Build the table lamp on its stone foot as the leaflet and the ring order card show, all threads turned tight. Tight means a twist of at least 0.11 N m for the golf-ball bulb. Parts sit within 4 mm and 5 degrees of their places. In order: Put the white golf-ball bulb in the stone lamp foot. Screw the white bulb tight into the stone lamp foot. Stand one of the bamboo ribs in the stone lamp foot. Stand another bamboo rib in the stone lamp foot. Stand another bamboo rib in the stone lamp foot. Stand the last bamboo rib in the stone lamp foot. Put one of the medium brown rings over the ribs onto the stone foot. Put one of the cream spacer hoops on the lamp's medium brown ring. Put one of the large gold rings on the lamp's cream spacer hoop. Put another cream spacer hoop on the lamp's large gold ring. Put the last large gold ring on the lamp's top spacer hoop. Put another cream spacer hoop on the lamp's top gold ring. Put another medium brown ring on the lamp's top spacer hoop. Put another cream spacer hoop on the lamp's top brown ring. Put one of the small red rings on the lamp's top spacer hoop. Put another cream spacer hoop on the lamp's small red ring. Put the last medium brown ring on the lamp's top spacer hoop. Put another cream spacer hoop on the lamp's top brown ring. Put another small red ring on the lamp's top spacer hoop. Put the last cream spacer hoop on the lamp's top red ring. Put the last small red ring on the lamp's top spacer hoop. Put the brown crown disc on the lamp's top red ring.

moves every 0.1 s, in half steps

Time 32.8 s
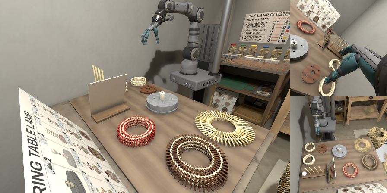C527 R507524482500600500415500447080t513490603i518589604m503590605e589488546

R498500500
B504502503
B515507510
B530514520
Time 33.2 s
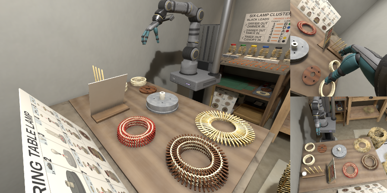C527 R506524478500600500416500445080t513490603i518589604m503590605e588488544

B543520529
B550523534
B551524534
B547522531
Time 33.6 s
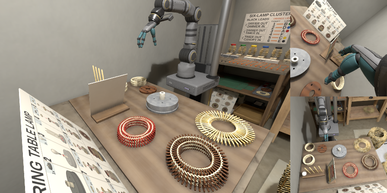C527 R502524453500600500421500439080t513490603i518589604m503590605e577488525

B537517525
B523510515
hold
hold
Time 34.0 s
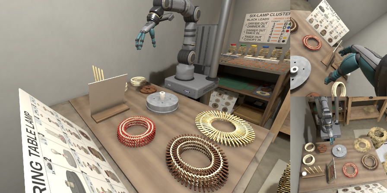C527 R501524438500600500424500435080t513490603i518589604m503590605e572488514

hold
hold
hold
hold
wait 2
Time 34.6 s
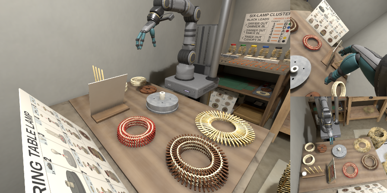C527 R501524439500600500424500435080t513490603i518589604m503590605e573488514

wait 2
R481512513500502500500t500504501i500496501m500496500
R460524528498504502500t500510501i500490501m500490500
R433542548498506502500t500506501i500495501m500498500
R413554563496508504500t500519502i500489502m500493500
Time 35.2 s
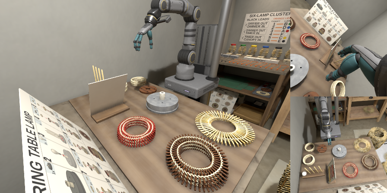C527 R496527443499600500423499436072t513497605i518581606m503583605e572488515

R404560572496508504500t500503500i500498500m500496500
R398564576496510504500t500501499i500498499
R398564576498510504500m500497500
R396566576498510504500t500508500i500496500m500495500
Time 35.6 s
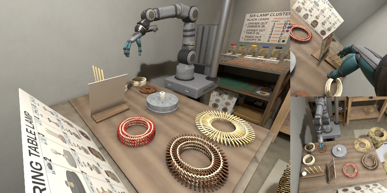C527 R482536453498600498421497439064t513502605i518578606m503579605e568488513

R398566574498510506500t500499500i500499500m500499500
R396566574496510506500t500498500
R394566568496510506500i500502500
R391566560496510506500
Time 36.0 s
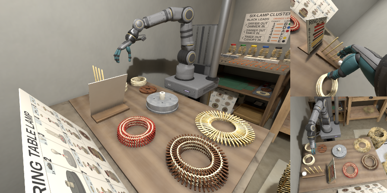C527 R466547465495600496418494444062t513502605i518577605m504577605e559489509

R385566549496512506500
R382566535496512506500
R377566519496512506500
R376566503498510506500
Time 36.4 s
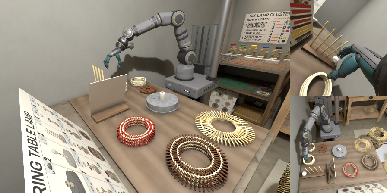C527 R447557472492600495414491449064t513501605i518578606m504578605e544494504

R375564487498510506500
R376560475496510506500
R382556469496510506500
R394554470496508506500
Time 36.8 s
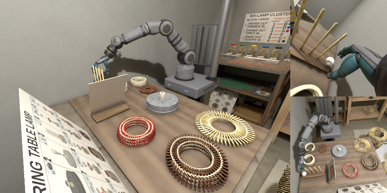C527 R424569470489599494412488455064t513501605i518578606m504578605e526507498

R421550476
R447546483498504504500
R473532489
hold
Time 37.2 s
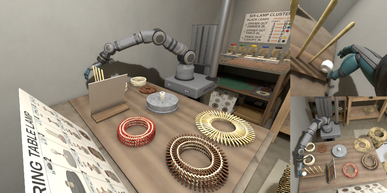C527 R414577467487599494411486457064t513501605i518578606m504578605e517518496

hold
hold
hold
hold
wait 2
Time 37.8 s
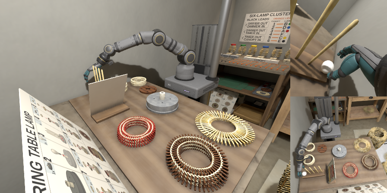C527 R413577467487599494411485458064t513501605i518578606m504578605e517519496

R498512496
R498528494
R498542494
R498548496
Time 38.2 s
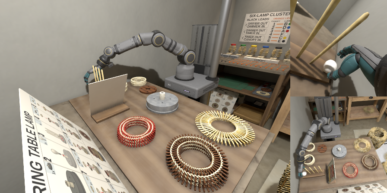C527 R413582466487599494411485458064t513501605i518578606m504578605e516520496

R498546498
R498542500
R500528500
hold
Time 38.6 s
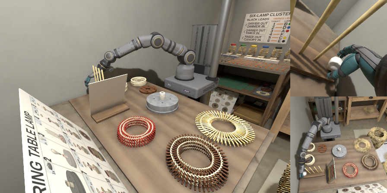C527 R413588466487599494411485458064t513501605i518578606m504578605e515523496

hold
Rt500503500i500499500m500497500
Rt500508500i500493500m500492500
Rt500512500i500489500m500488500
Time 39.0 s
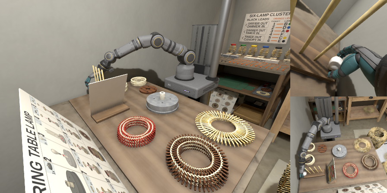C527 R413588466487599494411485458055t513506605i518574606m504573605e515523496

Rt500510500i500490500m500490500
Rt500504500i500496500m500495500
Rt500499500m500499500
Rt500504499i500497499m500498499
Rt500510499i500493499m500496499
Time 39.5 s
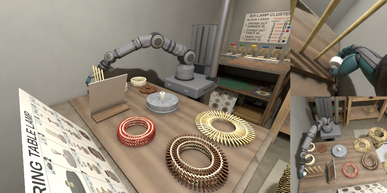C527 R413588466487599494411485458042t513512605i518566605m504566605e515523496

Rt501514498i500491499m500495499
Rm500495499
Ri499492499m500494499
Rt500510499i499493499
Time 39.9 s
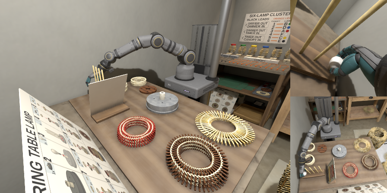C527 R413588466487599494411485458038t513514604i518564605m503565605e515523496

Rt500508499i500494499m500496499
Rt500506500i500496500m500497500
Rt500504500i500497500
R500496500t500503500i500499500m500498500
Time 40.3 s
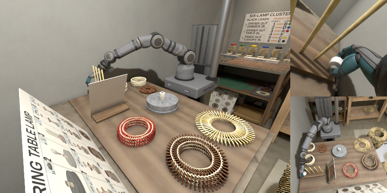C527 R413588466487599494411485458039t513513605i518564605m503565605e515523496

R500482500t500502500e500484500
R500464500i500499500e500466500
R500444502t500502500e502448500
R500436502i500499500e502442500
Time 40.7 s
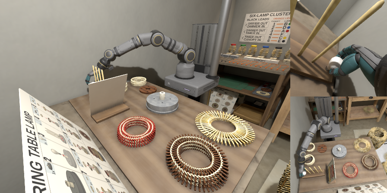C527 R413585466487599494411485458040t513512605i518565606m503565605e515518496

R500436500t500502500m500499500e502442500
R500440500e502444500
R500444500e500446500
R500450500t500504499m501498499e500448500
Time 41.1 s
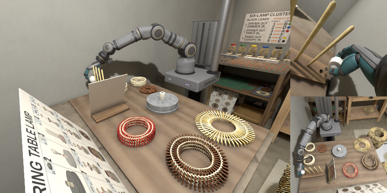C527 R413574466487599494411485458040t513512605i518565606m503565606e515509496

R500460500t500506499i499497499m501497499e498452500
Rt500505499
hold
Rt500506500i500497500
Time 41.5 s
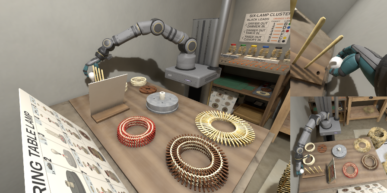C527 R413569466487599494411485458039t513513604i517564605m504564605e515503496

Rt500508499i500496500m500497500
hold
Rt500506500i500497500
hold
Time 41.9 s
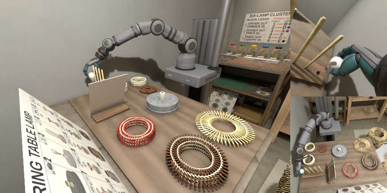C527 R413569466487599494411485458039t513513604i518565605m504565606e515503496

R510492503500494500500t500510499i500494499m500495499
R525480509500488500500t501515497i500491498m500494498
R547464517500476500500
R570446526500466500500t501515497m500493498
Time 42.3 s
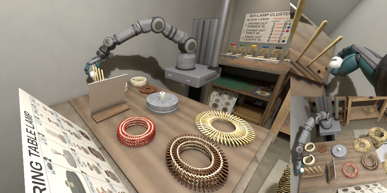C527 R416567467487599493413485453037t513514605i518563605m503564605e516499499

R588436529500458500500i499491499
R598428532500452500500
R604426532500450500500
R604424534500450498500
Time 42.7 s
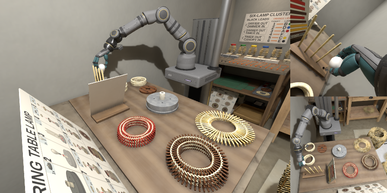C527 R431556472488599490427485433037t513514604i518563605m503564605e525486509

R604424534500450498500
R604424534500448498500
R604424534500448498500
R604424534500448498500t501513498i500492499
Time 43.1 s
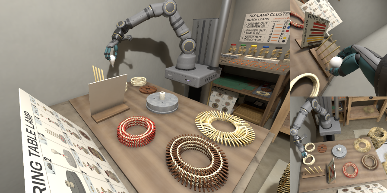C527 R447544477491599487449485416037t513514604i518563605m503564605e536478515

R604426534500448498500
R604426534500448498500
R602426534500450498500
R602424534500450496500t500513498m501494499
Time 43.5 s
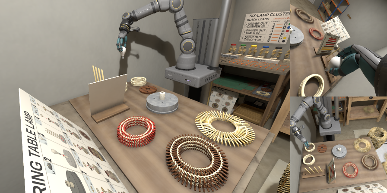C527 R464532483495599485474484405037t513514605i518563606m503564605e547473517

R602424534500450496500i499493499
R604424534502448496500t500512498
R602426534502448498500
R602428532500448498500
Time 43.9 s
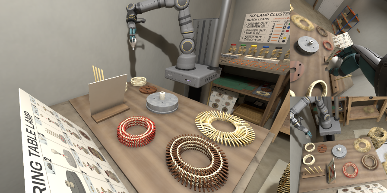C527 R479521488499599485498485401037t513514605i518564606m504564606e555470516

R595440523500450498500
R589454511500450498500
R578478490502450496500
R566500470502448496500
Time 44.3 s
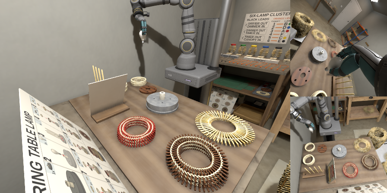C527 R496512491503599485529485405037t513514604i518564606m504564606e562469514

R553526447500448498500
R542548430500450498500
R533564418500452498500
R527572414500454498500
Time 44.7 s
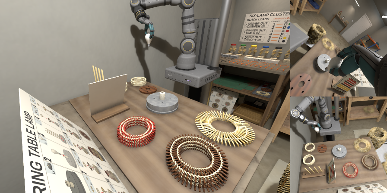C527 R505518481508599488554485417037t513514604i518564606m504564606e561469513

R525572412500454500500
R525574410500456500500
R527574410500456500500
R527574410500456500500
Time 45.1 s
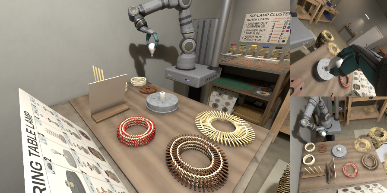C527 R509530467512599490573485434037t513514604i518564606m504564606e554470511

R527572410498456500500
R525572410498456502500
R525574410498456500500
R525574410500456500500
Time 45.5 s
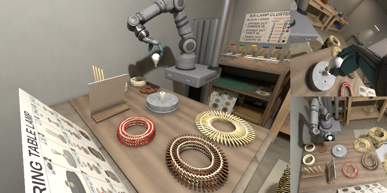C527 R513542452514599493588485454037t513514604i518564606m504564606e543474507

R527574410500456500500
R527572412500456502500
R527570416498458502500
R524564423498462500500
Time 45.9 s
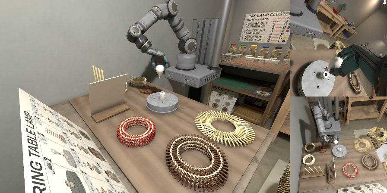C527 R517553440515599497596485475037t513514604i518564606m504564606e532483498

R519558439498470500500
R512552459500480500500
R507540480
hold
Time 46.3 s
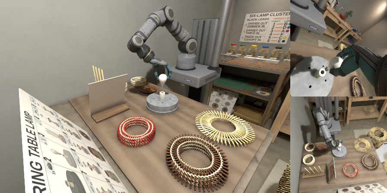C527 R520562430516599499598484491037t513514604i518564606m504564606e527491490

R500508498498498500500
hold
hold
hold
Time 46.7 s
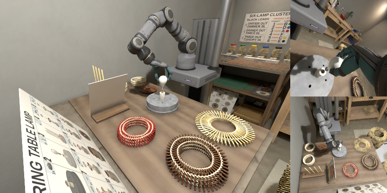C527 R521564429515599499598484492037t513514604i518564606m504564606e526491489

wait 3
R498514502
R498526502
R498534502
R498530502
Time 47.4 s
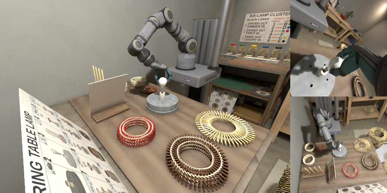C527 R521567430516599499598484492037t513514604i518564606m504564606e525493489

R498526500
R498520500500502502500
R498514500500512502500
R498506502500524500500
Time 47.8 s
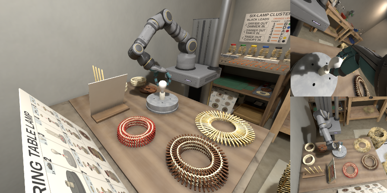C527 R520571429515599499598485492037t513514604i518564606m504564606e525494488

R498502502500542500500
R498500502500554500500
R500500502500562502500
R500498504500566500500
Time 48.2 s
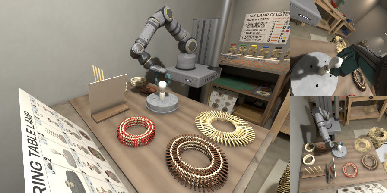C527 R521572429514599495593485466037t512514604i518563606m504564605e526489493

R500498504500568500500
R500500502500568500500
R500500502500568500500
R500498502500566502500
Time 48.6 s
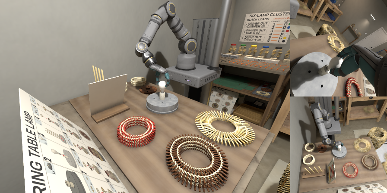C527 R521572429512599490573484434037t512514604i518563606m504564606e531483499

R500498502500566500500
R500498502500566500500
R500498502500568500500t502511499m500494499
R500498502500568500500
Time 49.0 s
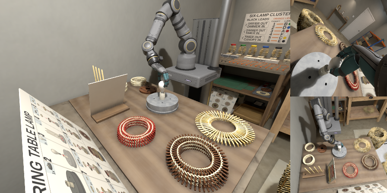C527 R521572429507599486544484412038t512514605i518564606m504564606e538477504

R500498502500568500500
R500498502500566500500
R500498502500566500500t501510499i500494499
R500500502502564500500t501509499i500495499m500495499
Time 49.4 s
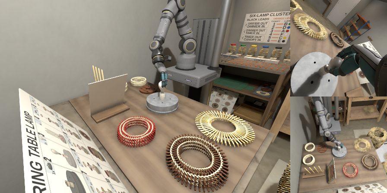C527 R521572429502599484509484402038t513514605i518564606m504564606e546473506

R500500502502560500500t501508499
R500500502502554500500t500507499i499496499
R500500502500546500500
R500500502500540500500t500508498i499494499
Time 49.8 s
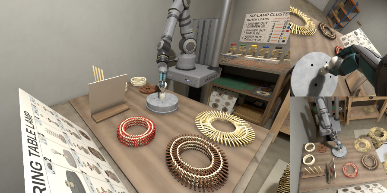C527 R521572429497599485480485403038t514514605i518565605m503565606e553471506

R500498502500532500500t500510498i500492499m500493498
R500498502502524500500t500512498i500491499
Rt500513498i500490499m500492498
R500498502500508502500
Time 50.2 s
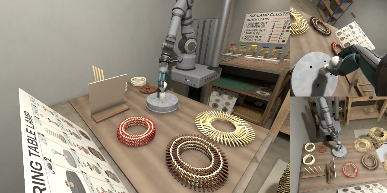C527 R521572429495599486464485408037t514515604i518565605m503565606e557470504

Ri499489498m500491498
hold
hold
Rt499511498i499491498m501492498
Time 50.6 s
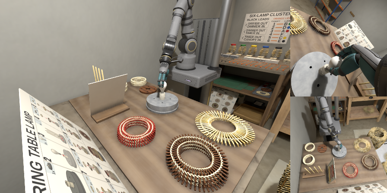C527 R521572429494599486462484409037t514515605i518565605m503565606e558470504

hold
Rt500505499i500496499m500496499
Rt501500500i500499500m499500500
Rt500499500i500501500m499501500
Rt500498500i500501500m500501500
Rt500498500i500501500m500501500
Rt500497500i500502500m500502500
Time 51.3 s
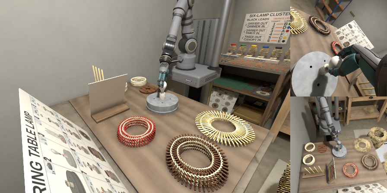C527 R521572429494599486462485409043t514513605i518568605m503568606e558470504

Rt499493500i500507500m500507499
hold
Ri499503500m501503500
hold
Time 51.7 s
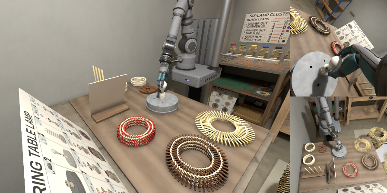C527 R521572429494599486462484409054t513507605i518574605m503574605e558470504

R498500498500496498500
R498500496500492498500
R498498496500484500500
R496498496500476500500
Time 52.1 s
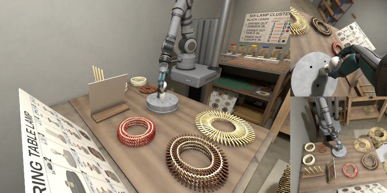C527 R521572429495599486467485407054t513506605i517573605m504573606e557470504

R498498498500468500500
R496500500502462500500
R498500500504460500500
R498500500506460498500
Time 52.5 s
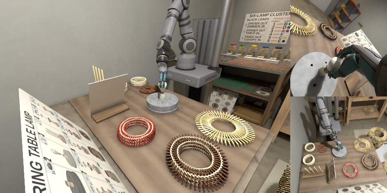C527 R521571428498599486486486402054t513506605i517573605m504573606e552471506

R498500500510458497500
R498500500514454499500
R498500500520442503500
R500500500524428505500
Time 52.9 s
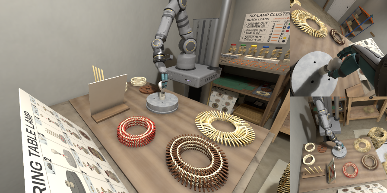C527 R521571428501600493514493401054t513506605i517573605m504573606e547473505

R500502500531412510500
R500502500533398514500
R500502502533388522500
R500502502532382526500
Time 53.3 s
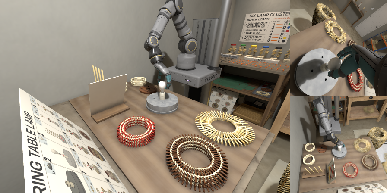C527 R521571428492599508565512425054t513506605i517573605m504573606e540477498

R500502504528382530500
R502502504522380535500
R502500506514382537500
R504500506508380540500
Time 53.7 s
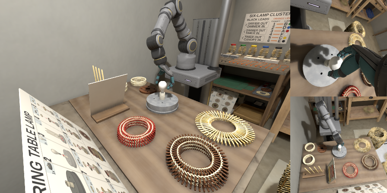C527 R521572429467594505593534482054t513506605i517573605m504573606e539481491

R504500506502382536500
R500500506498380528500
R496500508497382516500
R494500508496380508500
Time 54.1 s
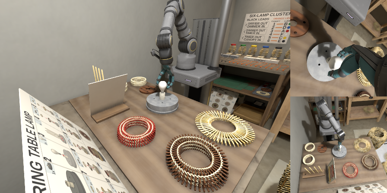C527 R521572429458588478578547542054t513506605i517573605m504573606e541479490

R492500506498390502500
R494498504500406500500
R494498504500432500500t500505500i500495500m500495500
hold
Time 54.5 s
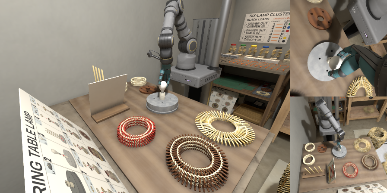C527 R520572429473588461550548572052t513507605i517572605m504572606e541479492

R498500502500484500500t500505500i500495500m500495500
Rt500504500i500495500m500495500
Rt500502500i500498500m500499500
Rt500507499i500496499m500497499
Rt500499500i500499500m500499500
Rt500504500i500496500m500497500
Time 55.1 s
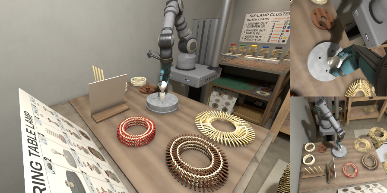C527 R520572429476588459545548576040t513513604i517566605m504566605e541479492

Rt500509499i500493499m500496499
Rt501514498i500491499m500495499
Rt501511498i500493499m500496499
Rm500496499
Rt500507499i500495499m500497499
Rt500505500i500496500
Rt500504500i500497500m500498500
Rt500503500
R500498500500502500500t500503500i500498500m500499500
R500500500500520500500t500502500
R504500498500540500500
R504500498500570500500i500498500
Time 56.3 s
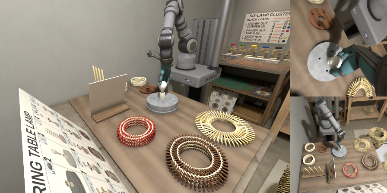C527 R520572429474588460548548573040t513512605i518565606m504565606e541479492

R506500496500592500500
R506500494500606500500t501504500
R506500492500610500500m500498500
R504500492500612500500
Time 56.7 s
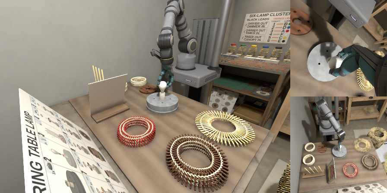C527 R521572429456588481580548535040t513512605i518565606m504564605e542479490

R502500492500612500500t501503500m500499500
R502500492498614500500
R502500492498614500500
R500500492498614498500t500503500
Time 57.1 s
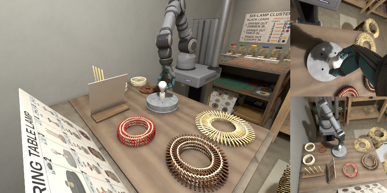C527 R521572429452588507587548488040t513512605i518564606m504564606e543479489

R498500492500612498500
R496500492500612498500
R496500494500612500500t501503500
R494500494500612500500
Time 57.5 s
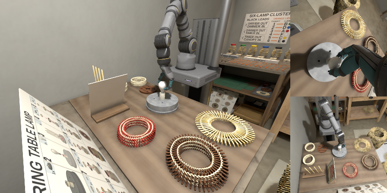C527 R521572428469588537557548434040t512511605i518564606m504564606e545478488

R494500496498614500500
R492498496498614500500i500500499
R492498498498614500500
R492500498500612500500i500499500
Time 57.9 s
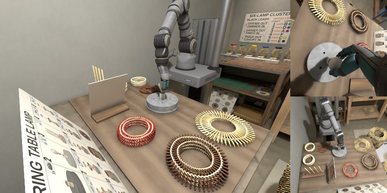C527 R521572428497588548506548412040t512511605i518564605m504564606e548477488

R492500498500612500500t503507499i500497500m500498499
R492500500500612500500t503510499i500496500m500497499
R492500502500614500500t503509499
R492500502500614500500t502506499i500498500m500498500
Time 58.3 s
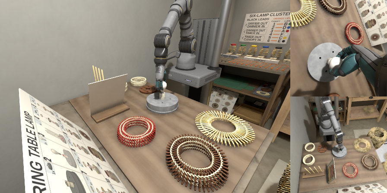C527 R521572428522588543460548422039t512512605i518563605m503564605e552477487

R492500504500614500500t502505500
R492500506500612502500t502504500i500499500m500498500
R494500508500612502500t502503500m500498500
R496500508500614500500
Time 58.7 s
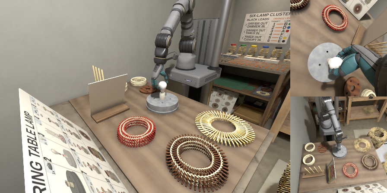C527 R520572428543588521421548462039t513512605i518564605m503564606e555476486

R497500510500614500500t501502500i499499500
R499500510500614500500
R501500510500612500500i500499500
R503500510500612500500m500498500
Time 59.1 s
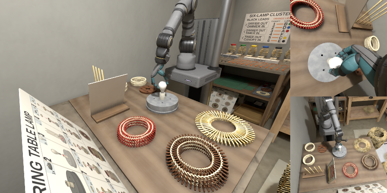C527 R519572428546588487415548523039t513513605i518564606m503565606e558476486

R505500510500614500500t500501500
R506502508502614500500m500498499
R506502508502614498500
R508502506500614498500
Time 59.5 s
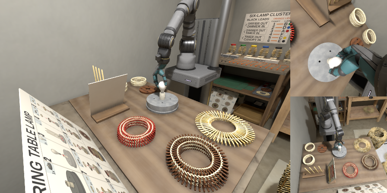C527 R519572429529588462445548569040t513513605i518565606m503565606e560476484

R508500506500612498500i499499500
R510500503500612500500
R510500501500610498500
R510500501500598498500
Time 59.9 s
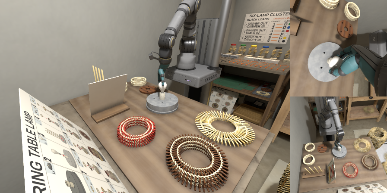C527 R520572429501588452497548588040t514513605i518565606m503565605e562477482

R508500500500580498500t499501500
R506500500500550500500
Rt499502500
R502500498500508500500t499503499i500497499
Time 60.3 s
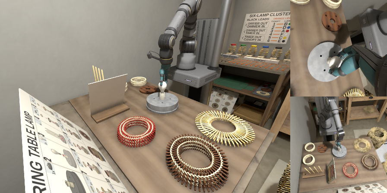C527 R520572429484588455528548583040t514512605i518565606m503565605e562477481

Rt499506499i500495499m500497500
Rt499505499i500496499
Ri500496500
Rt499502500i500498500m500498500
Rt500499500i499500500m500500499
Ri500501500m500501500
Rt500498500i500502500m500502500
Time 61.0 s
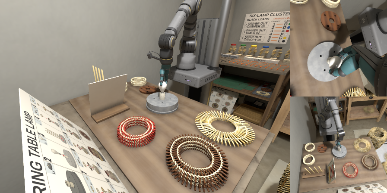C527 R520572429484588455529548583041t514512605i518566605m503565605e562477481

Rt500498500i500502500m500503500
Rt500497500i500503500m500503500
Rt500495500i500506500m500506500
hold
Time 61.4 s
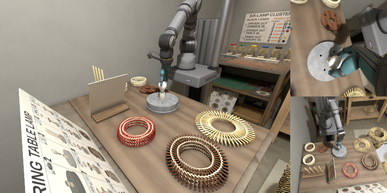C527 R520572429484588455528548583050t513508605i518571606m503570605e562477481

Rt499497500
hold
R498500502500486500500i499500500
R496500502500464500500
R492498500500430500500
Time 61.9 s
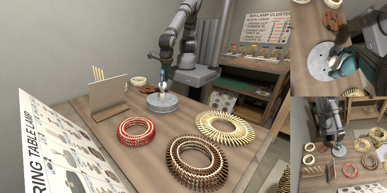C527 R520572429487588454523548585054t513506605i518573606m503573605e562477481

R490498499500398500500
R488498499502374500500
R490500497502362500500
R490500495502358500500
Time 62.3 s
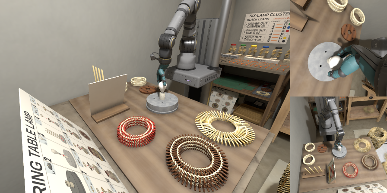C527 R520572429517588455469548582054t513506605i517573606m503573605e561476483

R492500492500356500500
R494500492500356500500
R496498492500356500500
R497498490500358500500
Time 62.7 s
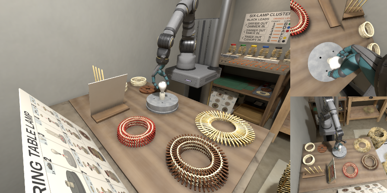C527 R520572428542588477423548542054t513506605i517573606m503573605e558476485

R499498490500358500500
R501500490500358500500
R504500492500356500500
R506500494500356500500
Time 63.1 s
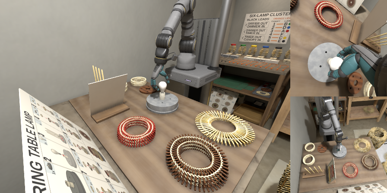C527 R520572428545588514416548474054t513506605i517573606m503573605e555476486

R508500496500356500500
R508498498500356500500
R508498498500356498500
R510498499500356498500
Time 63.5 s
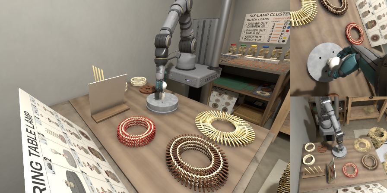C527 R521572428521588543460548422054t513506605i517573606m503573605e551477487

R510500503500358498500
R508500506500358500500
R506500508500358500500
R506500508500356500500
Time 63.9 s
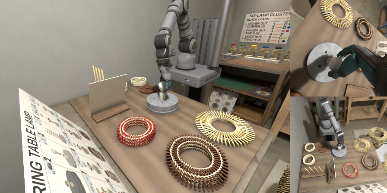C527 R521572428479588544537548421054t513506605i517573606m503573605e547478488

R505500510500356500500e484506503
R503498510500356500500e488504503
R501498512500356500500
R499500510500356500500
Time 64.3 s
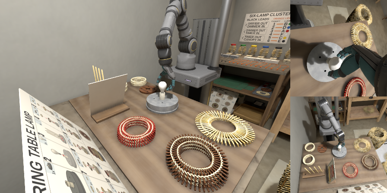C527 R521572429456588520580548464054t513506605i517573606m503573605e544479489

R497500510502356500500
R495500510502358500500
R493498510502358500500
R492500508500368500500
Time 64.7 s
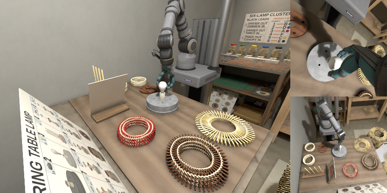C527 R521572429457588478578548541054t513506605i517573606m503573605e542479490

R492500506500386500500
R494500504500418500500t500505500i500496500m500495500
R496498502500454500500
R498498500500480500500i500496500m500495500
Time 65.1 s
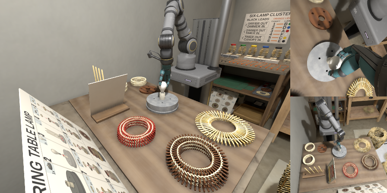C527 R520572429475588459546548575048t513509605i517570606m503569606e541479492

Rt500504500i500496500m500496500
R498500500t500501500i500499500m500499500
Rt500505500i500497500m500498500
Rt500501500
Rt500503500i500497500
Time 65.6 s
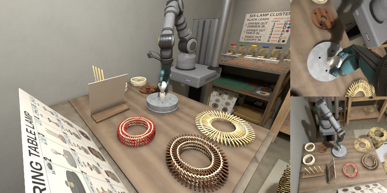C527 R520572429476588459544548576039t513513605i517565605m503565605e541479492

Rt500508499i500495499m500497499
Rt501513498i500492499m500495499
Rm500496499
Ri500492499m500495499
Rt501508499i500494499m500496499
Rt500506499i500496499m500497499
Rt500504500i500497500m500498500
Rt500504500i500498500
R500498500500504500500t501503500m500499500
R500500500500520500500
R502500500500542500500t501503500i500498500
R504500498500570500500t500502500
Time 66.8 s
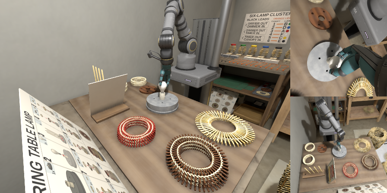C527 R520572429472588461551548572039t513513605i518565605m503564605e541479492

R504500496500592500500
R506500494500606498500
R504500494500612498500t501505500
R504500494500614498500t501506499i499497499
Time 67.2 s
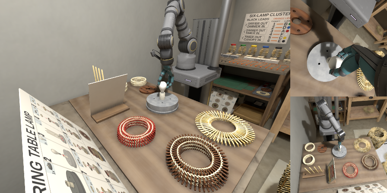C527 R521572429456588481581548535040t512512605i518565606m503564605e542479490

R504500492500614500500t502506499
R502500492500614500500t502505500i499498500
R502498492500614500500t502505500
R500498492498614500500t501507499i500498500
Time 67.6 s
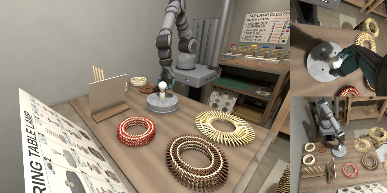C527 R521572429453588512585548480040t513512605i517564605m503564605e544479489

R498500492498614500500t501507499m500498500
R496500494498614500500t501506500
R496500494500614498500t501505500i500499500m500499500
R496500494500614498500t501504500
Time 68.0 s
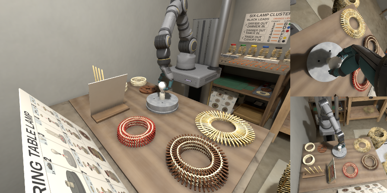C527 R521573428466588534561548437039t512512605i517564605m503563605e546478488

R494500494500614500500
R494500496500614500500t502503500
R492500496498616500500
R492500498498616500500
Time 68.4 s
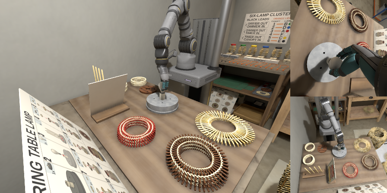C527 R521573428498588548504548412040t512511605i517564605m503563605e549478487

R492500500500614500500
R492500502500614500500t502504500
R492500502500614500500
R490500505500614500500
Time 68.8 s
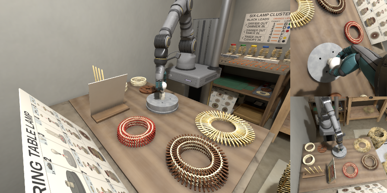C527 R521573428527588539451548427040t512512605i517564605m503564605e552477486

R492500506500614500500
R492500508500614500500
R494500508500614502500
R497500510500616500500
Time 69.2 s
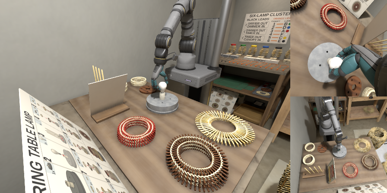C527 R520573428546588515417548471039t513512605i517564605m503565606e556476486

R497500510500616500500t501502500
R499500510500616500500
R501500510502614500500i500499500
R503502510502614500500
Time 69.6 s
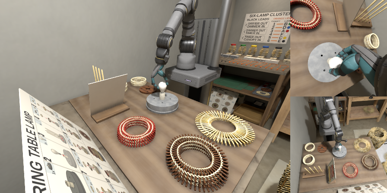C527 R519573428545588485417548527040t513513605i517565606m503565606e559476485

R504502508500614500500t500501500
R506502508500614500500
R506500508500614500500
R508500506500614498500
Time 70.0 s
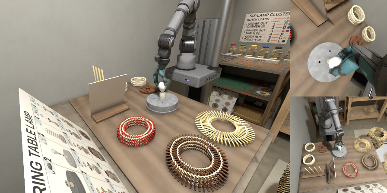C527 R519573429530588463444548568040t514513605i518565606m503565606e561476483

R508500504500614498500
R510500501500614498500t499501500
R510500501500612500500t499501499
R510502499500600500500
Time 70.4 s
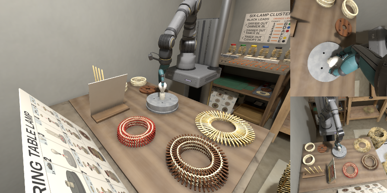C527 R520573429502588452496548588040t514513605i518565606m503565606e562477482

R508500500500580500500
R504500498500552498500t499504499i500497499
Rt499506499i500496499m500497499
R500500500
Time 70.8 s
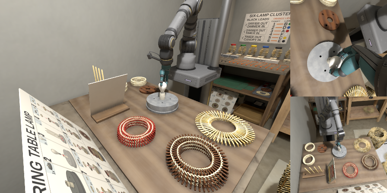C527 R520573429482588456534548581039t513513604i518565605m503564606e563478480

Rt500505500
Ri499495500
hold
Rt500503500i500498500m500499500
Rt500500499i500500499m500501500
Rt500499500i500501500
Rt500498500i500502500m500502500
Rt500498500i500503500m500502500
Rt500497500i500503500m500503500
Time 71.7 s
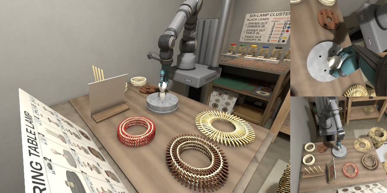C527 R520573429481588456534548581044t512511604i518568605m503567605e563478480

Rt500495500i500505500m500507500
Rm500506500
Ri500503500
hold
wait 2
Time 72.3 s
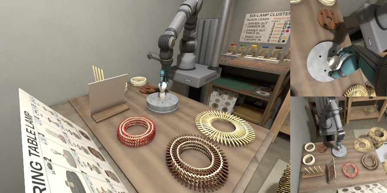C527 R520573429481588456534548581054t512506604i518572605m503573605e563478480

R498498500500486500500
R496498500500462500500
R492498500500428500500
R490500501500396500500
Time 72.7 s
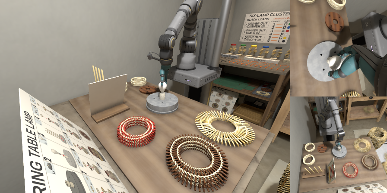C527 R520573429492588453514548587054t512506604i518572605m503573605e562477481

R488500499500372500500
R490500497500360500500
R490498495500354500500
R492498492500354500500
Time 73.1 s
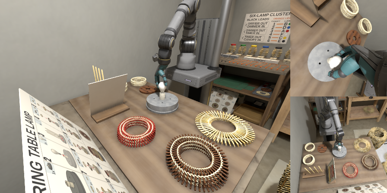C527 R520573429528588461450548572054t512506604i518572605m503573605e561476483

R492498492500352500500
R495500490500354500500
R497500490500354500500
R499500490498354500500
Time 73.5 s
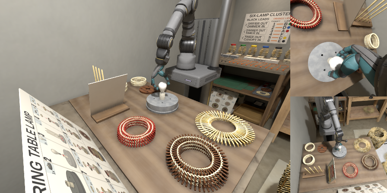C527 R520573428548588494413548512054t512506604i518572605m503573605e558476485

R502498492498354500500
R504498492498354500500
R506498494500352500500
R506500494500352500500
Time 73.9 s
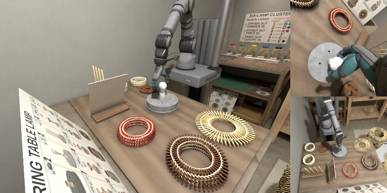C527 R521573428537588531432548444054t512506604i518572605m503573605e554476486

R508500496500352500500
R510500497500354500500
R510500501500354500500
R510500503500354500500
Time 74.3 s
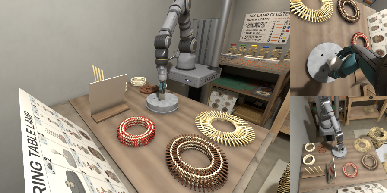C527 R521573428502588548495548413054t512506604i518572605m503573605e550477487

R508498506500354500500
R506498508500352500500
R507500510500352498500
R505500510500354498500
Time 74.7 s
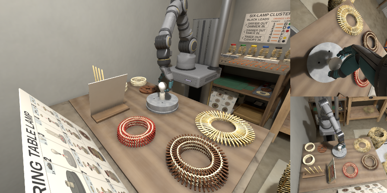C527 R521573429466588534561548437054t512506604i518572605m503573605e546478488

R503500510500354500500
R501500510500354500500
R499498512500354500500
R495498512500354500500
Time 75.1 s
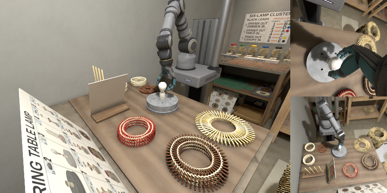C527 R521573429452588499588548502054t512506604i518572605m503573605e542479489

R493498510500354500500
R492500508502354500500
R492500506502364500500e496500506
R492500506502384500500
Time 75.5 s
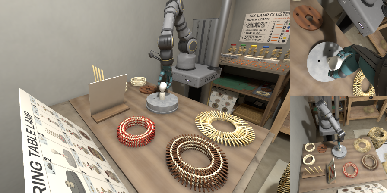C527 R521573429464588468565548559054t512506604i518572605m503573605e540480491

R494500504500416500500t500506500i500495500m500495500
R496500502500452500500
Rt500506500i500495500m500495500
Rt500501500i500499500m500499500
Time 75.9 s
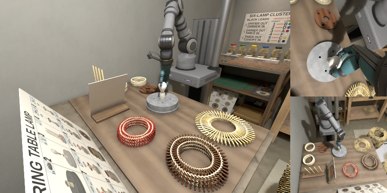C527 R520573429479588457539548579043t513512604i518567605m503568605e541479492

Rt500505500i500497500m500498500
Rt501510499i499494499m500497499
Rt501514498i499491499m501495499
hold
Rt501514498i500491499m500496500
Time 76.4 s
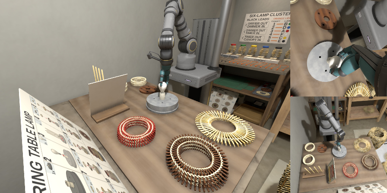C527 R520573429479588457539548579038t513514604i518565605m504565605e541479492

Rt501513498
Rt501511499i500493499m500497500
Rt501509499i500495499m500499499
Rt500506500i500496500
Rt500505500i500497500m500501500
R498498500500502500500t500504500i499498500
R500500500500520500500t500504500
R502500500500542500500t500503499
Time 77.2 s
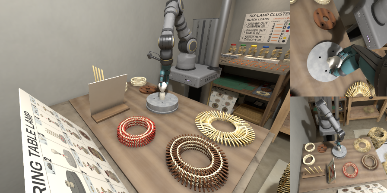C527 R520573429476588459543548577040t512513605i518565605m503565605e541479492

R504500498500572500500i500498500
R506500496500594500500
R506500496500610500500t501507500i500496500m500498500
R506500494500616500500t501509499i500495499
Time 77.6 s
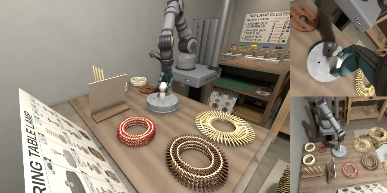C527 R521573429459588476575548546039t512513604i518565606m503565605e541479490

R506500494498616500500
R504500492498616500500t502508499
R504500492498616498500t502506500i499497500
R502498492500618498500i499498500
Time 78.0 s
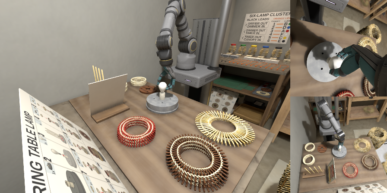C527 R521573429452588505587548490039t512512605i518564605m503564605e543479489

R500498492500618498500t501505500i500499500
R498500492500618500500
R498500492500616500500t501504500m500501500
R496500492498616500500
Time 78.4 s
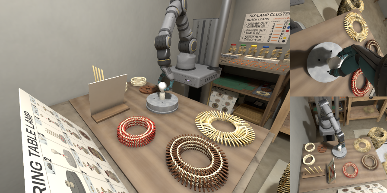C527 R521573428466588534563548439040t512511605i518564605m503564605e545479488

R494500494498616500500
R494500494498618500500t501508499i500497500m500499500
R492500496500616500500t502510499i499496500
R492500496500616500500m500498500
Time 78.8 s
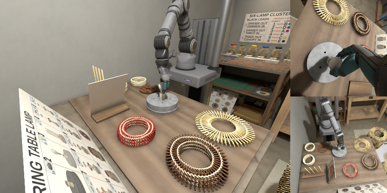C527 R521573428494588548512548413039t511512605i518563606m503564605e548478487

R492500498500616500500t502508499i500498499
R492500498500618500500t502506499m500500499
R492500500498618500500t502505500i500499500
R492500502498618500500t503504500i500499500
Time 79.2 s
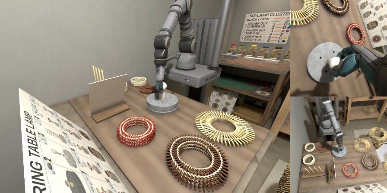C527 R521573428524588541456548424039t510512605i518564605m503565605e551477486

R492500504500616502500t503505500
R492500504500616500500t503506500i500498500
R492500506500616500500
R494500508500618500500
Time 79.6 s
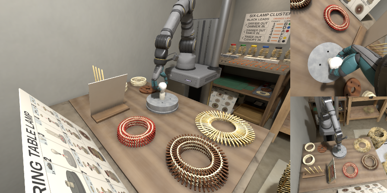C527 R520573428545588518419548466039t511513605i518564605m503565605e555476486

R496500508502618500500m500498500
R496500508502616500500t502504500m500499501
R499500510502616500500t502503500i500498500
R501500510500616502500
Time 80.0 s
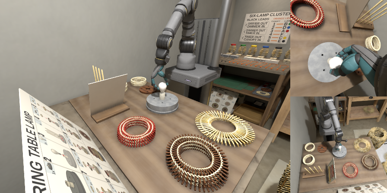C527 R520573428548588491414548516039t511513605i518565606m503566605e558476485

R503500510500618502500t502502500i500499500
R505502510500618500500
R505502510502618500500
R507502510502616498500t500501499
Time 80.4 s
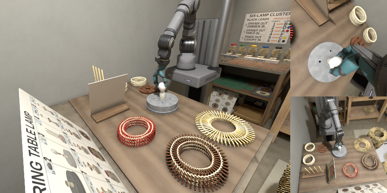C527 R520574428532588464442548565040t512513605i518565606m503566606e560476483

R508500508502616500500
R508500506500616500500
R508498504500618500500t500504500i499496499m500498499
R508498502500614500500t501506500i499494499m500497499
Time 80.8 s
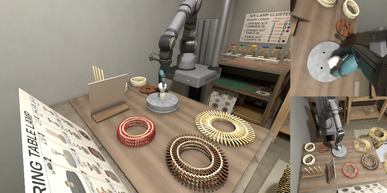C527 R520574429503588452494548588040t512513604i518565606m503565606e562477481

R506498502500602498500
R506500500500582498500i499495499
R502500500500552498500t503505500i499496500
Rt503504500m500499500
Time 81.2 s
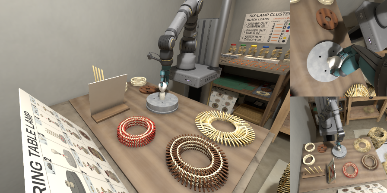C527 R520573429479588457538548579039t510513604i518565606m503564605e563478480

Ri499497500
R498500500500502500500t504503500i500497499
Ri500498499
Rt503502500
hold
Rt502504500i499496500
Ri499495500
R496500502t502505500
Ri500496500
Rt502504500i500497500
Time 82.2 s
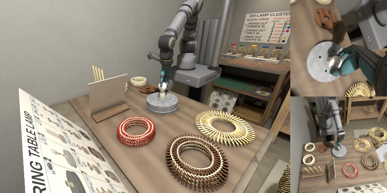C527 R520574429478588457539548579039t511513605i518565605m503565605e563478479

Rt502503500
Ri499498500
hold
Rt502502500m501500500
R498500500t501501500i500499500m501500500
Rt500501500i501500500m499500500
Rt500499500i500501500m499501500
Rt500498500i500502500m500502500
Rt500497500i500503500m500503500
Rt500497500i500503500m500503500
Rt501494500i500506500m500506500
Rt501496500i500504500
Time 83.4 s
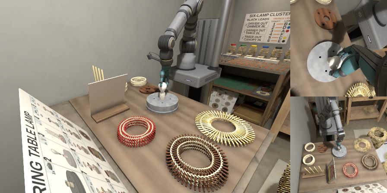C527 R520574429478588457540548578048t511509605i518570606m503569605e563478479

Rt501497500
Rt501499500
R498498500500486500500
R496498502500462500500
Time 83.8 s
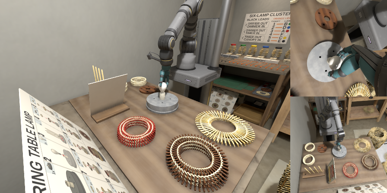C527 R520574429480588457537548580054t512506605i518572606m503573605e563478479

R492500502500428500500
R488500501500394500500
R488500499500370500500
R488498497500358500500
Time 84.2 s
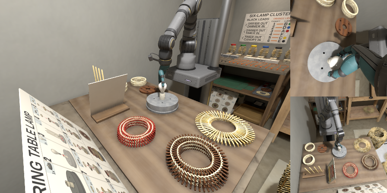C527 R520574429507588453487548587054t512506605i518572606m503573605e562477481

R490498495500352500500
R492500492500352500500
R494500492500350500500
R495500490500352500500
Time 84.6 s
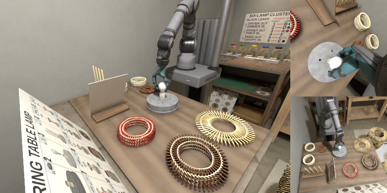C527 R520574428540588473427548549054t512506605i518572606m503573605e560476483

R497498490500352500500
R499498490500352500500
R501498490500350500500
R504498492500350500500
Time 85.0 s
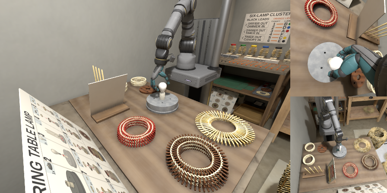C527 R520573428547588512415548479054t512506605i518572606m503573605e556476485

R504500494498352500500
R506500496498352500500
R508500496500352500500
R510498497500350500500
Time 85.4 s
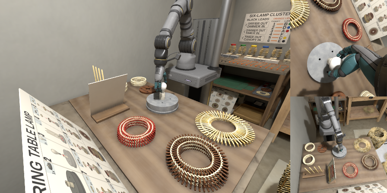C527 R521574428522588542458548423054t512506605i518572606m503573605e552477486

R510500499500350500500
R510500503500350498500
R508500504500362500500
R506498504500382500500
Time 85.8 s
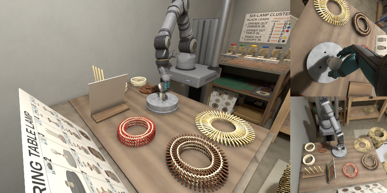C527 R521574428485588546528548417054t512506605i518572606m503573605e547478487

R502500504500416500500t500503500i500497500m500495500
R500498504500452498500
Rm500495500
Rt500503500i500497500m500495500
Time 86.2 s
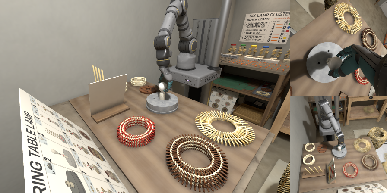C527 R521573428473588539550548428048t512508605i518570606m503568605e545479488

Rt500503500i500496500
Rt500504500
Ri500497500
Rt500501500
Rt501507499i500495499m500497499
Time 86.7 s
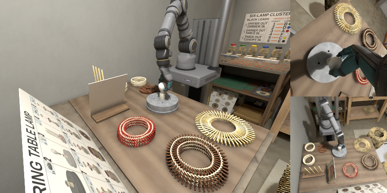C527 R521573428473588539550548428040t513511605i518564606m503564605e545479488

Rt501514498i500491498m500495499
Rt501517497i500490498m500494499
R500500500t501512498i500494499m500496499
Rt501511498m501495499
Rt500508499i499496499m501496499
Rt500506500i499497500m500497500
Rt500505500i500498500m500498500
Rt500504500i500499500
Rt500504500m500499500
R498500500500502500500t500503500
R498500500500516500500i500499500
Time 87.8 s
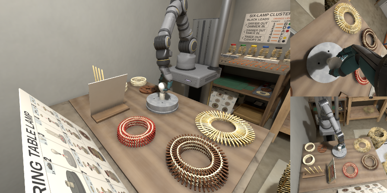C527 R521573428473588539550548428039t512511605i518563605m503563605e545479488

R496500498500536500500
R494500498500562500500t501503500i499500500
R492500498500580500500
R492500498500592500500
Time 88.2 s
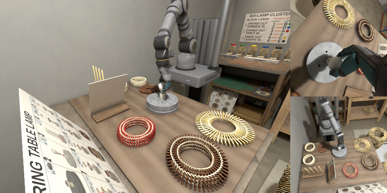C527 R521574428485588545529548417040t511511605i517564605m503563606e547478487

R492498498500598500500i500499500
R492498498500598502500
R492500500500596502500
R492500500498584500500
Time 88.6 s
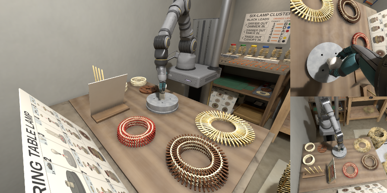C527 R521573428507588548487548413040t512511605i517564605m503563606e550478487

R494500502498570500500
R496498500498544500500
hold
R498500500500508500500
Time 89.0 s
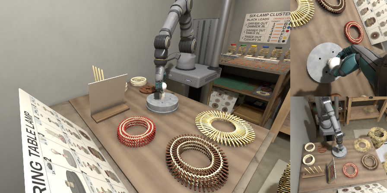C527 R520573428524588541456548424040t512511605i517563605m503563606e551477486

R498500502
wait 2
Rt501501500m500499500
Rt499500500m500499500
Rt500499500i500501500m500501500
Rt500498500i500502500m500502500
Rt500497500i500503500m500503500
Rt500497500i500504500m500503500
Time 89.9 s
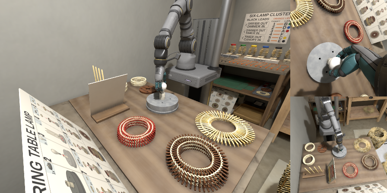C527 R520574428524588541455548424045t512508605i517566605m503566606e551477486

Rt501492500i500510500m500510500
Rt501494500i500509500
Rt501497500
hold
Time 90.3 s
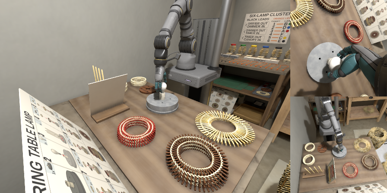C527 R520574428524588541455548424059t513503605i517575605m503575606e551477486

R498492500498500502500
R500476502494500504500
R500462502488500507500
R500454504483500511500
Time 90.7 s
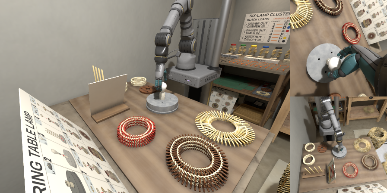C527 R520570428522590538454544422059t513503605i517575605m503575606e553476489

R500452506479500513500
R500452504475500513500
R502452504477500513500
R500452504481500511500
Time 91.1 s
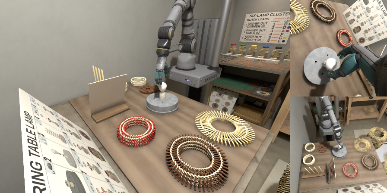C527 R520562428515596525451529418059t513503605i517575605m503575606e558472496

R500460502486500509500
R500474502
hold
hold
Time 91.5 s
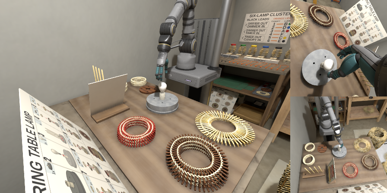C527 R521558428512597521451524416059t513503605i517575605m503575606e562470501

hold
R476490501498504500500t500501500i500498500m500497500
R452480505496510502500t500506500i500492500m500492500
R418466509494516502500t500510500i500488500m500488500
R397456512492522504500t500510500i500488500m500488500
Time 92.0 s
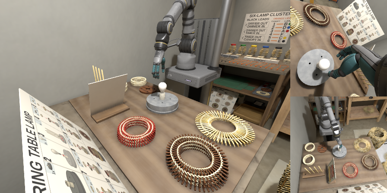C527 R515556428512597519447522418047t513508605i517568605m503568606e561470501

R381450513492526506500t500509499i500493500m500494499
R371446513490528509500t500509500i500495500m500495500
R367450514490528509500t500501499m500497499
R364452512490528509500t500507499i500493499m500494499
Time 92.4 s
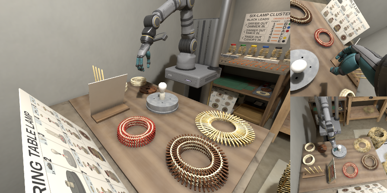C527 R495548430511599512435517426030t513518605i517560605m503560605e556471499

R363462514492530508500t500502500i500499500m500499500
R361468514493530510500t500506499i500496499m500498500
R359478514493530510500t500500501i500502500m500501500
R359484514493528510500
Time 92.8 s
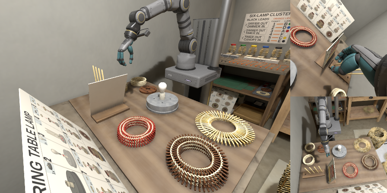C527 R475542431509599507424511436023t513521604i517556605m503557605e548475494

R358492512493528510500
R360496512493528512500
R372500511493526512500
R390502510495522510500
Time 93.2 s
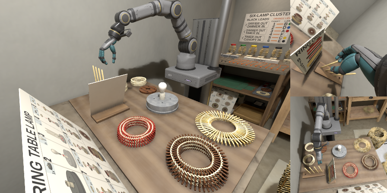C527 R452541433504600503414505448026t513520605i517558605m503558605e536484488

R420512507496516508500
R450522505
R476520501498506504500
R490512501498502502500
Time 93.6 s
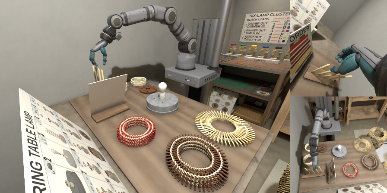C527 R439544434500600500410500456026t513520605i517558605m503558605e530490486

hold
hold
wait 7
R502500502
hold
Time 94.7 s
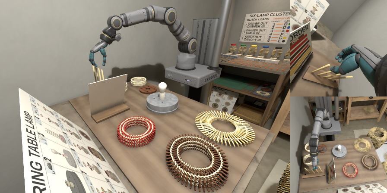C527 R439544434500600500410500457026t513520605i517558605m503558605e530490486

hold
hold
hold
R506510496
R512522493
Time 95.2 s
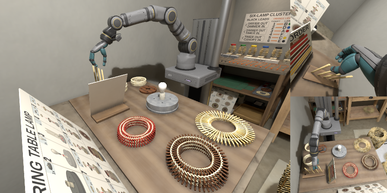C527 R439544434500600500410500457026t513520605i517558605m503558605e530490486

R514536493
R512542495
R506544498
R504540498
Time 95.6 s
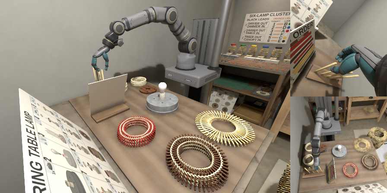C527 R441551433500600500410500457026t513520605i517558605m503558605e531490485

R500528500
hold
hold
Rt500505499i500498500m500498500
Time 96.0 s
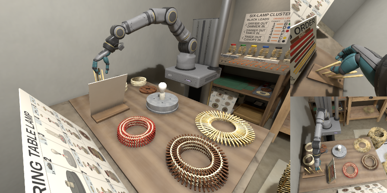C527 R441554433500600500410500457026t513520605i517558605m503558605e530490485

Rt500507499i500496500m500496500
Rm500496500
Rt500504500i500496500m500496500
Rt500503500i500496500m500496500
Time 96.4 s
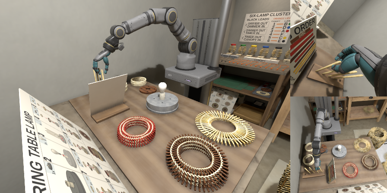C527 R441554433500600500410500457016t513526604i517555605m503555605e530490485

Rt500503500i500496500m500496500
Rt500503500i500496500m500496500
Rt500504500i500496500m500496500
Ri500496500m500495500
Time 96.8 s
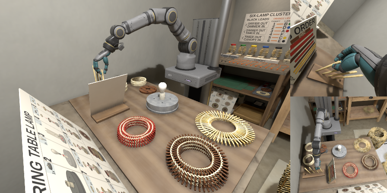C527 R441554433500600500410500457008t513529604i517550605m503550605e530490485

Rt500504500i500496500m500495500
Rt500504500i500495500m500495500
Rt500499500i500495500m500499500
Rt500502499i500499499
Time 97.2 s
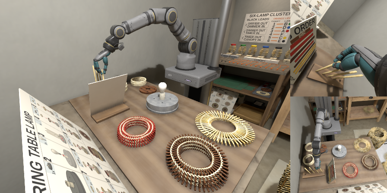C527 R441554433500600500410500457001t513532605i518546606m503545606e530490485

Rt500505498i500499499m501499499
Rt500507498i500499499m500498499
Rt500505499
Ri500497499
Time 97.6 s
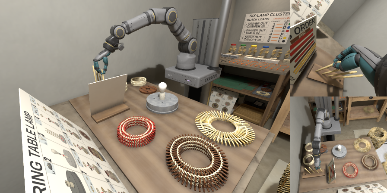C527 R441554433500600500410500457000t513533604i518546605m503545605e530490485

hold
hold
R500480500
R500460502
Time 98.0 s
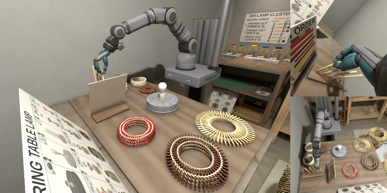C527 R441554433500600500410500457000t513533604i518545605m503545605e531490485

R506444504500502500500
R515442509
R539454520500506500500
R564468532500510500500
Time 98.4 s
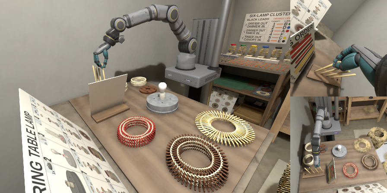C527 R444545434500600500409500458000t513533604i518545605m503545605e534487486

R593476543500514500500
R613482552500516500500
R625484555500518498500
R631486553500518498500
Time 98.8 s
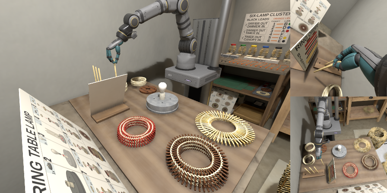C527 R460542441499600499406499465000t513533604i518545605m503545605e549475493

R635488546502520498500
R636490538502520498500
R640494526502520498500
R639494516502520498500
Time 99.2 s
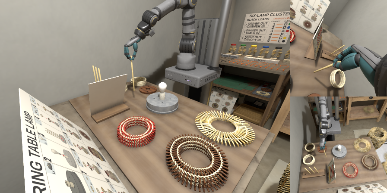C527 R479540448499600500403499474000t513533604i518545605m503545605e563469507

R641496506502518498500
R640498498500518500500
R640498494500520500500
R640500488502520500500
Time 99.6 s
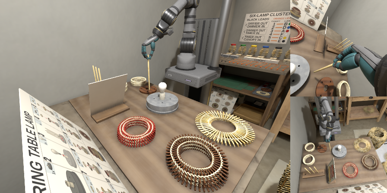C527 R505540449499600499401499486000t513533604i518545605m503545605e570468519

R633498476502520498500
R620500459502520498500
R595500439500520498500
R570500420500520498500
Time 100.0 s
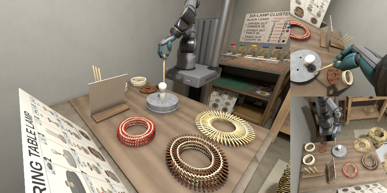C527 R523540445499600500400499496000t513533604i518545605m503545605e572468519

R541500412500518498500
R521502415500514498500
R506512434500510500500
R500522456500506500500
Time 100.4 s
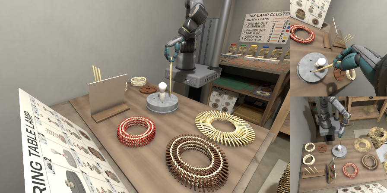C527 R531540430500600500400500506000t513533604i518545605m503545605e569469505

R499520476
R497512490
hold
hold
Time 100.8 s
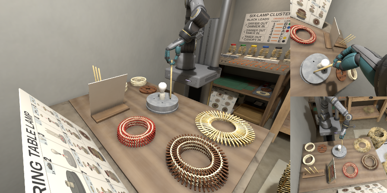C527 R531543427500600500400500507000t513533604i518545605m503545605e568469501

hold
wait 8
R498504504
R498508508
R498510508
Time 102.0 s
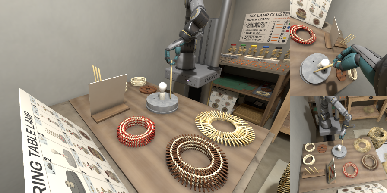C527 R531543427500600500400500507000t513533604i518545605m503545605e568469501

R498510506
R498508504
hold
hold
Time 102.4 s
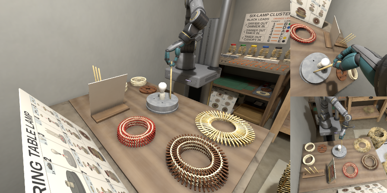C527 R531545428500600500400500508000t513533604i518545605m503545605e568469501

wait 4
R498506500
R500512498
R502522498
R504528496
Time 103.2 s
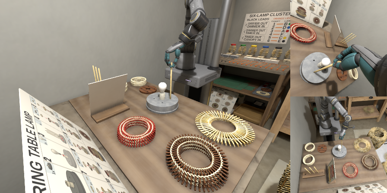C527 R531547428500600500400500507000t513533604i518545605m503545605e568470500

R504532496
R504532496
R504522498
hold
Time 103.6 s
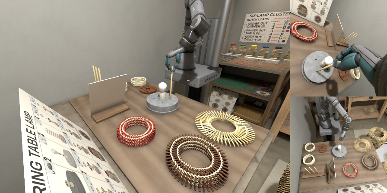C527 R532551427500600500400500507000t513533604i518545605m503545605e567470498

Rt500499500i500502500m500502500
R498500500t499492500i500509500m500509500
Rt499487500i500514500m501513500
Rt500488500m501512500
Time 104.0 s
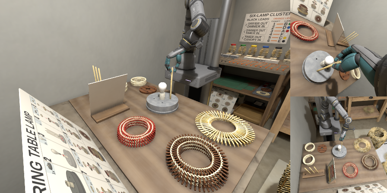C527 R532552427500600500400500507013t513527604i518552605m503553605e567470498

Rt500492500
Rm500503500
hold
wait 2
R498478502
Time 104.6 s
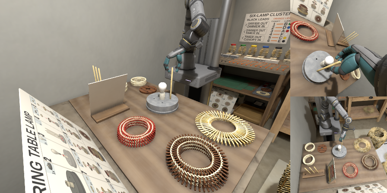C527 R532552427500600500400500507027t513519604i518559605m503560605e567470498

R496456502
R492440502
R482442503500498500500t500501500i500501500
R456458506500494500500i500499500m500499500
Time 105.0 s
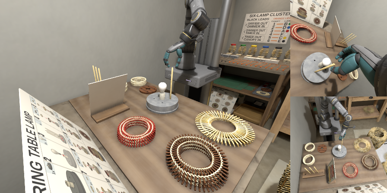C527 R531544427500600500400500507027t513520604i518559605m503560605e568469501

R429476512500490500500
R399490518500484500500
R377496521500482500500
R365498522500480500500
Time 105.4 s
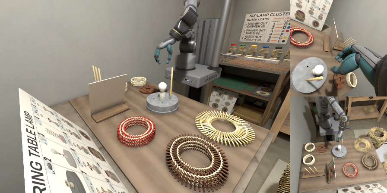C527 R518541429500600500400500500026t513520604i518558605m503559605e567469503

R359498524500478500500
R359500524500478500500
R359500526500478502500
R359498524498478502500
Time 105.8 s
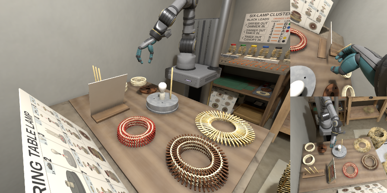C527 R496541433501600501401501488026t513520604i518558605m503559605e562470501

R357498524498478502500
R357498524498478502500
R357500524500478502500
R359500524500480500500
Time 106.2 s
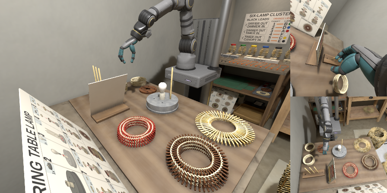C527 R476541436500600500403500477026t513520604i518558605m503559605e554473496

R359500524500480500500
R359500524498478500500
R361500524498478502500
R371500521498480502500
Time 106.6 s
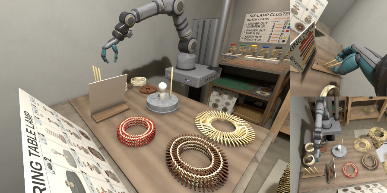C527 R450541440500600501406501465026t513520604i518558605m503559605e539480493

R389502518498484500500
R419512513498488500500
R448522509498492500500
R474520503
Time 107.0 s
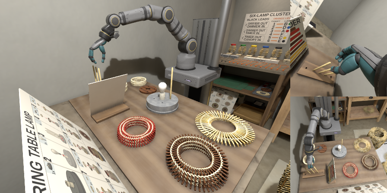C527 R435543443500600500410501457026t513520604i518558605m503559605e527489492

hold
hold
R500500500
hold
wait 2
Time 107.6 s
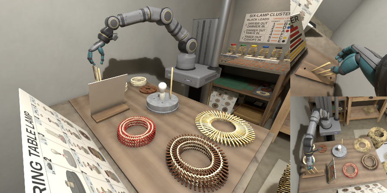C527 R434544443500600500410500457026t513520604i518558605m503559605e525491493

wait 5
R502500500
hold
hold
hold
R502510494
R505522488
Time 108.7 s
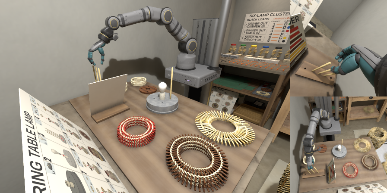C527 R434544443500600500410500457026t513520604i518558605m503559605e526490492

R507536486
R505542488
R502544494
R500540496
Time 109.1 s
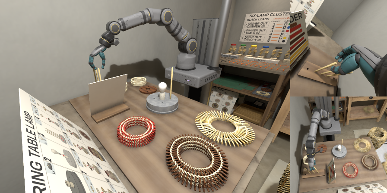C527 R435550441500600500410500457026t513520604i518558605m503559605e525491491

R500530500
hold
hold
Rt500502500i500498500m500497500
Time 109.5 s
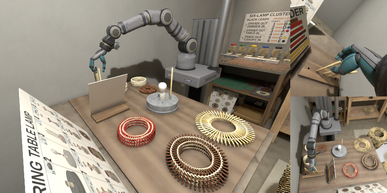C527 R435554440500600500410500457026t513520604i518558605m503559605e525492491

R500498500t500505500i500496500m500495500
Rm500495500
Rt500504500i500496500m500495500
Rt500504500i500496500m500495500
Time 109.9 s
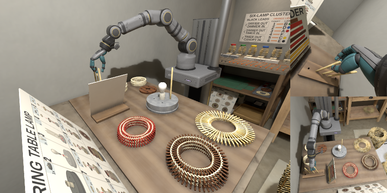C527 R435554440500600500410500457016t513525604i518554605m503554605e525492491

Rt500504500i500496500m500495500
Rt500504500i500496500m500495500
Rt500504500i500496500m500495500
Rt500504500i500496500m500495500
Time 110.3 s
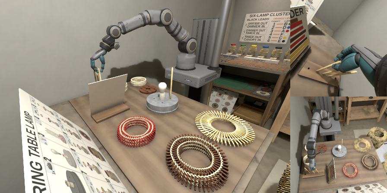C527 R435554440500600500410500457006t513529604i518550605m503547606e525492491

Rt500504500i500495500m500494500
Rt500505500i500495500
Rt500501499i500499499m500499499
Rt500504498i499498499m500500499
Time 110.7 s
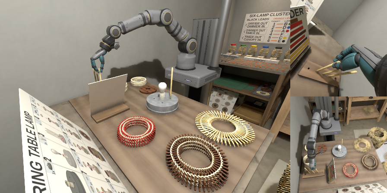C527 R435554440500600500410500457001t513532605i518546606m503543606e525492491

hold
Rt500505498i499497499m500498499
Rt500505499i500496499
hold
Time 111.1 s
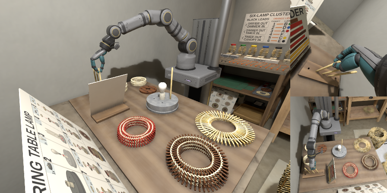C527 R435554440500600500410500457000t513532604i518547605m503543605e525492491

hold
hold
R500478500
R502458500
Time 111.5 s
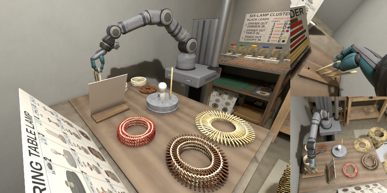C527 R435554440500600500410500457000t513533604i518547606m503543605e525492491

R508442502
R522442501
R554454503
R588468503
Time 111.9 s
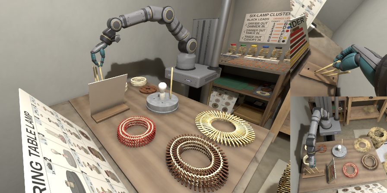C527 R437546440500600500410500457000t513533604i518547606m503543605e529488492

R618480505
R634484504
R636488498
R630490491
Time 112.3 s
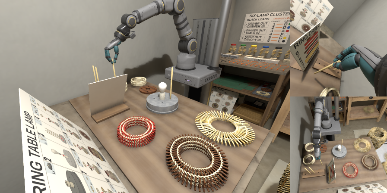C527 R455542441499600500410499457000t513533604i518547606m503543605e544476496

R617492481
R605494472
R594496465
R586496461
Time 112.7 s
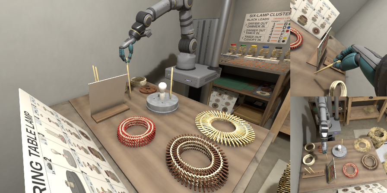C527 R474541438499600500410499457000t513533604i518547606m503543605e555471500

R582498461
R582498461
R582498461
R582496459
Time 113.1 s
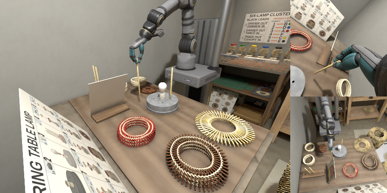C527 R490541431500600500410500457000t513533604i518547606m503543605e561470502

R580498459
R580496459
R580498461
R580498461
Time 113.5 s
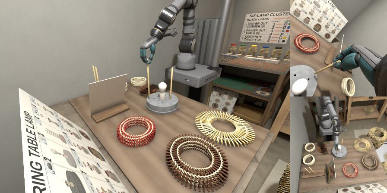C527 R503540424500600500410500457000t513533604i518547606m503543605e564469502

R580498461
R576500462
R560510471
R543520478
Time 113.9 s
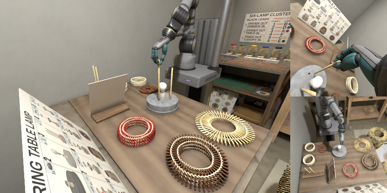C527 R516540418500600500410500457000t513533604i518547606m503543605e565469502

R521520489
hold
hold
hold
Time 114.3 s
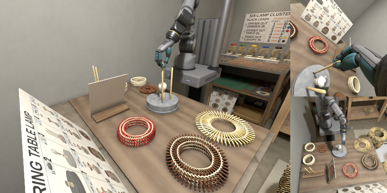C527 R519543416500600500410500457000t513533604i518547606m503543605e565470500

hold
hold
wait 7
R496504498
R496510496
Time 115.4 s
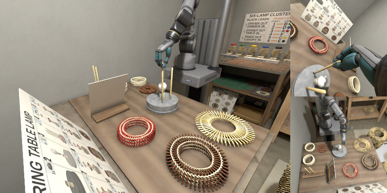C527 R519543416500600500410500457000t513533604i518547606m503543605e565470500

R496514494
R498512496
R498508498
hold
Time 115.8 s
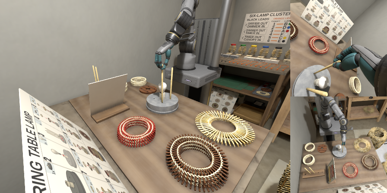C527 R518545416500600500410500457000t513533604i518547606m503543605e564470499

hold
hold
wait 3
R500506502
R502512504
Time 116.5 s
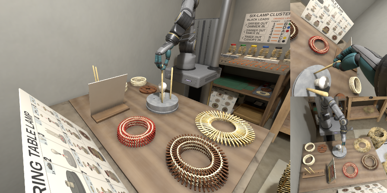C527 R518546416500600500410500457000t513533604i518547606m503543605e564470499

R504522506
R506528506
R506532508
R506532506
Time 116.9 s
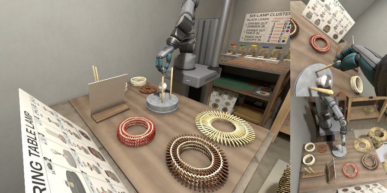C527 R520550417500600500410500457000t513533604i518546606m503543605e564470498

R504524506
Rt500503499m500499500
Rt500501500i500499500m500499500
Rt500499500i500501500m500501500
R498500500t500499500i500502500m500502500
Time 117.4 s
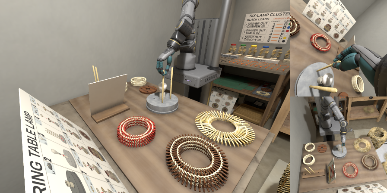C527 R520552417500600500410500457000t513532605i518547606m503543605e564470498

Rt500498500i500502500m500503500
Rt500497500i500503500m500503500
Rt500494500i500506500m500508500
Rt500489500i500510499m500513499
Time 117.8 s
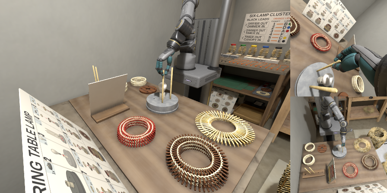C527 R520552417500600500410500457007t513529605i518551606m503547605e564470498

Rt500490500i500509500m500514500
Rm500508500
hold
hold
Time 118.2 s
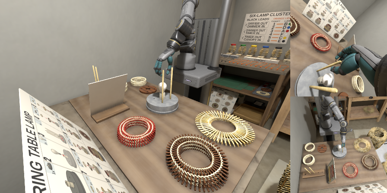C527 R520552417500600500410500457027t513520604i518559606m503560605e564470498

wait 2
R498476500
R496452500t500501500i499499500m500499501
R488438505
R476442509
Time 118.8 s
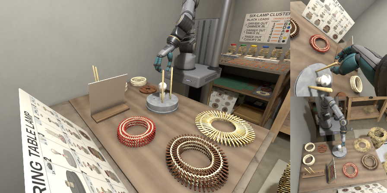C527 R520547417500600500410500457026t513520604i518559606m503559606e565470500

R445460521
R414478531
R384492543
R366498548
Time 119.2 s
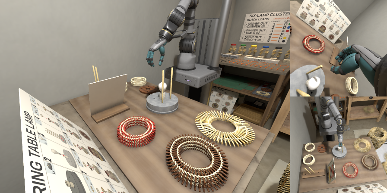C527 R511542420500600500410500457026t513520604i517559606m503559606e564470501

R359498552
R357498552
R357498552
R357498552
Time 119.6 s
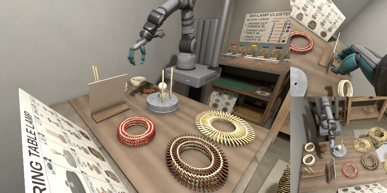C527 R486542429500600500410500457026t513520604i517559606m503559606e558471499

R357498554
R357498554
R357498554
R357498552
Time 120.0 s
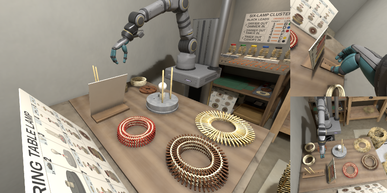C527 R466541436501600500410501457026t513520604i517559606m503559606e546475496

R357498552
R359498552
R367500550
R378502545
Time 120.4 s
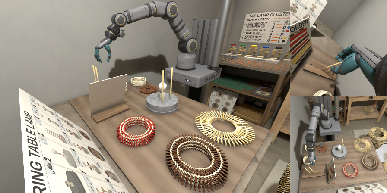C527 R440541446501600500410501457026t513520604i517559606m503559606e531484495

R408512535
R439520523
R471518512
hold
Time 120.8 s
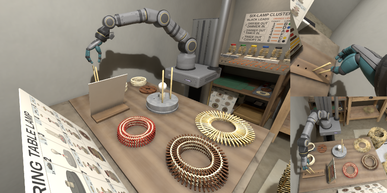C527 R428543450501600500410501457026t513520604i517559606m503559606e522493495

R496504502
hold
hold
hold
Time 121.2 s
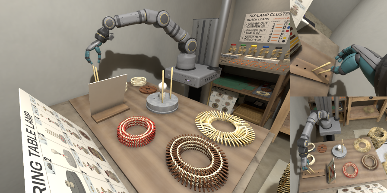C527 R427544450500600500410500457026t513520604i517559606m503559606e522494495

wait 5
R502498498
hold
hold
hold
hold
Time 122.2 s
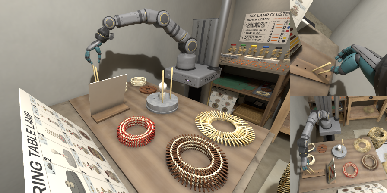C527 R427544450500600500410500457026t513520604i517559606m503559606e522494495

R502512494
R505524488
R505538486
R505544488
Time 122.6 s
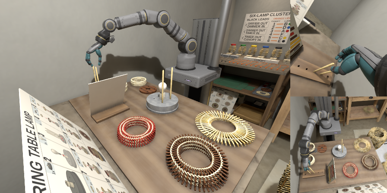C527 R428547449500600500410500457026t513520604i517559606m503559606e522494494

R502544494
R502542498
R500528500
hold
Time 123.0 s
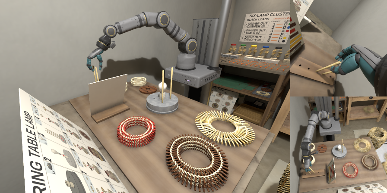C527 R428554448500600500410500457026t513520604i517559606m503559606e521495494

hold
Rt500503500i500496500m500496500
R500500502t500505500i500494500m500494500
Ri500494500m500494500
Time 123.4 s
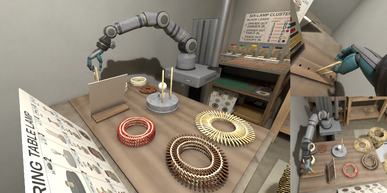C527 R428554448500600500410500457020t513522604i517555606m503556606e521495494

Rt500504500i500493499m500494499
Rt500504500i500493499m500494499
Rt500504500i500494500m500494500
Rt500504500i500496500m500495500
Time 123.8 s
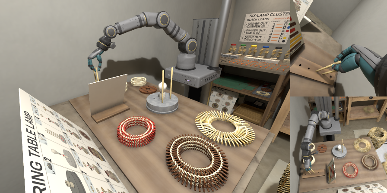C527 R428554448500600500410500457007t513528605i517547605m503548605e521495494

Rt500505500i500495500m500495500
Rt500505500i500495500m500495500
Rt500505500
Rt500504499i500498499m501499499
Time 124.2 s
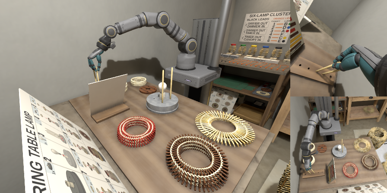C527 R428554448500600500410500457000t513531605i517544606m503544606e521495494

Rt500504498i500498498
hold
Ri500501499
Ri500504501m500497499
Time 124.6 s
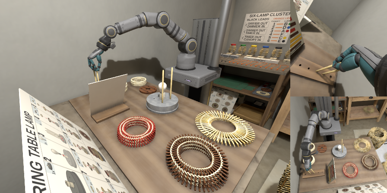C527 R428555448500600500410500457000t513531604i517539604m504546606e521495494

hold
hold
R500478500
R500458500
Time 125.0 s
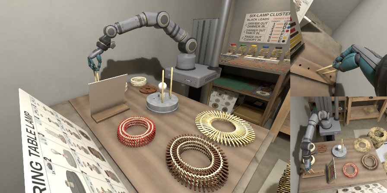C527 R428553448500600500410500457000t513531604i517540605m503545606e521495494

R508442500
R518442499
R542456496500502500500
R564474494500506500500
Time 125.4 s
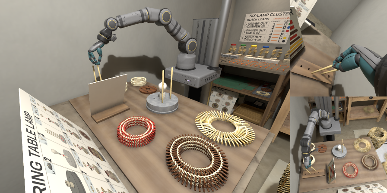C527 R431545448500600500410500457000t513532604i517540605m503545606e524491494

R582486491500508500500
R588492491500508500500
R590494493500506500500
R590496493500506498500
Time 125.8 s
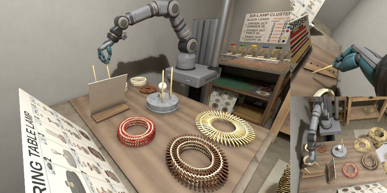C527 R446544446499600500408499461000t513532604i517540605m503545606e536481495

R590496493500508498500
R590494491500508498500
R590494491500508500500
R590494491502506500500
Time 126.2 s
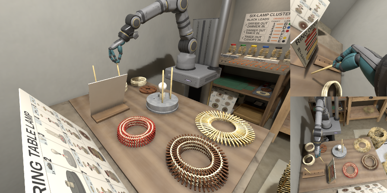C527 R461543445499600499406499465000t514532604i517541605m503546606e547475497

R590496491502508498500
R590496491502508498500
R590496491500508498500
R590494491500506500500
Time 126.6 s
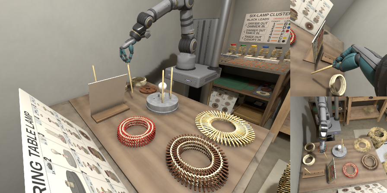C527 R476542443499600500405499469000t514532604i517541605m503546606e556471501

R588494493500506500500t499502500i501503500m500496498
R588494493500508498500
R588496491500508498500
R590496491500508498500
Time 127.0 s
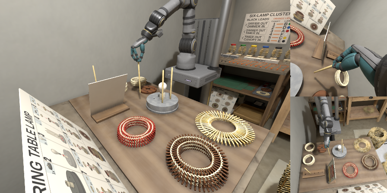C527 R490541442500600499404499473000t513531605i518540605m503545606e564469506

R588496491502508500500i500502500
R590494491502506500500
R588494491502506500500
R588494493500506498500
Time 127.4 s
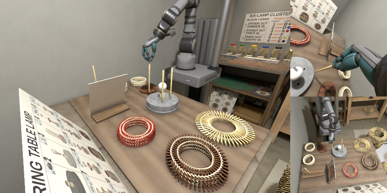C527 R503541441499600500403499476000t513531605i517540605m503545606e569468512

R588496493500508498500
R584498493500508498500
R568508492
R546518495
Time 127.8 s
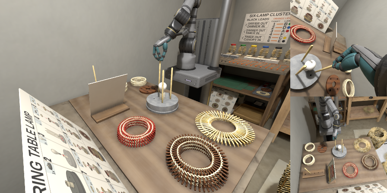C527 R518541439499600500402499481000t513530605i517539604m503545606e573468515

R524520497
hold
hold
hold
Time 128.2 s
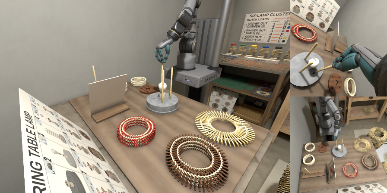C527 R520543439500600500402500481000t513530605i517539604m503545606e573468515

R498500500500502500500
hold
hold
hold
hold
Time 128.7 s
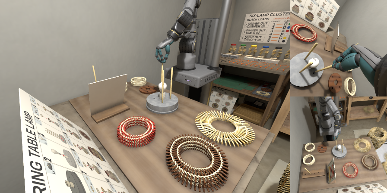C527 R520543439500600500402500482000t513530605i517539604m503545606e573468515

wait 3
R496500500
hold
hold
R502504500
R508508502i500503500m500498499
R510514501
R506514500
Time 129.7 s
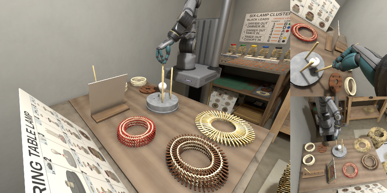C527 R521544439500600500402500482000t513531605i517539604m503545606e573468515

R502510500t500506499i501500500m501496499
hold
hold
hold
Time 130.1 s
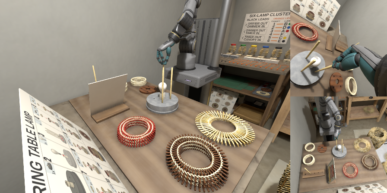C527 R522545439500600500402500482000t513531605i518539604m503545606e572468515

hold
R498500500
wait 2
R498506500
R496512500
R496522500
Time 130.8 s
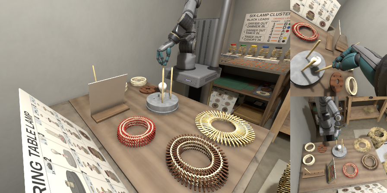C527 R522547439500600500402500482000t513531605i518539605m504545606e572468514

R496526500
R496530500
R496530502
R496522502
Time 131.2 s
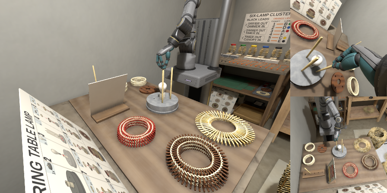C527 R521551439500600500402500482000t513531605i518539605m504545606e571468512

Rt500504499
Rt500501500m500499500
Rt500499500i500501500m500501500
Rt500499500m500502500
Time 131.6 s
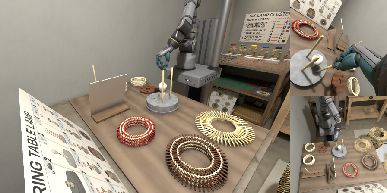C527 R521552439500600500402500482000t513530606i518539604m504545607e571468512

Rt500498500i500503501m500502500
Rt500498500i500505502m500503500
Rt500496499i500509501m500505499
Rt500492499i500516501m500509499
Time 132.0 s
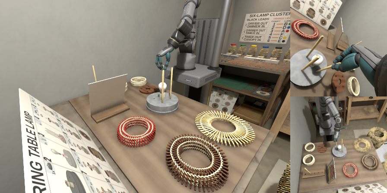C527 R521552439500600500402500482008t513526605i518544605m504550606e571468512

Rt500489499i500518500m500512499
Rt500493500m500509500
Rt500497500i500507500
Ri500502500m500501500
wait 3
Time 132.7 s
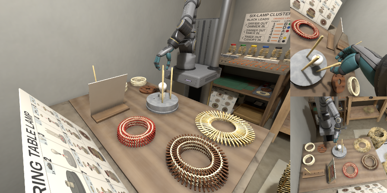C527 R521552439500600500402500482029t513518605i518560606m503560606e571468512

hold
R498478500
R498456500t500502500i500499500m500499500
R492440500
R480440503
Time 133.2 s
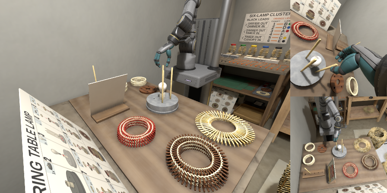C527 R521547439500600500402500482027t513519605i518559606m503559605e572468514

R452454509
R421470517
R393482520
R373488525
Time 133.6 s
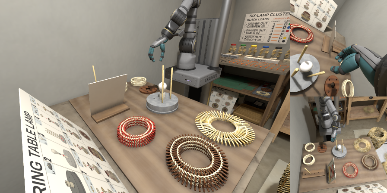C527 R513541441500600500402500482026t513520605i518559605m503559605e571468514

R363488526
R359488528
R359490526
R359492528
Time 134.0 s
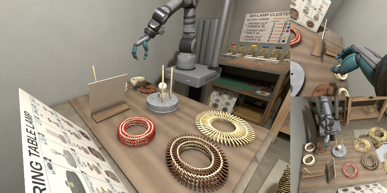C527 R492539445501600500402501482026t513520605i518559605m503559605e565469508

R359494528
R359498528
R359500528
R359504528
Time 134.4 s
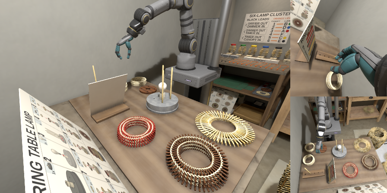C527 R469538449501600500402501482026t513520605i518559605m503559605e554472500

R359506526
R359508526
R359510526
R361510526
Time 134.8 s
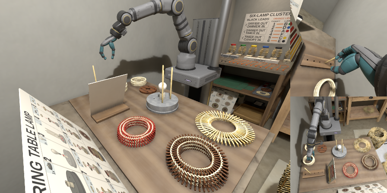C527 R444539453501600500402501482026t513520605i518559605m503559605e539480494

R369510525
R385512521
R415520515
R446526509
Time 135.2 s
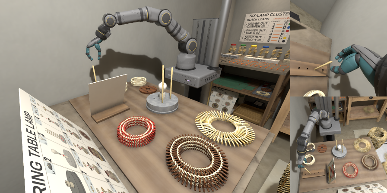C527 R424541457501600500402501482026t513520605i518559605m503559605e523494493

R472522506
R488512503
hold
hold
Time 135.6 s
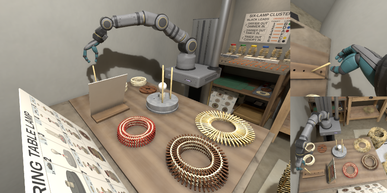C527 R421544458500600500402500482026t513520605i518559605m503559605e520497493

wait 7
R502500500
hold
hold
hold
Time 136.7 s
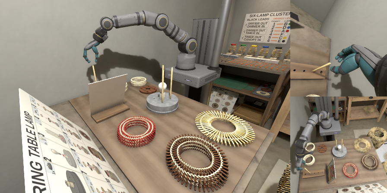C527 R421544458500600500402500482026t513520605i518559605m503559605e520497493

R502510494
R503522488
R505536486
R503544490
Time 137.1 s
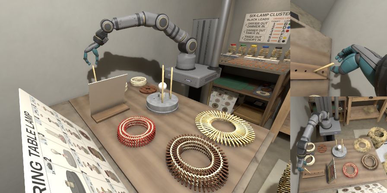C527 R422547456500600500402500482026t513520605i518559605m503559605e520497492

R502544494
R502540498
R502526500
R500514500
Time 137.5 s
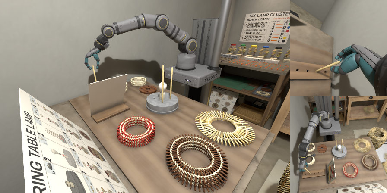C527 R422554455500600500402500482026t513520605i518559605m503559605e520498491

R500504500
Rt499504500i500497500m500497500
Rt499506500i500494500m500495500
Rm500494500
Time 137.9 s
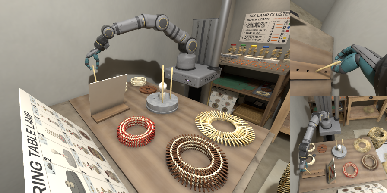C527 R422554455500600500402500482020t513523605i518556606m504556606e520498491

Rt500506500i500494500m500494500
Rt500506500i500494500m500494500
Rt500506500i500494500m500494500
Rt500506500i500494500m500494500
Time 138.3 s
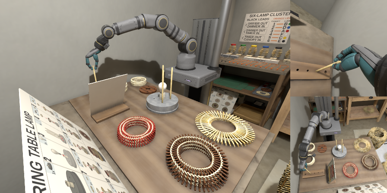C527 R422554455500600500402500482006t513530605i518549606m504549606e520498491

Rt500506500i500494500m500494500
Rt500504499m500498499
Rt500505498i500497498
hold
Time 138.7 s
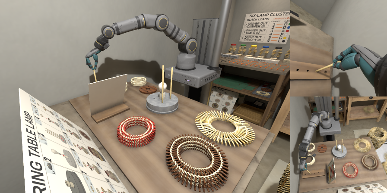C527 R422554455500600500402500482000t513533605i518545606m503546606e520498491

Rm500498499
hold
hold
R500478500
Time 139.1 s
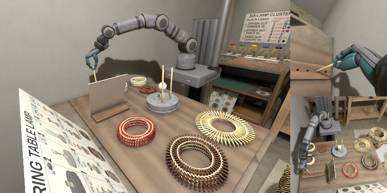C527 R422554455500600500402500482000t513534604i518545605m503547606e520498491

R500458500
R506442500
R516444497500504500500
R535456490500510500500
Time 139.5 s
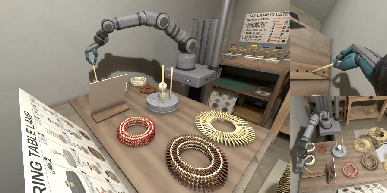C527 R423546455500600500402500483000t513534604i518545605m503547606e521496491

R557474483500514500500
R573486478500520500500
R583492475500522500500
R585494475500522500500
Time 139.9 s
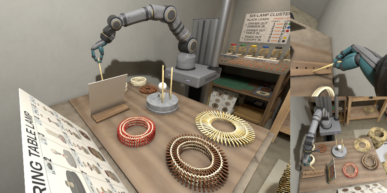C527 R435544451499600500400499493000t513534604i518545605m503547606e530488489

R587496475500522500500
R587496475500522498500
R587496473502522498500
R585494473502522498500
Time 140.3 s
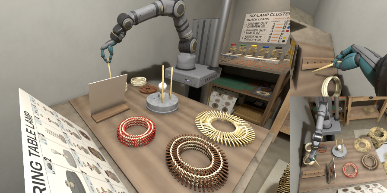C527 R449543447500600500400500505000t513534604i518545605m503547606e541481487

R585494473502522500500
R585494475500524500500
R585496475500524500500
R585496475500524498500
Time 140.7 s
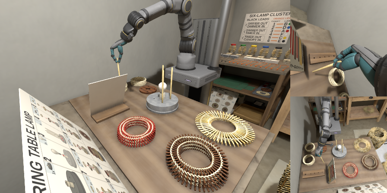C527 R463542443499600500402499519000t513534604i518545605m503547606e550477486

R585496475500522498500
R585494475500522498500i499499500m501497498
R585494475500522500500
R585496473502522500500i499498499m500499499
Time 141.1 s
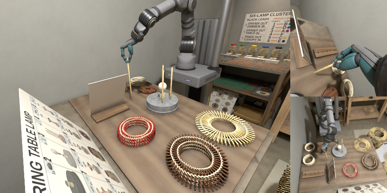C527 R475541439499600499404500529000t513534604i518545605m504546605e556475487

R585496473502522498500
R585496473502522498500
R585496475500522498500
R585496475500522500500
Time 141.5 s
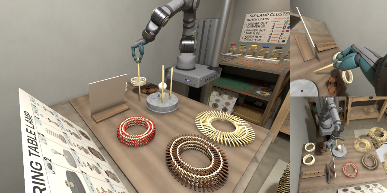C527 R491541435500600500409500542000t513534604i517545605m503547605e561474487

R585494475500524500500
R583494475500522500500
R579498475500520498500
R561510483500516498500
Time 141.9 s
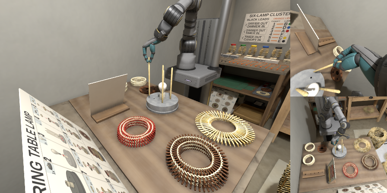C527 R503540431499600500415499552000t513534604i517545605m503547605e564474487

R541520488500512498500
R520518495
hold
hold
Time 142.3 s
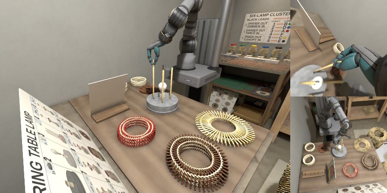C527 R508543429500600500417500556000t513534604i517545605m503547605e565475485

hold
R498500500
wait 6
R498500502
hold
hold
R498504506
R500510508
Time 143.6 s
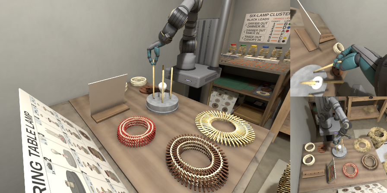C527 R508543430500600500417500556000t513534604i517545605m503547605e565475485

R503514510i500499500m501497499
R502514506
R500510504
hold
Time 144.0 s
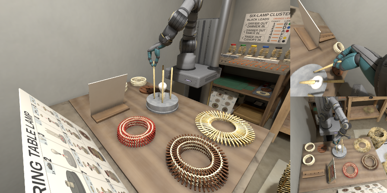C527 R509545431500600500417500556000t513534604i518545605m504547605e565475485

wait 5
R496498500
R494494500
hold
hold
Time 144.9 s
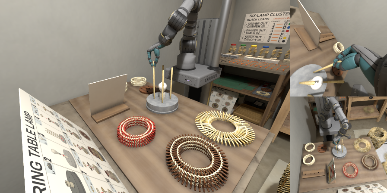C527 R508545431500600500417500556000t513534604i518546605m504547605e565475485

hold
R498498500
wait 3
R498502502
R496506504
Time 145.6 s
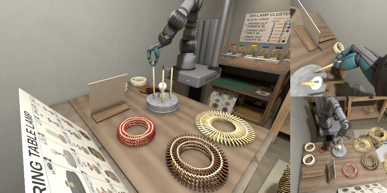C527 R508544431500600500417500556000t513534604i518546605m504547605e565475485

hold
hold
hold
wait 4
R500506498
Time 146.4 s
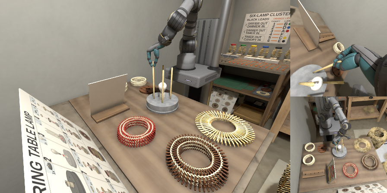C527 R508545431500600500417500556000t513534604i518546605m504547605e565475485

R502512496
R502522492
R504528492
R503532490
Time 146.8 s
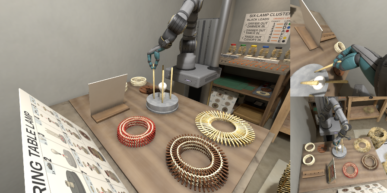C527 R509549430500600500417500556000t513534604i518546605m504547605e565475484

R504530492
R502522494
Rt500502499m500498499
Rt500501500i500499500m500499500
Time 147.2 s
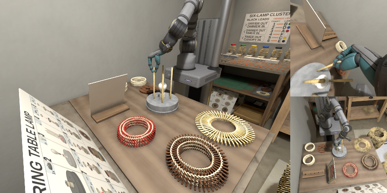C527 R509552429500600500417500556000t513533604i518546605m504547605e565477482

Rt500499500i500501500m500501500
Rt500499500i500502500m500502500
Rt500498500i500503500m500502500
Rt500498500i500503500m500503500
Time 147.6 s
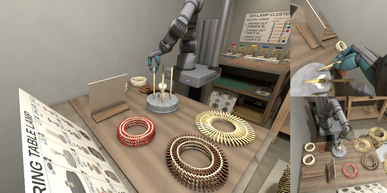C527 R509552429500600500417500556004t513531605i518547605m504548605e565477482

Rt500494500i500506500m500506500
Rt500489500i500510500m500510500
Rt500489500i500510500m500509500
hold
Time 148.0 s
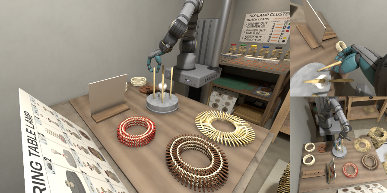C527 R509552429500600500417500556022t512522605i518557605m504557605e565477482

hold
hold
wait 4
R498478500
R498458500
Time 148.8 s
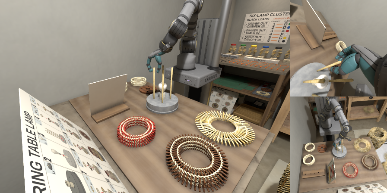C527 R509552429500600500417500556028t512519605i518560605m504560605e565476482

R498440500
R498440502
R498458502
hold
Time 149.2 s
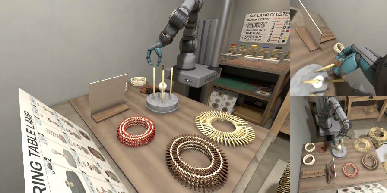C527 R509544429500600500417500556028t512519605i518560605m504560605e565475485

hold
hold
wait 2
R496498502 B500501500
R494498504 B500503500
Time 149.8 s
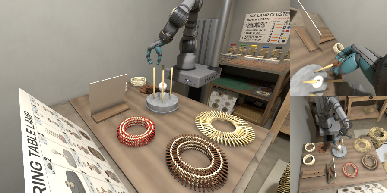C527 R509542429500600500417500556028t512519605i518560605m504560605e565475485

R492498506 B500504500
R492500508 B500505500
R489500511 B499506500
R487500513 B499508500
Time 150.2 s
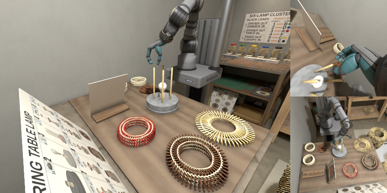C527 R509542428500600500417500556028t512519605i518560605m504560605e566475484

R485500515 B499509500
R481500517 B499510500
R479500519 B499511500
R477498521 B499512501
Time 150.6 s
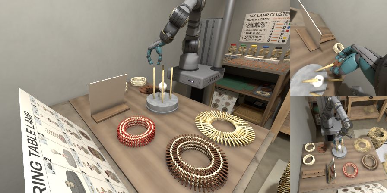C527 R509542428500600500417500556028t512519605i518560605m504560605e569474482

R477498523 B499513501
R475500525 B499513500
R473500526 B499514500
R471500526 B499515500
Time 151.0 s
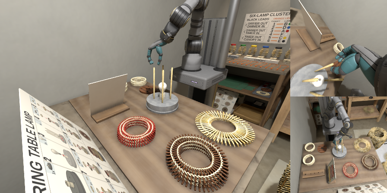C527 R510542428500600500417500556028t512519605i518560605m504560605e572473480

R470498528 B498516500
R470498530 B498517500
R470498532 B498518500
R468500530 B499518500
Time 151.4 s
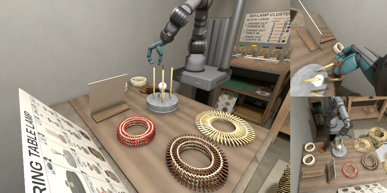C527 R510542428500600500417500556028t512519605i518560605m504560605e576473478

R468500530 B499518500
R466500532 B499518501
R466500532 B498518501
R468500532 B498518500
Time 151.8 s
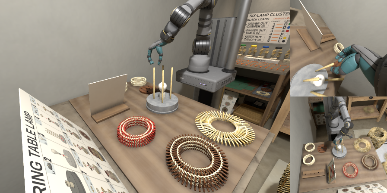C527 R510542427500600500417500556028t512519605i518560605m504560605e580472474

R468500532 B498518500
R468500532 B498518500
R468500532 B498518500
R468498532 B499517500
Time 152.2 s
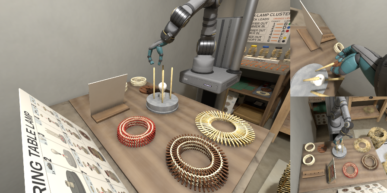C527 R510542427500600500417500556028t512519605i518560605m504560605e585472470

R468498530 B499517500
R468498528 B499516500
R470500528 B498516500
R474500528 B499515501
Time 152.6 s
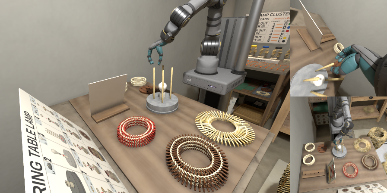C527 R510542427500600500417500556028t512519605i518560605m504560605e588472466

R473500526 B499514500
R475500523 B499513500
R475500523 B498513500
R479498521 B499512500
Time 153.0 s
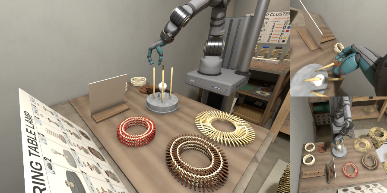C527 R510542427500600500417500556028t512519605i518560605m504560605e591472463

R481498519 B499510500
R481500517 B499509500
R483500515 B499508500
R487500513 B500507500
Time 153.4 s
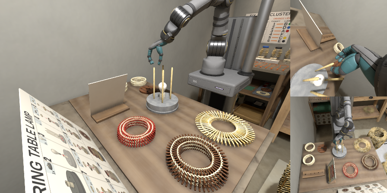C527 R510542427500600500417500556028t512519605i518560605m504560605e593472460

R489500511 B500506500
R488500509 B500504500
R492500506 B499503500
hold
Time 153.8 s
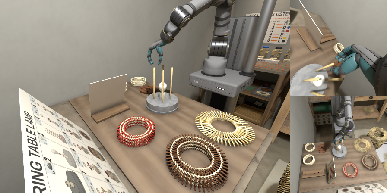C527 R510542427500600500417500556028t512519605i518560605m504560605e594472459

hold
hold
hold
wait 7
Rt500498500i499503501m500498499
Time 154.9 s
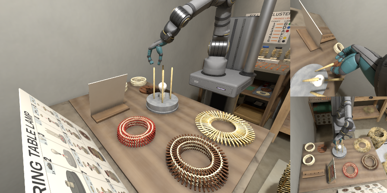C527 R510542428500600500417500556028t512519605i518560605m504560605e594472459

Rt500490501i499512502m500488491
Rt500480501i497522501m501481478
Rt500475499i496524498m501480464
Rt500480497i496517496m502489471
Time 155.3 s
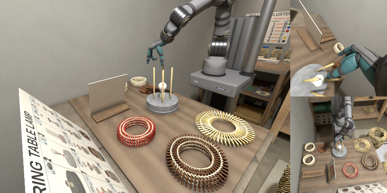C527 R510542428500600500417500556051t512497605i514584606m505538576e594472459

Rm501498483
Rm500499493
Ri500503499m500500495
hold
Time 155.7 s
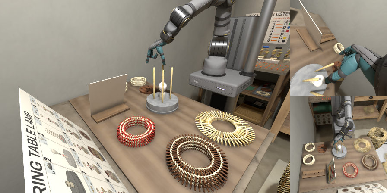C527 R510542428500600500417500556059t512490603i513587604m505537563e594472459

Rt500505501i500498500m500500498
R507500484500496500500t501510501i500491501
R520500463500492500500i500492501
R536506432500484500500t500507501i500498500
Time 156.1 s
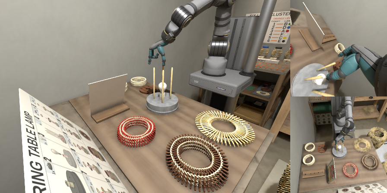C527 R512542424500600500416500554045t513499604i513577607m505537562e595472459

R551512407500478500500i500503498
R560522390500474500500i500504498
R563530382500470500500t500501500i500504498
R563542382500470500500i500504498
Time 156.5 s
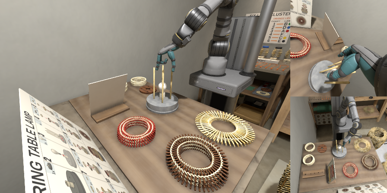C527 R520545409500600500410500543043t512501605i513577607m505537562e596473455

R564552386500470500500t500499500i500505499
R562562388500470500500t500503500i500504499m500500499
R562566390500470500500t500500499i500507498m500500501
R560568390498470500500t500501500i500501499m500500501
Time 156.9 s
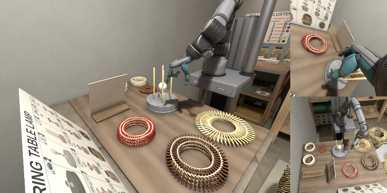C527 R530554391499600501404499527043t513503605i513579607m505537562e597477446

R560568390498470500500t500499500i500501499
R560568390498470500500i500501499
R560568390500470500500i500503498m500500499
R560568390500470500500i500504498
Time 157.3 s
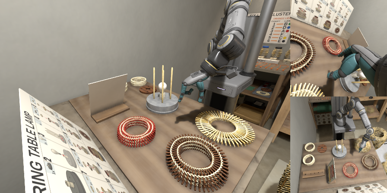C527 R542567371499600501400499509043t513502604i513577607m505537563e598484436

R560568390498470500500i500506498
R560568392498472500500t500504500i500504499m500500499
R560566392498472500500m500500497
R556564399498472500500t500499500i500506498m500500501
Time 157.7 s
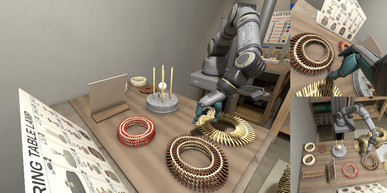C527 R552578353499600501400499493040t513504605i513578607m505537560e600495426

R551558407498474502500i500502498m500500501
R538554430498480502500m500500502
R525548452498486500500i500500499
R513536477i500499500
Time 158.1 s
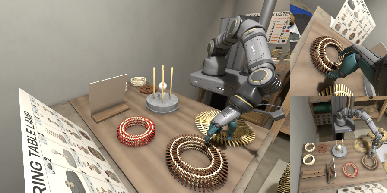C527 R558587341498600500402499482044t513501605i513580605m505537562e601506419

Rt500505500i500496501m500500499
R500506498t500501500i500499500m499500500
Rt500501500i500499500m499500500
Rt500502500i500497500m500500499
Rt500498500i500501500m501500500
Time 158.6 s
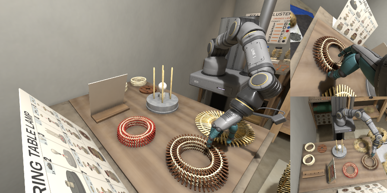C527 R558588341499600500402499481040t513504605i513577606m505537562e601508418

Ri500500499
Rm500500501
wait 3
R496516504
R494534506
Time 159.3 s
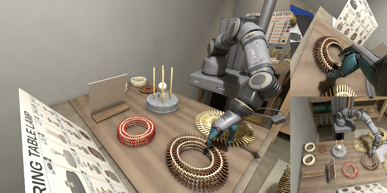C527 R558589341499600500402499481042t513502605i513577605m505537563e601508418

R494550506
R496552504
R496536502
hold
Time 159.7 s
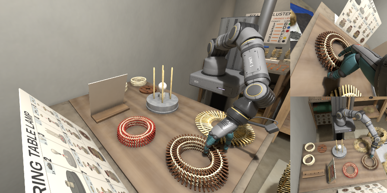C527 R558596341499600500402499481042t513502605i513577605m505537563e601512416

R498504500
Rt500502500i499495501
Rt500508500i499493501
Rt500511500i500494500
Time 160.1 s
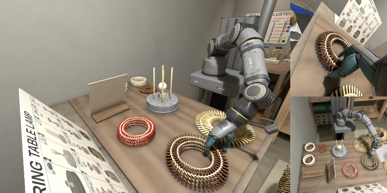C527 R558597341499600500402499481038t513504605i512573606m505537563e601513416

Ri500496500
Rt500502500i500496500
Rt500502500i500496500
Ri500496500
Rt501509499i501490499m500500498
Rt501515498i501485498m500500497
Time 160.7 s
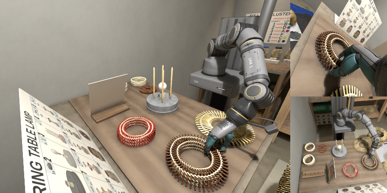C527 R558597341499600500402499481027t513512605i512567605m505537562e601513416

Ri502485498
Rt501515498m500500497
Rt501511498i501489498
Rt500508499i500492499m500500497
Rt500506499i500494499
Rt500505500i500495500m500500497
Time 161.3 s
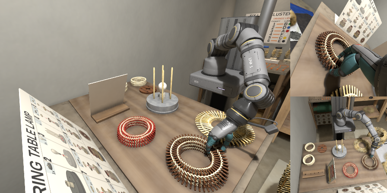C527 R558597341499600500402499481027t513512604i513566605m505537557e601513416

Rt500504500i500496500m500500499
Ri500496500m500500501
R498486502t501509499i501492499
R498464502t501515498i501486498
R496440508500504500500t502518497i502483497m500501498
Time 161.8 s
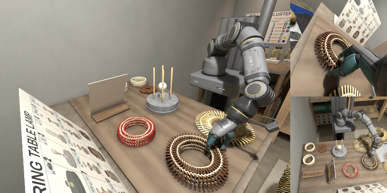C527 R558596341499600500402499481026t513512605i512566605m505537557e601512416

R493424520500510500500i502483497m500500498
R486414539500518500500t501518497i502482497m500500498
R479406555500528500500m500500498
R474398570500536500500t501517497
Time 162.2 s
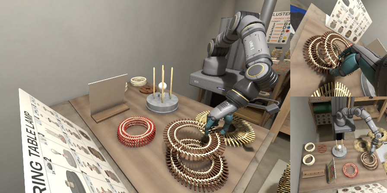C527 R555581347499600499400499492026t513513605i513566606m505537554e601502420

R472392580502540500500
R471390584502542500500t501516497i502484497m500501499
R471388586502542500500t501515497i502485497
R471388586502544500500t501514498i502486498
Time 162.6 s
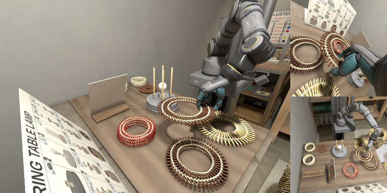C527 R551563360499600500401499514027t513513604i513565606m505538553e602491428

R469388588502544500500
R469392590502544500500t501516497i501485497
R467398592502544500500i501484497
R466416598502544500500
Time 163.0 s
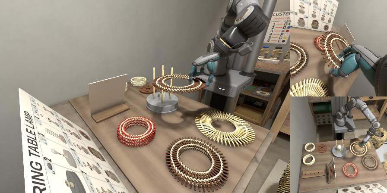C527 R546546374499600500407499538026t513513604i513566606m505538553e602483437

R462440604500542500500
R462466608502540500500
R460484610502538500500
R462494610502536500500
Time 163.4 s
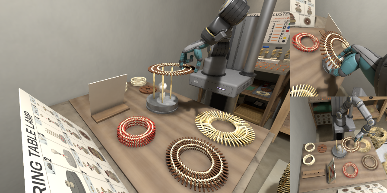C527 R540540392499600501418499557026t513513604i513566606m505538553e601477445

R460498610500534500500
R462500606500534500500
R466500600502532500500
R471502582502526500500
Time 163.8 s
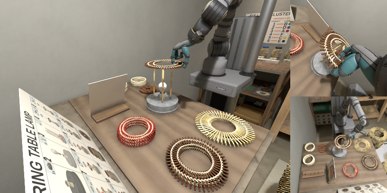C527 R534540409499600501430499572026t513513604i513566606m505538553e600474452

R479508559502518500500
R488510535500510500500
hold
R496504506
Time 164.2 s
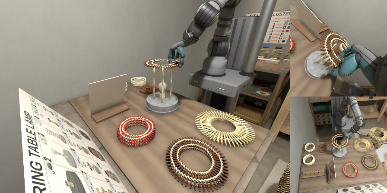C527 R533541414499600501435499576026t513513604i513566606m505538553e599473455

hold
hold
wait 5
R498514500502500500500
R498530500502500502500
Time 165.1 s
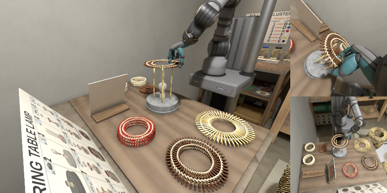C527 R532542414499600501435499576026t513513604i513566606m505538553e599473455

R498548500
R498558500
R498576500
R498594502
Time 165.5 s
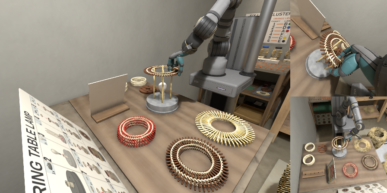C527 R532551414498600502435497576026t513513604i513566606m505538553e598474451

R498610502
R498618500
R500620500
R500620500
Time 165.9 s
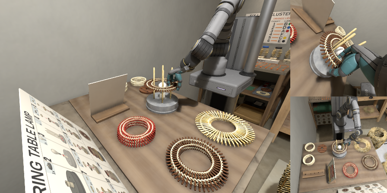C527 R532572414498600502435497576026t513513604i513566606m505538553e596479443

R500614502
R498604502
R498580502
R498556502
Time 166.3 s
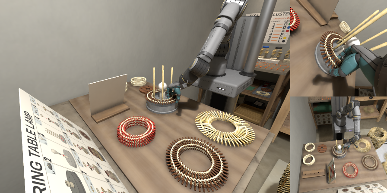C527 R532588414498600502435497576026t513513604i513566606m505538553e594487434

R500530502
hold
hold
hold
R498502500t502512498i501488498
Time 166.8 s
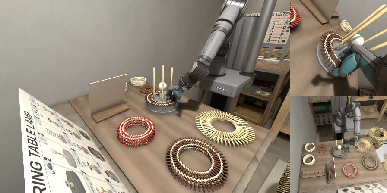C527 R532591415498600502435497576026t513513604i513566606m505538553e594489432

Rt500504500i500496500
Rt500499500i500501500
Ri500502500
Rt500499500
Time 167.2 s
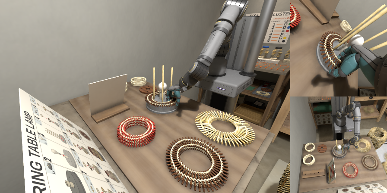C527 R532591414498600502435497576029t513510605i513566606m505538553e594489432

Rt500499500i500503500
Rt500495500i500507500m500500501
Rt500495500i500508500m500499504
Rt500497500i500509500m500500505
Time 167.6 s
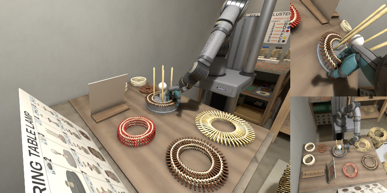C527 R532591414498600502435497576035t513506605i513570605m505538554e594489432

Ri500507500m500500505
R498496502m500500505
R500480500m500499504
R502458498i500501500m500499503
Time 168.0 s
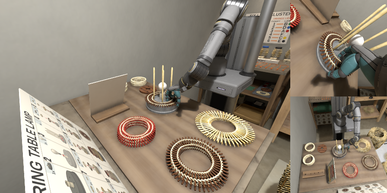C527 R532591415498600502435497576039t513505604i513576605m505537560e594488432

R513444483i500497500
R524440471t500503500i500498500
R528444456t500508500i500493500
R521446449t500511500i500488500
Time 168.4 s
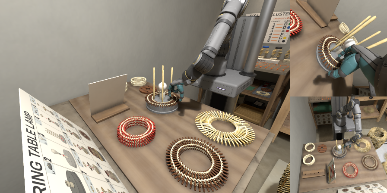C527 R535581411498600502435497576034t513508605i513573605m505537562e596484436

R493438444500498500500t500510500i500489500
R459430444500496498500t500502500i500495500
R423422454500492498500t500504499i500496499
R400424472500490500500t500499500i500497500
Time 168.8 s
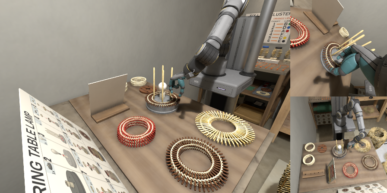C527 R531570402499600502433498574021t513516604i513563605m505537562e595485436

R384436507500490500500t500503500i500496500
R378452537500490500500
R378470567500490500500t501510498i501491498m500500498
R383484585500490500500t499500500i500499500m500500501
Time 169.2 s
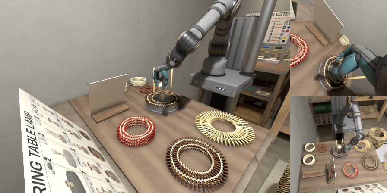C527 R515562403499600502430498571017t513518604i513559605m505537562e587487437

R387494597498490502500t500505499i500495499m501500500
R390498600498492502500t499498501i499503501m500500501
R394502604498492502500
R396504604500492500500
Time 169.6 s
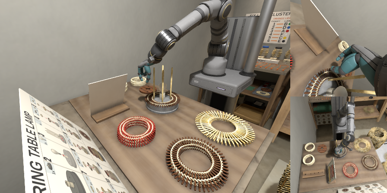C527 R494561420499600501426498567013t513521604i513557605m505537562e580487441

R400510610500492500500t500499500
R406516613500492500500
R414526617500492500500
R423534621500492502500
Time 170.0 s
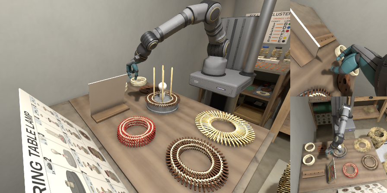C527 R479563438499600501423499564015t513520604i513558605m505537562e571489446

R431542622500492502500
R437546624500492502500
R443550625500492500500
R447552625498492500500
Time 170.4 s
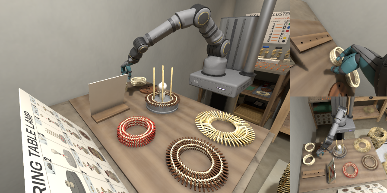C527 R468571458499600501420498560015t513520604i513558605m505537562e562493452

R451554621498492500500
R454550611500492502500
R465548586500494502500
R477544555
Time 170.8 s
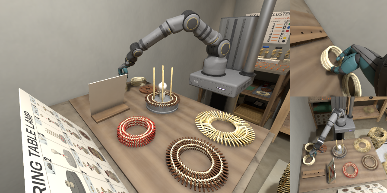C527 R461578474499600501418499557015t513520604i513558605m505537562e554498461

R490532529
hold
R498506502
hold
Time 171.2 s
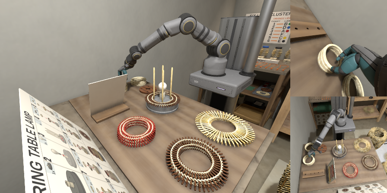C527 R459583480499600501417498556015t513520604i513558605m505537562e552501463

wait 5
R502500500
hold
hold
hold
R502516502
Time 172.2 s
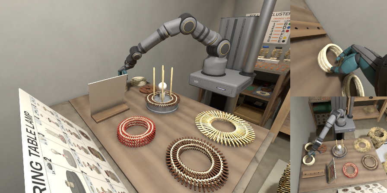C527 R459583480499600501417498556015t513520604i513558605m505537562e552501463

R504534504
R504548504
R504550502
R502534500
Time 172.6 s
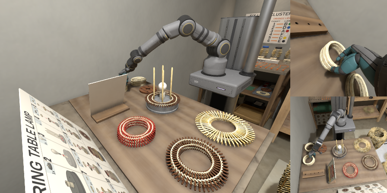C527 R460590480499600501417498556015t513520604i513558605m505537562e551503462

hold
R500506500
Rt500503500i500497500
Rt500505500i500495500
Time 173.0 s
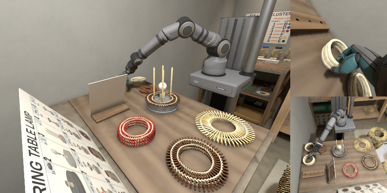C527 R460592480498600501417498556014t513521604i513558605m505537562e550505461

Ri500494500
Rt500504500i500494500
Rt500504500i501494500
Ri501495500
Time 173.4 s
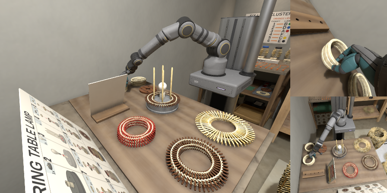C527 R460592480498600501417498556005t513526604i513551606m505537562e550505461

Rt500504500
Rt500504500
Rt500503499i500495498
Rt500507498i501490497m500500498
Rt501510496i502487495m500500497
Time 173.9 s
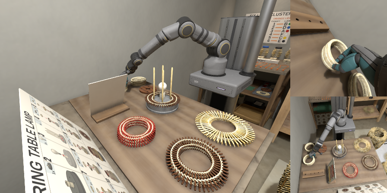C527 R460592480499600501417498556000t513529604i513547605m505537562e550505461

Rt501511496
Rt501512496m500500497
hold
Rm500500497
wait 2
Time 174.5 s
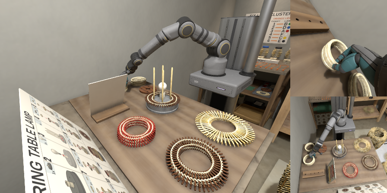C527 R460592480499600501417498556000t513529604i514546605m505537556e550505461

R500474500m500500498
R504450498e515468511
R521426487500502500500
R541416474500504500500m500500498
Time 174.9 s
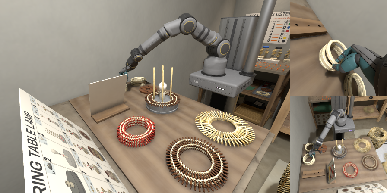C527 R461585479498600501417498556000t513529604i514546605m505537555e552501462

R566412456500506500500
R583412445502508500500
R595412439502510500500
R601412436502510500500
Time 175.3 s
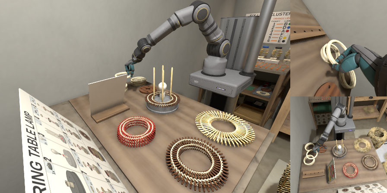C527 R472572472498600501419497559000t513529604i514546605m505537553e565488457

R601412438502512500500
R601414438502512500500
R601414438500512500500
R601414436500510500500
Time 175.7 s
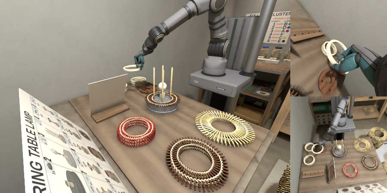C527 R490556460497600502424496565000t513529604i514546605m505537553e581477457

R601412436502510500500
R601414436502510500500
R598422430502512500500
R594434423502512500500
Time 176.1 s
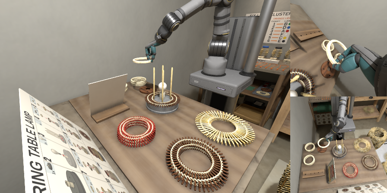C527 R507543450496600503427495569000t513529604i514546605m505537553e594471465

R585452413502512498500
R577470405502510498500
R568486400502510498500
R564494398502508500500
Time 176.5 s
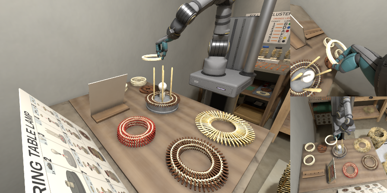C527 R519538435496600504431494573000t513529604i514546605m505537553e598470466

R560498398502508500500
R559500405500508500500
R546506423500506500500
R531512448500504500500
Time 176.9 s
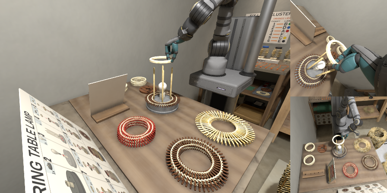C527 R528538420496600505434494575000t513529604i514546605m505537553e598472459

R516512473
hold
hold
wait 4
R496498500
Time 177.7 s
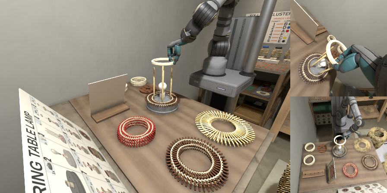C527 R530539418496600505435494576000t513529604i514546605m505537553e598472456

hold
Rt503512496m500501499
hold
R498500502
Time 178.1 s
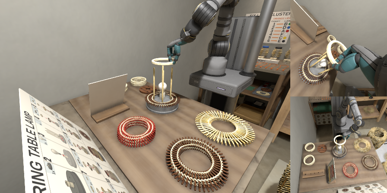C527 R530539418496600505435494576000t514529604i514546605m505538553e598472456

hold
hold
R496514500
R496530500
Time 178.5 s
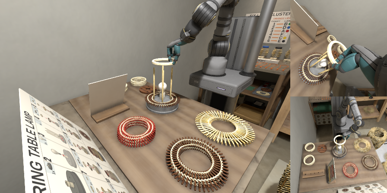C527 R530540418496600505435494576000t514529604i514546605m505538553e598473456

R496546500t500512496i502489496
R496554500
R498566502
R498580502
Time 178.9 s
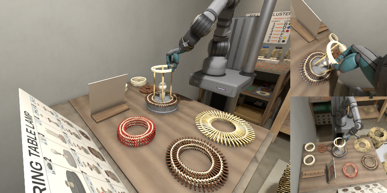C527 R529548418496600505435494576000t513530604i514547605m505538552e597474453

R498598500
R498612500
R500622500
R500624502
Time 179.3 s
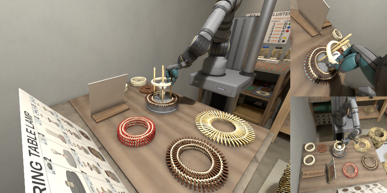C527 R529565418496600505435494576000t513530604i514547605m505538552e595478446

R500620502
R498608502
R498586502
R500560502
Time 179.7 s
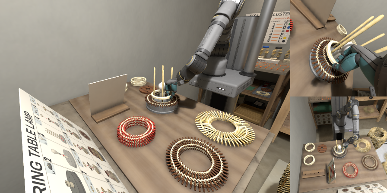C527 R529585418496600505435494576000t513530604i514547605m505538552e592485437

R500532502
R500514500
hold
hold
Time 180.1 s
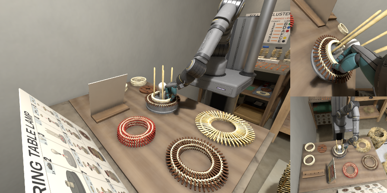C527 R529588418496600505435494576000t513530604i514547605m505538552e592487435

hold
Rt501508498i501491497
Rt500503499i500497499
Rt500499500i500501500
Rt500499500i500501500
Rt500498500i500502500
Rt500498500i500502500
Rt500496500i500504500
Rt500497500i499505500m500500502
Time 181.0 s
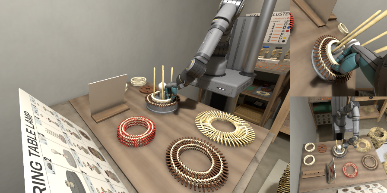C527 R529588418496600505435494576005t513526604i514550606m505538552e592487435

Rt500499500m500499504
Rm500497505
R498496502t500499500m500500504
R498478502t500499500m500500504
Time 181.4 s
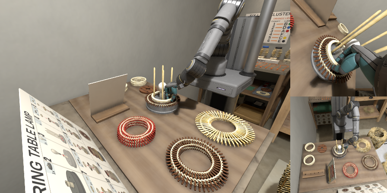C527 R529588418496600505435494576007t513525604i513554606m505536557e592487435

R502458498m500500504
R515444483m500500504
R530442466t500498500i500502499m500500502
R547452449500498498500t500492500i500508499m500501501
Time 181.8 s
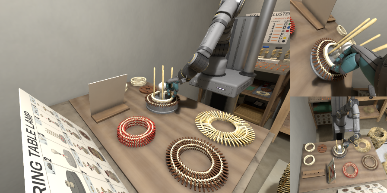C527 R530581417496600505435494576008t513524604i513554606m505536561e594483438

R563468440500496498500t500487500i500513500m500500501
R584488431498492498500t500483500i500517500
R602506426498490498500t500482500i500518500
R614518419498488498500t500481500i500518500
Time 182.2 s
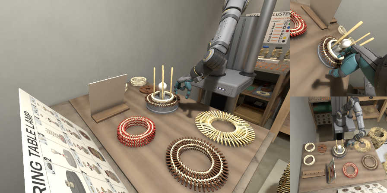C527 R541576407496600504433495574030t513510604i513570605m505536562e599483438

R619522417498486498500
R621524417500486498500
R623524417498484498500e532526468
R621524417498484498500
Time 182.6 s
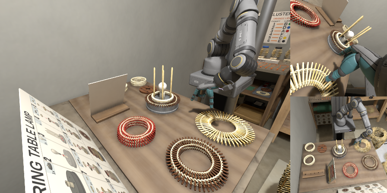C527 R563581392497600503427495568054t513494604i513585605m505536562e605486433

R621524417498484496500
R621524417498486496500
R622524419498486496500
R616522423498486496500
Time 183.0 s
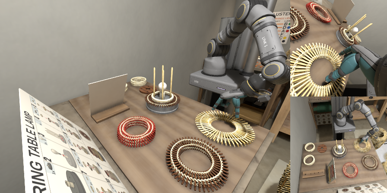C527 R583585378498600502421497561054t513494604i513585605m505536562e611493427

R604522430498488498500
R579526447498490498500
R552530465
R525524483
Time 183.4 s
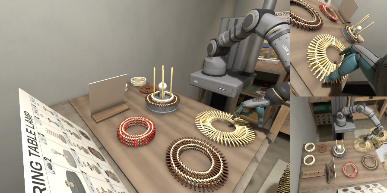C527 R598589368498600501418498557054t513494604i513585605m505536562e616501422

hold
hold
hold
hold
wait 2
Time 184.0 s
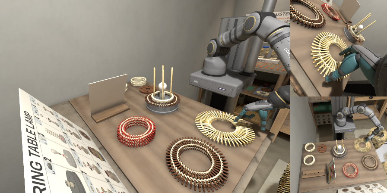C527 R599591367499600501417498556054t513494604i513585605m505536562e617503421

R496518502
R496536502
R494550502
R494550500
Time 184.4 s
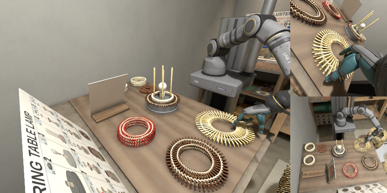C527 R599596367498600501417498556054t513494604i513585605m505536562e617505420

R496536500
hold
hold
Rt500503500i500498500
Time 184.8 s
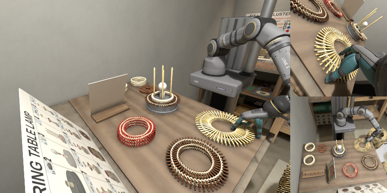C527 R599600367498600501417498556054t513494604i513585605m505536562e617508418

Rt500509500i500492500
Rt500506501i500494501
Rt500506501i500496501m500500499
Rt500501500i500500499m500501500
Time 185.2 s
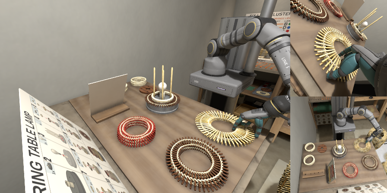C527 R599600367499600501417498556043t513501605i513578606m505536562e617508418

Rt500501499i500499499
Rt500501499
Rt500503500i500497500
Ri500496500
Rt500509500i500489500m500499498
Rt501516500i501484500m500500497
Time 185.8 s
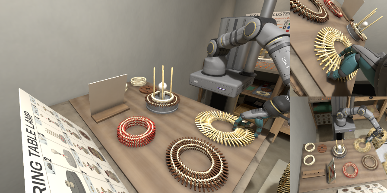C527 R599600367499600501417498556040t513503605i513574605m505537562e617508418

Rt501517499i501484499
Rt501517499i501483499m500500497
Ri501484499m500500497
Rt501515499i501485499
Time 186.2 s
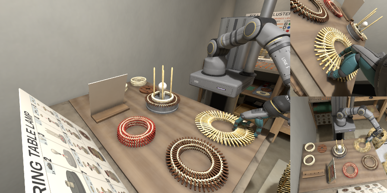C527 R599600367499600501417498556038t513504605i513573605m505537557e617508418

Rt501513500i501487500m500500497
Rt501512500i501488500
Rt500510500i500490500m500500498
Rm500500498
R498486502t501516499i501485499
R498464502t501517499i501483499m500501498
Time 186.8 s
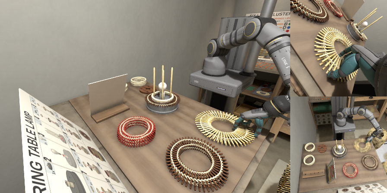C527 R599600367498600501417498556038t513504605i513574605m505537554e617508418

R490436507
R477412515500502500500
R460396528500506500500
R444388539500508500500
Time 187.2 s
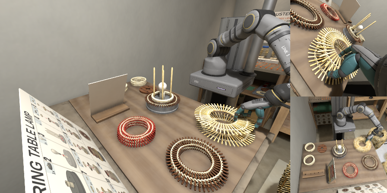C527 R596587369499600500418499557038t513505605i513573605m505538553e616499423

R434384546502510500500
R431384550502510500500
R431384550502510500500
R431384550500510500500
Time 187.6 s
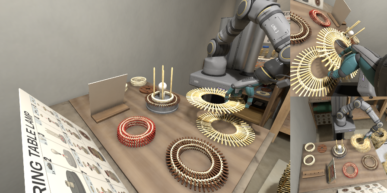C527 R587571375499600500421499561038t513505605i512573605m505538553e611487432

R429384550500510500500
R431384550502510500500
R427388552502512500500
R425394554502512500500
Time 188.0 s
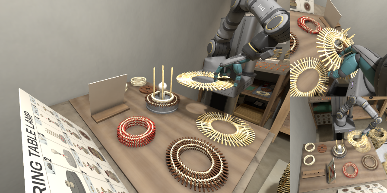C527 R575550384499600500424499566038t513505605i512573605m505538553e607478443

R417412559502512502500
R411436563502510502500
R406464567502510502500
R404486568500508500500
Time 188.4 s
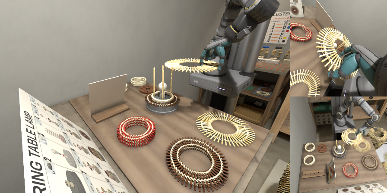C527 R561538394499600501429498570038t513505605i512573605m505538553e604474450

R404500568500508500500
R406508567500508500500
R406510567500508500500
R408510565500508502500
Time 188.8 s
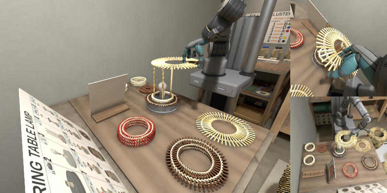C527 R547539403499600501432499573038t513505605i512573605m505538553e601473454

R421510557500506502500
R440514543500506502500
R463514526t500517499
R481510513
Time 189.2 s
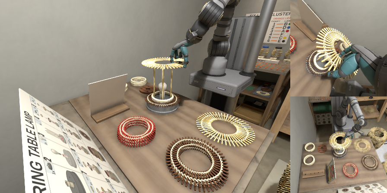C527 R535541412499600501435499576038t513505605i512573605m505538553e599473455

hold
hold
hold
hold
R498516500
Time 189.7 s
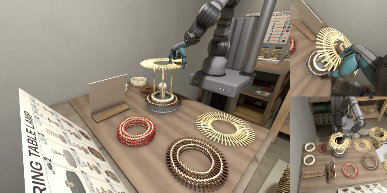C527 R534542413499600501435498576038t513505605i512573605m505538553e598473455

R498534498
R498554498
R498566498
R498586500
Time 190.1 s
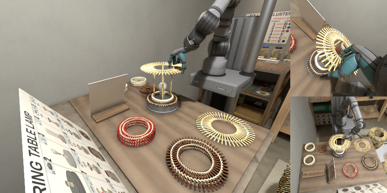C527 R534547413499600501435498576038t513505605i512573605m505538553e598474452

R498606500
R498622500
R500628500
R500624502
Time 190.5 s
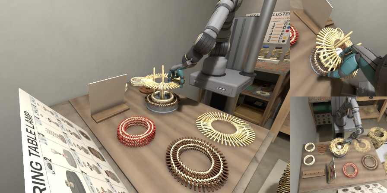C527 R533567413499600501435498576038t512505605i512573605m505538553e595478445

R500614502
R500590502
R500564502
R498536502
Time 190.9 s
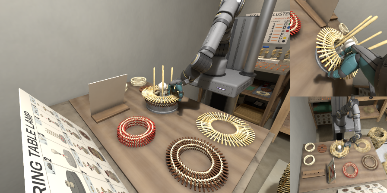C527 R534582413499600501435498576038t512505605i512573605m505538553e593484437

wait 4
Rt500509500i501491500
Rt500499500i500499500
Ri500501500
R500500500t500499500i500502500
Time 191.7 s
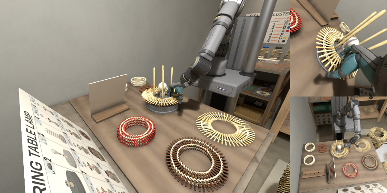C527 R534586413499600501435498576042t512502604i513576605m505538553e593485436

Rt500499500i500502500
Rt500498500i500503500
Rt500496500i500504500m500499503
Rm500500505
Ri500502500m500500505
Rm500500505
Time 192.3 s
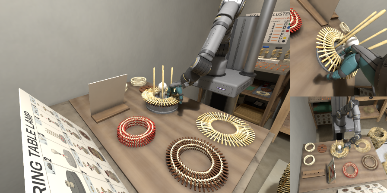C527 R534586413499600501435498576048t512498604i512580605m505538557e593485436

R498488500m500499504
R500466500m500499504
R508448492
R521440477
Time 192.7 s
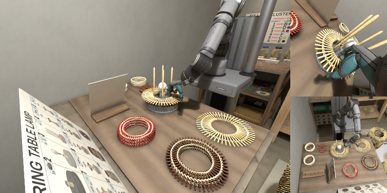C527 R534583413499600501435498576048t512498604i512580605m505536562e594484438

R528442460t500506500i500495500
R525444448t500511500i500489500
R503440444500498498500t500512500i500489500
R469430444500496498500t500511500i500489500
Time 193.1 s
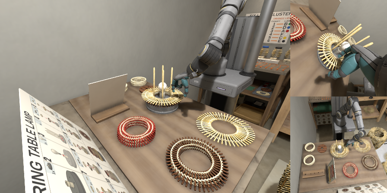C527 R538573406498600501435498576037t512505605i512573605m505536562e596482439

R433422452500492498500t500510500i500488500
R404420467500490500500t500509500i500495500
R386430496500490500500t500507500i500494500
R378446531500490502500t501501499i501494499
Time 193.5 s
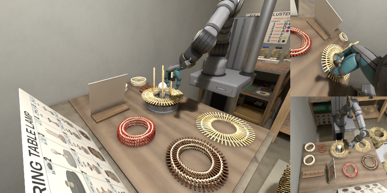C527 R528561399499600501432499573020t512517605i512562606m505536562e591484438

R375466563500490502500t501500500i500497500
R381482587500490502500t500502500i500497500
R385492599500492500500t501509499i501493499m500500498
R388496605500492500500t500501500i500499500m499500500
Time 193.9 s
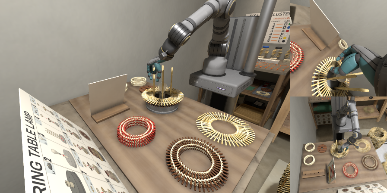C527 R506556410499600501427499569013t513521604i513556605m505536562e584484441

R390500606500492500500t500499500i500503500m500500501
R392506608500492502500m500500501
R398514610500492502500
R404522614500492502500
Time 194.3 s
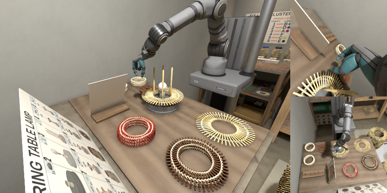C527 R488556427499600501425499566015t513520604i513559605m505536562e576486445

R413534617498492500500
R421544621498492500500
R431554622500492502500
R439562622500492502500
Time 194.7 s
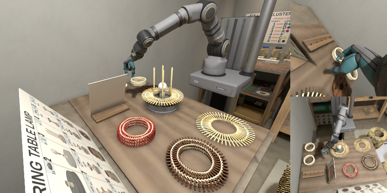C527 R474563446500600501422499562015t513520604i513559605m505536562e568489450

R445570621500492502500
R449574623500492500500
R451574621500492500500
R454570615500492502500
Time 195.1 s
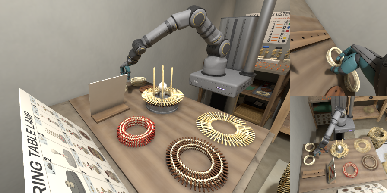C527 R467573464499600501419499559015t513520604i513559605m505536562e559494457

R461566596500494502500
R472560572500496502500
R482548541
R491528521
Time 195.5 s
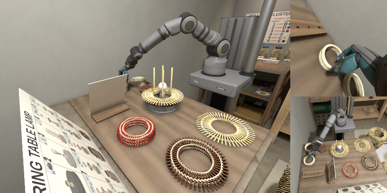C527 R460584479499600501417499556015t513520604i513559605m505536562e553500463

hold
R500502502
hold
hold
hold
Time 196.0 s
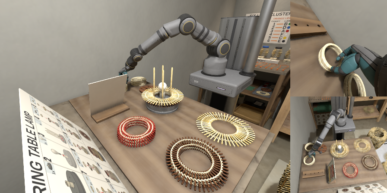C527 R460586480499600501417498556015t513520604i513559605m505536562e552501463

R500500500
hold
hold
hold
hold
R502500498
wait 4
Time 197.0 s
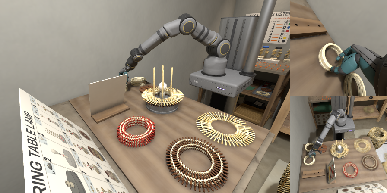C527 R460586480499600501417498556015t513520604i513559605m505536562e552501463

R500516500
R500534498
R500548496
R500550496
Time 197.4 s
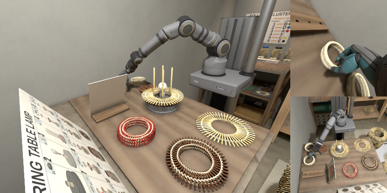C527 R460591480499600501417498556015t513520604i513559605m505536562e551503462

R502536496
hold
hold
R500500500t500503500i500498500
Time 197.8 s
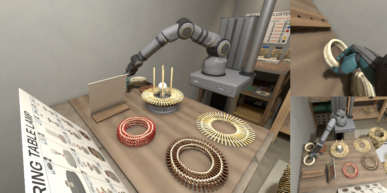C527 R460595479499600501417498556015t513520604i513559605m505536562e550506461

Rt500505500i500496500
Ri500496500
Rt500504500i500495500
Rt500503500i500495500
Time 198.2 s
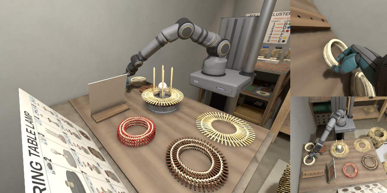C527 R460595479499600501417498556008t513525604i513554605m505536562e550506461

Rt500503500i500495500
Rt499504500i500495500
Ri500496500
Rt500504500
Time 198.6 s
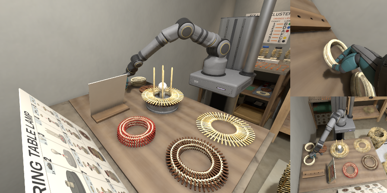C527 R460595479499600501417498556001t512529604i513549606m505536562e550506461

Rt501503499i501495499
Rt501507498i502491497m500500498
Rt501511496i502488495m500500497
hold
Rt501512496m500500497
hold
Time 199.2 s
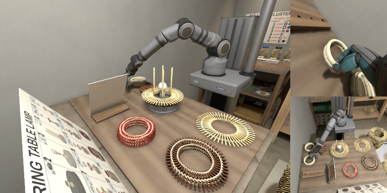C527 R460595479499600501417498556000t513530604i514547605m505537558e550506461

Ri502489496m500500497
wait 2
R500476500m500500497
R504450498e515466513
R521424487
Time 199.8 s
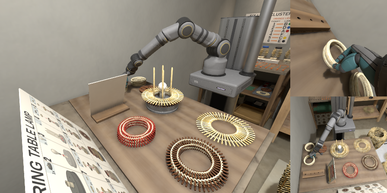C527 R460594479499600501417498556000t513530604i514547605m505537555e551504461

R543414474500504500500
R566410456500506500500m500501499
R583408447500508500500
R593408441502510500500
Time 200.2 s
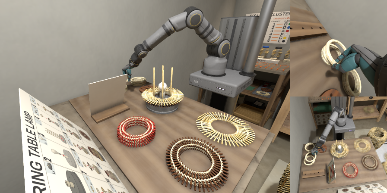C527 R469578474498600501419498558000t513530604i514547605m505538553e560492459

R599408438502510500500
R599408438502512500500
R599408438502512500500
R599408438502510500500
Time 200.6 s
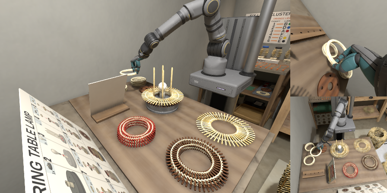C527 R484563464497600502422496563000t513530604i514547605m505538553e577480456

R599408438502510500500
R599408438502510500500
R599410438502512500500
R596418432502512500500
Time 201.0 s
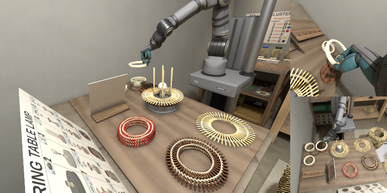C527 R498550455496600503425495566000t513530604i514547605m505538553e591472462

R594428425502512500500
R585448413502510498500
R579466405502510498500
R570484400502508498500
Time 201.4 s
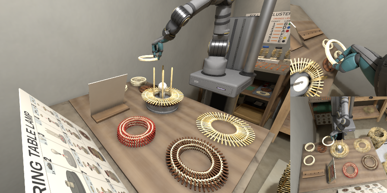C527 R515539441496600504430495571000t513530604i514547605m505538553e598470467

R566492398502508500500
R562498398500508500500
R559500405500508500500
R546506423500506500500
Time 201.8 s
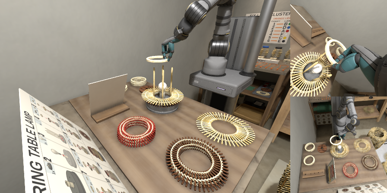C527 R524538427496600504433494574000t513530604i514547605m505538553e598471461

R531510446
R516510471500502500500
hold
hold
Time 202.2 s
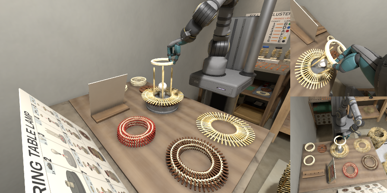C527 R530539418496600505435493576000t513530604i514547605m505538553e598472457

R498500500
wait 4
R496500502
hold
hold
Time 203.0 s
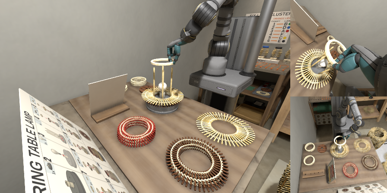C527 R530539418496600505435494576000t513530604i514547605m505538553e598472457

hold
Rt503511496m500500499
hold
hold
R500512504502500500500
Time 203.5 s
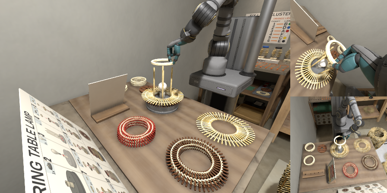C527 R530539418496600505435494576000t514531604i514547605m505538552e598472457

R502526506502500502500
R502540506
R502550504
R500558502
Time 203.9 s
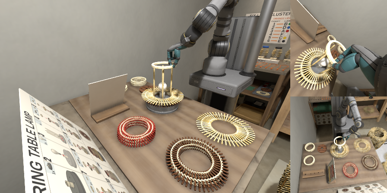C527 R530545419495600506435492575000t514531604i514547605m505538552e597473456

R498570500
R498586500
R498600500
R500610500
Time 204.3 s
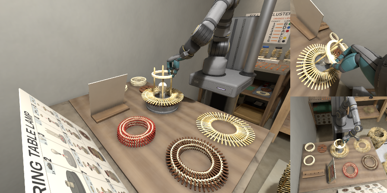C527 R530558419495600506435492575000t514531604i514547605m505538552e596475450

R500614502
R500608502
R498596502
R498574500
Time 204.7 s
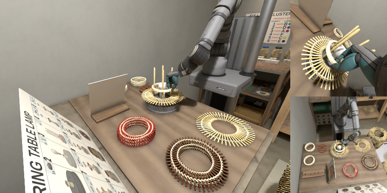C527 R530575419495600506435492576000t514531604i514547605m505538552e593481442

R498552500
R500528500t501510497
hold
hold
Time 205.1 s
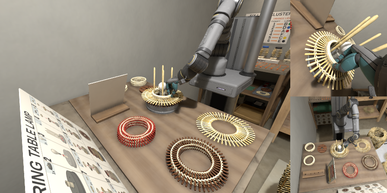C527 R530582419495600506435492576000t514531604i514547605m505538552e592484438

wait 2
R496498500
R494498498
hold
R496500498
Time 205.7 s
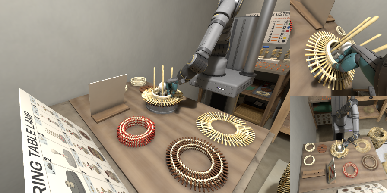C527 R530582418495600506435492576000t514530604i514547605m505538552e592484438

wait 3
Rt500505498i501494498
Rt500501500i500499500
Rt500499500i500501500
Rt500498500i500502500
Rt500498500i500502500
Rt500497500i499503500
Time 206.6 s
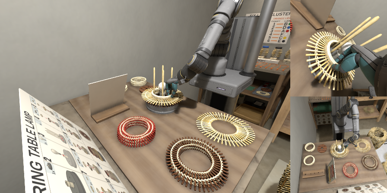C527 R529582418495600506435492575003t513528604i514549605m505538552e592484438

Rt500497500i499504500m500500501
Rm500500502
Ri500503500m500499506
Rt500499500m500498505
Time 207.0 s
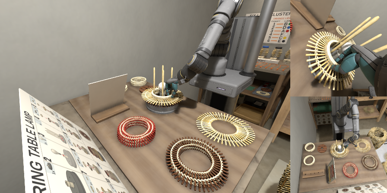C527 R529582418495600506435492575007t513525604i513553605m506537555e592484438

R500490502i500501500m500499506
R500470500m500500504
R506454494m500501503
R515444481m500500502
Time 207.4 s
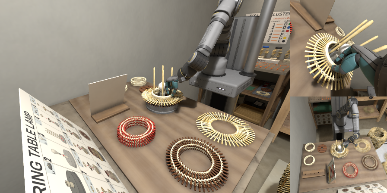C527 R530579418495600506435492575008t513525604i513554606m506536561e592482440

R530448466m500500502
R543456453
R559474445500498498500t500494500i500506500
R575496438500494498500t500488500i500511500
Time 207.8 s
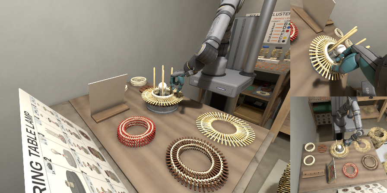C527 R536571412495600505435492575009t513524604i513555606m506536563e596480442

R590516433500490498500t500484500i500516500
R600528428498488498500t500482500i500517500
R606534426498486498500t500481500i500518500
R608536426498486496500t500484500i500515499
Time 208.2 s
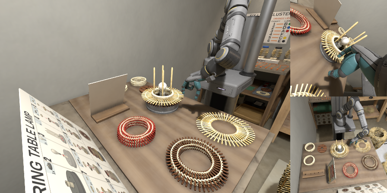C527 R551575400495600505430493571040t513504605i513576606m506536563e600482438

R610536426498486496500i500509499
R610536424498486496500
R610536424498486496500
R610534424496488496500
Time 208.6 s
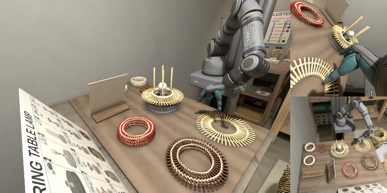C527 R567580389496600504425495566055t513493604i513585605m506536563e606487432

R610536426496488496500
R610534426496486496500
R604534428498486498500
R598532432498488498500
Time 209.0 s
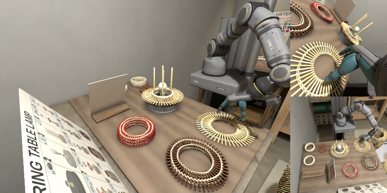C527 R585586377498600502421497561055t513493604i513585605m506536563e612495425

R579532445498490498500
R554534463
R531530480498496498500
R512520491
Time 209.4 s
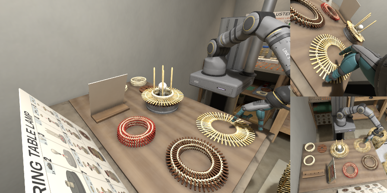C527 R598592368498600501417498556055t513493604i513585605m506536563e616503420

hold
R500502500
hold
hold
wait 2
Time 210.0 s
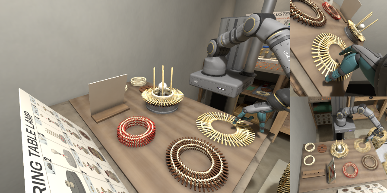C527 R599593367498600501417498556055t513493604i513585605m506536563e617504420

R502516502e494510494
R506534502
R506550502
R502550500
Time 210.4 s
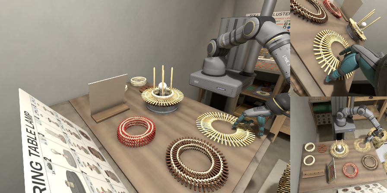C527 R600597367498600501417498556055t513493604i513585605m506536563e616507419

R500536500
hold
hold
Rt500503500i500496500
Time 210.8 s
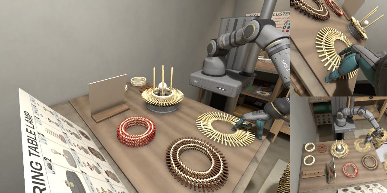C527 R600602367499600501417498556055t513493604i513585605m506536563e616509418

Rt500508500i500490500
Rt500511500i500494500
Rt500506500i500495500
Rt500506500i500496500
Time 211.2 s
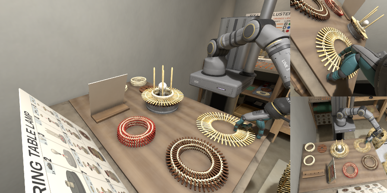C527 R600602367499600500417499556046t513498604i513577605m506536563e616509418

Rt500505501i500495501
Rt500515501i500487500m500500498
Rt501524500i501479499m500500497
Rt502526498i502477497
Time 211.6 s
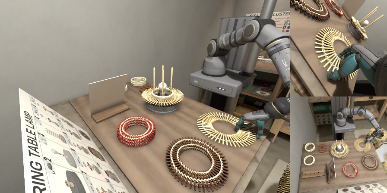C527 R600602367499600500417499556040t512501605i513572606m506536560e616509418

Rm500500497
Ri502480497m500500497
Rt501522499i501482498
Rt501518500i501485499m500500497
Rt500514500i500489500
Rt500512500i500492500m500500497
R496490502t501517500i501486499
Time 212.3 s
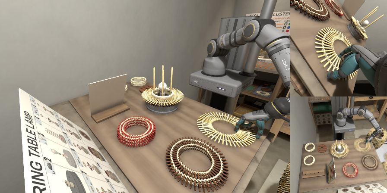C527 R600602367499600500417499556040t512502604i512572605m506536555e616509418

R496466502t501524499i502479498m500501498
R488436507t501524498i502478497
R475408517500504500500t501524498i502477497
R458392530500506500500
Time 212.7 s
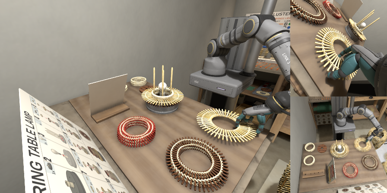C527 R600596368499600501417499556039t512503605i513572605m506537553e616504420

R444384539500508500500
R434382546502510500500
R431380548502510500500
R429380548502510500500
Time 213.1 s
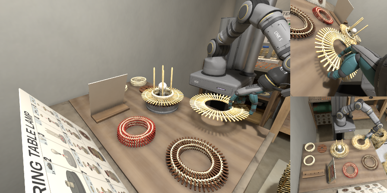C527 R591577373499600500420499560039t512503605i513573606m506537553e611490429

R431380550502510500500
R431382550502510500500
R429382550502510500500
R427384550502510502500
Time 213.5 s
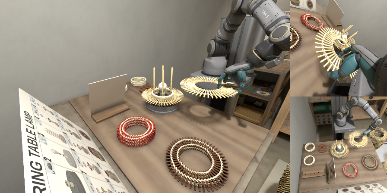C527 R578556382499600501424499564039t512503605i513573606m506537553e607480440

R425388552500510502500
R417406559500512502500
R409430563500512500500
R404460568502510500500
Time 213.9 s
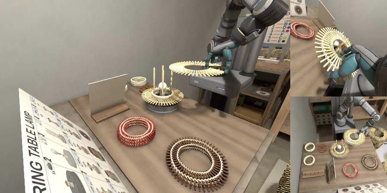C527 R568541390499600500427499568039t512503605i513573606m506537553e604475449

R402484568502510500500
R402500570502508500500
R402508568500508500500
R404510568500508500500
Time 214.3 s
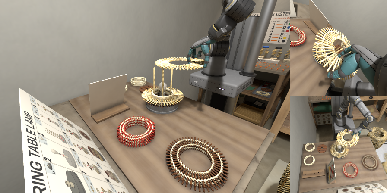C527 R550538402499600501431499573039t512503605i513573606m506537553e601473454

R406510565500508502500
R417510559500506502500
R436514546500506502500
R462514528
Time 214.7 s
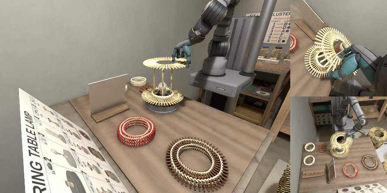C527 R536540412499600501434499575039t512503605i513573606m506537553e598473456

R481510513
hold
hold
hold
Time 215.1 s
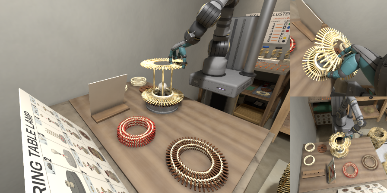C527 R534541413499600501435499576039t512503605i513573606m506537553e598473456

R498516500t502524498m500500499
R498532502
R498548502
R498558502
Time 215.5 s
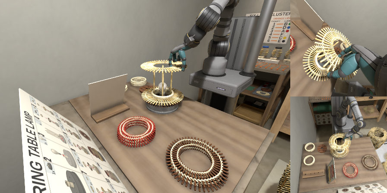C527 R534545413499600501435498576039t513503605i513573606m506537552e597473454

R498574500
R498592500
R500606500
R500614500
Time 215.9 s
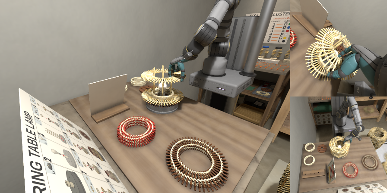C527 R534559413499600501435498576039t513503605i513573606m506537552e596476449

R500610502
R498600502
R498578502
R498554502
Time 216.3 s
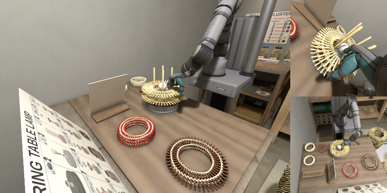C527 R534575413499600501435498576039t513503605i513573606m506537552e593481442

R500530500
hold
hold
hold
Rt502518499i501483498
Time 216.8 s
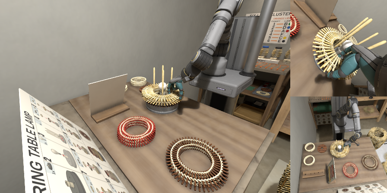C527 R534580413499600501435498576039t513503605i513573606m506537552e593482440

Rt500506500i500494500
Rt500499500i500501500
Rt500499500i500501500
Rt500498500i500501500
Rt500498500i500502500
Rt500496500i500504500
Rt500498500
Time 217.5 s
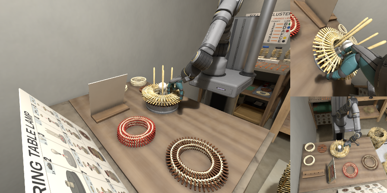C527 R534580413499600501435498576047t513498604i513577605m506537552e593482440

Ri500504500m500499504
Rt500501500m500500505
R498496502m500501506
R498478502m500500505
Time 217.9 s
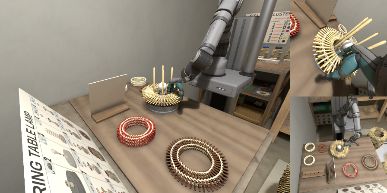C527 R534580413499600501435498576048t513498604i513581605m506537557e593482440

R502458498m500500504
R513444483m500499503
R524442469t500503500i500497500m500500502
R527446454t500509500i500492500
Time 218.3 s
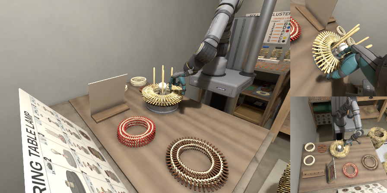C527 R536573411499600501435499576047t513499604i513580605m506537562e594480443

R519450449500498498500t500512500i500488500
R485450441500496498500t500512500i500488500
R449450441500494498500t500511500i500488500
R409450455500492500500t500509500i500490500
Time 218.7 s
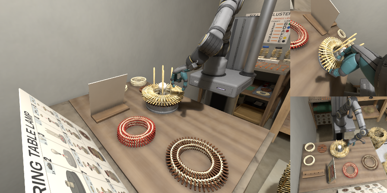C527 R535564402499600501434499575026t513512605i513566605m506537562e594481441

R389454480500490500500t500507500i500495500
R377464519500490502500t500499500i500497500
R375476553500490502500t500506499i501489498m500500499
R380488579500492502500t500502500i500498500m499500500
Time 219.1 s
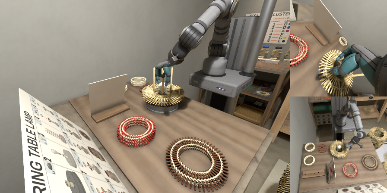C527 R514558403499600501429498571014t513519604i513555605m506537562e587485439

R385494595500492500500t500508499i500493499
R388498601500492500500t500500501i499504500m500500501
R390500604498492500500t500499500
R392504606498492502500
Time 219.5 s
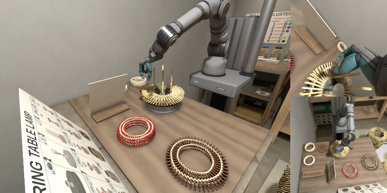C527 R498557417500600501427499568013t513521605i513557605m505537562e580485443

R398510608500492502500i500502501
R404520610500490502500
R410530613500490502500
R418542617500492502500
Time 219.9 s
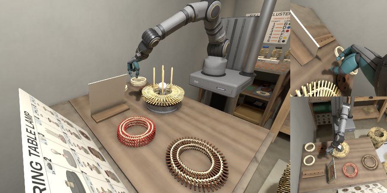C527 R482560435499600501423499564015t513520604i513559606m505537562e573487448

R427552618500492500500
R437562620500492500500
R445570619500492500500
R449574619500492502500
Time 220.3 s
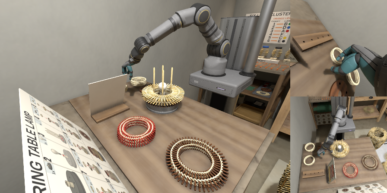C527 R471570454500600501421499561015t513520604i513559606m505537562e564491453

R451574617500492502500
R452572615500492502500
R458570607500492500500
R467564582
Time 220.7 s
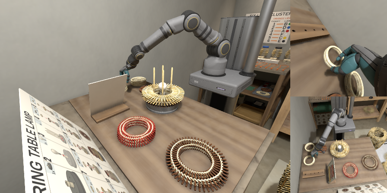C527 R462583474499600501418499557015t513520604i513559606m505537562e555497460

R479556555
R489538527498498502500
R495520510
hold
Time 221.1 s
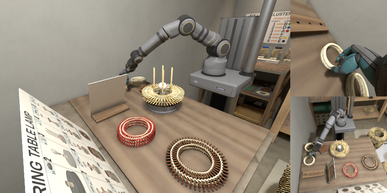C527 R460589479499600501417499556015t513520604i513559606m505537562e551502463

hold
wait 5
R502498500
hold
hold
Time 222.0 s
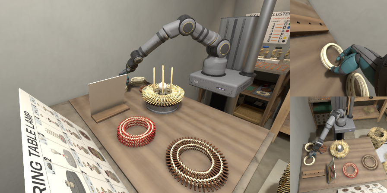C527 R460589479499600500417499556015t513520604i513559606m505537562e551502463

hold
R496518502
R494536504
R494550504
R496552504
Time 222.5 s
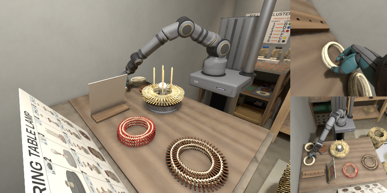C527 R460592480499600501417499556015t513520604i513559606m505537562e550505463

R498536502
R500520500
hold
Rt500502500i500496499
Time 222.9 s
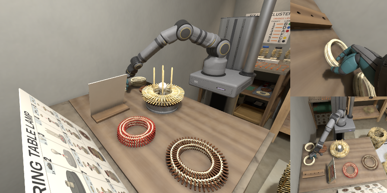C527 R460598480499600500417499556015t513520604i513559606m505537562e549508462

Rt500505500i500494499
Ri500494500
Rt500504500
Rt500503500i500496500
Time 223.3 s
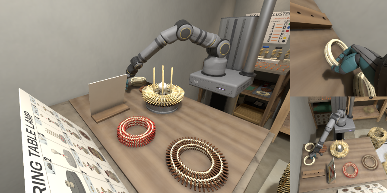C527 R460598480499600500417499556008t513524604i513553605m505537562e549508462

Rt500503500i501495500
Rt500504500
Ri500497500
Rt500504500
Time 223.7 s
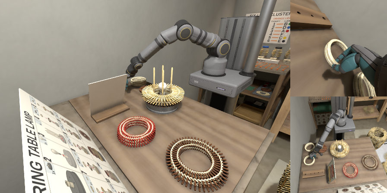C527 R460598480499600500417499556003t513528604i514549606m505537562e549508462

Rt500503499i501495498
Rt501507498i502491497m500500497
Rt501510496i502488495
Rt501511496
Rt500509497i501491497m500500497
Rt500505499i501495499
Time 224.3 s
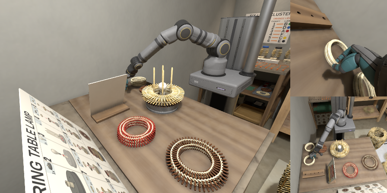C527 R460598480499600500417499556000t513529604i514546605m505537560e549508462

Rt500504499i501496499m500500497
Rm500500497
hold
hold
R502474500e507480510
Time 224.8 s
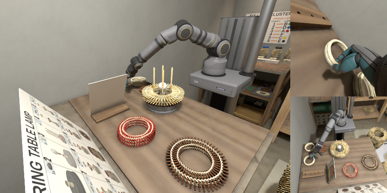C527 R460598480499600500417499556001t513529604i514547605m506537555e549508462

R506448498
R521422487500502500500
R542412472502504500500
R568406456502508500500
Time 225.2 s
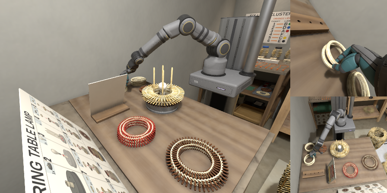C527 R462588478498600501417498556001t513529604i514547605m506537555e553500462

R583404445502510500500t501506498i501494498
R595402441502510500500t501507498i501493498m500500499
R597402438500510500500t501508498i501492497
R599402438500510500500t501509497i501490496m500501498
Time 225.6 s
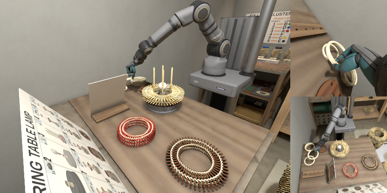C527 R476573469497600502420497560000t513530604i514547605m506537554e567486457

R599404438502512500500t501510497i501489496
R599404438502512500500i502489496
R599404438502512500500
R599404438502510500500
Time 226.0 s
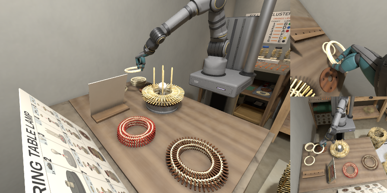C527 R490559461497600502424496565000t513530604i514547605m506538553e584476459

R599404438502510500500
R596412432502510500500
R592422425502510500500
R585442413502510498500
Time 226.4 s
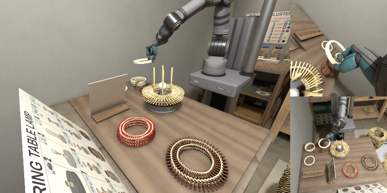C527 R508543449496600503428495569000t513530604i515547605m506538553e595470466

R579462405502510498500
R572480400502510498500
R568492396502510500500
R564498396500508500500
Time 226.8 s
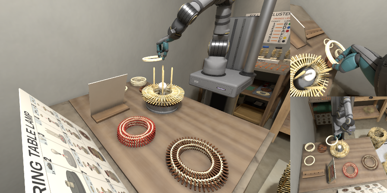C527 R520538433496600504432494573000t513530604i515547605m506538553e598470465

R558502401500508500500t502510496
R546506421500506500500t502507498i500492497
R533510446t502503499i500496498
R518510471m500499501
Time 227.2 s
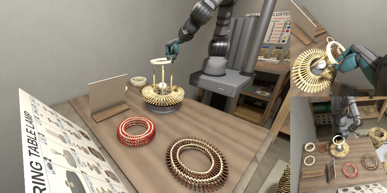C527 R529538419496600505434494575001t514529604i514547605m506538553e597472458

R507506488t500504499m500499502
hold
hold
hold
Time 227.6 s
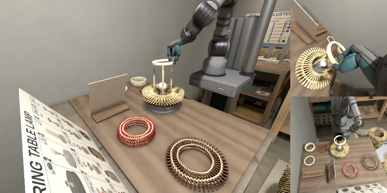C527 R530539418496600505435494575000t514529604i514547605m506537555e597472457

hold
hold
R496500502
hold
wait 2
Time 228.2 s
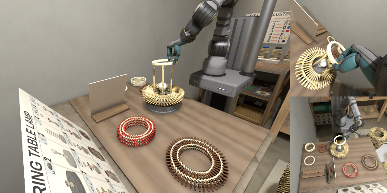C527 R530539418496600505435494575000t514529604i514547605m506537555e597472457

hold
R496510498506500504500
R496522496510500507500
R494534494511500509500
R496540496508500508500
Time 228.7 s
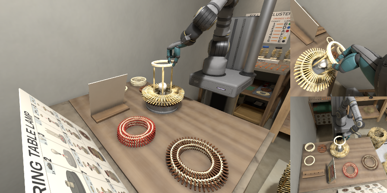C527 R529541418494599508435490575000t514529604i514547605m506537555e597473455

R496546498
R498554500500500500500
R498562502496500498500
R498570502494500496500
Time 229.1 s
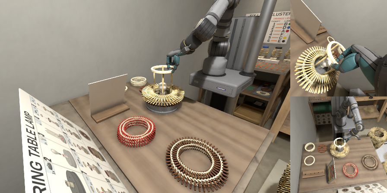C527 R529549417491599510435487575000t514529604i514547605m506537555e596475451

R498584502
R498598500496500496500
R498604500t500505498i500493498
R498600502t500506498i501492498
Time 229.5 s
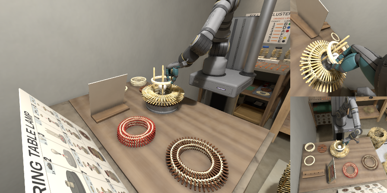C527 R529565417493599508435490575000t514529604i514547605m506537555e594478445

R500580502t500507498i501491497m500500499
R500558502500500500500t500509497i501490496m500501498
R500532502t501510497i502489496
Rt500506498i501493497
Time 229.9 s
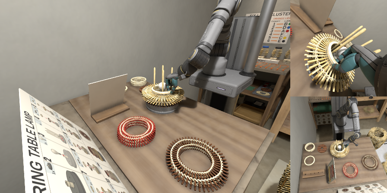C527 R529577417494599508435490575000t514529604i514546605m506538553e592482440

Rt500504499i501496499
R498500500m500499501
Rm500499502
hold
Rt500502499i500498499m500501500
Rt500500499i499500500m500500499
Rt500499500i500501500m500500499
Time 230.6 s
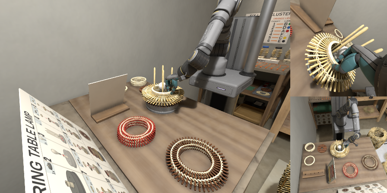C527 R529577417494599508435490575002t513528604i513548606m506538554e592483440

Rt500498500i500502500m500500499
Ri500502500
Rt500497500i500503500
Ri500505500m500500502
Rm500501503
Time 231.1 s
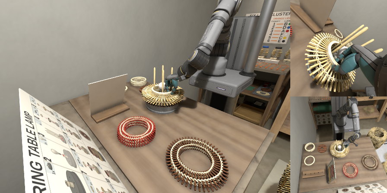C527 R529577417494600508435490575006t513525604i514551605m506538554e592482440

Ri499503500
Rm500500502
R500490502
R500470500
R506452494m500500502
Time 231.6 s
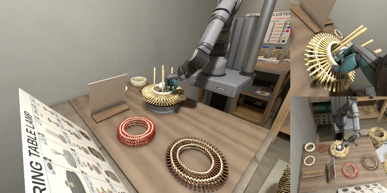C527 R529576417494599508435490575009t513525604i513554605m506538557e592482441

R515444479t499500501
R526448468
R536454460m499500502
R532466464
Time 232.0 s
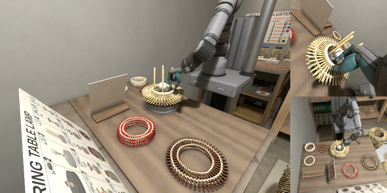C527 R531568414493600507435490575009t513524605i513554605m506538559e594479443

R521478477
Rm500500501
Rm500500501
hold
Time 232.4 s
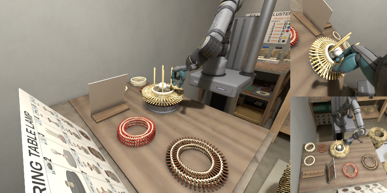C527 R535564410493599508435490575009t513524605i513554605m505538561e595479443

Rm500500501
Ri500501500m500499502
R498500500t500496500i500506501m500499504
Rt500486502i500517502m499503520
Rt500474501i502525501m498523538
Rt500470498i502526498m499544537
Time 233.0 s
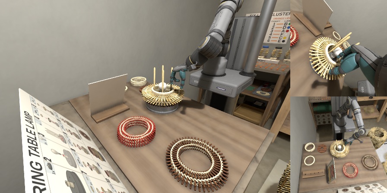C527 R535565410494599508435490575042t512506607i514575607m504547592e595479443

Rt500478497i502519497m499544523
Ri502510497m500532506
Ri503504499m500516501
Rm500508499
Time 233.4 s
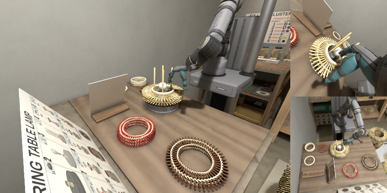C527 R535565410494599508435490575080t512490603i517587605m504588606e595479443

Rm500503500
R500502498500498500500t500507501i501497501m500497500
R505506482500492500500t500509501i500490501m500491500
R512514461500482498500i500489501m500488500
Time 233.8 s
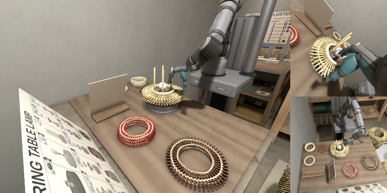C527 R535565409493599508433490574072t513497604i518581606m504583605e595479443

R520522433498470498500t500506500i500496500m500496500
R529528412498462498500i500498499m500496500e500518472
R534534396496454498500t500505501i500499500m500499500
R538536388496450496500t500501500i500499500m500498500
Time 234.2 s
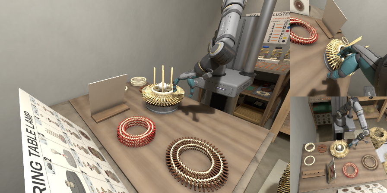C527 R540570395493600505419491558063t513502605i518577605m504578605e596482439

R537538384496448496500m500499500
R537538384498448496500
R537538384498448496500
R537538384498448496500
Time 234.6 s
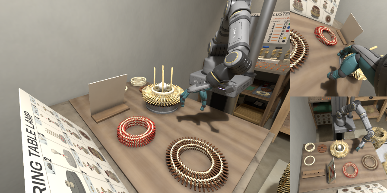C527 R546576375494600503406494533063t513502604i518577606m504578605e597488432

R537538384498448496500
R538538386498448496500
R537538384498448496500
R536538386498450496500
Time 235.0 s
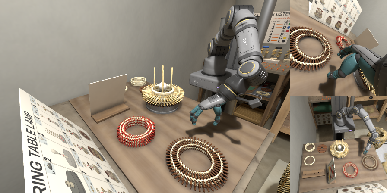C527 R552582359496600501400496508063t513502604i518577606m504578605e597496425

R532534396498454496500
R527532412498460496500
R520532437498470496500
R512532461498482498500
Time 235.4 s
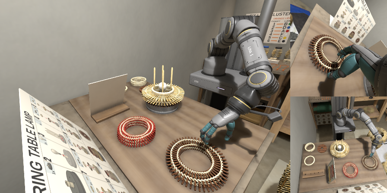C527 R558588343498600500401498483063t513502604i518577606m504578605e597506419

R505524482
hold
hold
hold
hold
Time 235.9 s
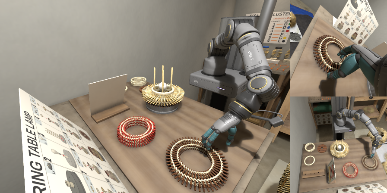C527 R558591341498600500402498481063t513502604i518577606m504578605e597509418

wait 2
R496518496
R495534490
R495550490
R496550494
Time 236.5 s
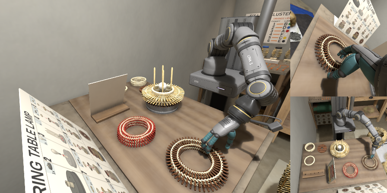C527 R558594340498600500402498481063t513502604i518577606m504578605e596513416

R498536498
R498518500
hold
Rt500503500i500499500m500497500
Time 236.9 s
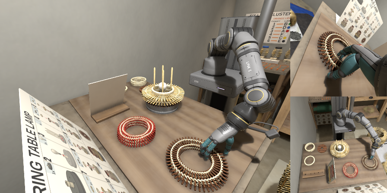C527 R558600339498600500402498481063t513502604i518577606m504578605e596516415

Rt500509500i500493500m500492500
Rt500510500i500489500m500489500
Rt500505500i500490500m500495500
Rt500504500i500496500m500495500
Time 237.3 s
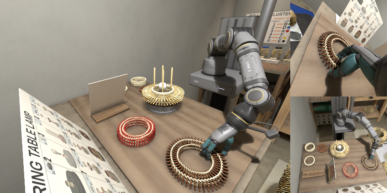C527 R557600339498600500402498481046t513510604i518568606m504569606e596516415

Rm500499500
Rt501509499i500496499m500497499
Rt501515498i500492499m500496499
Rt501516498i500491499m500495499
Rt501517498i500489499m500493499
Rm500492499
Rt500514498i499490499m500493499
Rt500512498i499492499m500494499
Rt500510499i500494499m500495499
Rt500509499i500495499m500496499
R500486502t501513498i500492499m500494499
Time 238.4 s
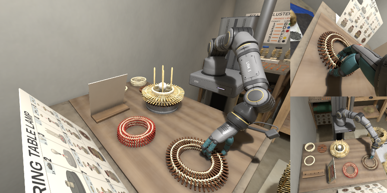C527 R557600339498600500402498481043t513512605i518567605m504567605e596516415

R498464502t501517497i500490499m500493499
R497438510500504500500
R491422521500510500500t501518497i500489498m500492498
R486410539500518500500
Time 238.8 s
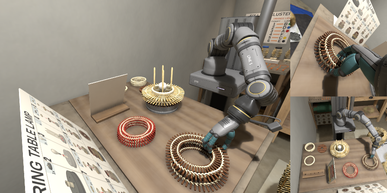C527 R557592340498600499401498483042t513512604i518567605m504567606e596511417

R479400557500528500500
R476392573500536500500
R473388582502540500500
R471386586502542500500
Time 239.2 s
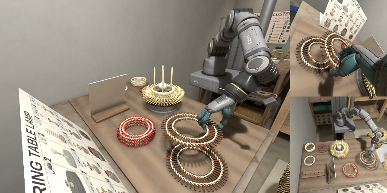C527 R554578349498600499400498497042t513512604i518566605m503567605e597498424

R469384586502542500500e493434556
R469384588502544500500
R469384588502544500500
R469388590502544500500
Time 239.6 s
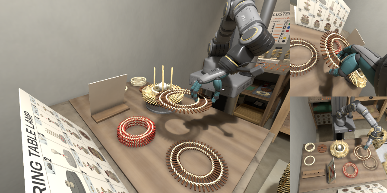C527 R550559362498600500402498521042t513512605i518566605m503567605e596487433

R469394592502544500500
R466412598500542500500
R464436606502540500500
R460462610500540500500
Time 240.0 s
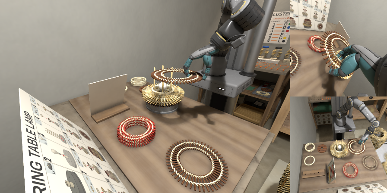C527 R544542379498600500411498545042t513512605i518566605m503567605e596480442

R460482614502538498500
R460494614502536500500
R460498614502534500500
R462500608500534500500
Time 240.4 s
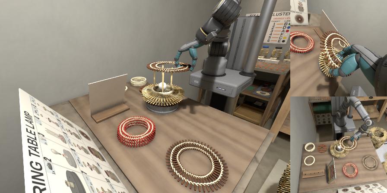C527 R538540397498600501422498563042t513512605i518566605m503567605e596475450

R464498602500532500500
R471502586500526500500
R477508561502520500500
R486510537
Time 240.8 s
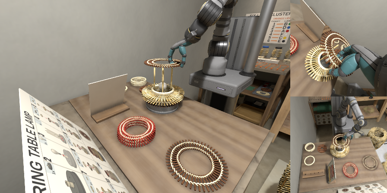C527 R533540412499600501433499574042t513512605i518566605m503567605e596473456

R493508516
hold
hold
hold
R498516502498500498500
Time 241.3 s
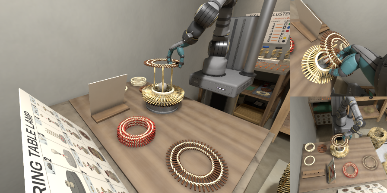C527 R532541414499600501435498576042t513512605i518566605m503567605e596473456

R498534502
R498554502
R498566500
R498586500
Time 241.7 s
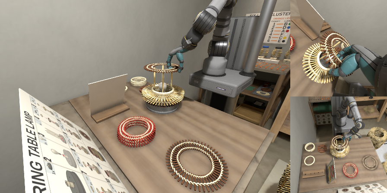C527 R532547414500600500435499576042t513512605i518566605m503567605e595474455

R498604500
R498616502
R500612502
R500590502
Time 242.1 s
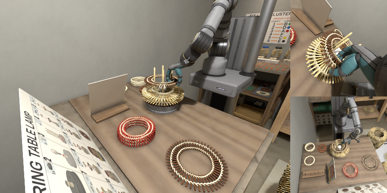C527 R532564414500600501435499576042t513512605i518566605m503567605e592477448

R500564500
R498536500
hold
hold
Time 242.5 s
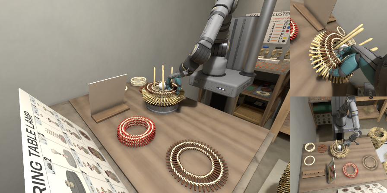C527 R532575414500600501435499576042t513512605i518566605m503567605e591480444

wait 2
Rt500509499i499495500m500496500
Rt500501500i500499500m500499500
Rt500499500i500501500m500501500
Rt500499500i500501500m500502500
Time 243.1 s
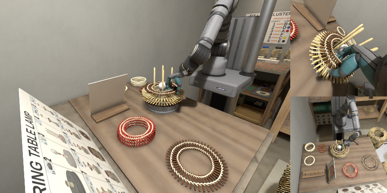C527 R532575414500600500435499576045t513510605i518568605m503568606e591480444

Rt500499500i500502500m500502500
Rt500498500i500503500m500503500
Rt500495500i500505500m500504500
Rt500496500i500503500
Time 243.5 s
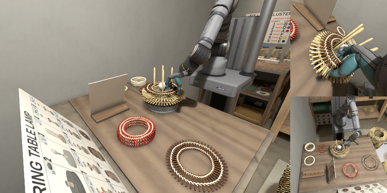C527 R532575414499600500435499576052t513507605i518572605m503572606e591480444

Rt500498500
hold
R500488500
R500468500
R508450492
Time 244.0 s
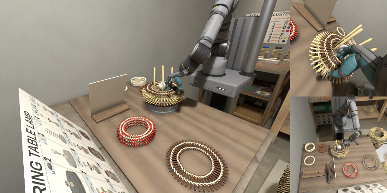C527 R532573414499600501435499576054t513506605i518572605m503573606e591479445

R521442477
R528442460t500505500i500494500m500494500
R525448448500500498500t500511500i500489500m500489500
R501450442t500512500i500488500m500488500
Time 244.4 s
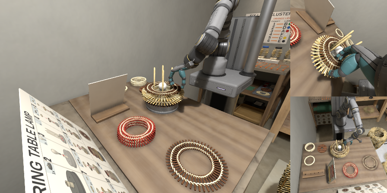C527 R536564409499600500435499576045t513510605i518567605m503568606e593478447

R462450436t500510500i500495500m500494500
R425450444500500500500t500503500i500496500m500496500
R394452464i500499500m500499500
R378460501t500503499i500496499m500497499
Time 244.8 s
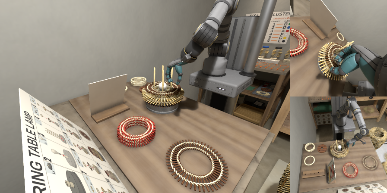C527 R527556400500600501435500576029t513518605i518560605m503560606e589482441

R374472539t500502500i500499500m500499500
R374484571t500505499i500497499m500498499
R379492589t500500501i500501500m500500501
R381498597t500499500m500501500
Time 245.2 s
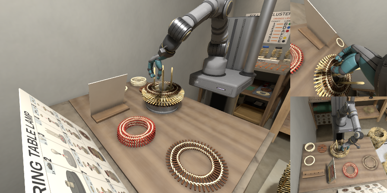C527 R507552408500600500435500576024t513521604i518557605m503558605e581485442

R386500601m500501500
R388504603
R392512604
R398524608502500502500
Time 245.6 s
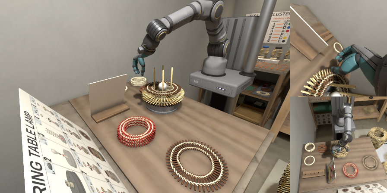C527 R488553424500600500435500576027t513519604i518559605m503559605e573488445

R404536612
R414550611
R424564612
R434576612
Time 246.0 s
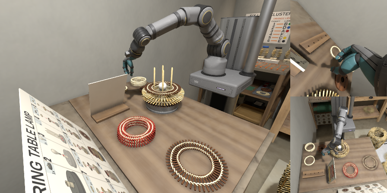C527 R474560442500600501435499576027t513519604i518559605m503559605e564493449

R444584611
R450590609
R452592609e450544539
R452592607500498502500
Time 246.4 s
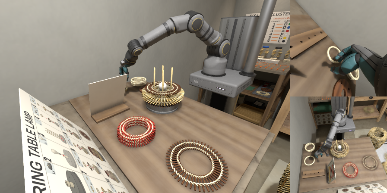C527 R466572457500600501435499576027t513519604i518559605m503559605e556499454

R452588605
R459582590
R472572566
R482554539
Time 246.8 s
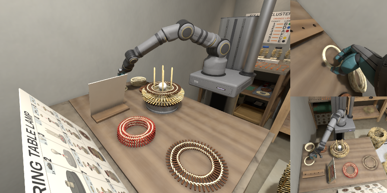C527 R458588475500600501434499575027t513519604i518559605m503559605e549509461

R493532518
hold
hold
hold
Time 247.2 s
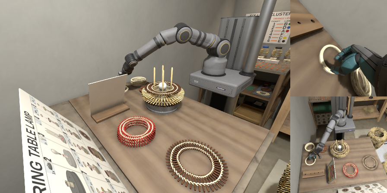C527 R457592477499600501434499575027t513519604i518559605m503559605e547511461

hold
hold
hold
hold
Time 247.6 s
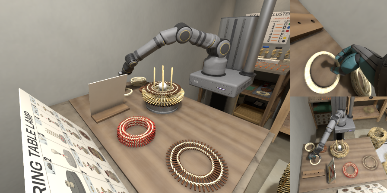C527 R457592477499600501434499575027t513519604i518559605m503559605e547511461

hold
R500500498
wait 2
R511498489500496500500
R525498479500490500500
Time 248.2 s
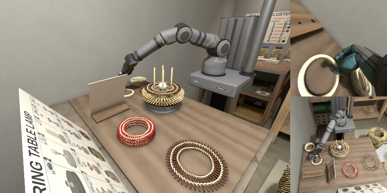C527 R457592477499600501434499575027t513519604i518559605m503559605e548511461

R542498462500480500500
R555500451500474500500
R563500442500470500500
R563500442500470500500
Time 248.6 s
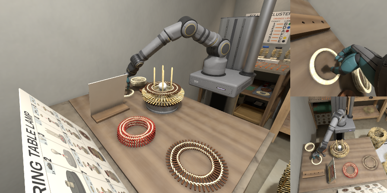C527 R465592470498600501425498566027t513519604i518559605m503559605e553503456

R553500451500476500500
R542500464500482498500
R525500477
R511498489500494498500
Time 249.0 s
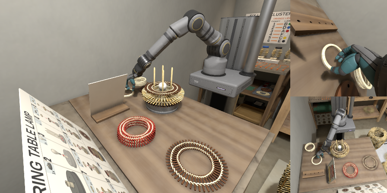C527 R473592463498600501418498557027t513519604i518559605m503559605e558498452

hold
hold
R500500500
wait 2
R498518500
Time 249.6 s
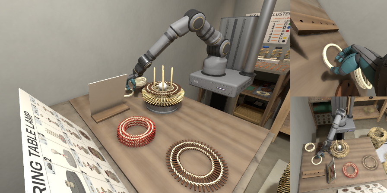C527 R473592462499600501417499556027t513519604i518559605m503559605e559497453

R498536502
R498550502
R498550502
R500536500
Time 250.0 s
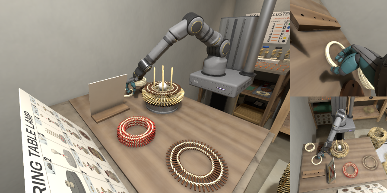C527 R473599463499600501417499556027t513519604i518559605m503559605e556502451

R500520500
hold
Rt500503500i500499500m500497500
Rt500505500i500497500m500495500
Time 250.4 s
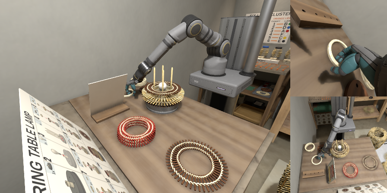C527 R473601463499600501417499556027t513519604i518559605m503559605e556503450

Rt500505500
Rt500504500i500497500m500495500
Rt500504500i500497500m500495500
Rt500504500i500497500m500495500
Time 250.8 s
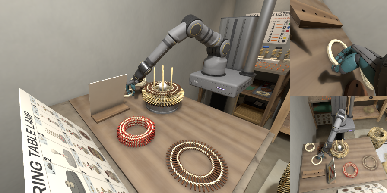C527 R473601463499600501417499556016t513525604i518555605m503553605e556503450

Rt500504500i500497500m500495500
Rt500504500i500497500
Rt500503500i500497500
Ri500496501
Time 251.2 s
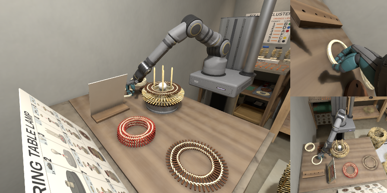C527 R473601463499600501417499556008t513529605i518552605m503549606e556503450

Rt500499500
Rt500503499i500500499m500498499
Rt501508498i500498498m500497499
Rt501512496i500496497m500496498
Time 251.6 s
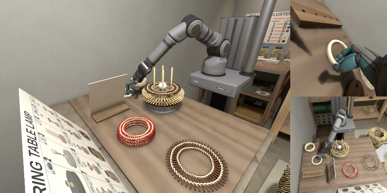C527 R473601463499600501417499556007t513529604i518549605m503548605e556503450

Rt501512496i500495498m500495498
Ri499494498
hold
hold
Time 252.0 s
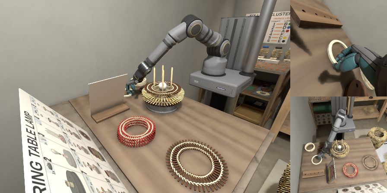C527 R473601463499600501417499556004t513532604i517549604m503548605e556503450

R500474500
R502448498
R515416489500504502500e533440516
R531396476500506502500e549428513
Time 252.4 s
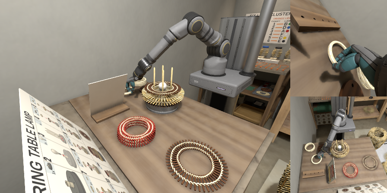C527 R473597462499600501417498556004t513532604i517549604m503548605e558499451

R546384463500508502500
R556378455502510500500
R561376450502510500500
R565376448502512500500
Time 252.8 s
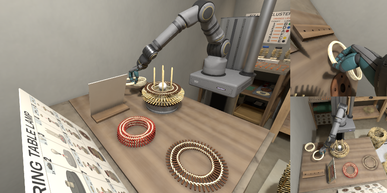C527 R481576456497600501420497560004t513532604i517549604m503548605e569486453

R565376448502512500500t500510496
R565374450502512500500
R565374450502512500500
R565378448502512500500
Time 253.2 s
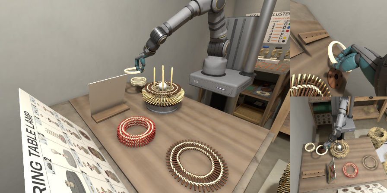C527 R492556448497600502424496565004t513532604i517549604m503548605e582477456

R571390442502512500500
R578408435502512500500
R588436429502510500500t499509497m501495497
R592462427502510500500
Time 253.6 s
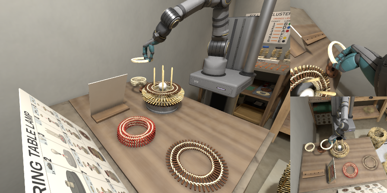C527 R504540438496600503429495570004t513532604i517549604m503548605e591473460

R594484425502510500500
R594494425502510500500
R592498425502510500500
R588500429502508500500
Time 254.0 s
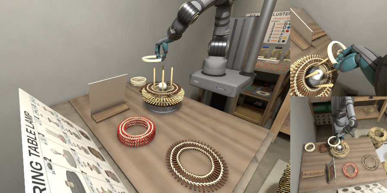C527 R519538426495600504432494573004t513532604i517549604m504548605e595472460

R569506444500508500500
R548512459
R525512479
hold
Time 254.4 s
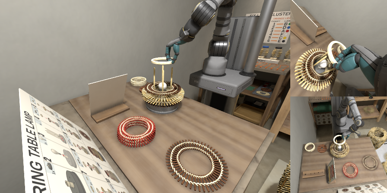C527 R529539418495600504435493576004t513532604i517549604m504548605e596472457

R502502498
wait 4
R498500502
hold
hold
R494512500502500500500
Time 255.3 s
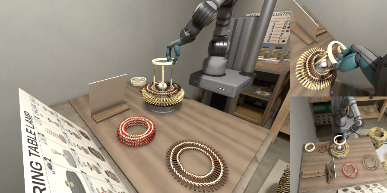C527 R529539418496600504435494576004t513532604i517549604m504548605e596472457

R492526498
R490540499
R494548498502500502500
R496556500
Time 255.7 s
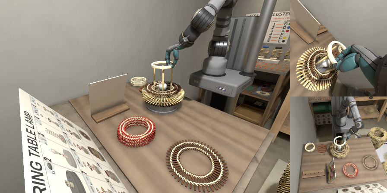C527 R528545417495600506435493576004t513532604i517549604m504548605e595473455

R498564500
R498580500
R498594500
R500600502
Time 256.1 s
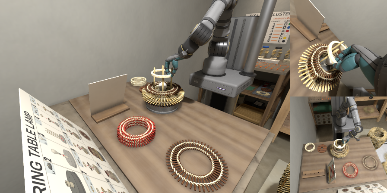C527 R528557417495600506435492576004t513532604i517549604m504548605e593476450

R500594500
R500574502
R500552500
R498528502
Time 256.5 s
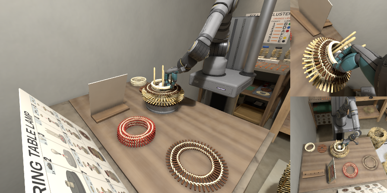C527 R528570417495600506435492576004t513532604i517549604m504548605e591479445

hold
hold
hold
hold
R500500500t500505498i500497499m500497499
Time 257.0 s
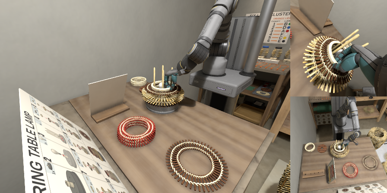C527 R528572417495600506435492576004t513532604i517549604m504548605e591480444

Rt500501500i500499500m500499500
Rt500499500i500501500m500501500
Rt500499500i500502500m500502500
Rt500498500i500503500m500503500
Rt500497500i500503500m500503500
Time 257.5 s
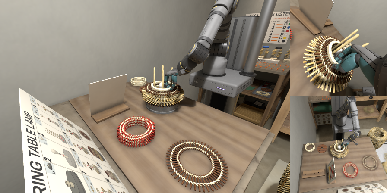C527 R528572417495600506435492576009t513530604i517551605m504550605e591480444

Rt500497500
Ri500499500
hold
Rt500499500
R498488500t500499500
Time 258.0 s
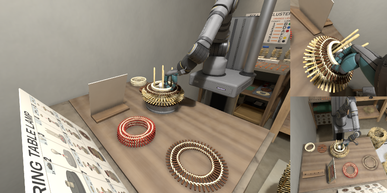C527 R528572417495600506435492576012t513527604i517552605m504552605e591480444

R500468500
R506450492t500499500i500501500m500502500
R519442477t500499500i500502500
R530448462t500494501i500507501m500506500
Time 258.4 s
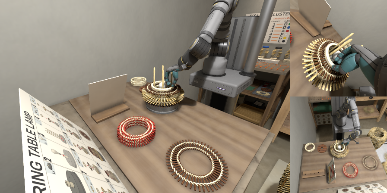C527 R529567417495600506435492576014t513526604i517552605m504553605e592478446

R533458452500498498500t500488501i501512501m500511500
R523478447500490498500t500485500i501515500m500514500
R507502440498482498500
R488526429498470498500i500506500
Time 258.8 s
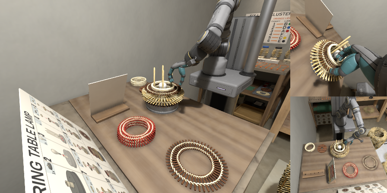C527 R534561408495600505432493573042t512512605i518567605m504567605e594478445

R477542413498462498500
R466550404498454498500m500501500
R458554400498452498500
R447556407496450496500
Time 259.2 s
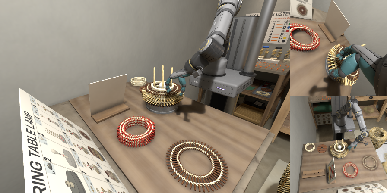C527 R529568393495600504417494556046t512510604i518569605m504569605e591485437

R435558416496450496500
R422558424496448496500
R410558433498448498500
R409554441498450498500
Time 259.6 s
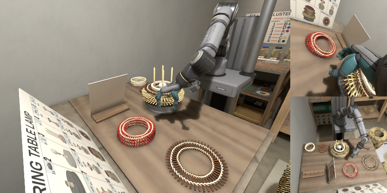C527 R520576381497600502406497534046t512510604i518569605m504569605e584494431

R413548451498456498500
R430544462498466498500
R450542475498476498500
R471536488
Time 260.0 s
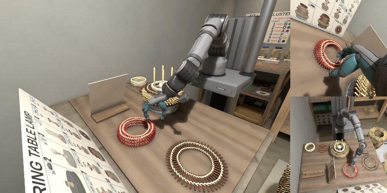C527 R507584373499600501401498511046t512510604i518569605m504569605e576504428

hold
R494510500
hold
hold
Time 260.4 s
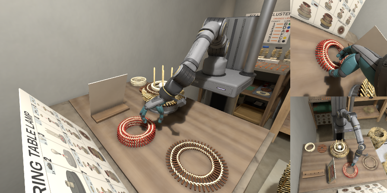C527 R505588372499600501400499507046t512510604i518569605m504569605e574506428

hold
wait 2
R496516502
R494534504
R494548504
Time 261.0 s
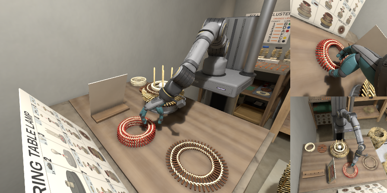C527 R504590372499600501400499507046t512510604i518569605m504569605e574507427

R496550504
R500534502
R500518502
R500506502498498500500
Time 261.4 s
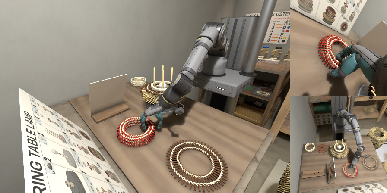C527 R504597372499600501400499507046t512510604i518569605m504569605e573511426

Rt500503500i500497500m500497500
Rt500509500i500492500m500491500
Rt500502500i500497500m500497500
Rt501506500i500497500m500499500
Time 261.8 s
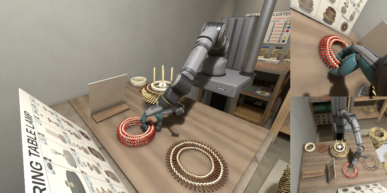C527 R504597372499600500400499507037t513515604i518564606m504564605e573511426

Rt500501500i500497500m500498500
Rt500504500i500494500m500495500
Rt500504500m500495500
Rm500496500
Ri500496499m500499499
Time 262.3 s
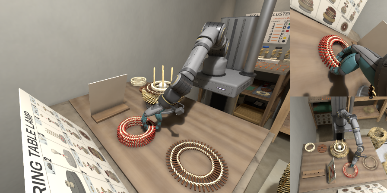C527 R504597372499600500400499507029t513518604i518560606m504560606e573511426

Rt501509498i500493498m500497499
Rt501515496i500489497m500496498
Rt501515496
Rt501516496i499489497m500494498
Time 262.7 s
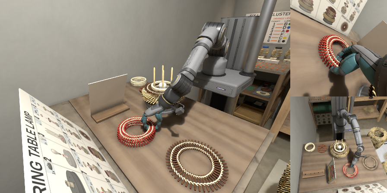C527 R504597372499600500400499507026t513520604i518558605m504559605e573511426

hold
hold
R500474500
R500448502500502500500
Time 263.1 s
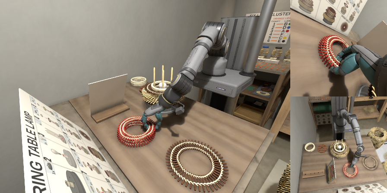C527 R504596372499600500400499507026t513520604i517558605m503559605e574510426

R505418510500508500500e507452522
R509400520500516500500e511442525
R516382529500526500500e522432531
R522372537500532500500e526432531
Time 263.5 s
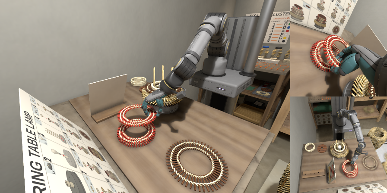C527 R506580375498600500401498516026t513520604i517558605m503559605e575502430

R526364541502536500500
R527362545502538500500
R527360545502540500500
R529364546500540500500
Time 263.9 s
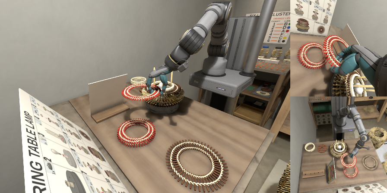C527 R510557382498600500407498536026t513520604i517558605m503559605e580491436

R533376552500540498500
R538396564500540498500
R544428578502538498500
R553458589502536500500
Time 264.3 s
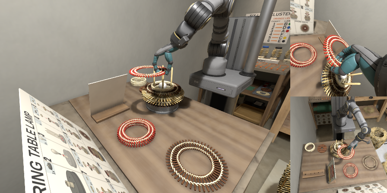C527 R516542392499600500417499555026t513520604i517558605m503559605e585484441

R560480599502536500500
R560492601502534500500
R560498599502532498500
R553500591502528498500
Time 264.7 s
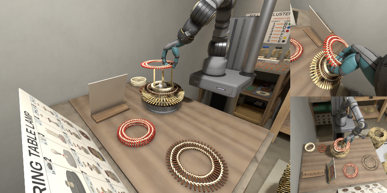C527 R526540408499600501428498570026t513520604i517558605m503559605e592476451

R540506572502522498500
R527510549502516500500
R513510525
hold
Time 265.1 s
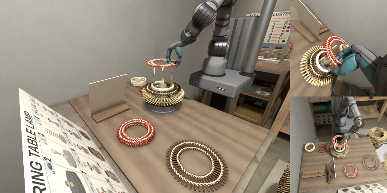C527 R531541416498600501434498575026t513520604i517558605m503559605e595473457

R502502504
hold
hold
hold
R498516500498500498500
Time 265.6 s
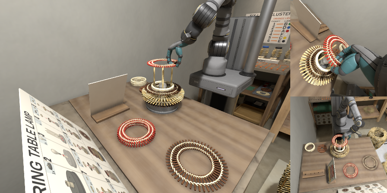C527 R531541416499600502435498576026t513520604i517558605m503559605e596473457

R496532500
R496548500
R498556500
R498572500
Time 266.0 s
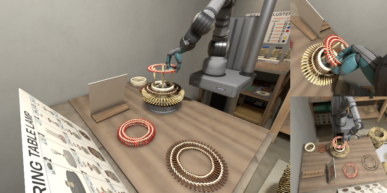C527 R531549416499600501435499576026t513520604i517558605m503559605e595473456

R500586500
R498596500
R498592500
R500576502
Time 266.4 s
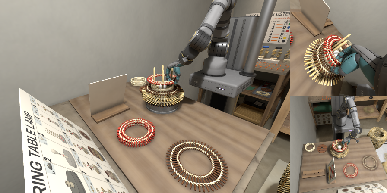C527 R531564416500600501435499576026t513520604i517558605m503559605e592476450

R500554502
R500530502
Rm500495499
hold
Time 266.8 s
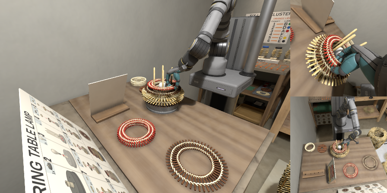C527 R531569416499600501435499576026t513520604i517558605m503559605e591478448

hold
Rt501512497i500492498m500496499
Rt500504500i500497500m500499500
Rt500499500i500501500m500501500
Rt500499500i500501500m500501500
Rt500499500i500502500m500502500
Rt500498500i500502500m500503500
Rt500497500i500503500m500504500
Ri500503500
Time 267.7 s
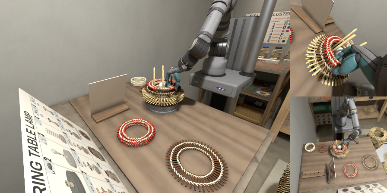C527 R531569416499600501435499576033t512516604i518562605m503563605e591478448

hold
Ri500502500
R498496500
R498480500
R502460498
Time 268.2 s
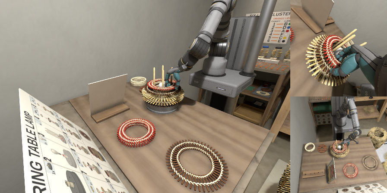C527 R531569416499600501435499576037t512515604i518564605m503564605e591478448

R513446485
R524442473
R530446466
R524450471t501503500i500497500m500497500
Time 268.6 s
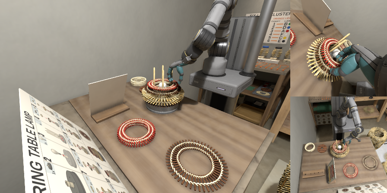C527 R533561413499600501435499576037t512515604i518564605m503564605e593476450

R500452498500502500500t501505500i500495500m500495500
R474446528500504500500i500495500m500495500
R445436559500508500500t500505500m500499500
R430426576500508500500t500501500m500499500
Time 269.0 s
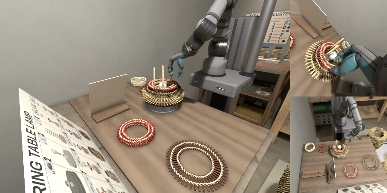C527 R532551414499600501436499577028t513519604i518559605m503560605e594474454

R421420587500508500500t500503499i500497499m500498499
R419422593500508500500t500499500i500499500m500499500
R418438603502508500500t500499500
R420458611502508500500i500501500
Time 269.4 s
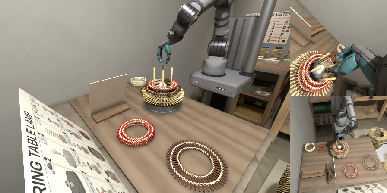C527 R519539429500600500440499580026t513520604i518558605m503559605e593472460

R425488618502510500500i500501500
R431516622500510500500
R441544620500510502500
R449566617500508502500
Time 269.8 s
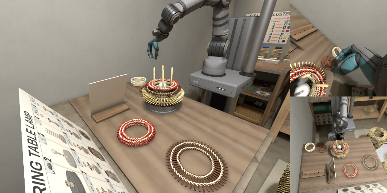C527 R507540448500600501444499583027t513520604i518559605m503559605e591472463

R456578615500508502500
R460586612500508500500
R460588610500508500500
R460588610500508500500
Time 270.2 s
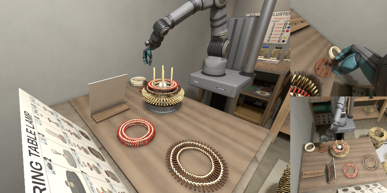C527 R500553466500600501448499585027t513519604i518559605m503559605e586474463

R460588610500508502500
R462588610500508502500
R462588610502508502500
R462588608502508502500
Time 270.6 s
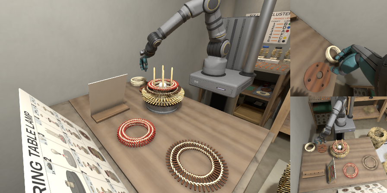C527 R495565482500600501451499587027t513519604i518559605m503559605e576479462

R462586606500508502500
R464582600500506502500
R472574578500504500500
R481564551500504500500e451540515
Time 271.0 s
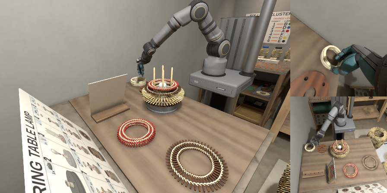C527 R489579499500600501455499589027t513519604i518559605m503559605e564487463

R489542525
hold
R498506502500500502500
hold
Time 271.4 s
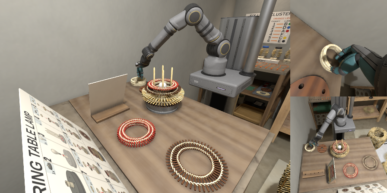C527 R487586504500600501456499590027t513519604i518559605m503559605e560490464

R500500500
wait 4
R500498498
hold
hold
R502518500
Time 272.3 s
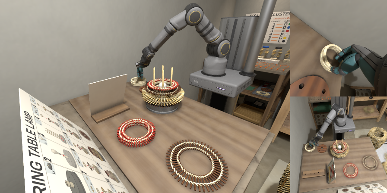C527 R487586504499600501456498590027t513519604i518559605m503559605e560490464

R504536500
R504550500
R504550500
R502536500
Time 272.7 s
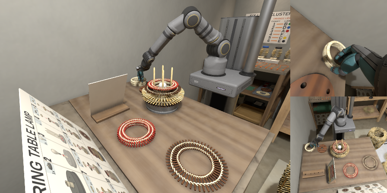C527 R488593504499600501456498590027t513519604i518559605m503559605e557494462

hold
hold
Rt500502500i500498500m500497500
Rt500505500i500496500m500495500
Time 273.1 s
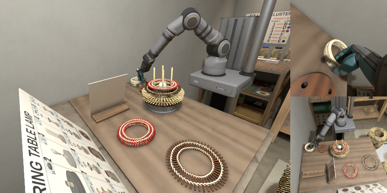C527 R488595504499600501456498590026t513520604i518559605m503559605e556495462

Ri500496500m500495500
Rt500504500i500495500m500495500
Rt500503500i500495500m500495500
R500500500t500503500i500495500m500495500
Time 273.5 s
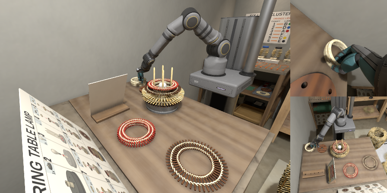C527 R488595504499600501456498590014t513525604i518552605m503551605e556495462

Rt500504500i500495500m500495500
Rt500504500m500497500
Rt500504500
Rt500502499i500498499m500498499
Rt500506498i500495498m500497498
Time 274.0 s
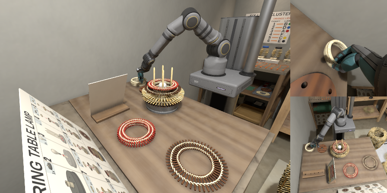C527 R488595504499600501456498590007t513529604i518548605m503548606e556495462

Rt501510496i500493497m500495498
Rt501511497
Ri499494498
hold
hold
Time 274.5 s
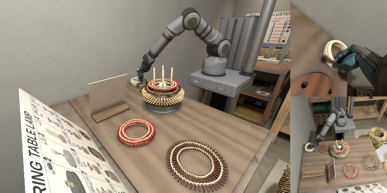C527 R488595504499600501456498590004t513530604i517547605m503547605e556495462

hold
R500474500
R502448494
R507424474500498500500
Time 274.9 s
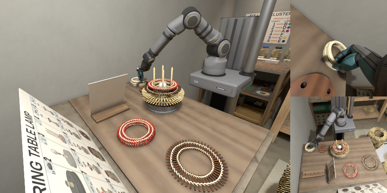C527 R488592504499600501456498590004t513530604i517547605m503547605e558493462

R515414449500496500500
R522410423502492500500
R529408402502492500500
R532408392502490500500
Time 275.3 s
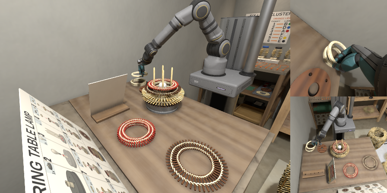C527 R491578493499600502453498588004t513530604i517548605m503547605e568484461

R534408386502492500500
R534408386502490500500
R533408384502490500500
R533408384500490500500
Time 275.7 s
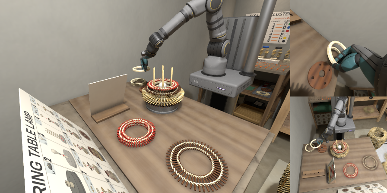C527 R496565477498600503449496586004t513530604i517548605m503547605e580477460

R533408384500490500500t500509496i500493497m501496498
R534408386502492500500
R533410384502490500500
R540418386502492500500
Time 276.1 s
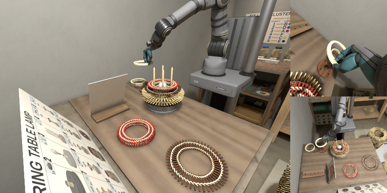C527 R501550459497600503445496583004t513530604i518547605m504547605e588473461

R548430385502490500500
R560450392502492500500
R568468396502490500500
R575484404500492500500
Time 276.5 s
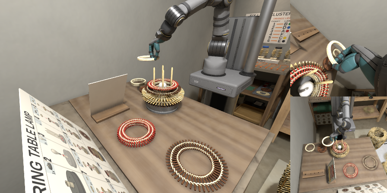C527 R511539439496600504440494580004t513530603i518547604m504547605e592472461

R577492407500492500500
R579498411500492500500
R575500416
R560506432502494500500
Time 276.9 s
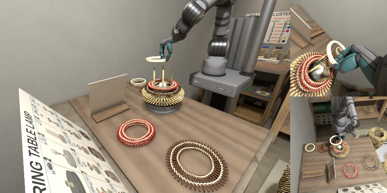C527 R524538424495600504436494577004t513530603i518547604m504547605e596472459

R541510452
R523510475
hold
hold
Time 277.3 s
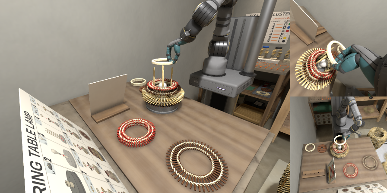C527 R529539418495600505435493576004t513530603i518547604m504547605e596472457

hold
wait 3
R496500502
hold
hold
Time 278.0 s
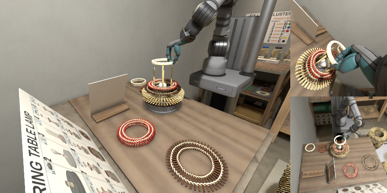C527 R529539418496600505435493576004t513530603i518547604m504547605e596472457

hold
hold
R498514500502500502500
R496528498504500504500
R496544498
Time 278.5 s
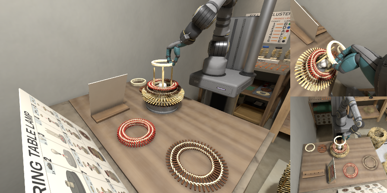C527 R529542418494600507435491576004t513530603i518547604m504547605e596473456

R498554498
R498566500502500502500
R500578502
R498588502
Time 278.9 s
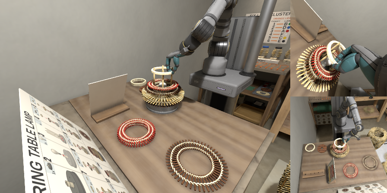C527 R529553418493599508435490576004t513530603i518547604m504547605e595475452

R498592502
R498578500
R500558500
R500532500
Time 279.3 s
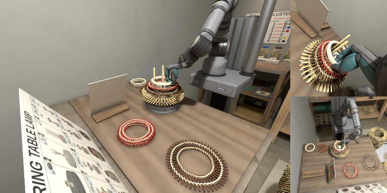C527 R529565417493599508435490576004t513530603i518547604m504547605e592478447

R500516502
hold
hold
hold
Rt501507498i500496499
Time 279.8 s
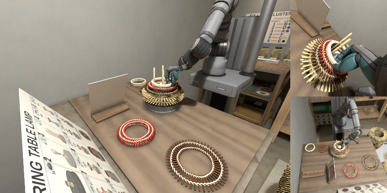C527 R529566418493599508435490576004t513530603i518547604m504547605e592478446

Rt500502500i500499500m500499500
Rt500499500i500501500m500501500
Rt500499500m500502500
Rt500498500i500502500m500502500
Rt500498500i500502500m500503500
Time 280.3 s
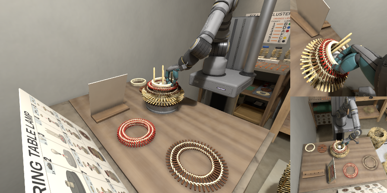C527 R529566418493599508435490576008t513528604i518549605m504548605e592478446

Rt500498500i500503500
Ri500503500m500505500
Rt500499500i500503500
Rt500499500i500503500
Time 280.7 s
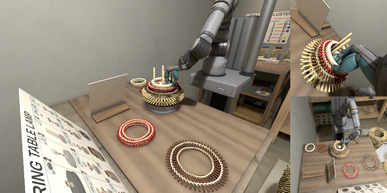C527 R529566418493599508435490576014t513526604i518552605m504553605e592478446

R498496500
R498478500t500499501
R502458498t500499501
R511446485
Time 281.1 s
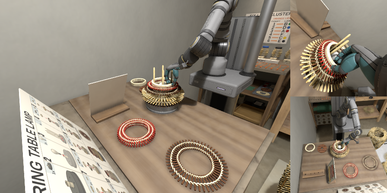C527 R529564417493599508435490576017t513525604i518554605m504554605e593477447

R524444471
R534454456500498498500
R537466448500494498500t500497500i500503501m500503500
R535490440498486498500t500492500i500508501m500508500
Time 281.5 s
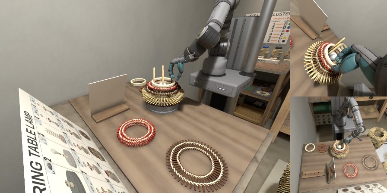C527 R533556413493599508435490575017t513525605i518554605m504554605e595476449

R530514432498476498500t500486500i500513500m500513500
R529536416498466498500t500483500i500516500m500516500
R530548402498458498500t500484500i500516500m500515500e496526458
R534556392498454498500m500510500
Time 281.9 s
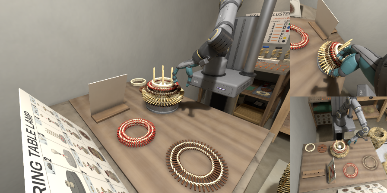C527 R539560399493600506423491563052t513507605i518572606m504572606e595479444

R536558388498452496500
R536560388498450496500
R536558386496450496500
R536558386496450496500
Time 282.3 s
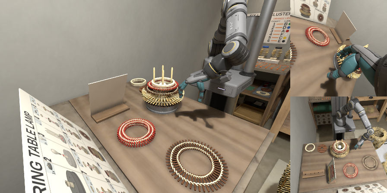C527 R545569380494600504409493540063t513502605i518577606m504577606e595485435

R536558386496450496500
R536558386498450496500
R534558386498450496500
R534558386498450496500
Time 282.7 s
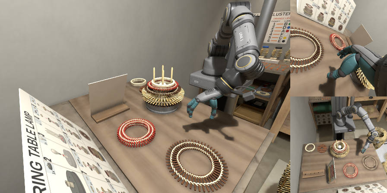C527 R551579362496600501401496514063t513502605i518577606m504577606e595494427

R534558388498452496500
R530552398498456496500
R525546412498462496500
R517542439498472498500
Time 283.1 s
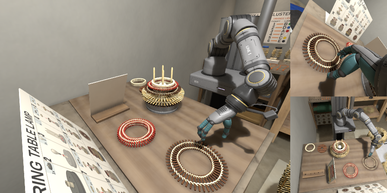C527 R556588344498600501401498489063t513502605i518577606m504577606e595506419

R510540461498482498500
R505530482498490500500
hold
hold
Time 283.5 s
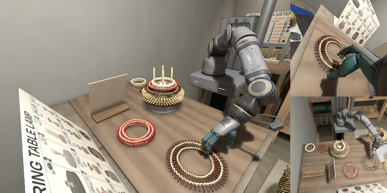C527 R558593339498600500402498481063t513502605i518577606m504577606e595512417

hold
hold
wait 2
R498516494
R495532490
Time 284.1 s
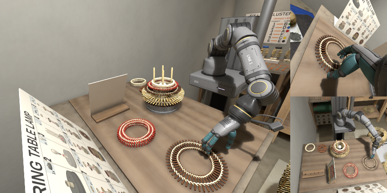C527 R558593339498600500402498481063t513502605i518577606m504577606e595512417

R497548490
R498548494
R498536498
R498518500
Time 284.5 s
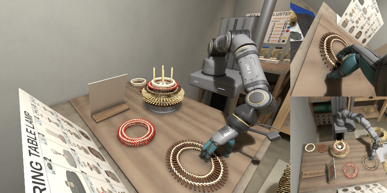C527 R558600338498600500402498481063t513502605i518577606m504577606e595519415

hold
Rt500501500i500499500m500497500
Rt500507500i500494500m500492500
Rt500511500i500490500m500490500
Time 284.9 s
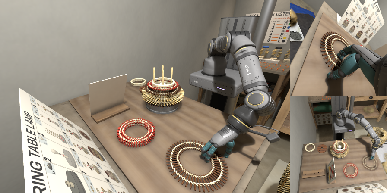C527 R558602338499600500402499481058t512502605i518574606m504572606e595519415

Ri500490500m500495500
Ri500497500m500496500
Rt500504500i500497500
hold
hold
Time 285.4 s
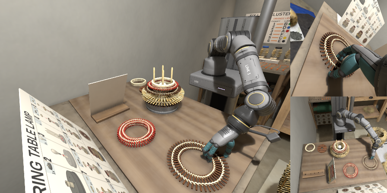C527 R558601338499600499402499481048t512505605i518566606m504567606e595519415

Rt500504500
hold
hold
Rt500505500
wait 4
Rt501501500
Rt501506500i500496499m500497499
Rt501512500i500492499m500496499
Rt501517499i500490498m500495499
Ri500491498
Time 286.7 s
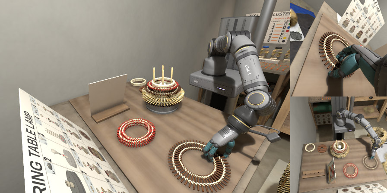C527 R558601338499600500402499481044t512507605i518562605m504563605e595519415

Rt501518498i499491498m500496499
hold
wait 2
R496478502
R494452506500502500500
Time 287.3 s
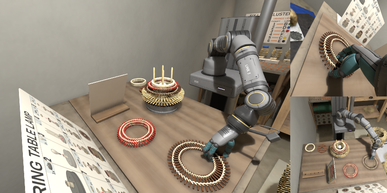C527 R558601338499600500402499481042t512508604i517562605m504563605e595519415

R493424516500508500500
R490410533500514500500
R483400551500524500500e494420532
R476392567500532500500
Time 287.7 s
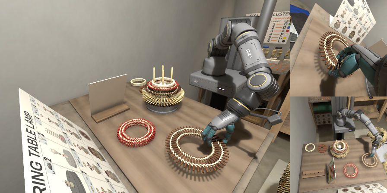C527 R556586343499600499401499489042t512508604i517563605m504563605e595509418

R472386580500540500500
R471382586502542500500
R471382588502542500500
R471380588502542500500
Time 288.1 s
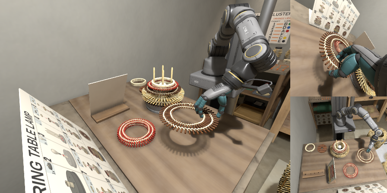C527 R551568356499600499401499512042t512508604i517563605m504563605e594495427

R471380588502542500500
R471380590502544500500
R469386592502544500500
R467396596502544500500
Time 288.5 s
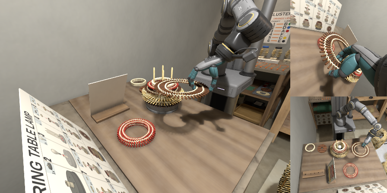C527 R547549370498600500406498535042t512508604i517563605m504563605e595485436

R464422602502542500500
R462446610502540500500
R462474614502538500500
R461488616502536500500
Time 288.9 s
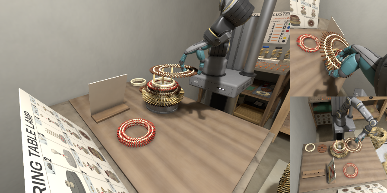C527 R541540388498600501416498555042t512508604i517563605m504563605e595478445

R460496614500536500500
R460498614500534500500
R464498610500534500500
R466500602502530500500
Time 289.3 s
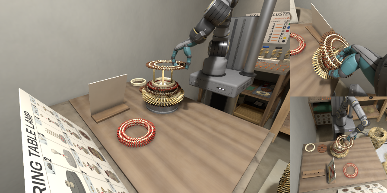C527 R536540404498600500427499568042t512508604i517563605m504563605e596474453

R474506578502524500500
R481510553502516500500
hold
R495504512
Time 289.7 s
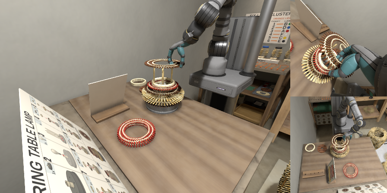C527 R532541414499600501435498576042t512508604i517563605m504563605e596473457

hold
hold
hold
R498518500
R496536500
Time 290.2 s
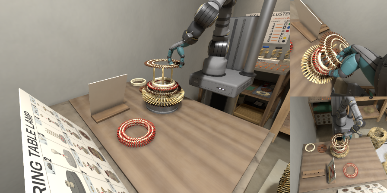C527 R532542414498600501435498576042t512508604i517563605m504563605e596473457

R496556500
R496566500
R498580500
R498588500
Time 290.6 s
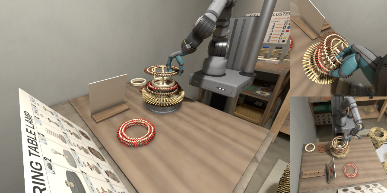C527 R532552414498600502435498576042t512508604i517563605m504563605e594474454

R500580502
R500560502
R500534502
hold
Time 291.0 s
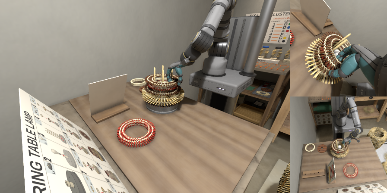C527 R532563415498600502435498576042t512508604i517563605m504563605e592477450

hold
hold
hold
Rt500508500i500495500m500498500
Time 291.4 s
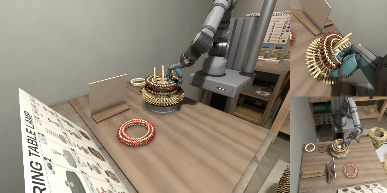C527 R532564415498600501435498576042t512508604i517563605m504563605e592477449

Rt501500500i500499500m500499500
R498500500500500498500t500499500i500501500m500501500
Rt500499500i500501500m500502500
Rt500499500i500502500m500503500
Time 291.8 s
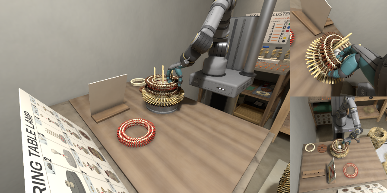C527 R532564414499600501435498576047t512506604i517565605m504565605e592477449

Rt500498500i500503500m500503500
Rt500496500i500507500m500507500
Rt500498500
Rt500501500i500505500
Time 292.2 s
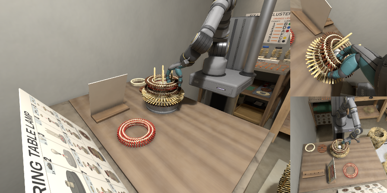C527 R532564414499600501435498576055t512503605i517570605m504571605e592477449

Rt500503500
R500488500
R500468500
R508450492
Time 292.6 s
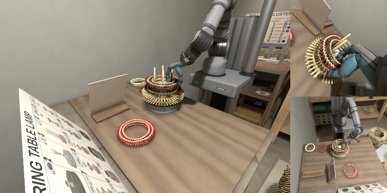C527 R532561414499600501435498576054t512506605i517573605m504572605e592476450

R519442477
R528444466
R528452466500502500500
R511458485500504500500t500505500i500495500m500495500
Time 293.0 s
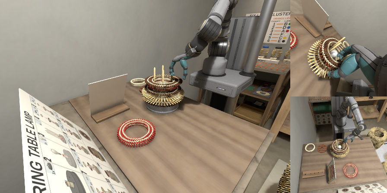C527 R536552410499600501435498576054t512506605i517572605m504572605e594475452

R483462513500508500500t500511500i500489500m500489500
R452458545500514500500t500512500i500488500m500488500
R426452570500520500500t500501500i500499500m500499500
R413448589500524500500t501505499i500497499m500499499
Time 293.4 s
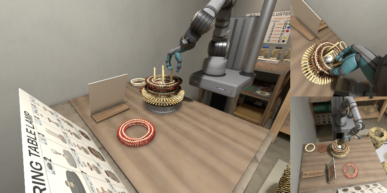C527 R529545416499600501441499581036t512514605i517563605m504563605e594474454

R405448598500524500500t500501500i500497500m500498500
R406458606500526500500t500504500m500496500
R406474611500526500500t500501500i501500500m500499500
R412498615500528500500t500506499i500497499m500499500
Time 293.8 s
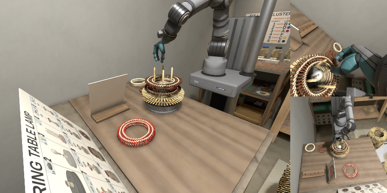C527 R514539433500600501454499589030t513518604i518560605m504561605e590474457

R421524619500528500500t500502500i500499500m500498500
R431548618500528502500t500503500i500498500m500499500
R441568618502526502500t501508498i500494499m500497499
R448578615502526502500t500501500i500499500m500499500
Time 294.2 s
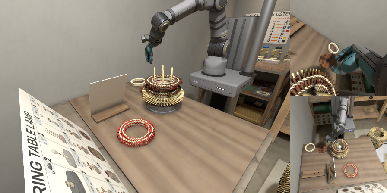C527 R503545450500600501466499594023t513522604i518557605m504559605e583476457

R452584611500524500500t500498501i500502501
R454584611500524500500
R454586611500524500500i500502500e436536506
R452586611500524502500t500499500
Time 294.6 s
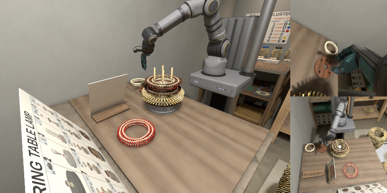C527 R495561470500600501482499598026t513520605i518559605m504559605e574481456

R452586611500524502500
R452586613500524502500
R454586611500524502500
R454584609500524502500
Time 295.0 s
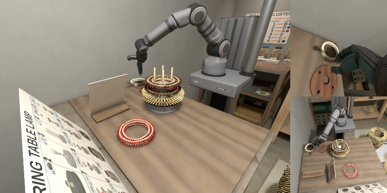C527 R488573486500600501494499600026t513520605i518559605m504559605e562490459

R458580603500524500500
R463572586500520500500
R475564561
R486550535500506502500
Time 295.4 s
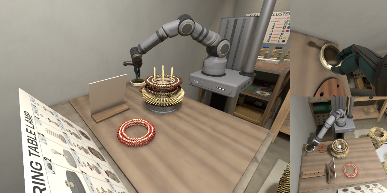C527 R481587502501600501506499600026t513520605i518559605m504559605e551502464

hold
hold
R498502500
hold
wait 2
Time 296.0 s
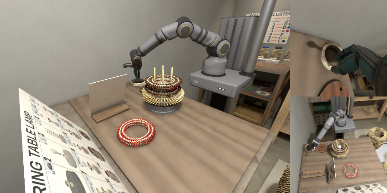C527 R481589503500600501507499600026t513520605i518559605m504559605e550505464

hold
hold
hold
R502498500
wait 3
R496518498
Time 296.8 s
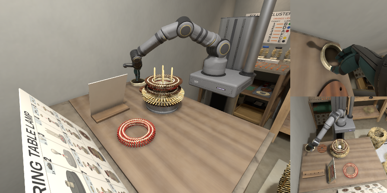C527 R481589503500600501507499600026t513520605i518559605m504559605e550505464

R494536496
R494550496
R496550498
R500536498
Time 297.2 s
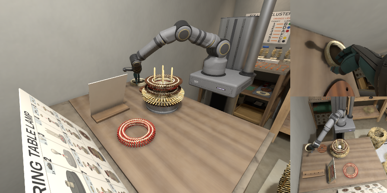C527 R480597502500600502507498600026t513520605i518559605m504559605e548509464

R500520500
hold
Rt500503500i500498500m500498500
Rt500506500i500496500m500496500
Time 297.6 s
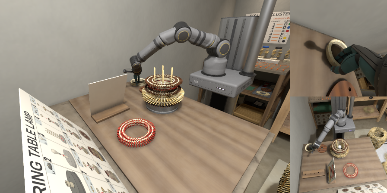C527 R480598502500600501507499600025t513520605i518559605m504558605e547511464

hold
Rt500505500i500496500m500496500
Rt500505500i500496500m500496500
Rt500505500i500496500m500496500
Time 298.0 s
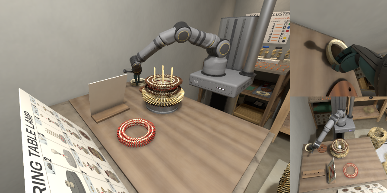C527 R480598502500600501507499600012t513528605i518553605m504553605e547511464

Ri500496500m500496500
Ri500496500m500496500
Rt500503499i500499500m499500500
Rt500507497i500498499m500499499
Rt501511496i500495498m500498499
hold
Rt501510497i500494498m500496498
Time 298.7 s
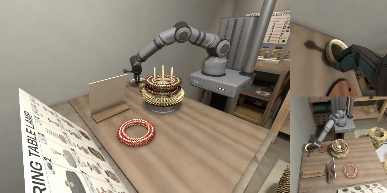C527 R480598502500600501507499600007t513531604i518550605m503551605e547511464

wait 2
R500476498i499493498
R502452496t500511497
R509430483500496500500
R520420467500490500500
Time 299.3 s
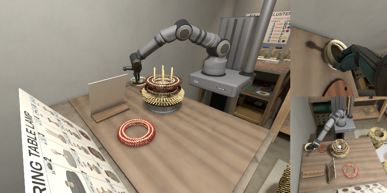C527 R481593502500600501506499600006t513531604i517550605m503551605e549507463

R533416442502484500500e553420477
R544414423502480500500
R551412411502476500500
R555410405502474498500
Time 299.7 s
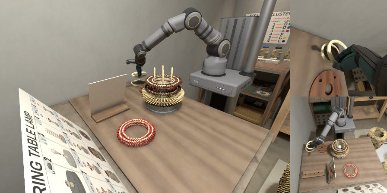C527 R486581493499600502498498600006t513532604i517550605m503551605e559493459

R557410405502472498500
R557410405502472498500
R555410405502472500500
R555410403502474500500
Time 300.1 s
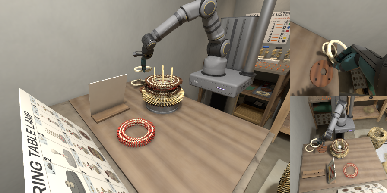C527 R496564476499600503480497598006t513532604i517550605m503551605e573481457

R555410403502474500500
R555410403502474498500
R555410405502472498500
R557412403502472498500
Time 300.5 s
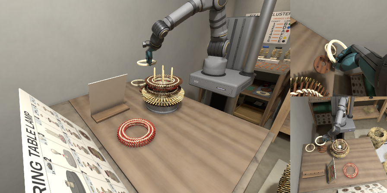C527 R505550460498600504465496594006t513532604i517550605m503551605e585474460

R556424401502472500500
R558438399502474500500
R558460399502476500500
R558478399502476500500
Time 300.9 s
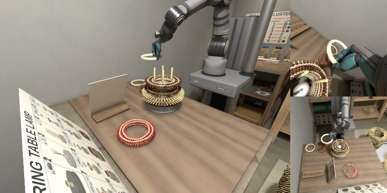C527 R514539444497600505452494587006t513532604i517550605m503551605e593472463

R556492399500476500500
R556496401500478500500
R555498403500480500500
R551500411500480500500
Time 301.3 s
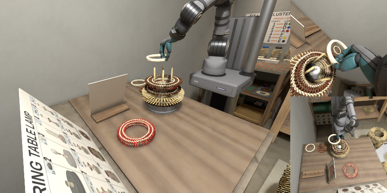C527 R523538429496600505442494581006t513532604i517550605m503551605e595472461

R540506430500484500500
R525512454500490500500
R513512475
R503506490500498498500
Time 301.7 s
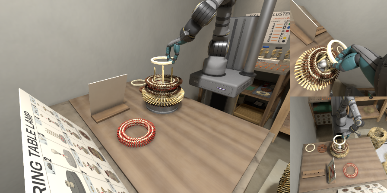C527 R529539418495600505435493576006t513532604i517550605m503551605e596472458

R500502498
hold
hold
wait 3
R498500502
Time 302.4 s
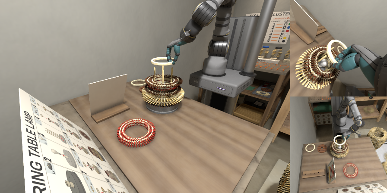C527 R529539418496600505435494576006t513532604i517550605m503551605e596472458

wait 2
R496512502498500500500
R496524502496500498500
R496538502
R498546500
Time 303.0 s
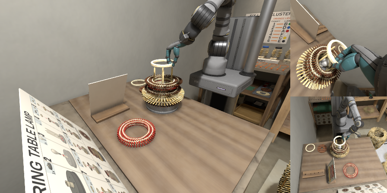C527 R529542418497600503435495576006t513532604i517550605m503551605e595473457

R498554500
R500560500500500498500
R498568500
R498572502
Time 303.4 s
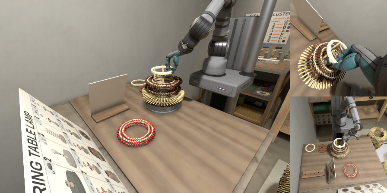C527 R529550418497600503435496576006t513532604i517550605m503551605e594474454

R498562502
R500548502
hold
R500512500
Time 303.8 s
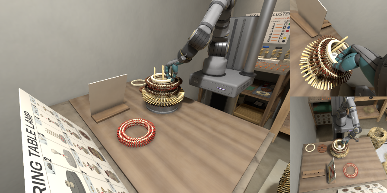C527 R529561418498600503435496576006t513532604i517550605m503551605e592476451

Rt500510496i500493497
hold
hold
hold
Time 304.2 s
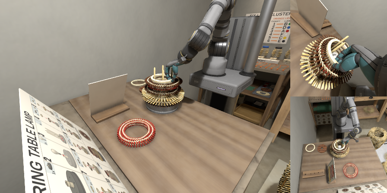C527 R529561418498600503435496576006t512531604i517550605m503551605e592476451

Rt500505498i500497499m500498499
Rt501500500i500500501m500499500
Rt500499500i500501500m500501500
Rt500499500i500502500m500502500
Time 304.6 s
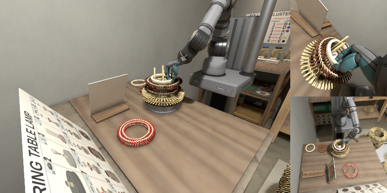C527 R529561418498600503435496576009t512529604i517551605m503552605e592476451

Rt500498500m500503500
Rt500498500i500503500m500503500
Rt500498500
Rt500496500i500501500m500499500
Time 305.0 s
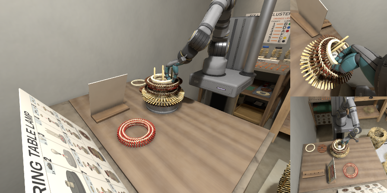C527 R529561418498600503435496576014t512528604i517553605m503555605e592476451

R498488500m500499500
R498468500
R506450492i500501500
R519442477
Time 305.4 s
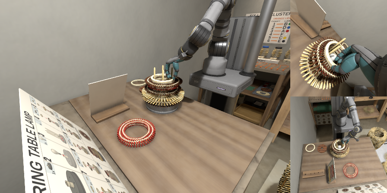C527 R530556417498600503435496576017t512524604i517554605m503554605e593475452

R528448462500498500500t500494500i500506500m500506500
R531460454500496500500t500489500i500511500m500511500
R515478449500492500500t500486500i500514500m500514500
R491502446500484500500
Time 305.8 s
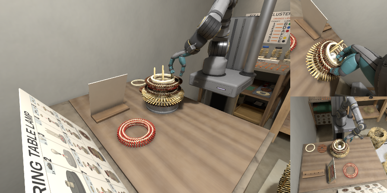C527 R534550410497600503433496574040t512513605i517566605m503566605e594475452

R462526438500474500500
R442544427500464498500
R431558418498456498500
R425568412498450498500
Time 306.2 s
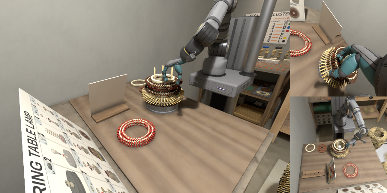C527 R525557398498600503420497560047t512510604i517569605m503569605e590480445

R425578414498448500500
R427586416498448500500
R431594420498448500500
R436600424498448500500
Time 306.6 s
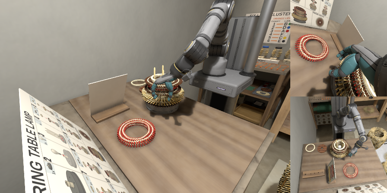C527 R514571384498600502406498534047t512509604i517569605m503569605e583490436

R440598431498450500500
R446592437496456500500
R455580450496464500500
R470568466496476500500
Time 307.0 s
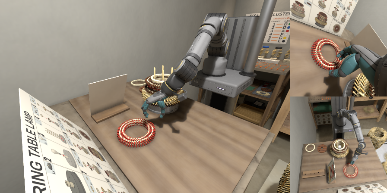C527 R506586374499600501401498512047t512509604i517569605m503569605e576502430

R483550481498484500500
R492530492
hold
hold
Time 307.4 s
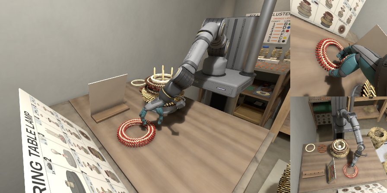C527 R504591372499600500400499507047t512509604i517569605m503569605e573507428

hold
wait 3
R500516496
R497534490
R497548490e487540489
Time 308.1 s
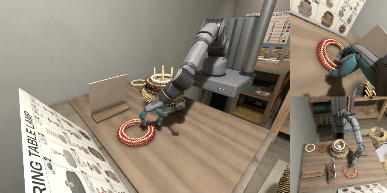C527 R504592372498600500400498507047t512509604i517569605m503569605e573509427

R498550494
R500536498
hold
hold
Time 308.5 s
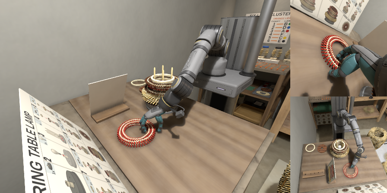C527 R504599371499600500400499507047t512509604i517569605m503569605e572513426

Rt501504500i500497500m500497500
Rt501509500i500492500m500492500
Rt500502500i500497500m500497500
Rt500506500i500497500m500499500
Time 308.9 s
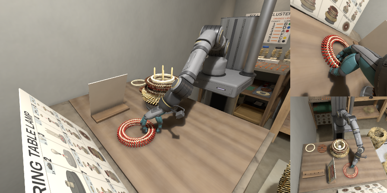C527 R504600371498600500400498507036t513516605i517564605m503565605e572514426

Rt500501500i500498500m500498500
Rt500504500i500496500m500495500
Rt500504500i500496500
Rt500504500i500496500m500495500
Rt500504499m500499500
Rt501510498i500494499m500497499
Rt501516496i500491498m500496498
Rm500495498
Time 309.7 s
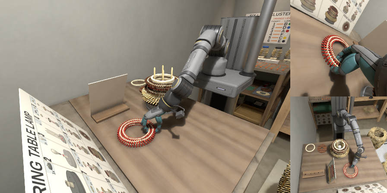C527 R504600371498600500400498507027t513520604i517559605m503560605e572513426

Rt501516496i500490497m500493498
hold
Ri500490498
hold
hold
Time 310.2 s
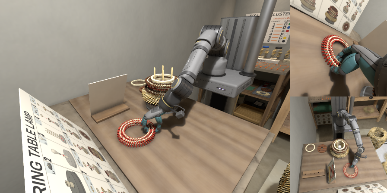C527 R504600371498600500400498507026t513520604i517559605m503559605e572513426

R498474502
R500446504500502500500
R505414510500508500500
R511396519500516500500
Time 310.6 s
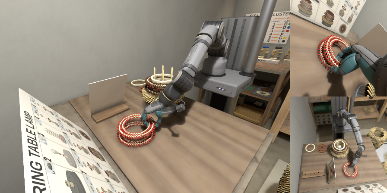C527 R504593371498600500400498508026t513520604i517559605m503559605e573509427

R518378529500526500500
R522368539500534500500
R524360543500538500500
R525358547500538500500
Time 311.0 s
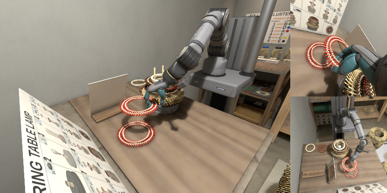C527 R508570377498600500404498526026t513520604i517559605m503559605e577497432

R525358547502540498500
R527360549502540498500
R531372554502540498500
R538388562502538500500
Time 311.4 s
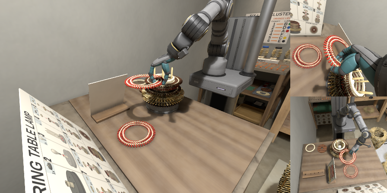C527 R512548385498600500412499547026t513520604i517559605m503559605e582489437

R546422577502538500500
R553452591502536500500
R558478601500536498500
R560492605500534498500
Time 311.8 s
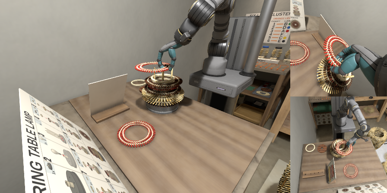C527 R521540399498600500422499563026t513520604i517559605m503559605e588480446

R558498605502532498500
R556502597502528500500
R542506576502522500500
R529510550502516500500
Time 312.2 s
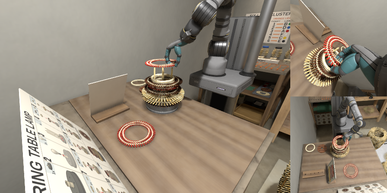C527 R529540412498600500432499573026t513520604i517559605m503559605e594473456

R514510527
hold
hold
hold
hold
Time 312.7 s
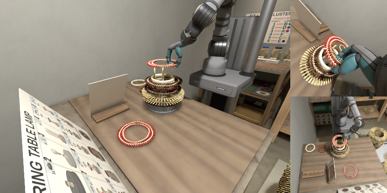C527 R531541416499600501435498576026t513520604i517559605m503559605e595473458

R498514500
R498530500
R498546500
R498552500
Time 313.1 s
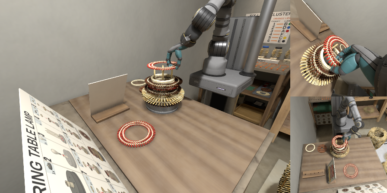C527 R531544416499600502435498576026t513520604i517559605m503559605e595473456

R498560500
R498564500
R498558500
R500546502
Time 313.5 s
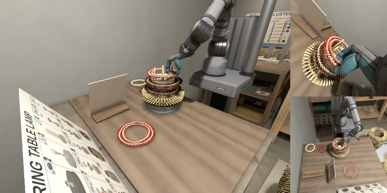C527 R531555416499600502435498576026t513520604i517559605m503559605e593475453

R500526502
R500514502
Rt500516496m501495499
R498500500
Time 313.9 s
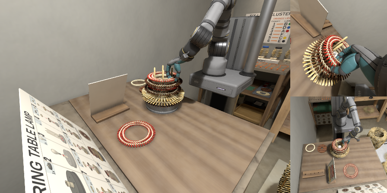C527 R531559416499600501435498576026t513520604i517559605m503559605e593475452

hold
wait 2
Rt501512497i500492498
Rt500504499i500497499m500498499
Rt500499500i500501500m500501500
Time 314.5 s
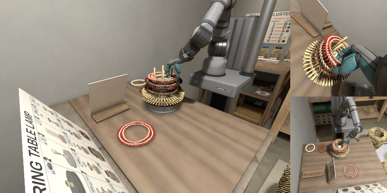C527 R531559416499600501435498576027t512520604i518559605m504560605e593475452

Rt500499500i500502500m500502500
Rt500499500i500502500m500502500
Rt500498500i500502500m500503500
Rt500496500i500503500m500504500
Ri500503500m500503500
Rm500501500
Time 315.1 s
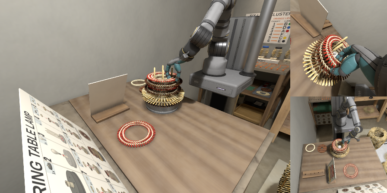C527 R531559416499600501435498576035t512516604i518563605m504564605e593475452

hold
R498496500
R500480500t501500500
R502460498
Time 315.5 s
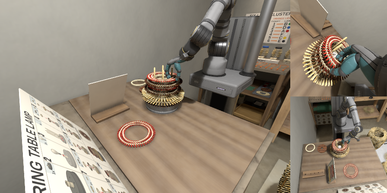C527 R531557416499600502435498576038t512514604i518564605m504565605e593475452

R513446485
R522444473
R528450466
R526458472500502500500t500503500i500497500m499497500
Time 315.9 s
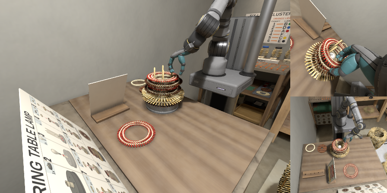C527 R534549412499600501435498576037t513514604i518564605m504565605e595474454

R506466500500506500500t500505500i500495500m499495500
R486472531500510500500m500495500
R460472568500516498500i500498500m500499500
R441470595500522498500t500508499i500495499m500497499
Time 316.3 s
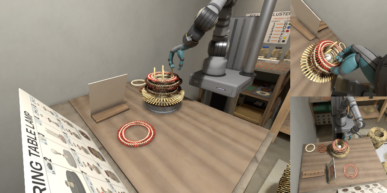C527 R532544417499600501439498579028t513519604i518560605m503560605e595473456

R430470614500524500500t500501500i500499500m500499500
R427476622500526500500t500506499i500496499m500496499
R427492624500526500500t500497500i500501500m500500501
R427508624500528500500
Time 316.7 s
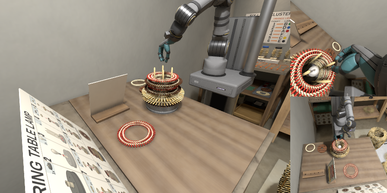C527 R520540436499600501452499587023t513522604i518557605m503558605e594472462

R427530620500528500500i500502501m500501500
R430548616502528500500
R434564610502526500500
R438576606500526502500
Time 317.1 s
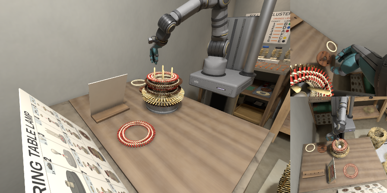C527 R510547453500600502464499593026t513520604i518559605m503559605e588473461

R438582602500526502500e435528488
R440586602500526502500
R440586600500524500500
R440586600500524500500
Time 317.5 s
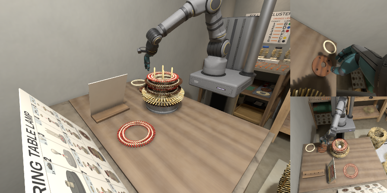C527 R501560469500600501478499598026t513520604i518559605m503559605e577479459

R440586600500524502500
R440586600500526502500
R440586600500526502500
R442586599500524502500
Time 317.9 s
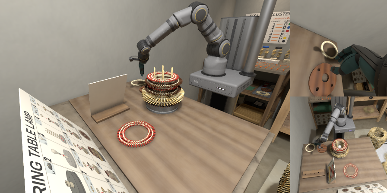C527 R489576487500600501494499600026t513520604i518559605m503559605e563489459

R443582595500524502500
R449578587500520502500
R460568564500516502500
R474558542500510500500
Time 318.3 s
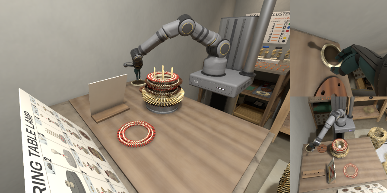C527 R482587500501600501505498600026t513520604i518559605m503559605e551502463

R487538519
R494520508
R498506502500500502500
hold
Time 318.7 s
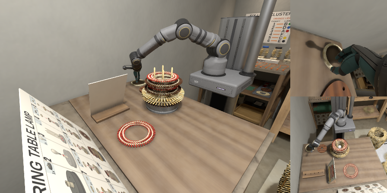C527 R481592502500600501507499600026t513520604i518559605m503559605e549507465

hold
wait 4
R502500498
hold
hold
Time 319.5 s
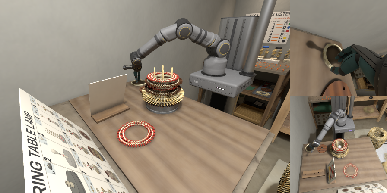C527 R481592502500600501507499600026t513520604i518559605m503559605e549506464

hold
hold
R500516502
R500534502
R500548504
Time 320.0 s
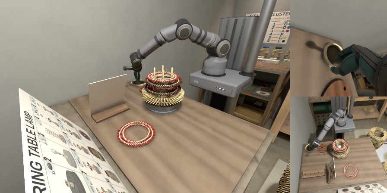C527 R481594502500600502507498600026t513520604i518559605m503559605e548508464

R500550502
R500536502
hold
hold
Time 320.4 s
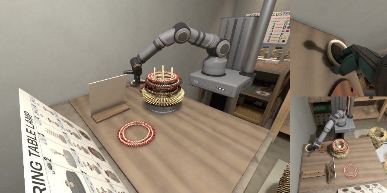C527 R481601503500600502507498600026t513520604i518559605m503559605e547512464

Rt500502501i500497500m500498501
Rt500504501i500494500m500496501
Rt500504500m500495500
Rt500506500i500494500m500494500
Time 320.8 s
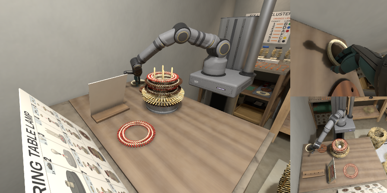C527 R481601503500600502507498600021t513522605i518555606m503556606e547512464

Rt500505500i500494500m500494500
Rt500505500m500494500
Rt500505500
Rt500503499i500497499m500498499
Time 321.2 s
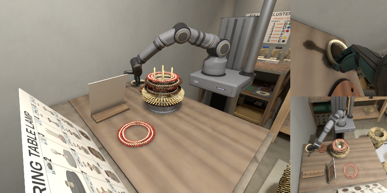C527 R481601503500600502507498600007t513528605i518549606m503548606e547512464

Rt500507498i500494498m500497499
Rt501511496i499491497m500496498
Rt501511496m500496498
Rt501511496m500496498
Ri500492497
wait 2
R502476498
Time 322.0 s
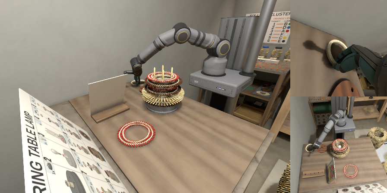C527 R481601503500600502507498600004t513530604i518547605m503547605e547512464

R502452496
R509428481500496500500
R520420467500490500500
R533414442502484500500e553416477
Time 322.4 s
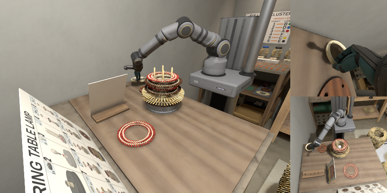C527 R483590499500600502504498600004t513530604i518547605m503547605e550505463

R544410423502478500500e567410472
R551408409502474498500
R553406405502474498500
R555406405502474498500
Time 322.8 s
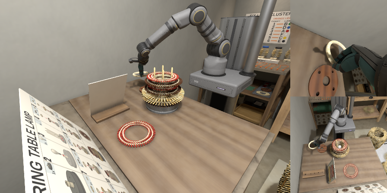C527 R489577487499600502492497600004t513530604i518547605m503547605e562490458

R555406405502474500500
R555406405502472500500
R555406405502472500500
R555406405502472498500
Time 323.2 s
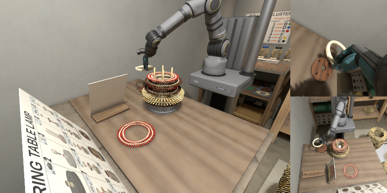C527 R499560470498600503475496597004t513530604i518547605m503547605e576479458

R555406405502474498500
R553406405502474498500
R553408403502474500500
R554420401502472500500
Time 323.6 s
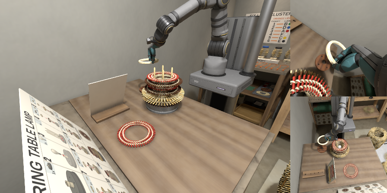C527 R507547456498600504462495592004t513530604i518547605m503547605e588473461

R556434399502474500500
R558456397502474498500
R558476397500476498500
R558490397500478500500
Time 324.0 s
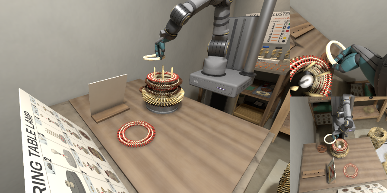C527 R517538440497600505449494586004t513530604i518547605m503547605e593471463

R556496399500478500500
R555498403502478500500
R551500409502480500500
R540506430500484500500
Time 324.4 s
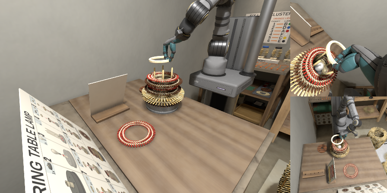C527 R527538422496600505437493578004t513530604i518547605m503547605e595472460

R527512452500490500500
R513510475
hold
hold
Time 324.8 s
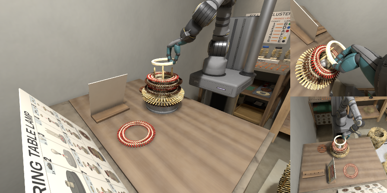C527 R529539418496600505435493576004t513530604i518547605m503547605e595472458

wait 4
R498500502
hold
hold
R496514504502500502500
R496528504504500504500
R496542504
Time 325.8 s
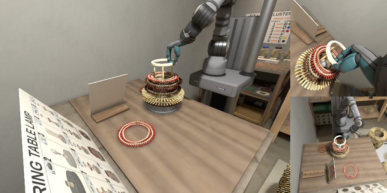C527 R529541418495600506435492576004t513530604i518547605m503547605e595473457

R498550502
R498556502
R500560502
R500556500
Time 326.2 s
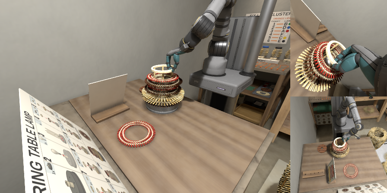C527 R529548418494600507435491576004t513530604i518547605m503547605e594474454

R500544500
R498528500
hold
hold
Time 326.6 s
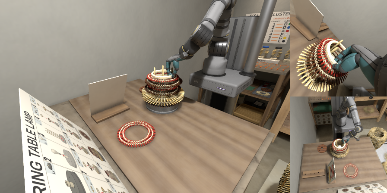C527 R529556418494600507435491576004t513530604i518547605m503547605e593475452

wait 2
Rt500505498i499495498m500498499
Rt500499500i500499500m500499500
Ri500501500m500501500
Rt500499500i500502500m500502500
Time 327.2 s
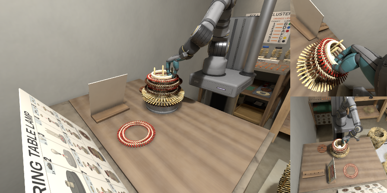C527 R529556418494600507435491576007t513528604i518548605m503548605e593475452

Rt500499500i500503500m500503500
Rt500498500i500503500m500503500
Rt500497500i500503500m500504500
Rt500498500i500504500m500504500
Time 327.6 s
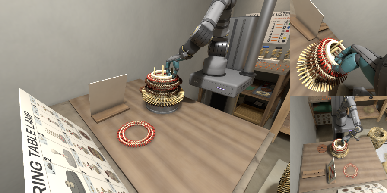C527 R529556418494600507435491576012t513526604i518551605m503551605e593475452

Ri500504500
Rt500499500
R500490500
R500474500
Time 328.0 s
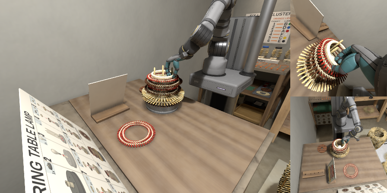C527 R529555418494600507435491576017t513525604i518554605m503554605e593475452

R500456500
R498444502m501500500
R498440502
R498444502
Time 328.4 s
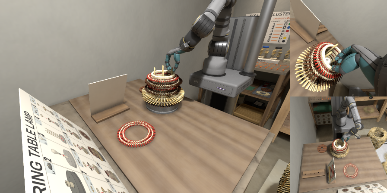C527 R529548418494600507435491576017t513525604i518555605m504554605e594473455

R498456500
R498474500
hold
hold
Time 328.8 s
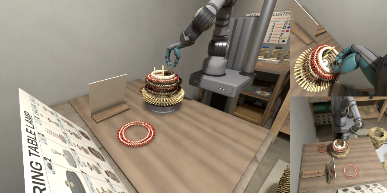C527 R529542418494600507435491576017t513525604i518555605m504554605e595473457

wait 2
Rt500496501i500505501m500497498
Rt500486502i499516502m500488488
Rt500474501i496527500m501483473
Rt500470498i495528497m501488467
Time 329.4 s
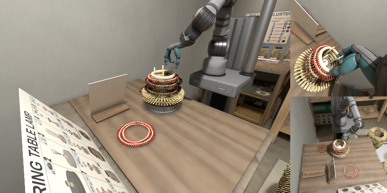C527 R529542418494600507435491576038t512507606i516575607m504539585e595473457

Rt500477497m501495471
Rm500500485
Rm500499493
Rm500500497
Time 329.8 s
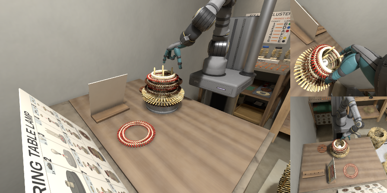C527 R529542418494600507435491576061t512489603i513588604m505537564e595473457

Ri500501500
R498500498500498500500t500503501i500494501
R489500481500494500500t500508501i500487495
R478502459500486500500t500511498i500484490
R460512430498476498500t500511493i500488487
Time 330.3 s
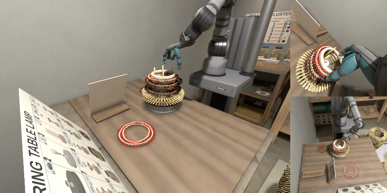C527 R528542416494600507433491574047t512497604i513575600m505537562e594473455

R449528409498466498500t501512488i500497494
R442552397498458496500t500510488i500497496
R442576397498454496500t500502500i500497498
R447598407496454496500t500498500i500499498
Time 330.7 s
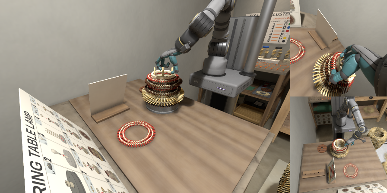C527 R520549400495600505419493559031t513509593i513568592m505537562e589480445

R453612417496454498500t500501498i500500499
R458622424496456498500t500506495i500497499m500500499
R458624426496456498500t500502497i500500501m500499500
R460626428496458496500t500500501i500498500e451574457
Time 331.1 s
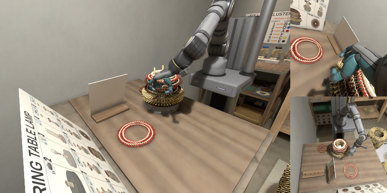C527 R512567387496600503407495537028t513511591i513567591m505537562e582489436

R460626428496458496500t500499499i500501500m500500501
R462620434498460496500i500501500
R465610440498462496500
R473592455498470498500
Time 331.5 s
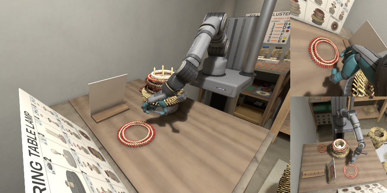C527 R506587376498600502401498516029t513510591i513568591m505537563e574503430

R482574471
R491546484498490500500
R496524494
R498508498498498500500
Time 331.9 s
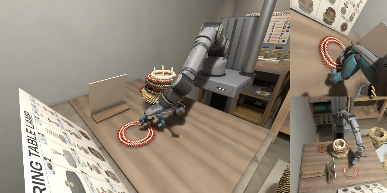C527 R504597371499600501400499507029t513510591i513568591m505537563e572511427

R498502502
hold
hold
hold
R498516496
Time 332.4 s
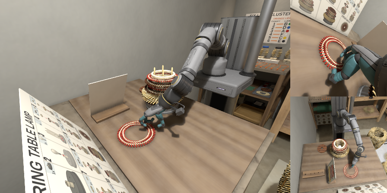C527 R504597372499600500400498507029t513510591i513568591m505537563e572511427

R497534490
R497548490
R498550494
R498536500
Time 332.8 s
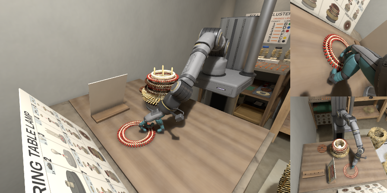C527 R504602370499600500400499507029t513510591i513568591m505537563e571517425

hold
hold
Rt500502500i500497500
Rt501508500i501492500
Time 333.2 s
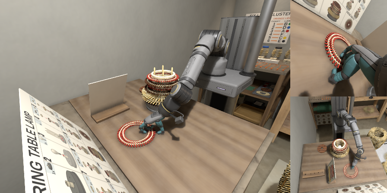C527 R504605370499600500400499507029t513511590i513568591m505537563e571518425

Rt500504500i500499500
Rt500505499i500497499m500500498
Rt501509499i501495498m500500497
Rt501510499i501492498
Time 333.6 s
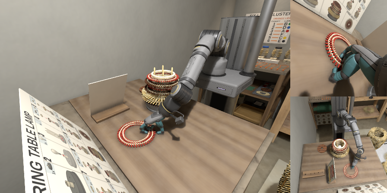C527 R504605370499600500400499507022t513514590i514562591m505537561e571518425

Rt501508499m500500497
Rt501506499i500496499
Rt501506499i500496499m501500497
Rt501507499i501495499
Rt501507499i501494499m500500497
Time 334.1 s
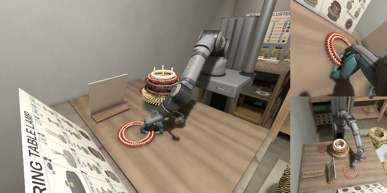C527 R504605370499600500400499507016t513519590i514559590m506537557e571518425

Rt501508499
Ri501493499m500500498
R498490500i501493498m500500498
R498468502
R500440504500504500500
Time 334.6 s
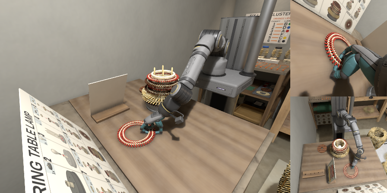C527 R504604370499600500400499507015t513520590i514558591m505537554e571517425

R507412512500510500500m500501499
R513394521500518500500
R518380531500524500500
R520372537500530500500
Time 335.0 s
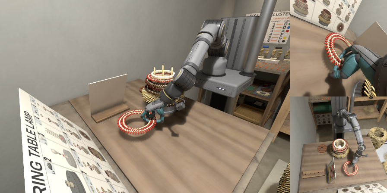C527 R505591372498600500401498513016t513520590i514558591m505538553e574507428

R522368541500534500500
R524366541502536502500
R524366543502536502500e524440535
R524366543502536500500
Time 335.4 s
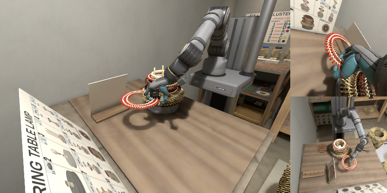C527 R509568379497600500406497533016t513520591i514558591m505538553e579495433

R524368543502536500500
R529382550502536500500
R538402562502534500500
R544432578502534500500
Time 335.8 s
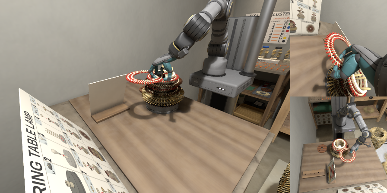C527 R514548387497600501414497551016t513520591i514558591m505538553e583487439

R551460589502532500500
R556484597502530500500
R558494599502530500500
R558498597502528500500
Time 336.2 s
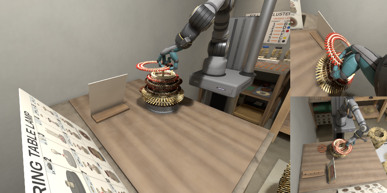C527 R522543401497600502424496565016t513520591i514558591m505538553e589478448

R553500593502528500500
R544504578502524500500
R531510556502518498500
R520512533
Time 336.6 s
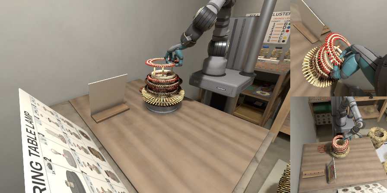C527 R530544414497600502433496574016t513520591i514558591m505538553e594473456

R509508518
R502504508500502500500
hold
R498500500
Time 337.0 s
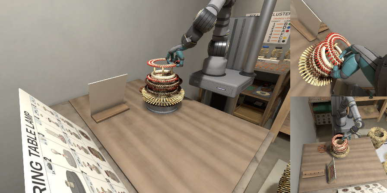C527 R531545416497600503435496576016t513520591i514558591m505538553e595473457

hold
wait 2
R498506500498500498500
R496514500496500496500
R496528500
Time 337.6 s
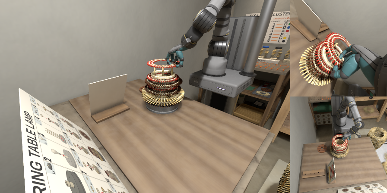C527 R531546416498600502435497576016t513520591i514558591m505538553e595473457

R496538502
R498544502498500498500
R500546502
R500540500
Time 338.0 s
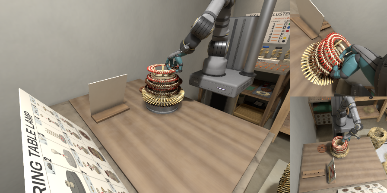C527 R531552416499600501435499576016t513520591i514558591m505538553e593474455

R500532500
R498520500
hold
hold
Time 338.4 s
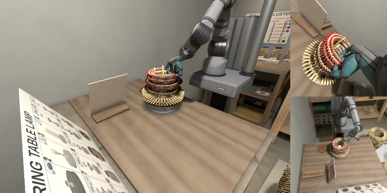C527 R531557416500600500435499576016t513520591i514558591m505538553e593474454

hold
Rt500506498i501495498
R500500500t500502499i500498499
Rt500499500i500501500
Rt500498500i500501500
Rt500497500i500501500
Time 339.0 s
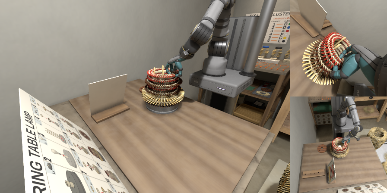C527 R531557416499600500435499576017t513519591i514560591m505538553e593474454

Rt500497500i500502500
Rt499494500i499506500m500500501
Rt498494500i499507500m500499504
Rt499496500i499505500m500498506
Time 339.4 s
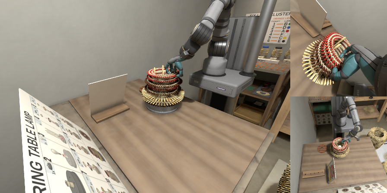C527 R531557416499600500435499576024t513514591i514564591m505538553e593474454

Rt500498500m500499506
R498496502m500500505
R498482502t501500500
R498462500m500500502
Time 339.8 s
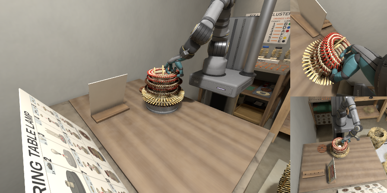C527 R531556416499600500435499576028t512511591i513567591m505536561e593474454

R498444500
R500436500m500500501
R500438502
R500444500
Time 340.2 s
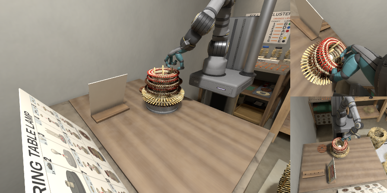C527 R531547416499600500435499576028t513511591i513567591m505536562e594473457

R498462500
hold
hold
hold
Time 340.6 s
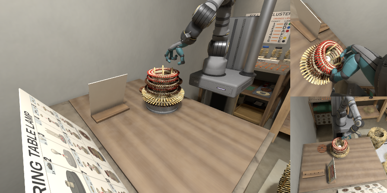C527 R531542416500600500435499576028t513511591i513567591m505537562e595472458

hold
Rt500499501i500501502m500500501
Rt501496506i500506508m499501510
Rt503489512i502513513m499509527
Rt500483511i503516510m498533539
Rt500483506i504512505m499550531
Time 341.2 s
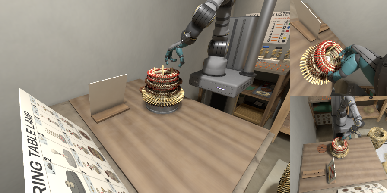C527 R531542416499600500435499576050t515501602i514581604m504545590e595472458

Rm499538515
Rt499496500i502503500m500522502
Rt499498500m500510500
Rm500507500
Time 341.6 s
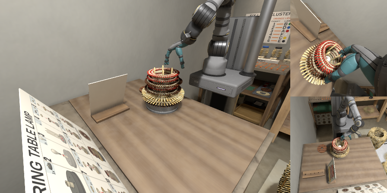C527 R531542416499600500435499576080t514490603i517588605m503584605e595472458

hold
R496500508500496500500t500510501i500495501m500493500
R491500523500488500500t500512501i500489501m500488500
R484498543498478496500t500508501i500488501m500489500
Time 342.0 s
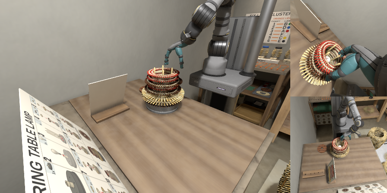C527 R531542417499600500433499575073t513497605i517583606m503583606e595472459

R477498561494468492500t499505500i500496500m500496500
R472498574489460489500t499501500i501500500
R470500578487458485500t500505500i500499500m500499500
R470500578487458481500t500502500i500499500m500498500
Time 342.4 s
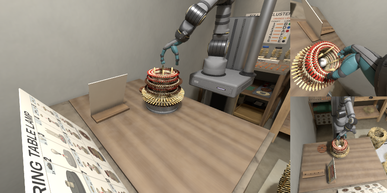C527 R528542426504600497422505562064t512501605i518578606m503578606e599469469

R470500576487460479500t500503500m500499500
R470500576487458477500t500508500i500496500m500497500
R470500576489458477500t500501500i500501500m500499500
R470504576491458476500t500498500i500499500
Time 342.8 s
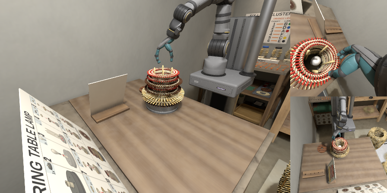C527 R524542438518598492411519542056t513507605i518575606m503576606e602468476

R470510574493456478500
R470518572495454482500
R472528570497452488500
R474538568500452494500
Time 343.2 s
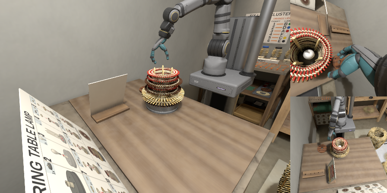C527 R519545451532595495407532515059t512504605i518575606m503576606e600469476

R476550563500450498500
R477560559500450500500
R477566557500450500500
R479568555500452504500
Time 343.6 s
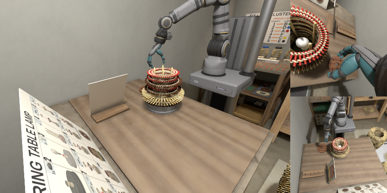C527 R515553462533594503406533488059t512503605i518575606m503576606e595469474

R481568555500452508500
R483568553497452514500
R485566551495454518500
R487564549491456521500
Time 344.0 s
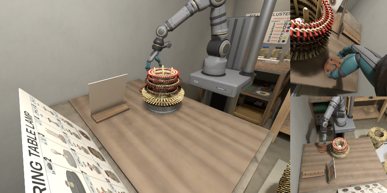C527 R513563469528596510410529467059t512503605i518575606m503576605e589471473

R487560549489458523500
R487560549487458523500
R487560549485458525500
R485560551485458523500
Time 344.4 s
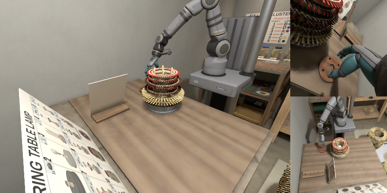C527 R510575478512599508420514442059t512503605i518575606m503576605e581474476

R485560551483458521500
R483560551485458517500
R485560547489458513500
R486556541492464508500
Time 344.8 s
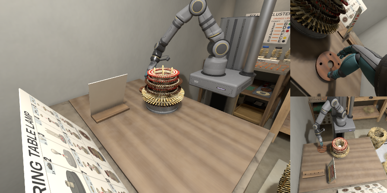C527 R507583485502600501432502426059t512503605i518575606m503576605e569481484

R489554527496474504500
R495542516
R498526506500494500500
hold
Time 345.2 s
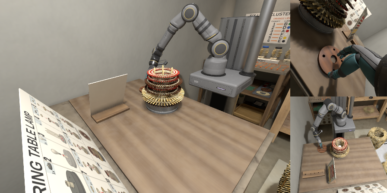C527 R506592490500600499444499417059t512503605i518575606m503576605e562487487

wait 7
R500500498
hold
hold
R502518498
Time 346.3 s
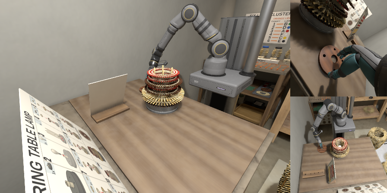C527 R506592490500600499444499417059t512503605i518575606m503576605e562487487

R502536500
R502550500500502500500
R502550500
R502536500
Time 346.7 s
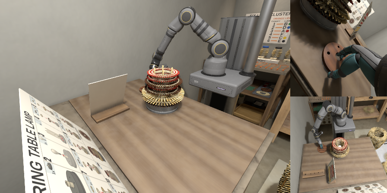C527 R506600490500600499443499418059t512503605i518575606m503576605e559490489

hold
hold
Rt500502500i500499500m500497500
Rt500508500i500493500m500492500
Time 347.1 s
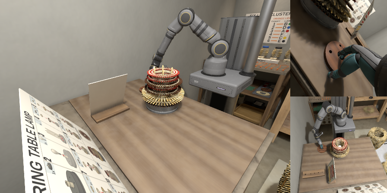C527 R506601490500600499443499418058t512504605i518575606m503574606e558492490

Rt500510500i500490500m500489500
Rt500504500i500499500m500499500
Rt501509499i500495499m500497499
Rt501514498i500493499m500497499
hold
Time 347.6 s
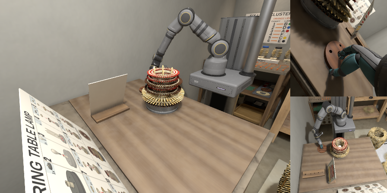C527 R506601490500600499443499418043t513513604i518568605m503568605e558492490

Rt500514498i500491499m500494499
Ri500490499m500493499
hold
Ri500491499m500494499
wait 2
R500478498
R500452498
R503420490
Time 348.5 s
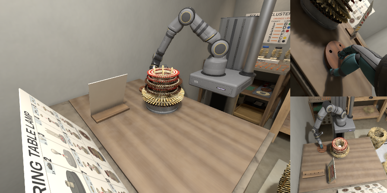C527 R506599490500600499443499418042t513513604i517567605m504567605e559490489

R507398482
R510384469
R514376459
R515372455
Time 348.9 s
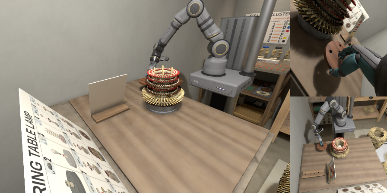C527 R508581486499600499443499418042t512513604i517567605m504567605e570480484

R517370453
R517370453
R517370453
R517372449
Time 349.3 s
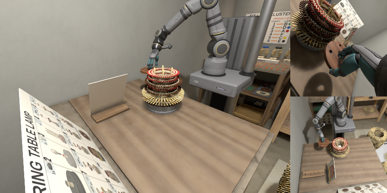C527 R511560478499600499443499418042t512513604i517567605m504567605e586472480

R521378443
R524400429
R531424416
R535454404
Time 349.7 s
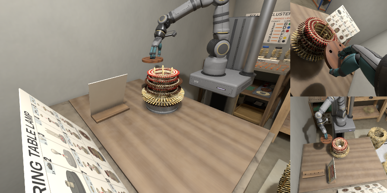C527 R515543468499600499443499418042t512513604i517567605m504567605e599469479

R536476398
R536490394
R536498394
R536500396
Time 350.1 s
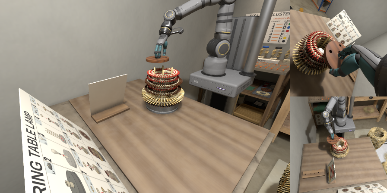C527 R521540451500600499443499418042t512513604i517567605m504567605e607468479

R535500404
R528506424
R519514449
R509514473
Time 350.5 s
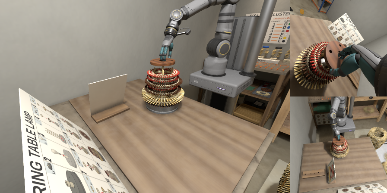C527 R526541438500600500443499418042t512513604i517567605m504567605e610468479

hold
R500502496
hold
hold
Rt502514498
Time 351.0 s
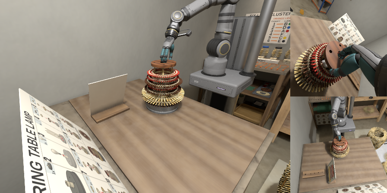C527 R527542436500600499443499418042t512513604i517567605m504567605e610468479

R498504500
R500512502500500502500
R500520502
R500522502
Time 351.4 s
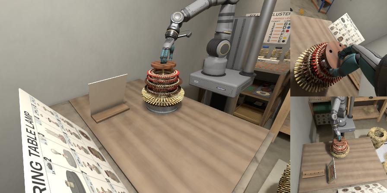C527 R527544436499600499443499418042t513513604i517567605m504567605e610468479

R498520500500502502500
R498518500
R498514500
hold
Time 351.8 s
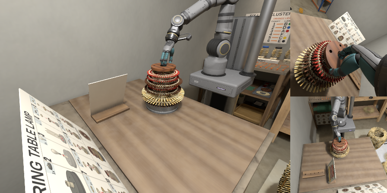C527 R527547436498600499443498418042t513513604i517567605m504567605e609468479

hold
hold
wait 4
R498506500500498500500
R500512500t500514498
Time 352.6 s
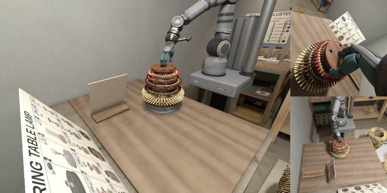C527 R527548436498600499443498418042t513513604i517567605m504567605e608468478

R500518500500496500500
R500520500
R498514500
hold
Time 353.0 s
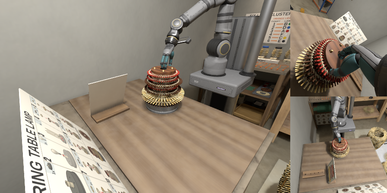C527 R527551436498600499444498417042t513513604i517567605m504567605e607468478

hold
hold
Rt500510499i500494500m500496500
Rt500504500i500498500m500499500
Rt500499500i500501500m500501500
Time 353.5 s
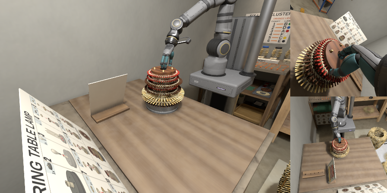C527 R527551436498600499444498417042t513512604i517568605m504567606e607468478

Rt500499500i500501500
Rt500498500i500502500m500502500
Rt500498500i500502500m500502500
Rt500495500i500504500m500504500
Rt500496500i500503500
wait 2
R498498500
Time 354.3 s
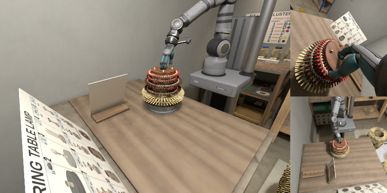C527 R527551436498600499444498417054t513506605i517573605m504573605e607468478

R498480500
R500460502
R507442512
R515438523
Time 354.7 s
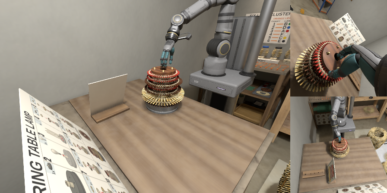C527 R527546437498600499444498417054t513506605i517573605m504573605e609468479

R526438543
R535444556
R539452560
R535462552
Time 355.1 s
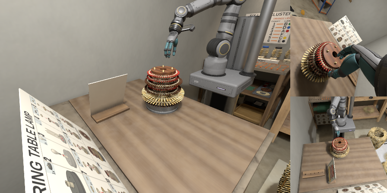C527 R532536444498600499444498417054t513506605i517573605m504573605e619470482

R522476535
hold
hold
hold
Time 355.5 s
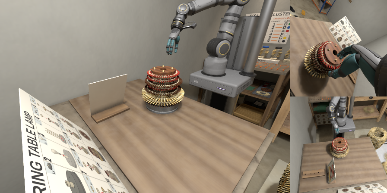C527 R535533449498600499444498417054t513506605i517573605m504573605e624471483

hold
hold
hold
hold
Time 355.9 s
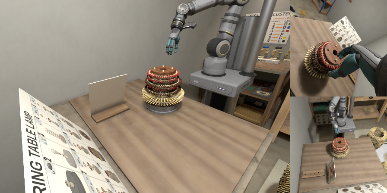C527 R535533449498600499444498417054t513506605i517573605m504573605e624471482

hold
hold
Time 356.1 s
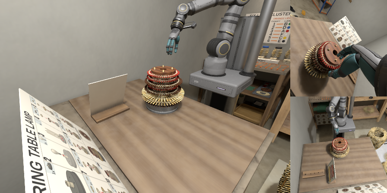C527 R535533449498600499444498417054t513506605i517573605m504573605e624471482

hold
hold
hold
hold
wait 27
done
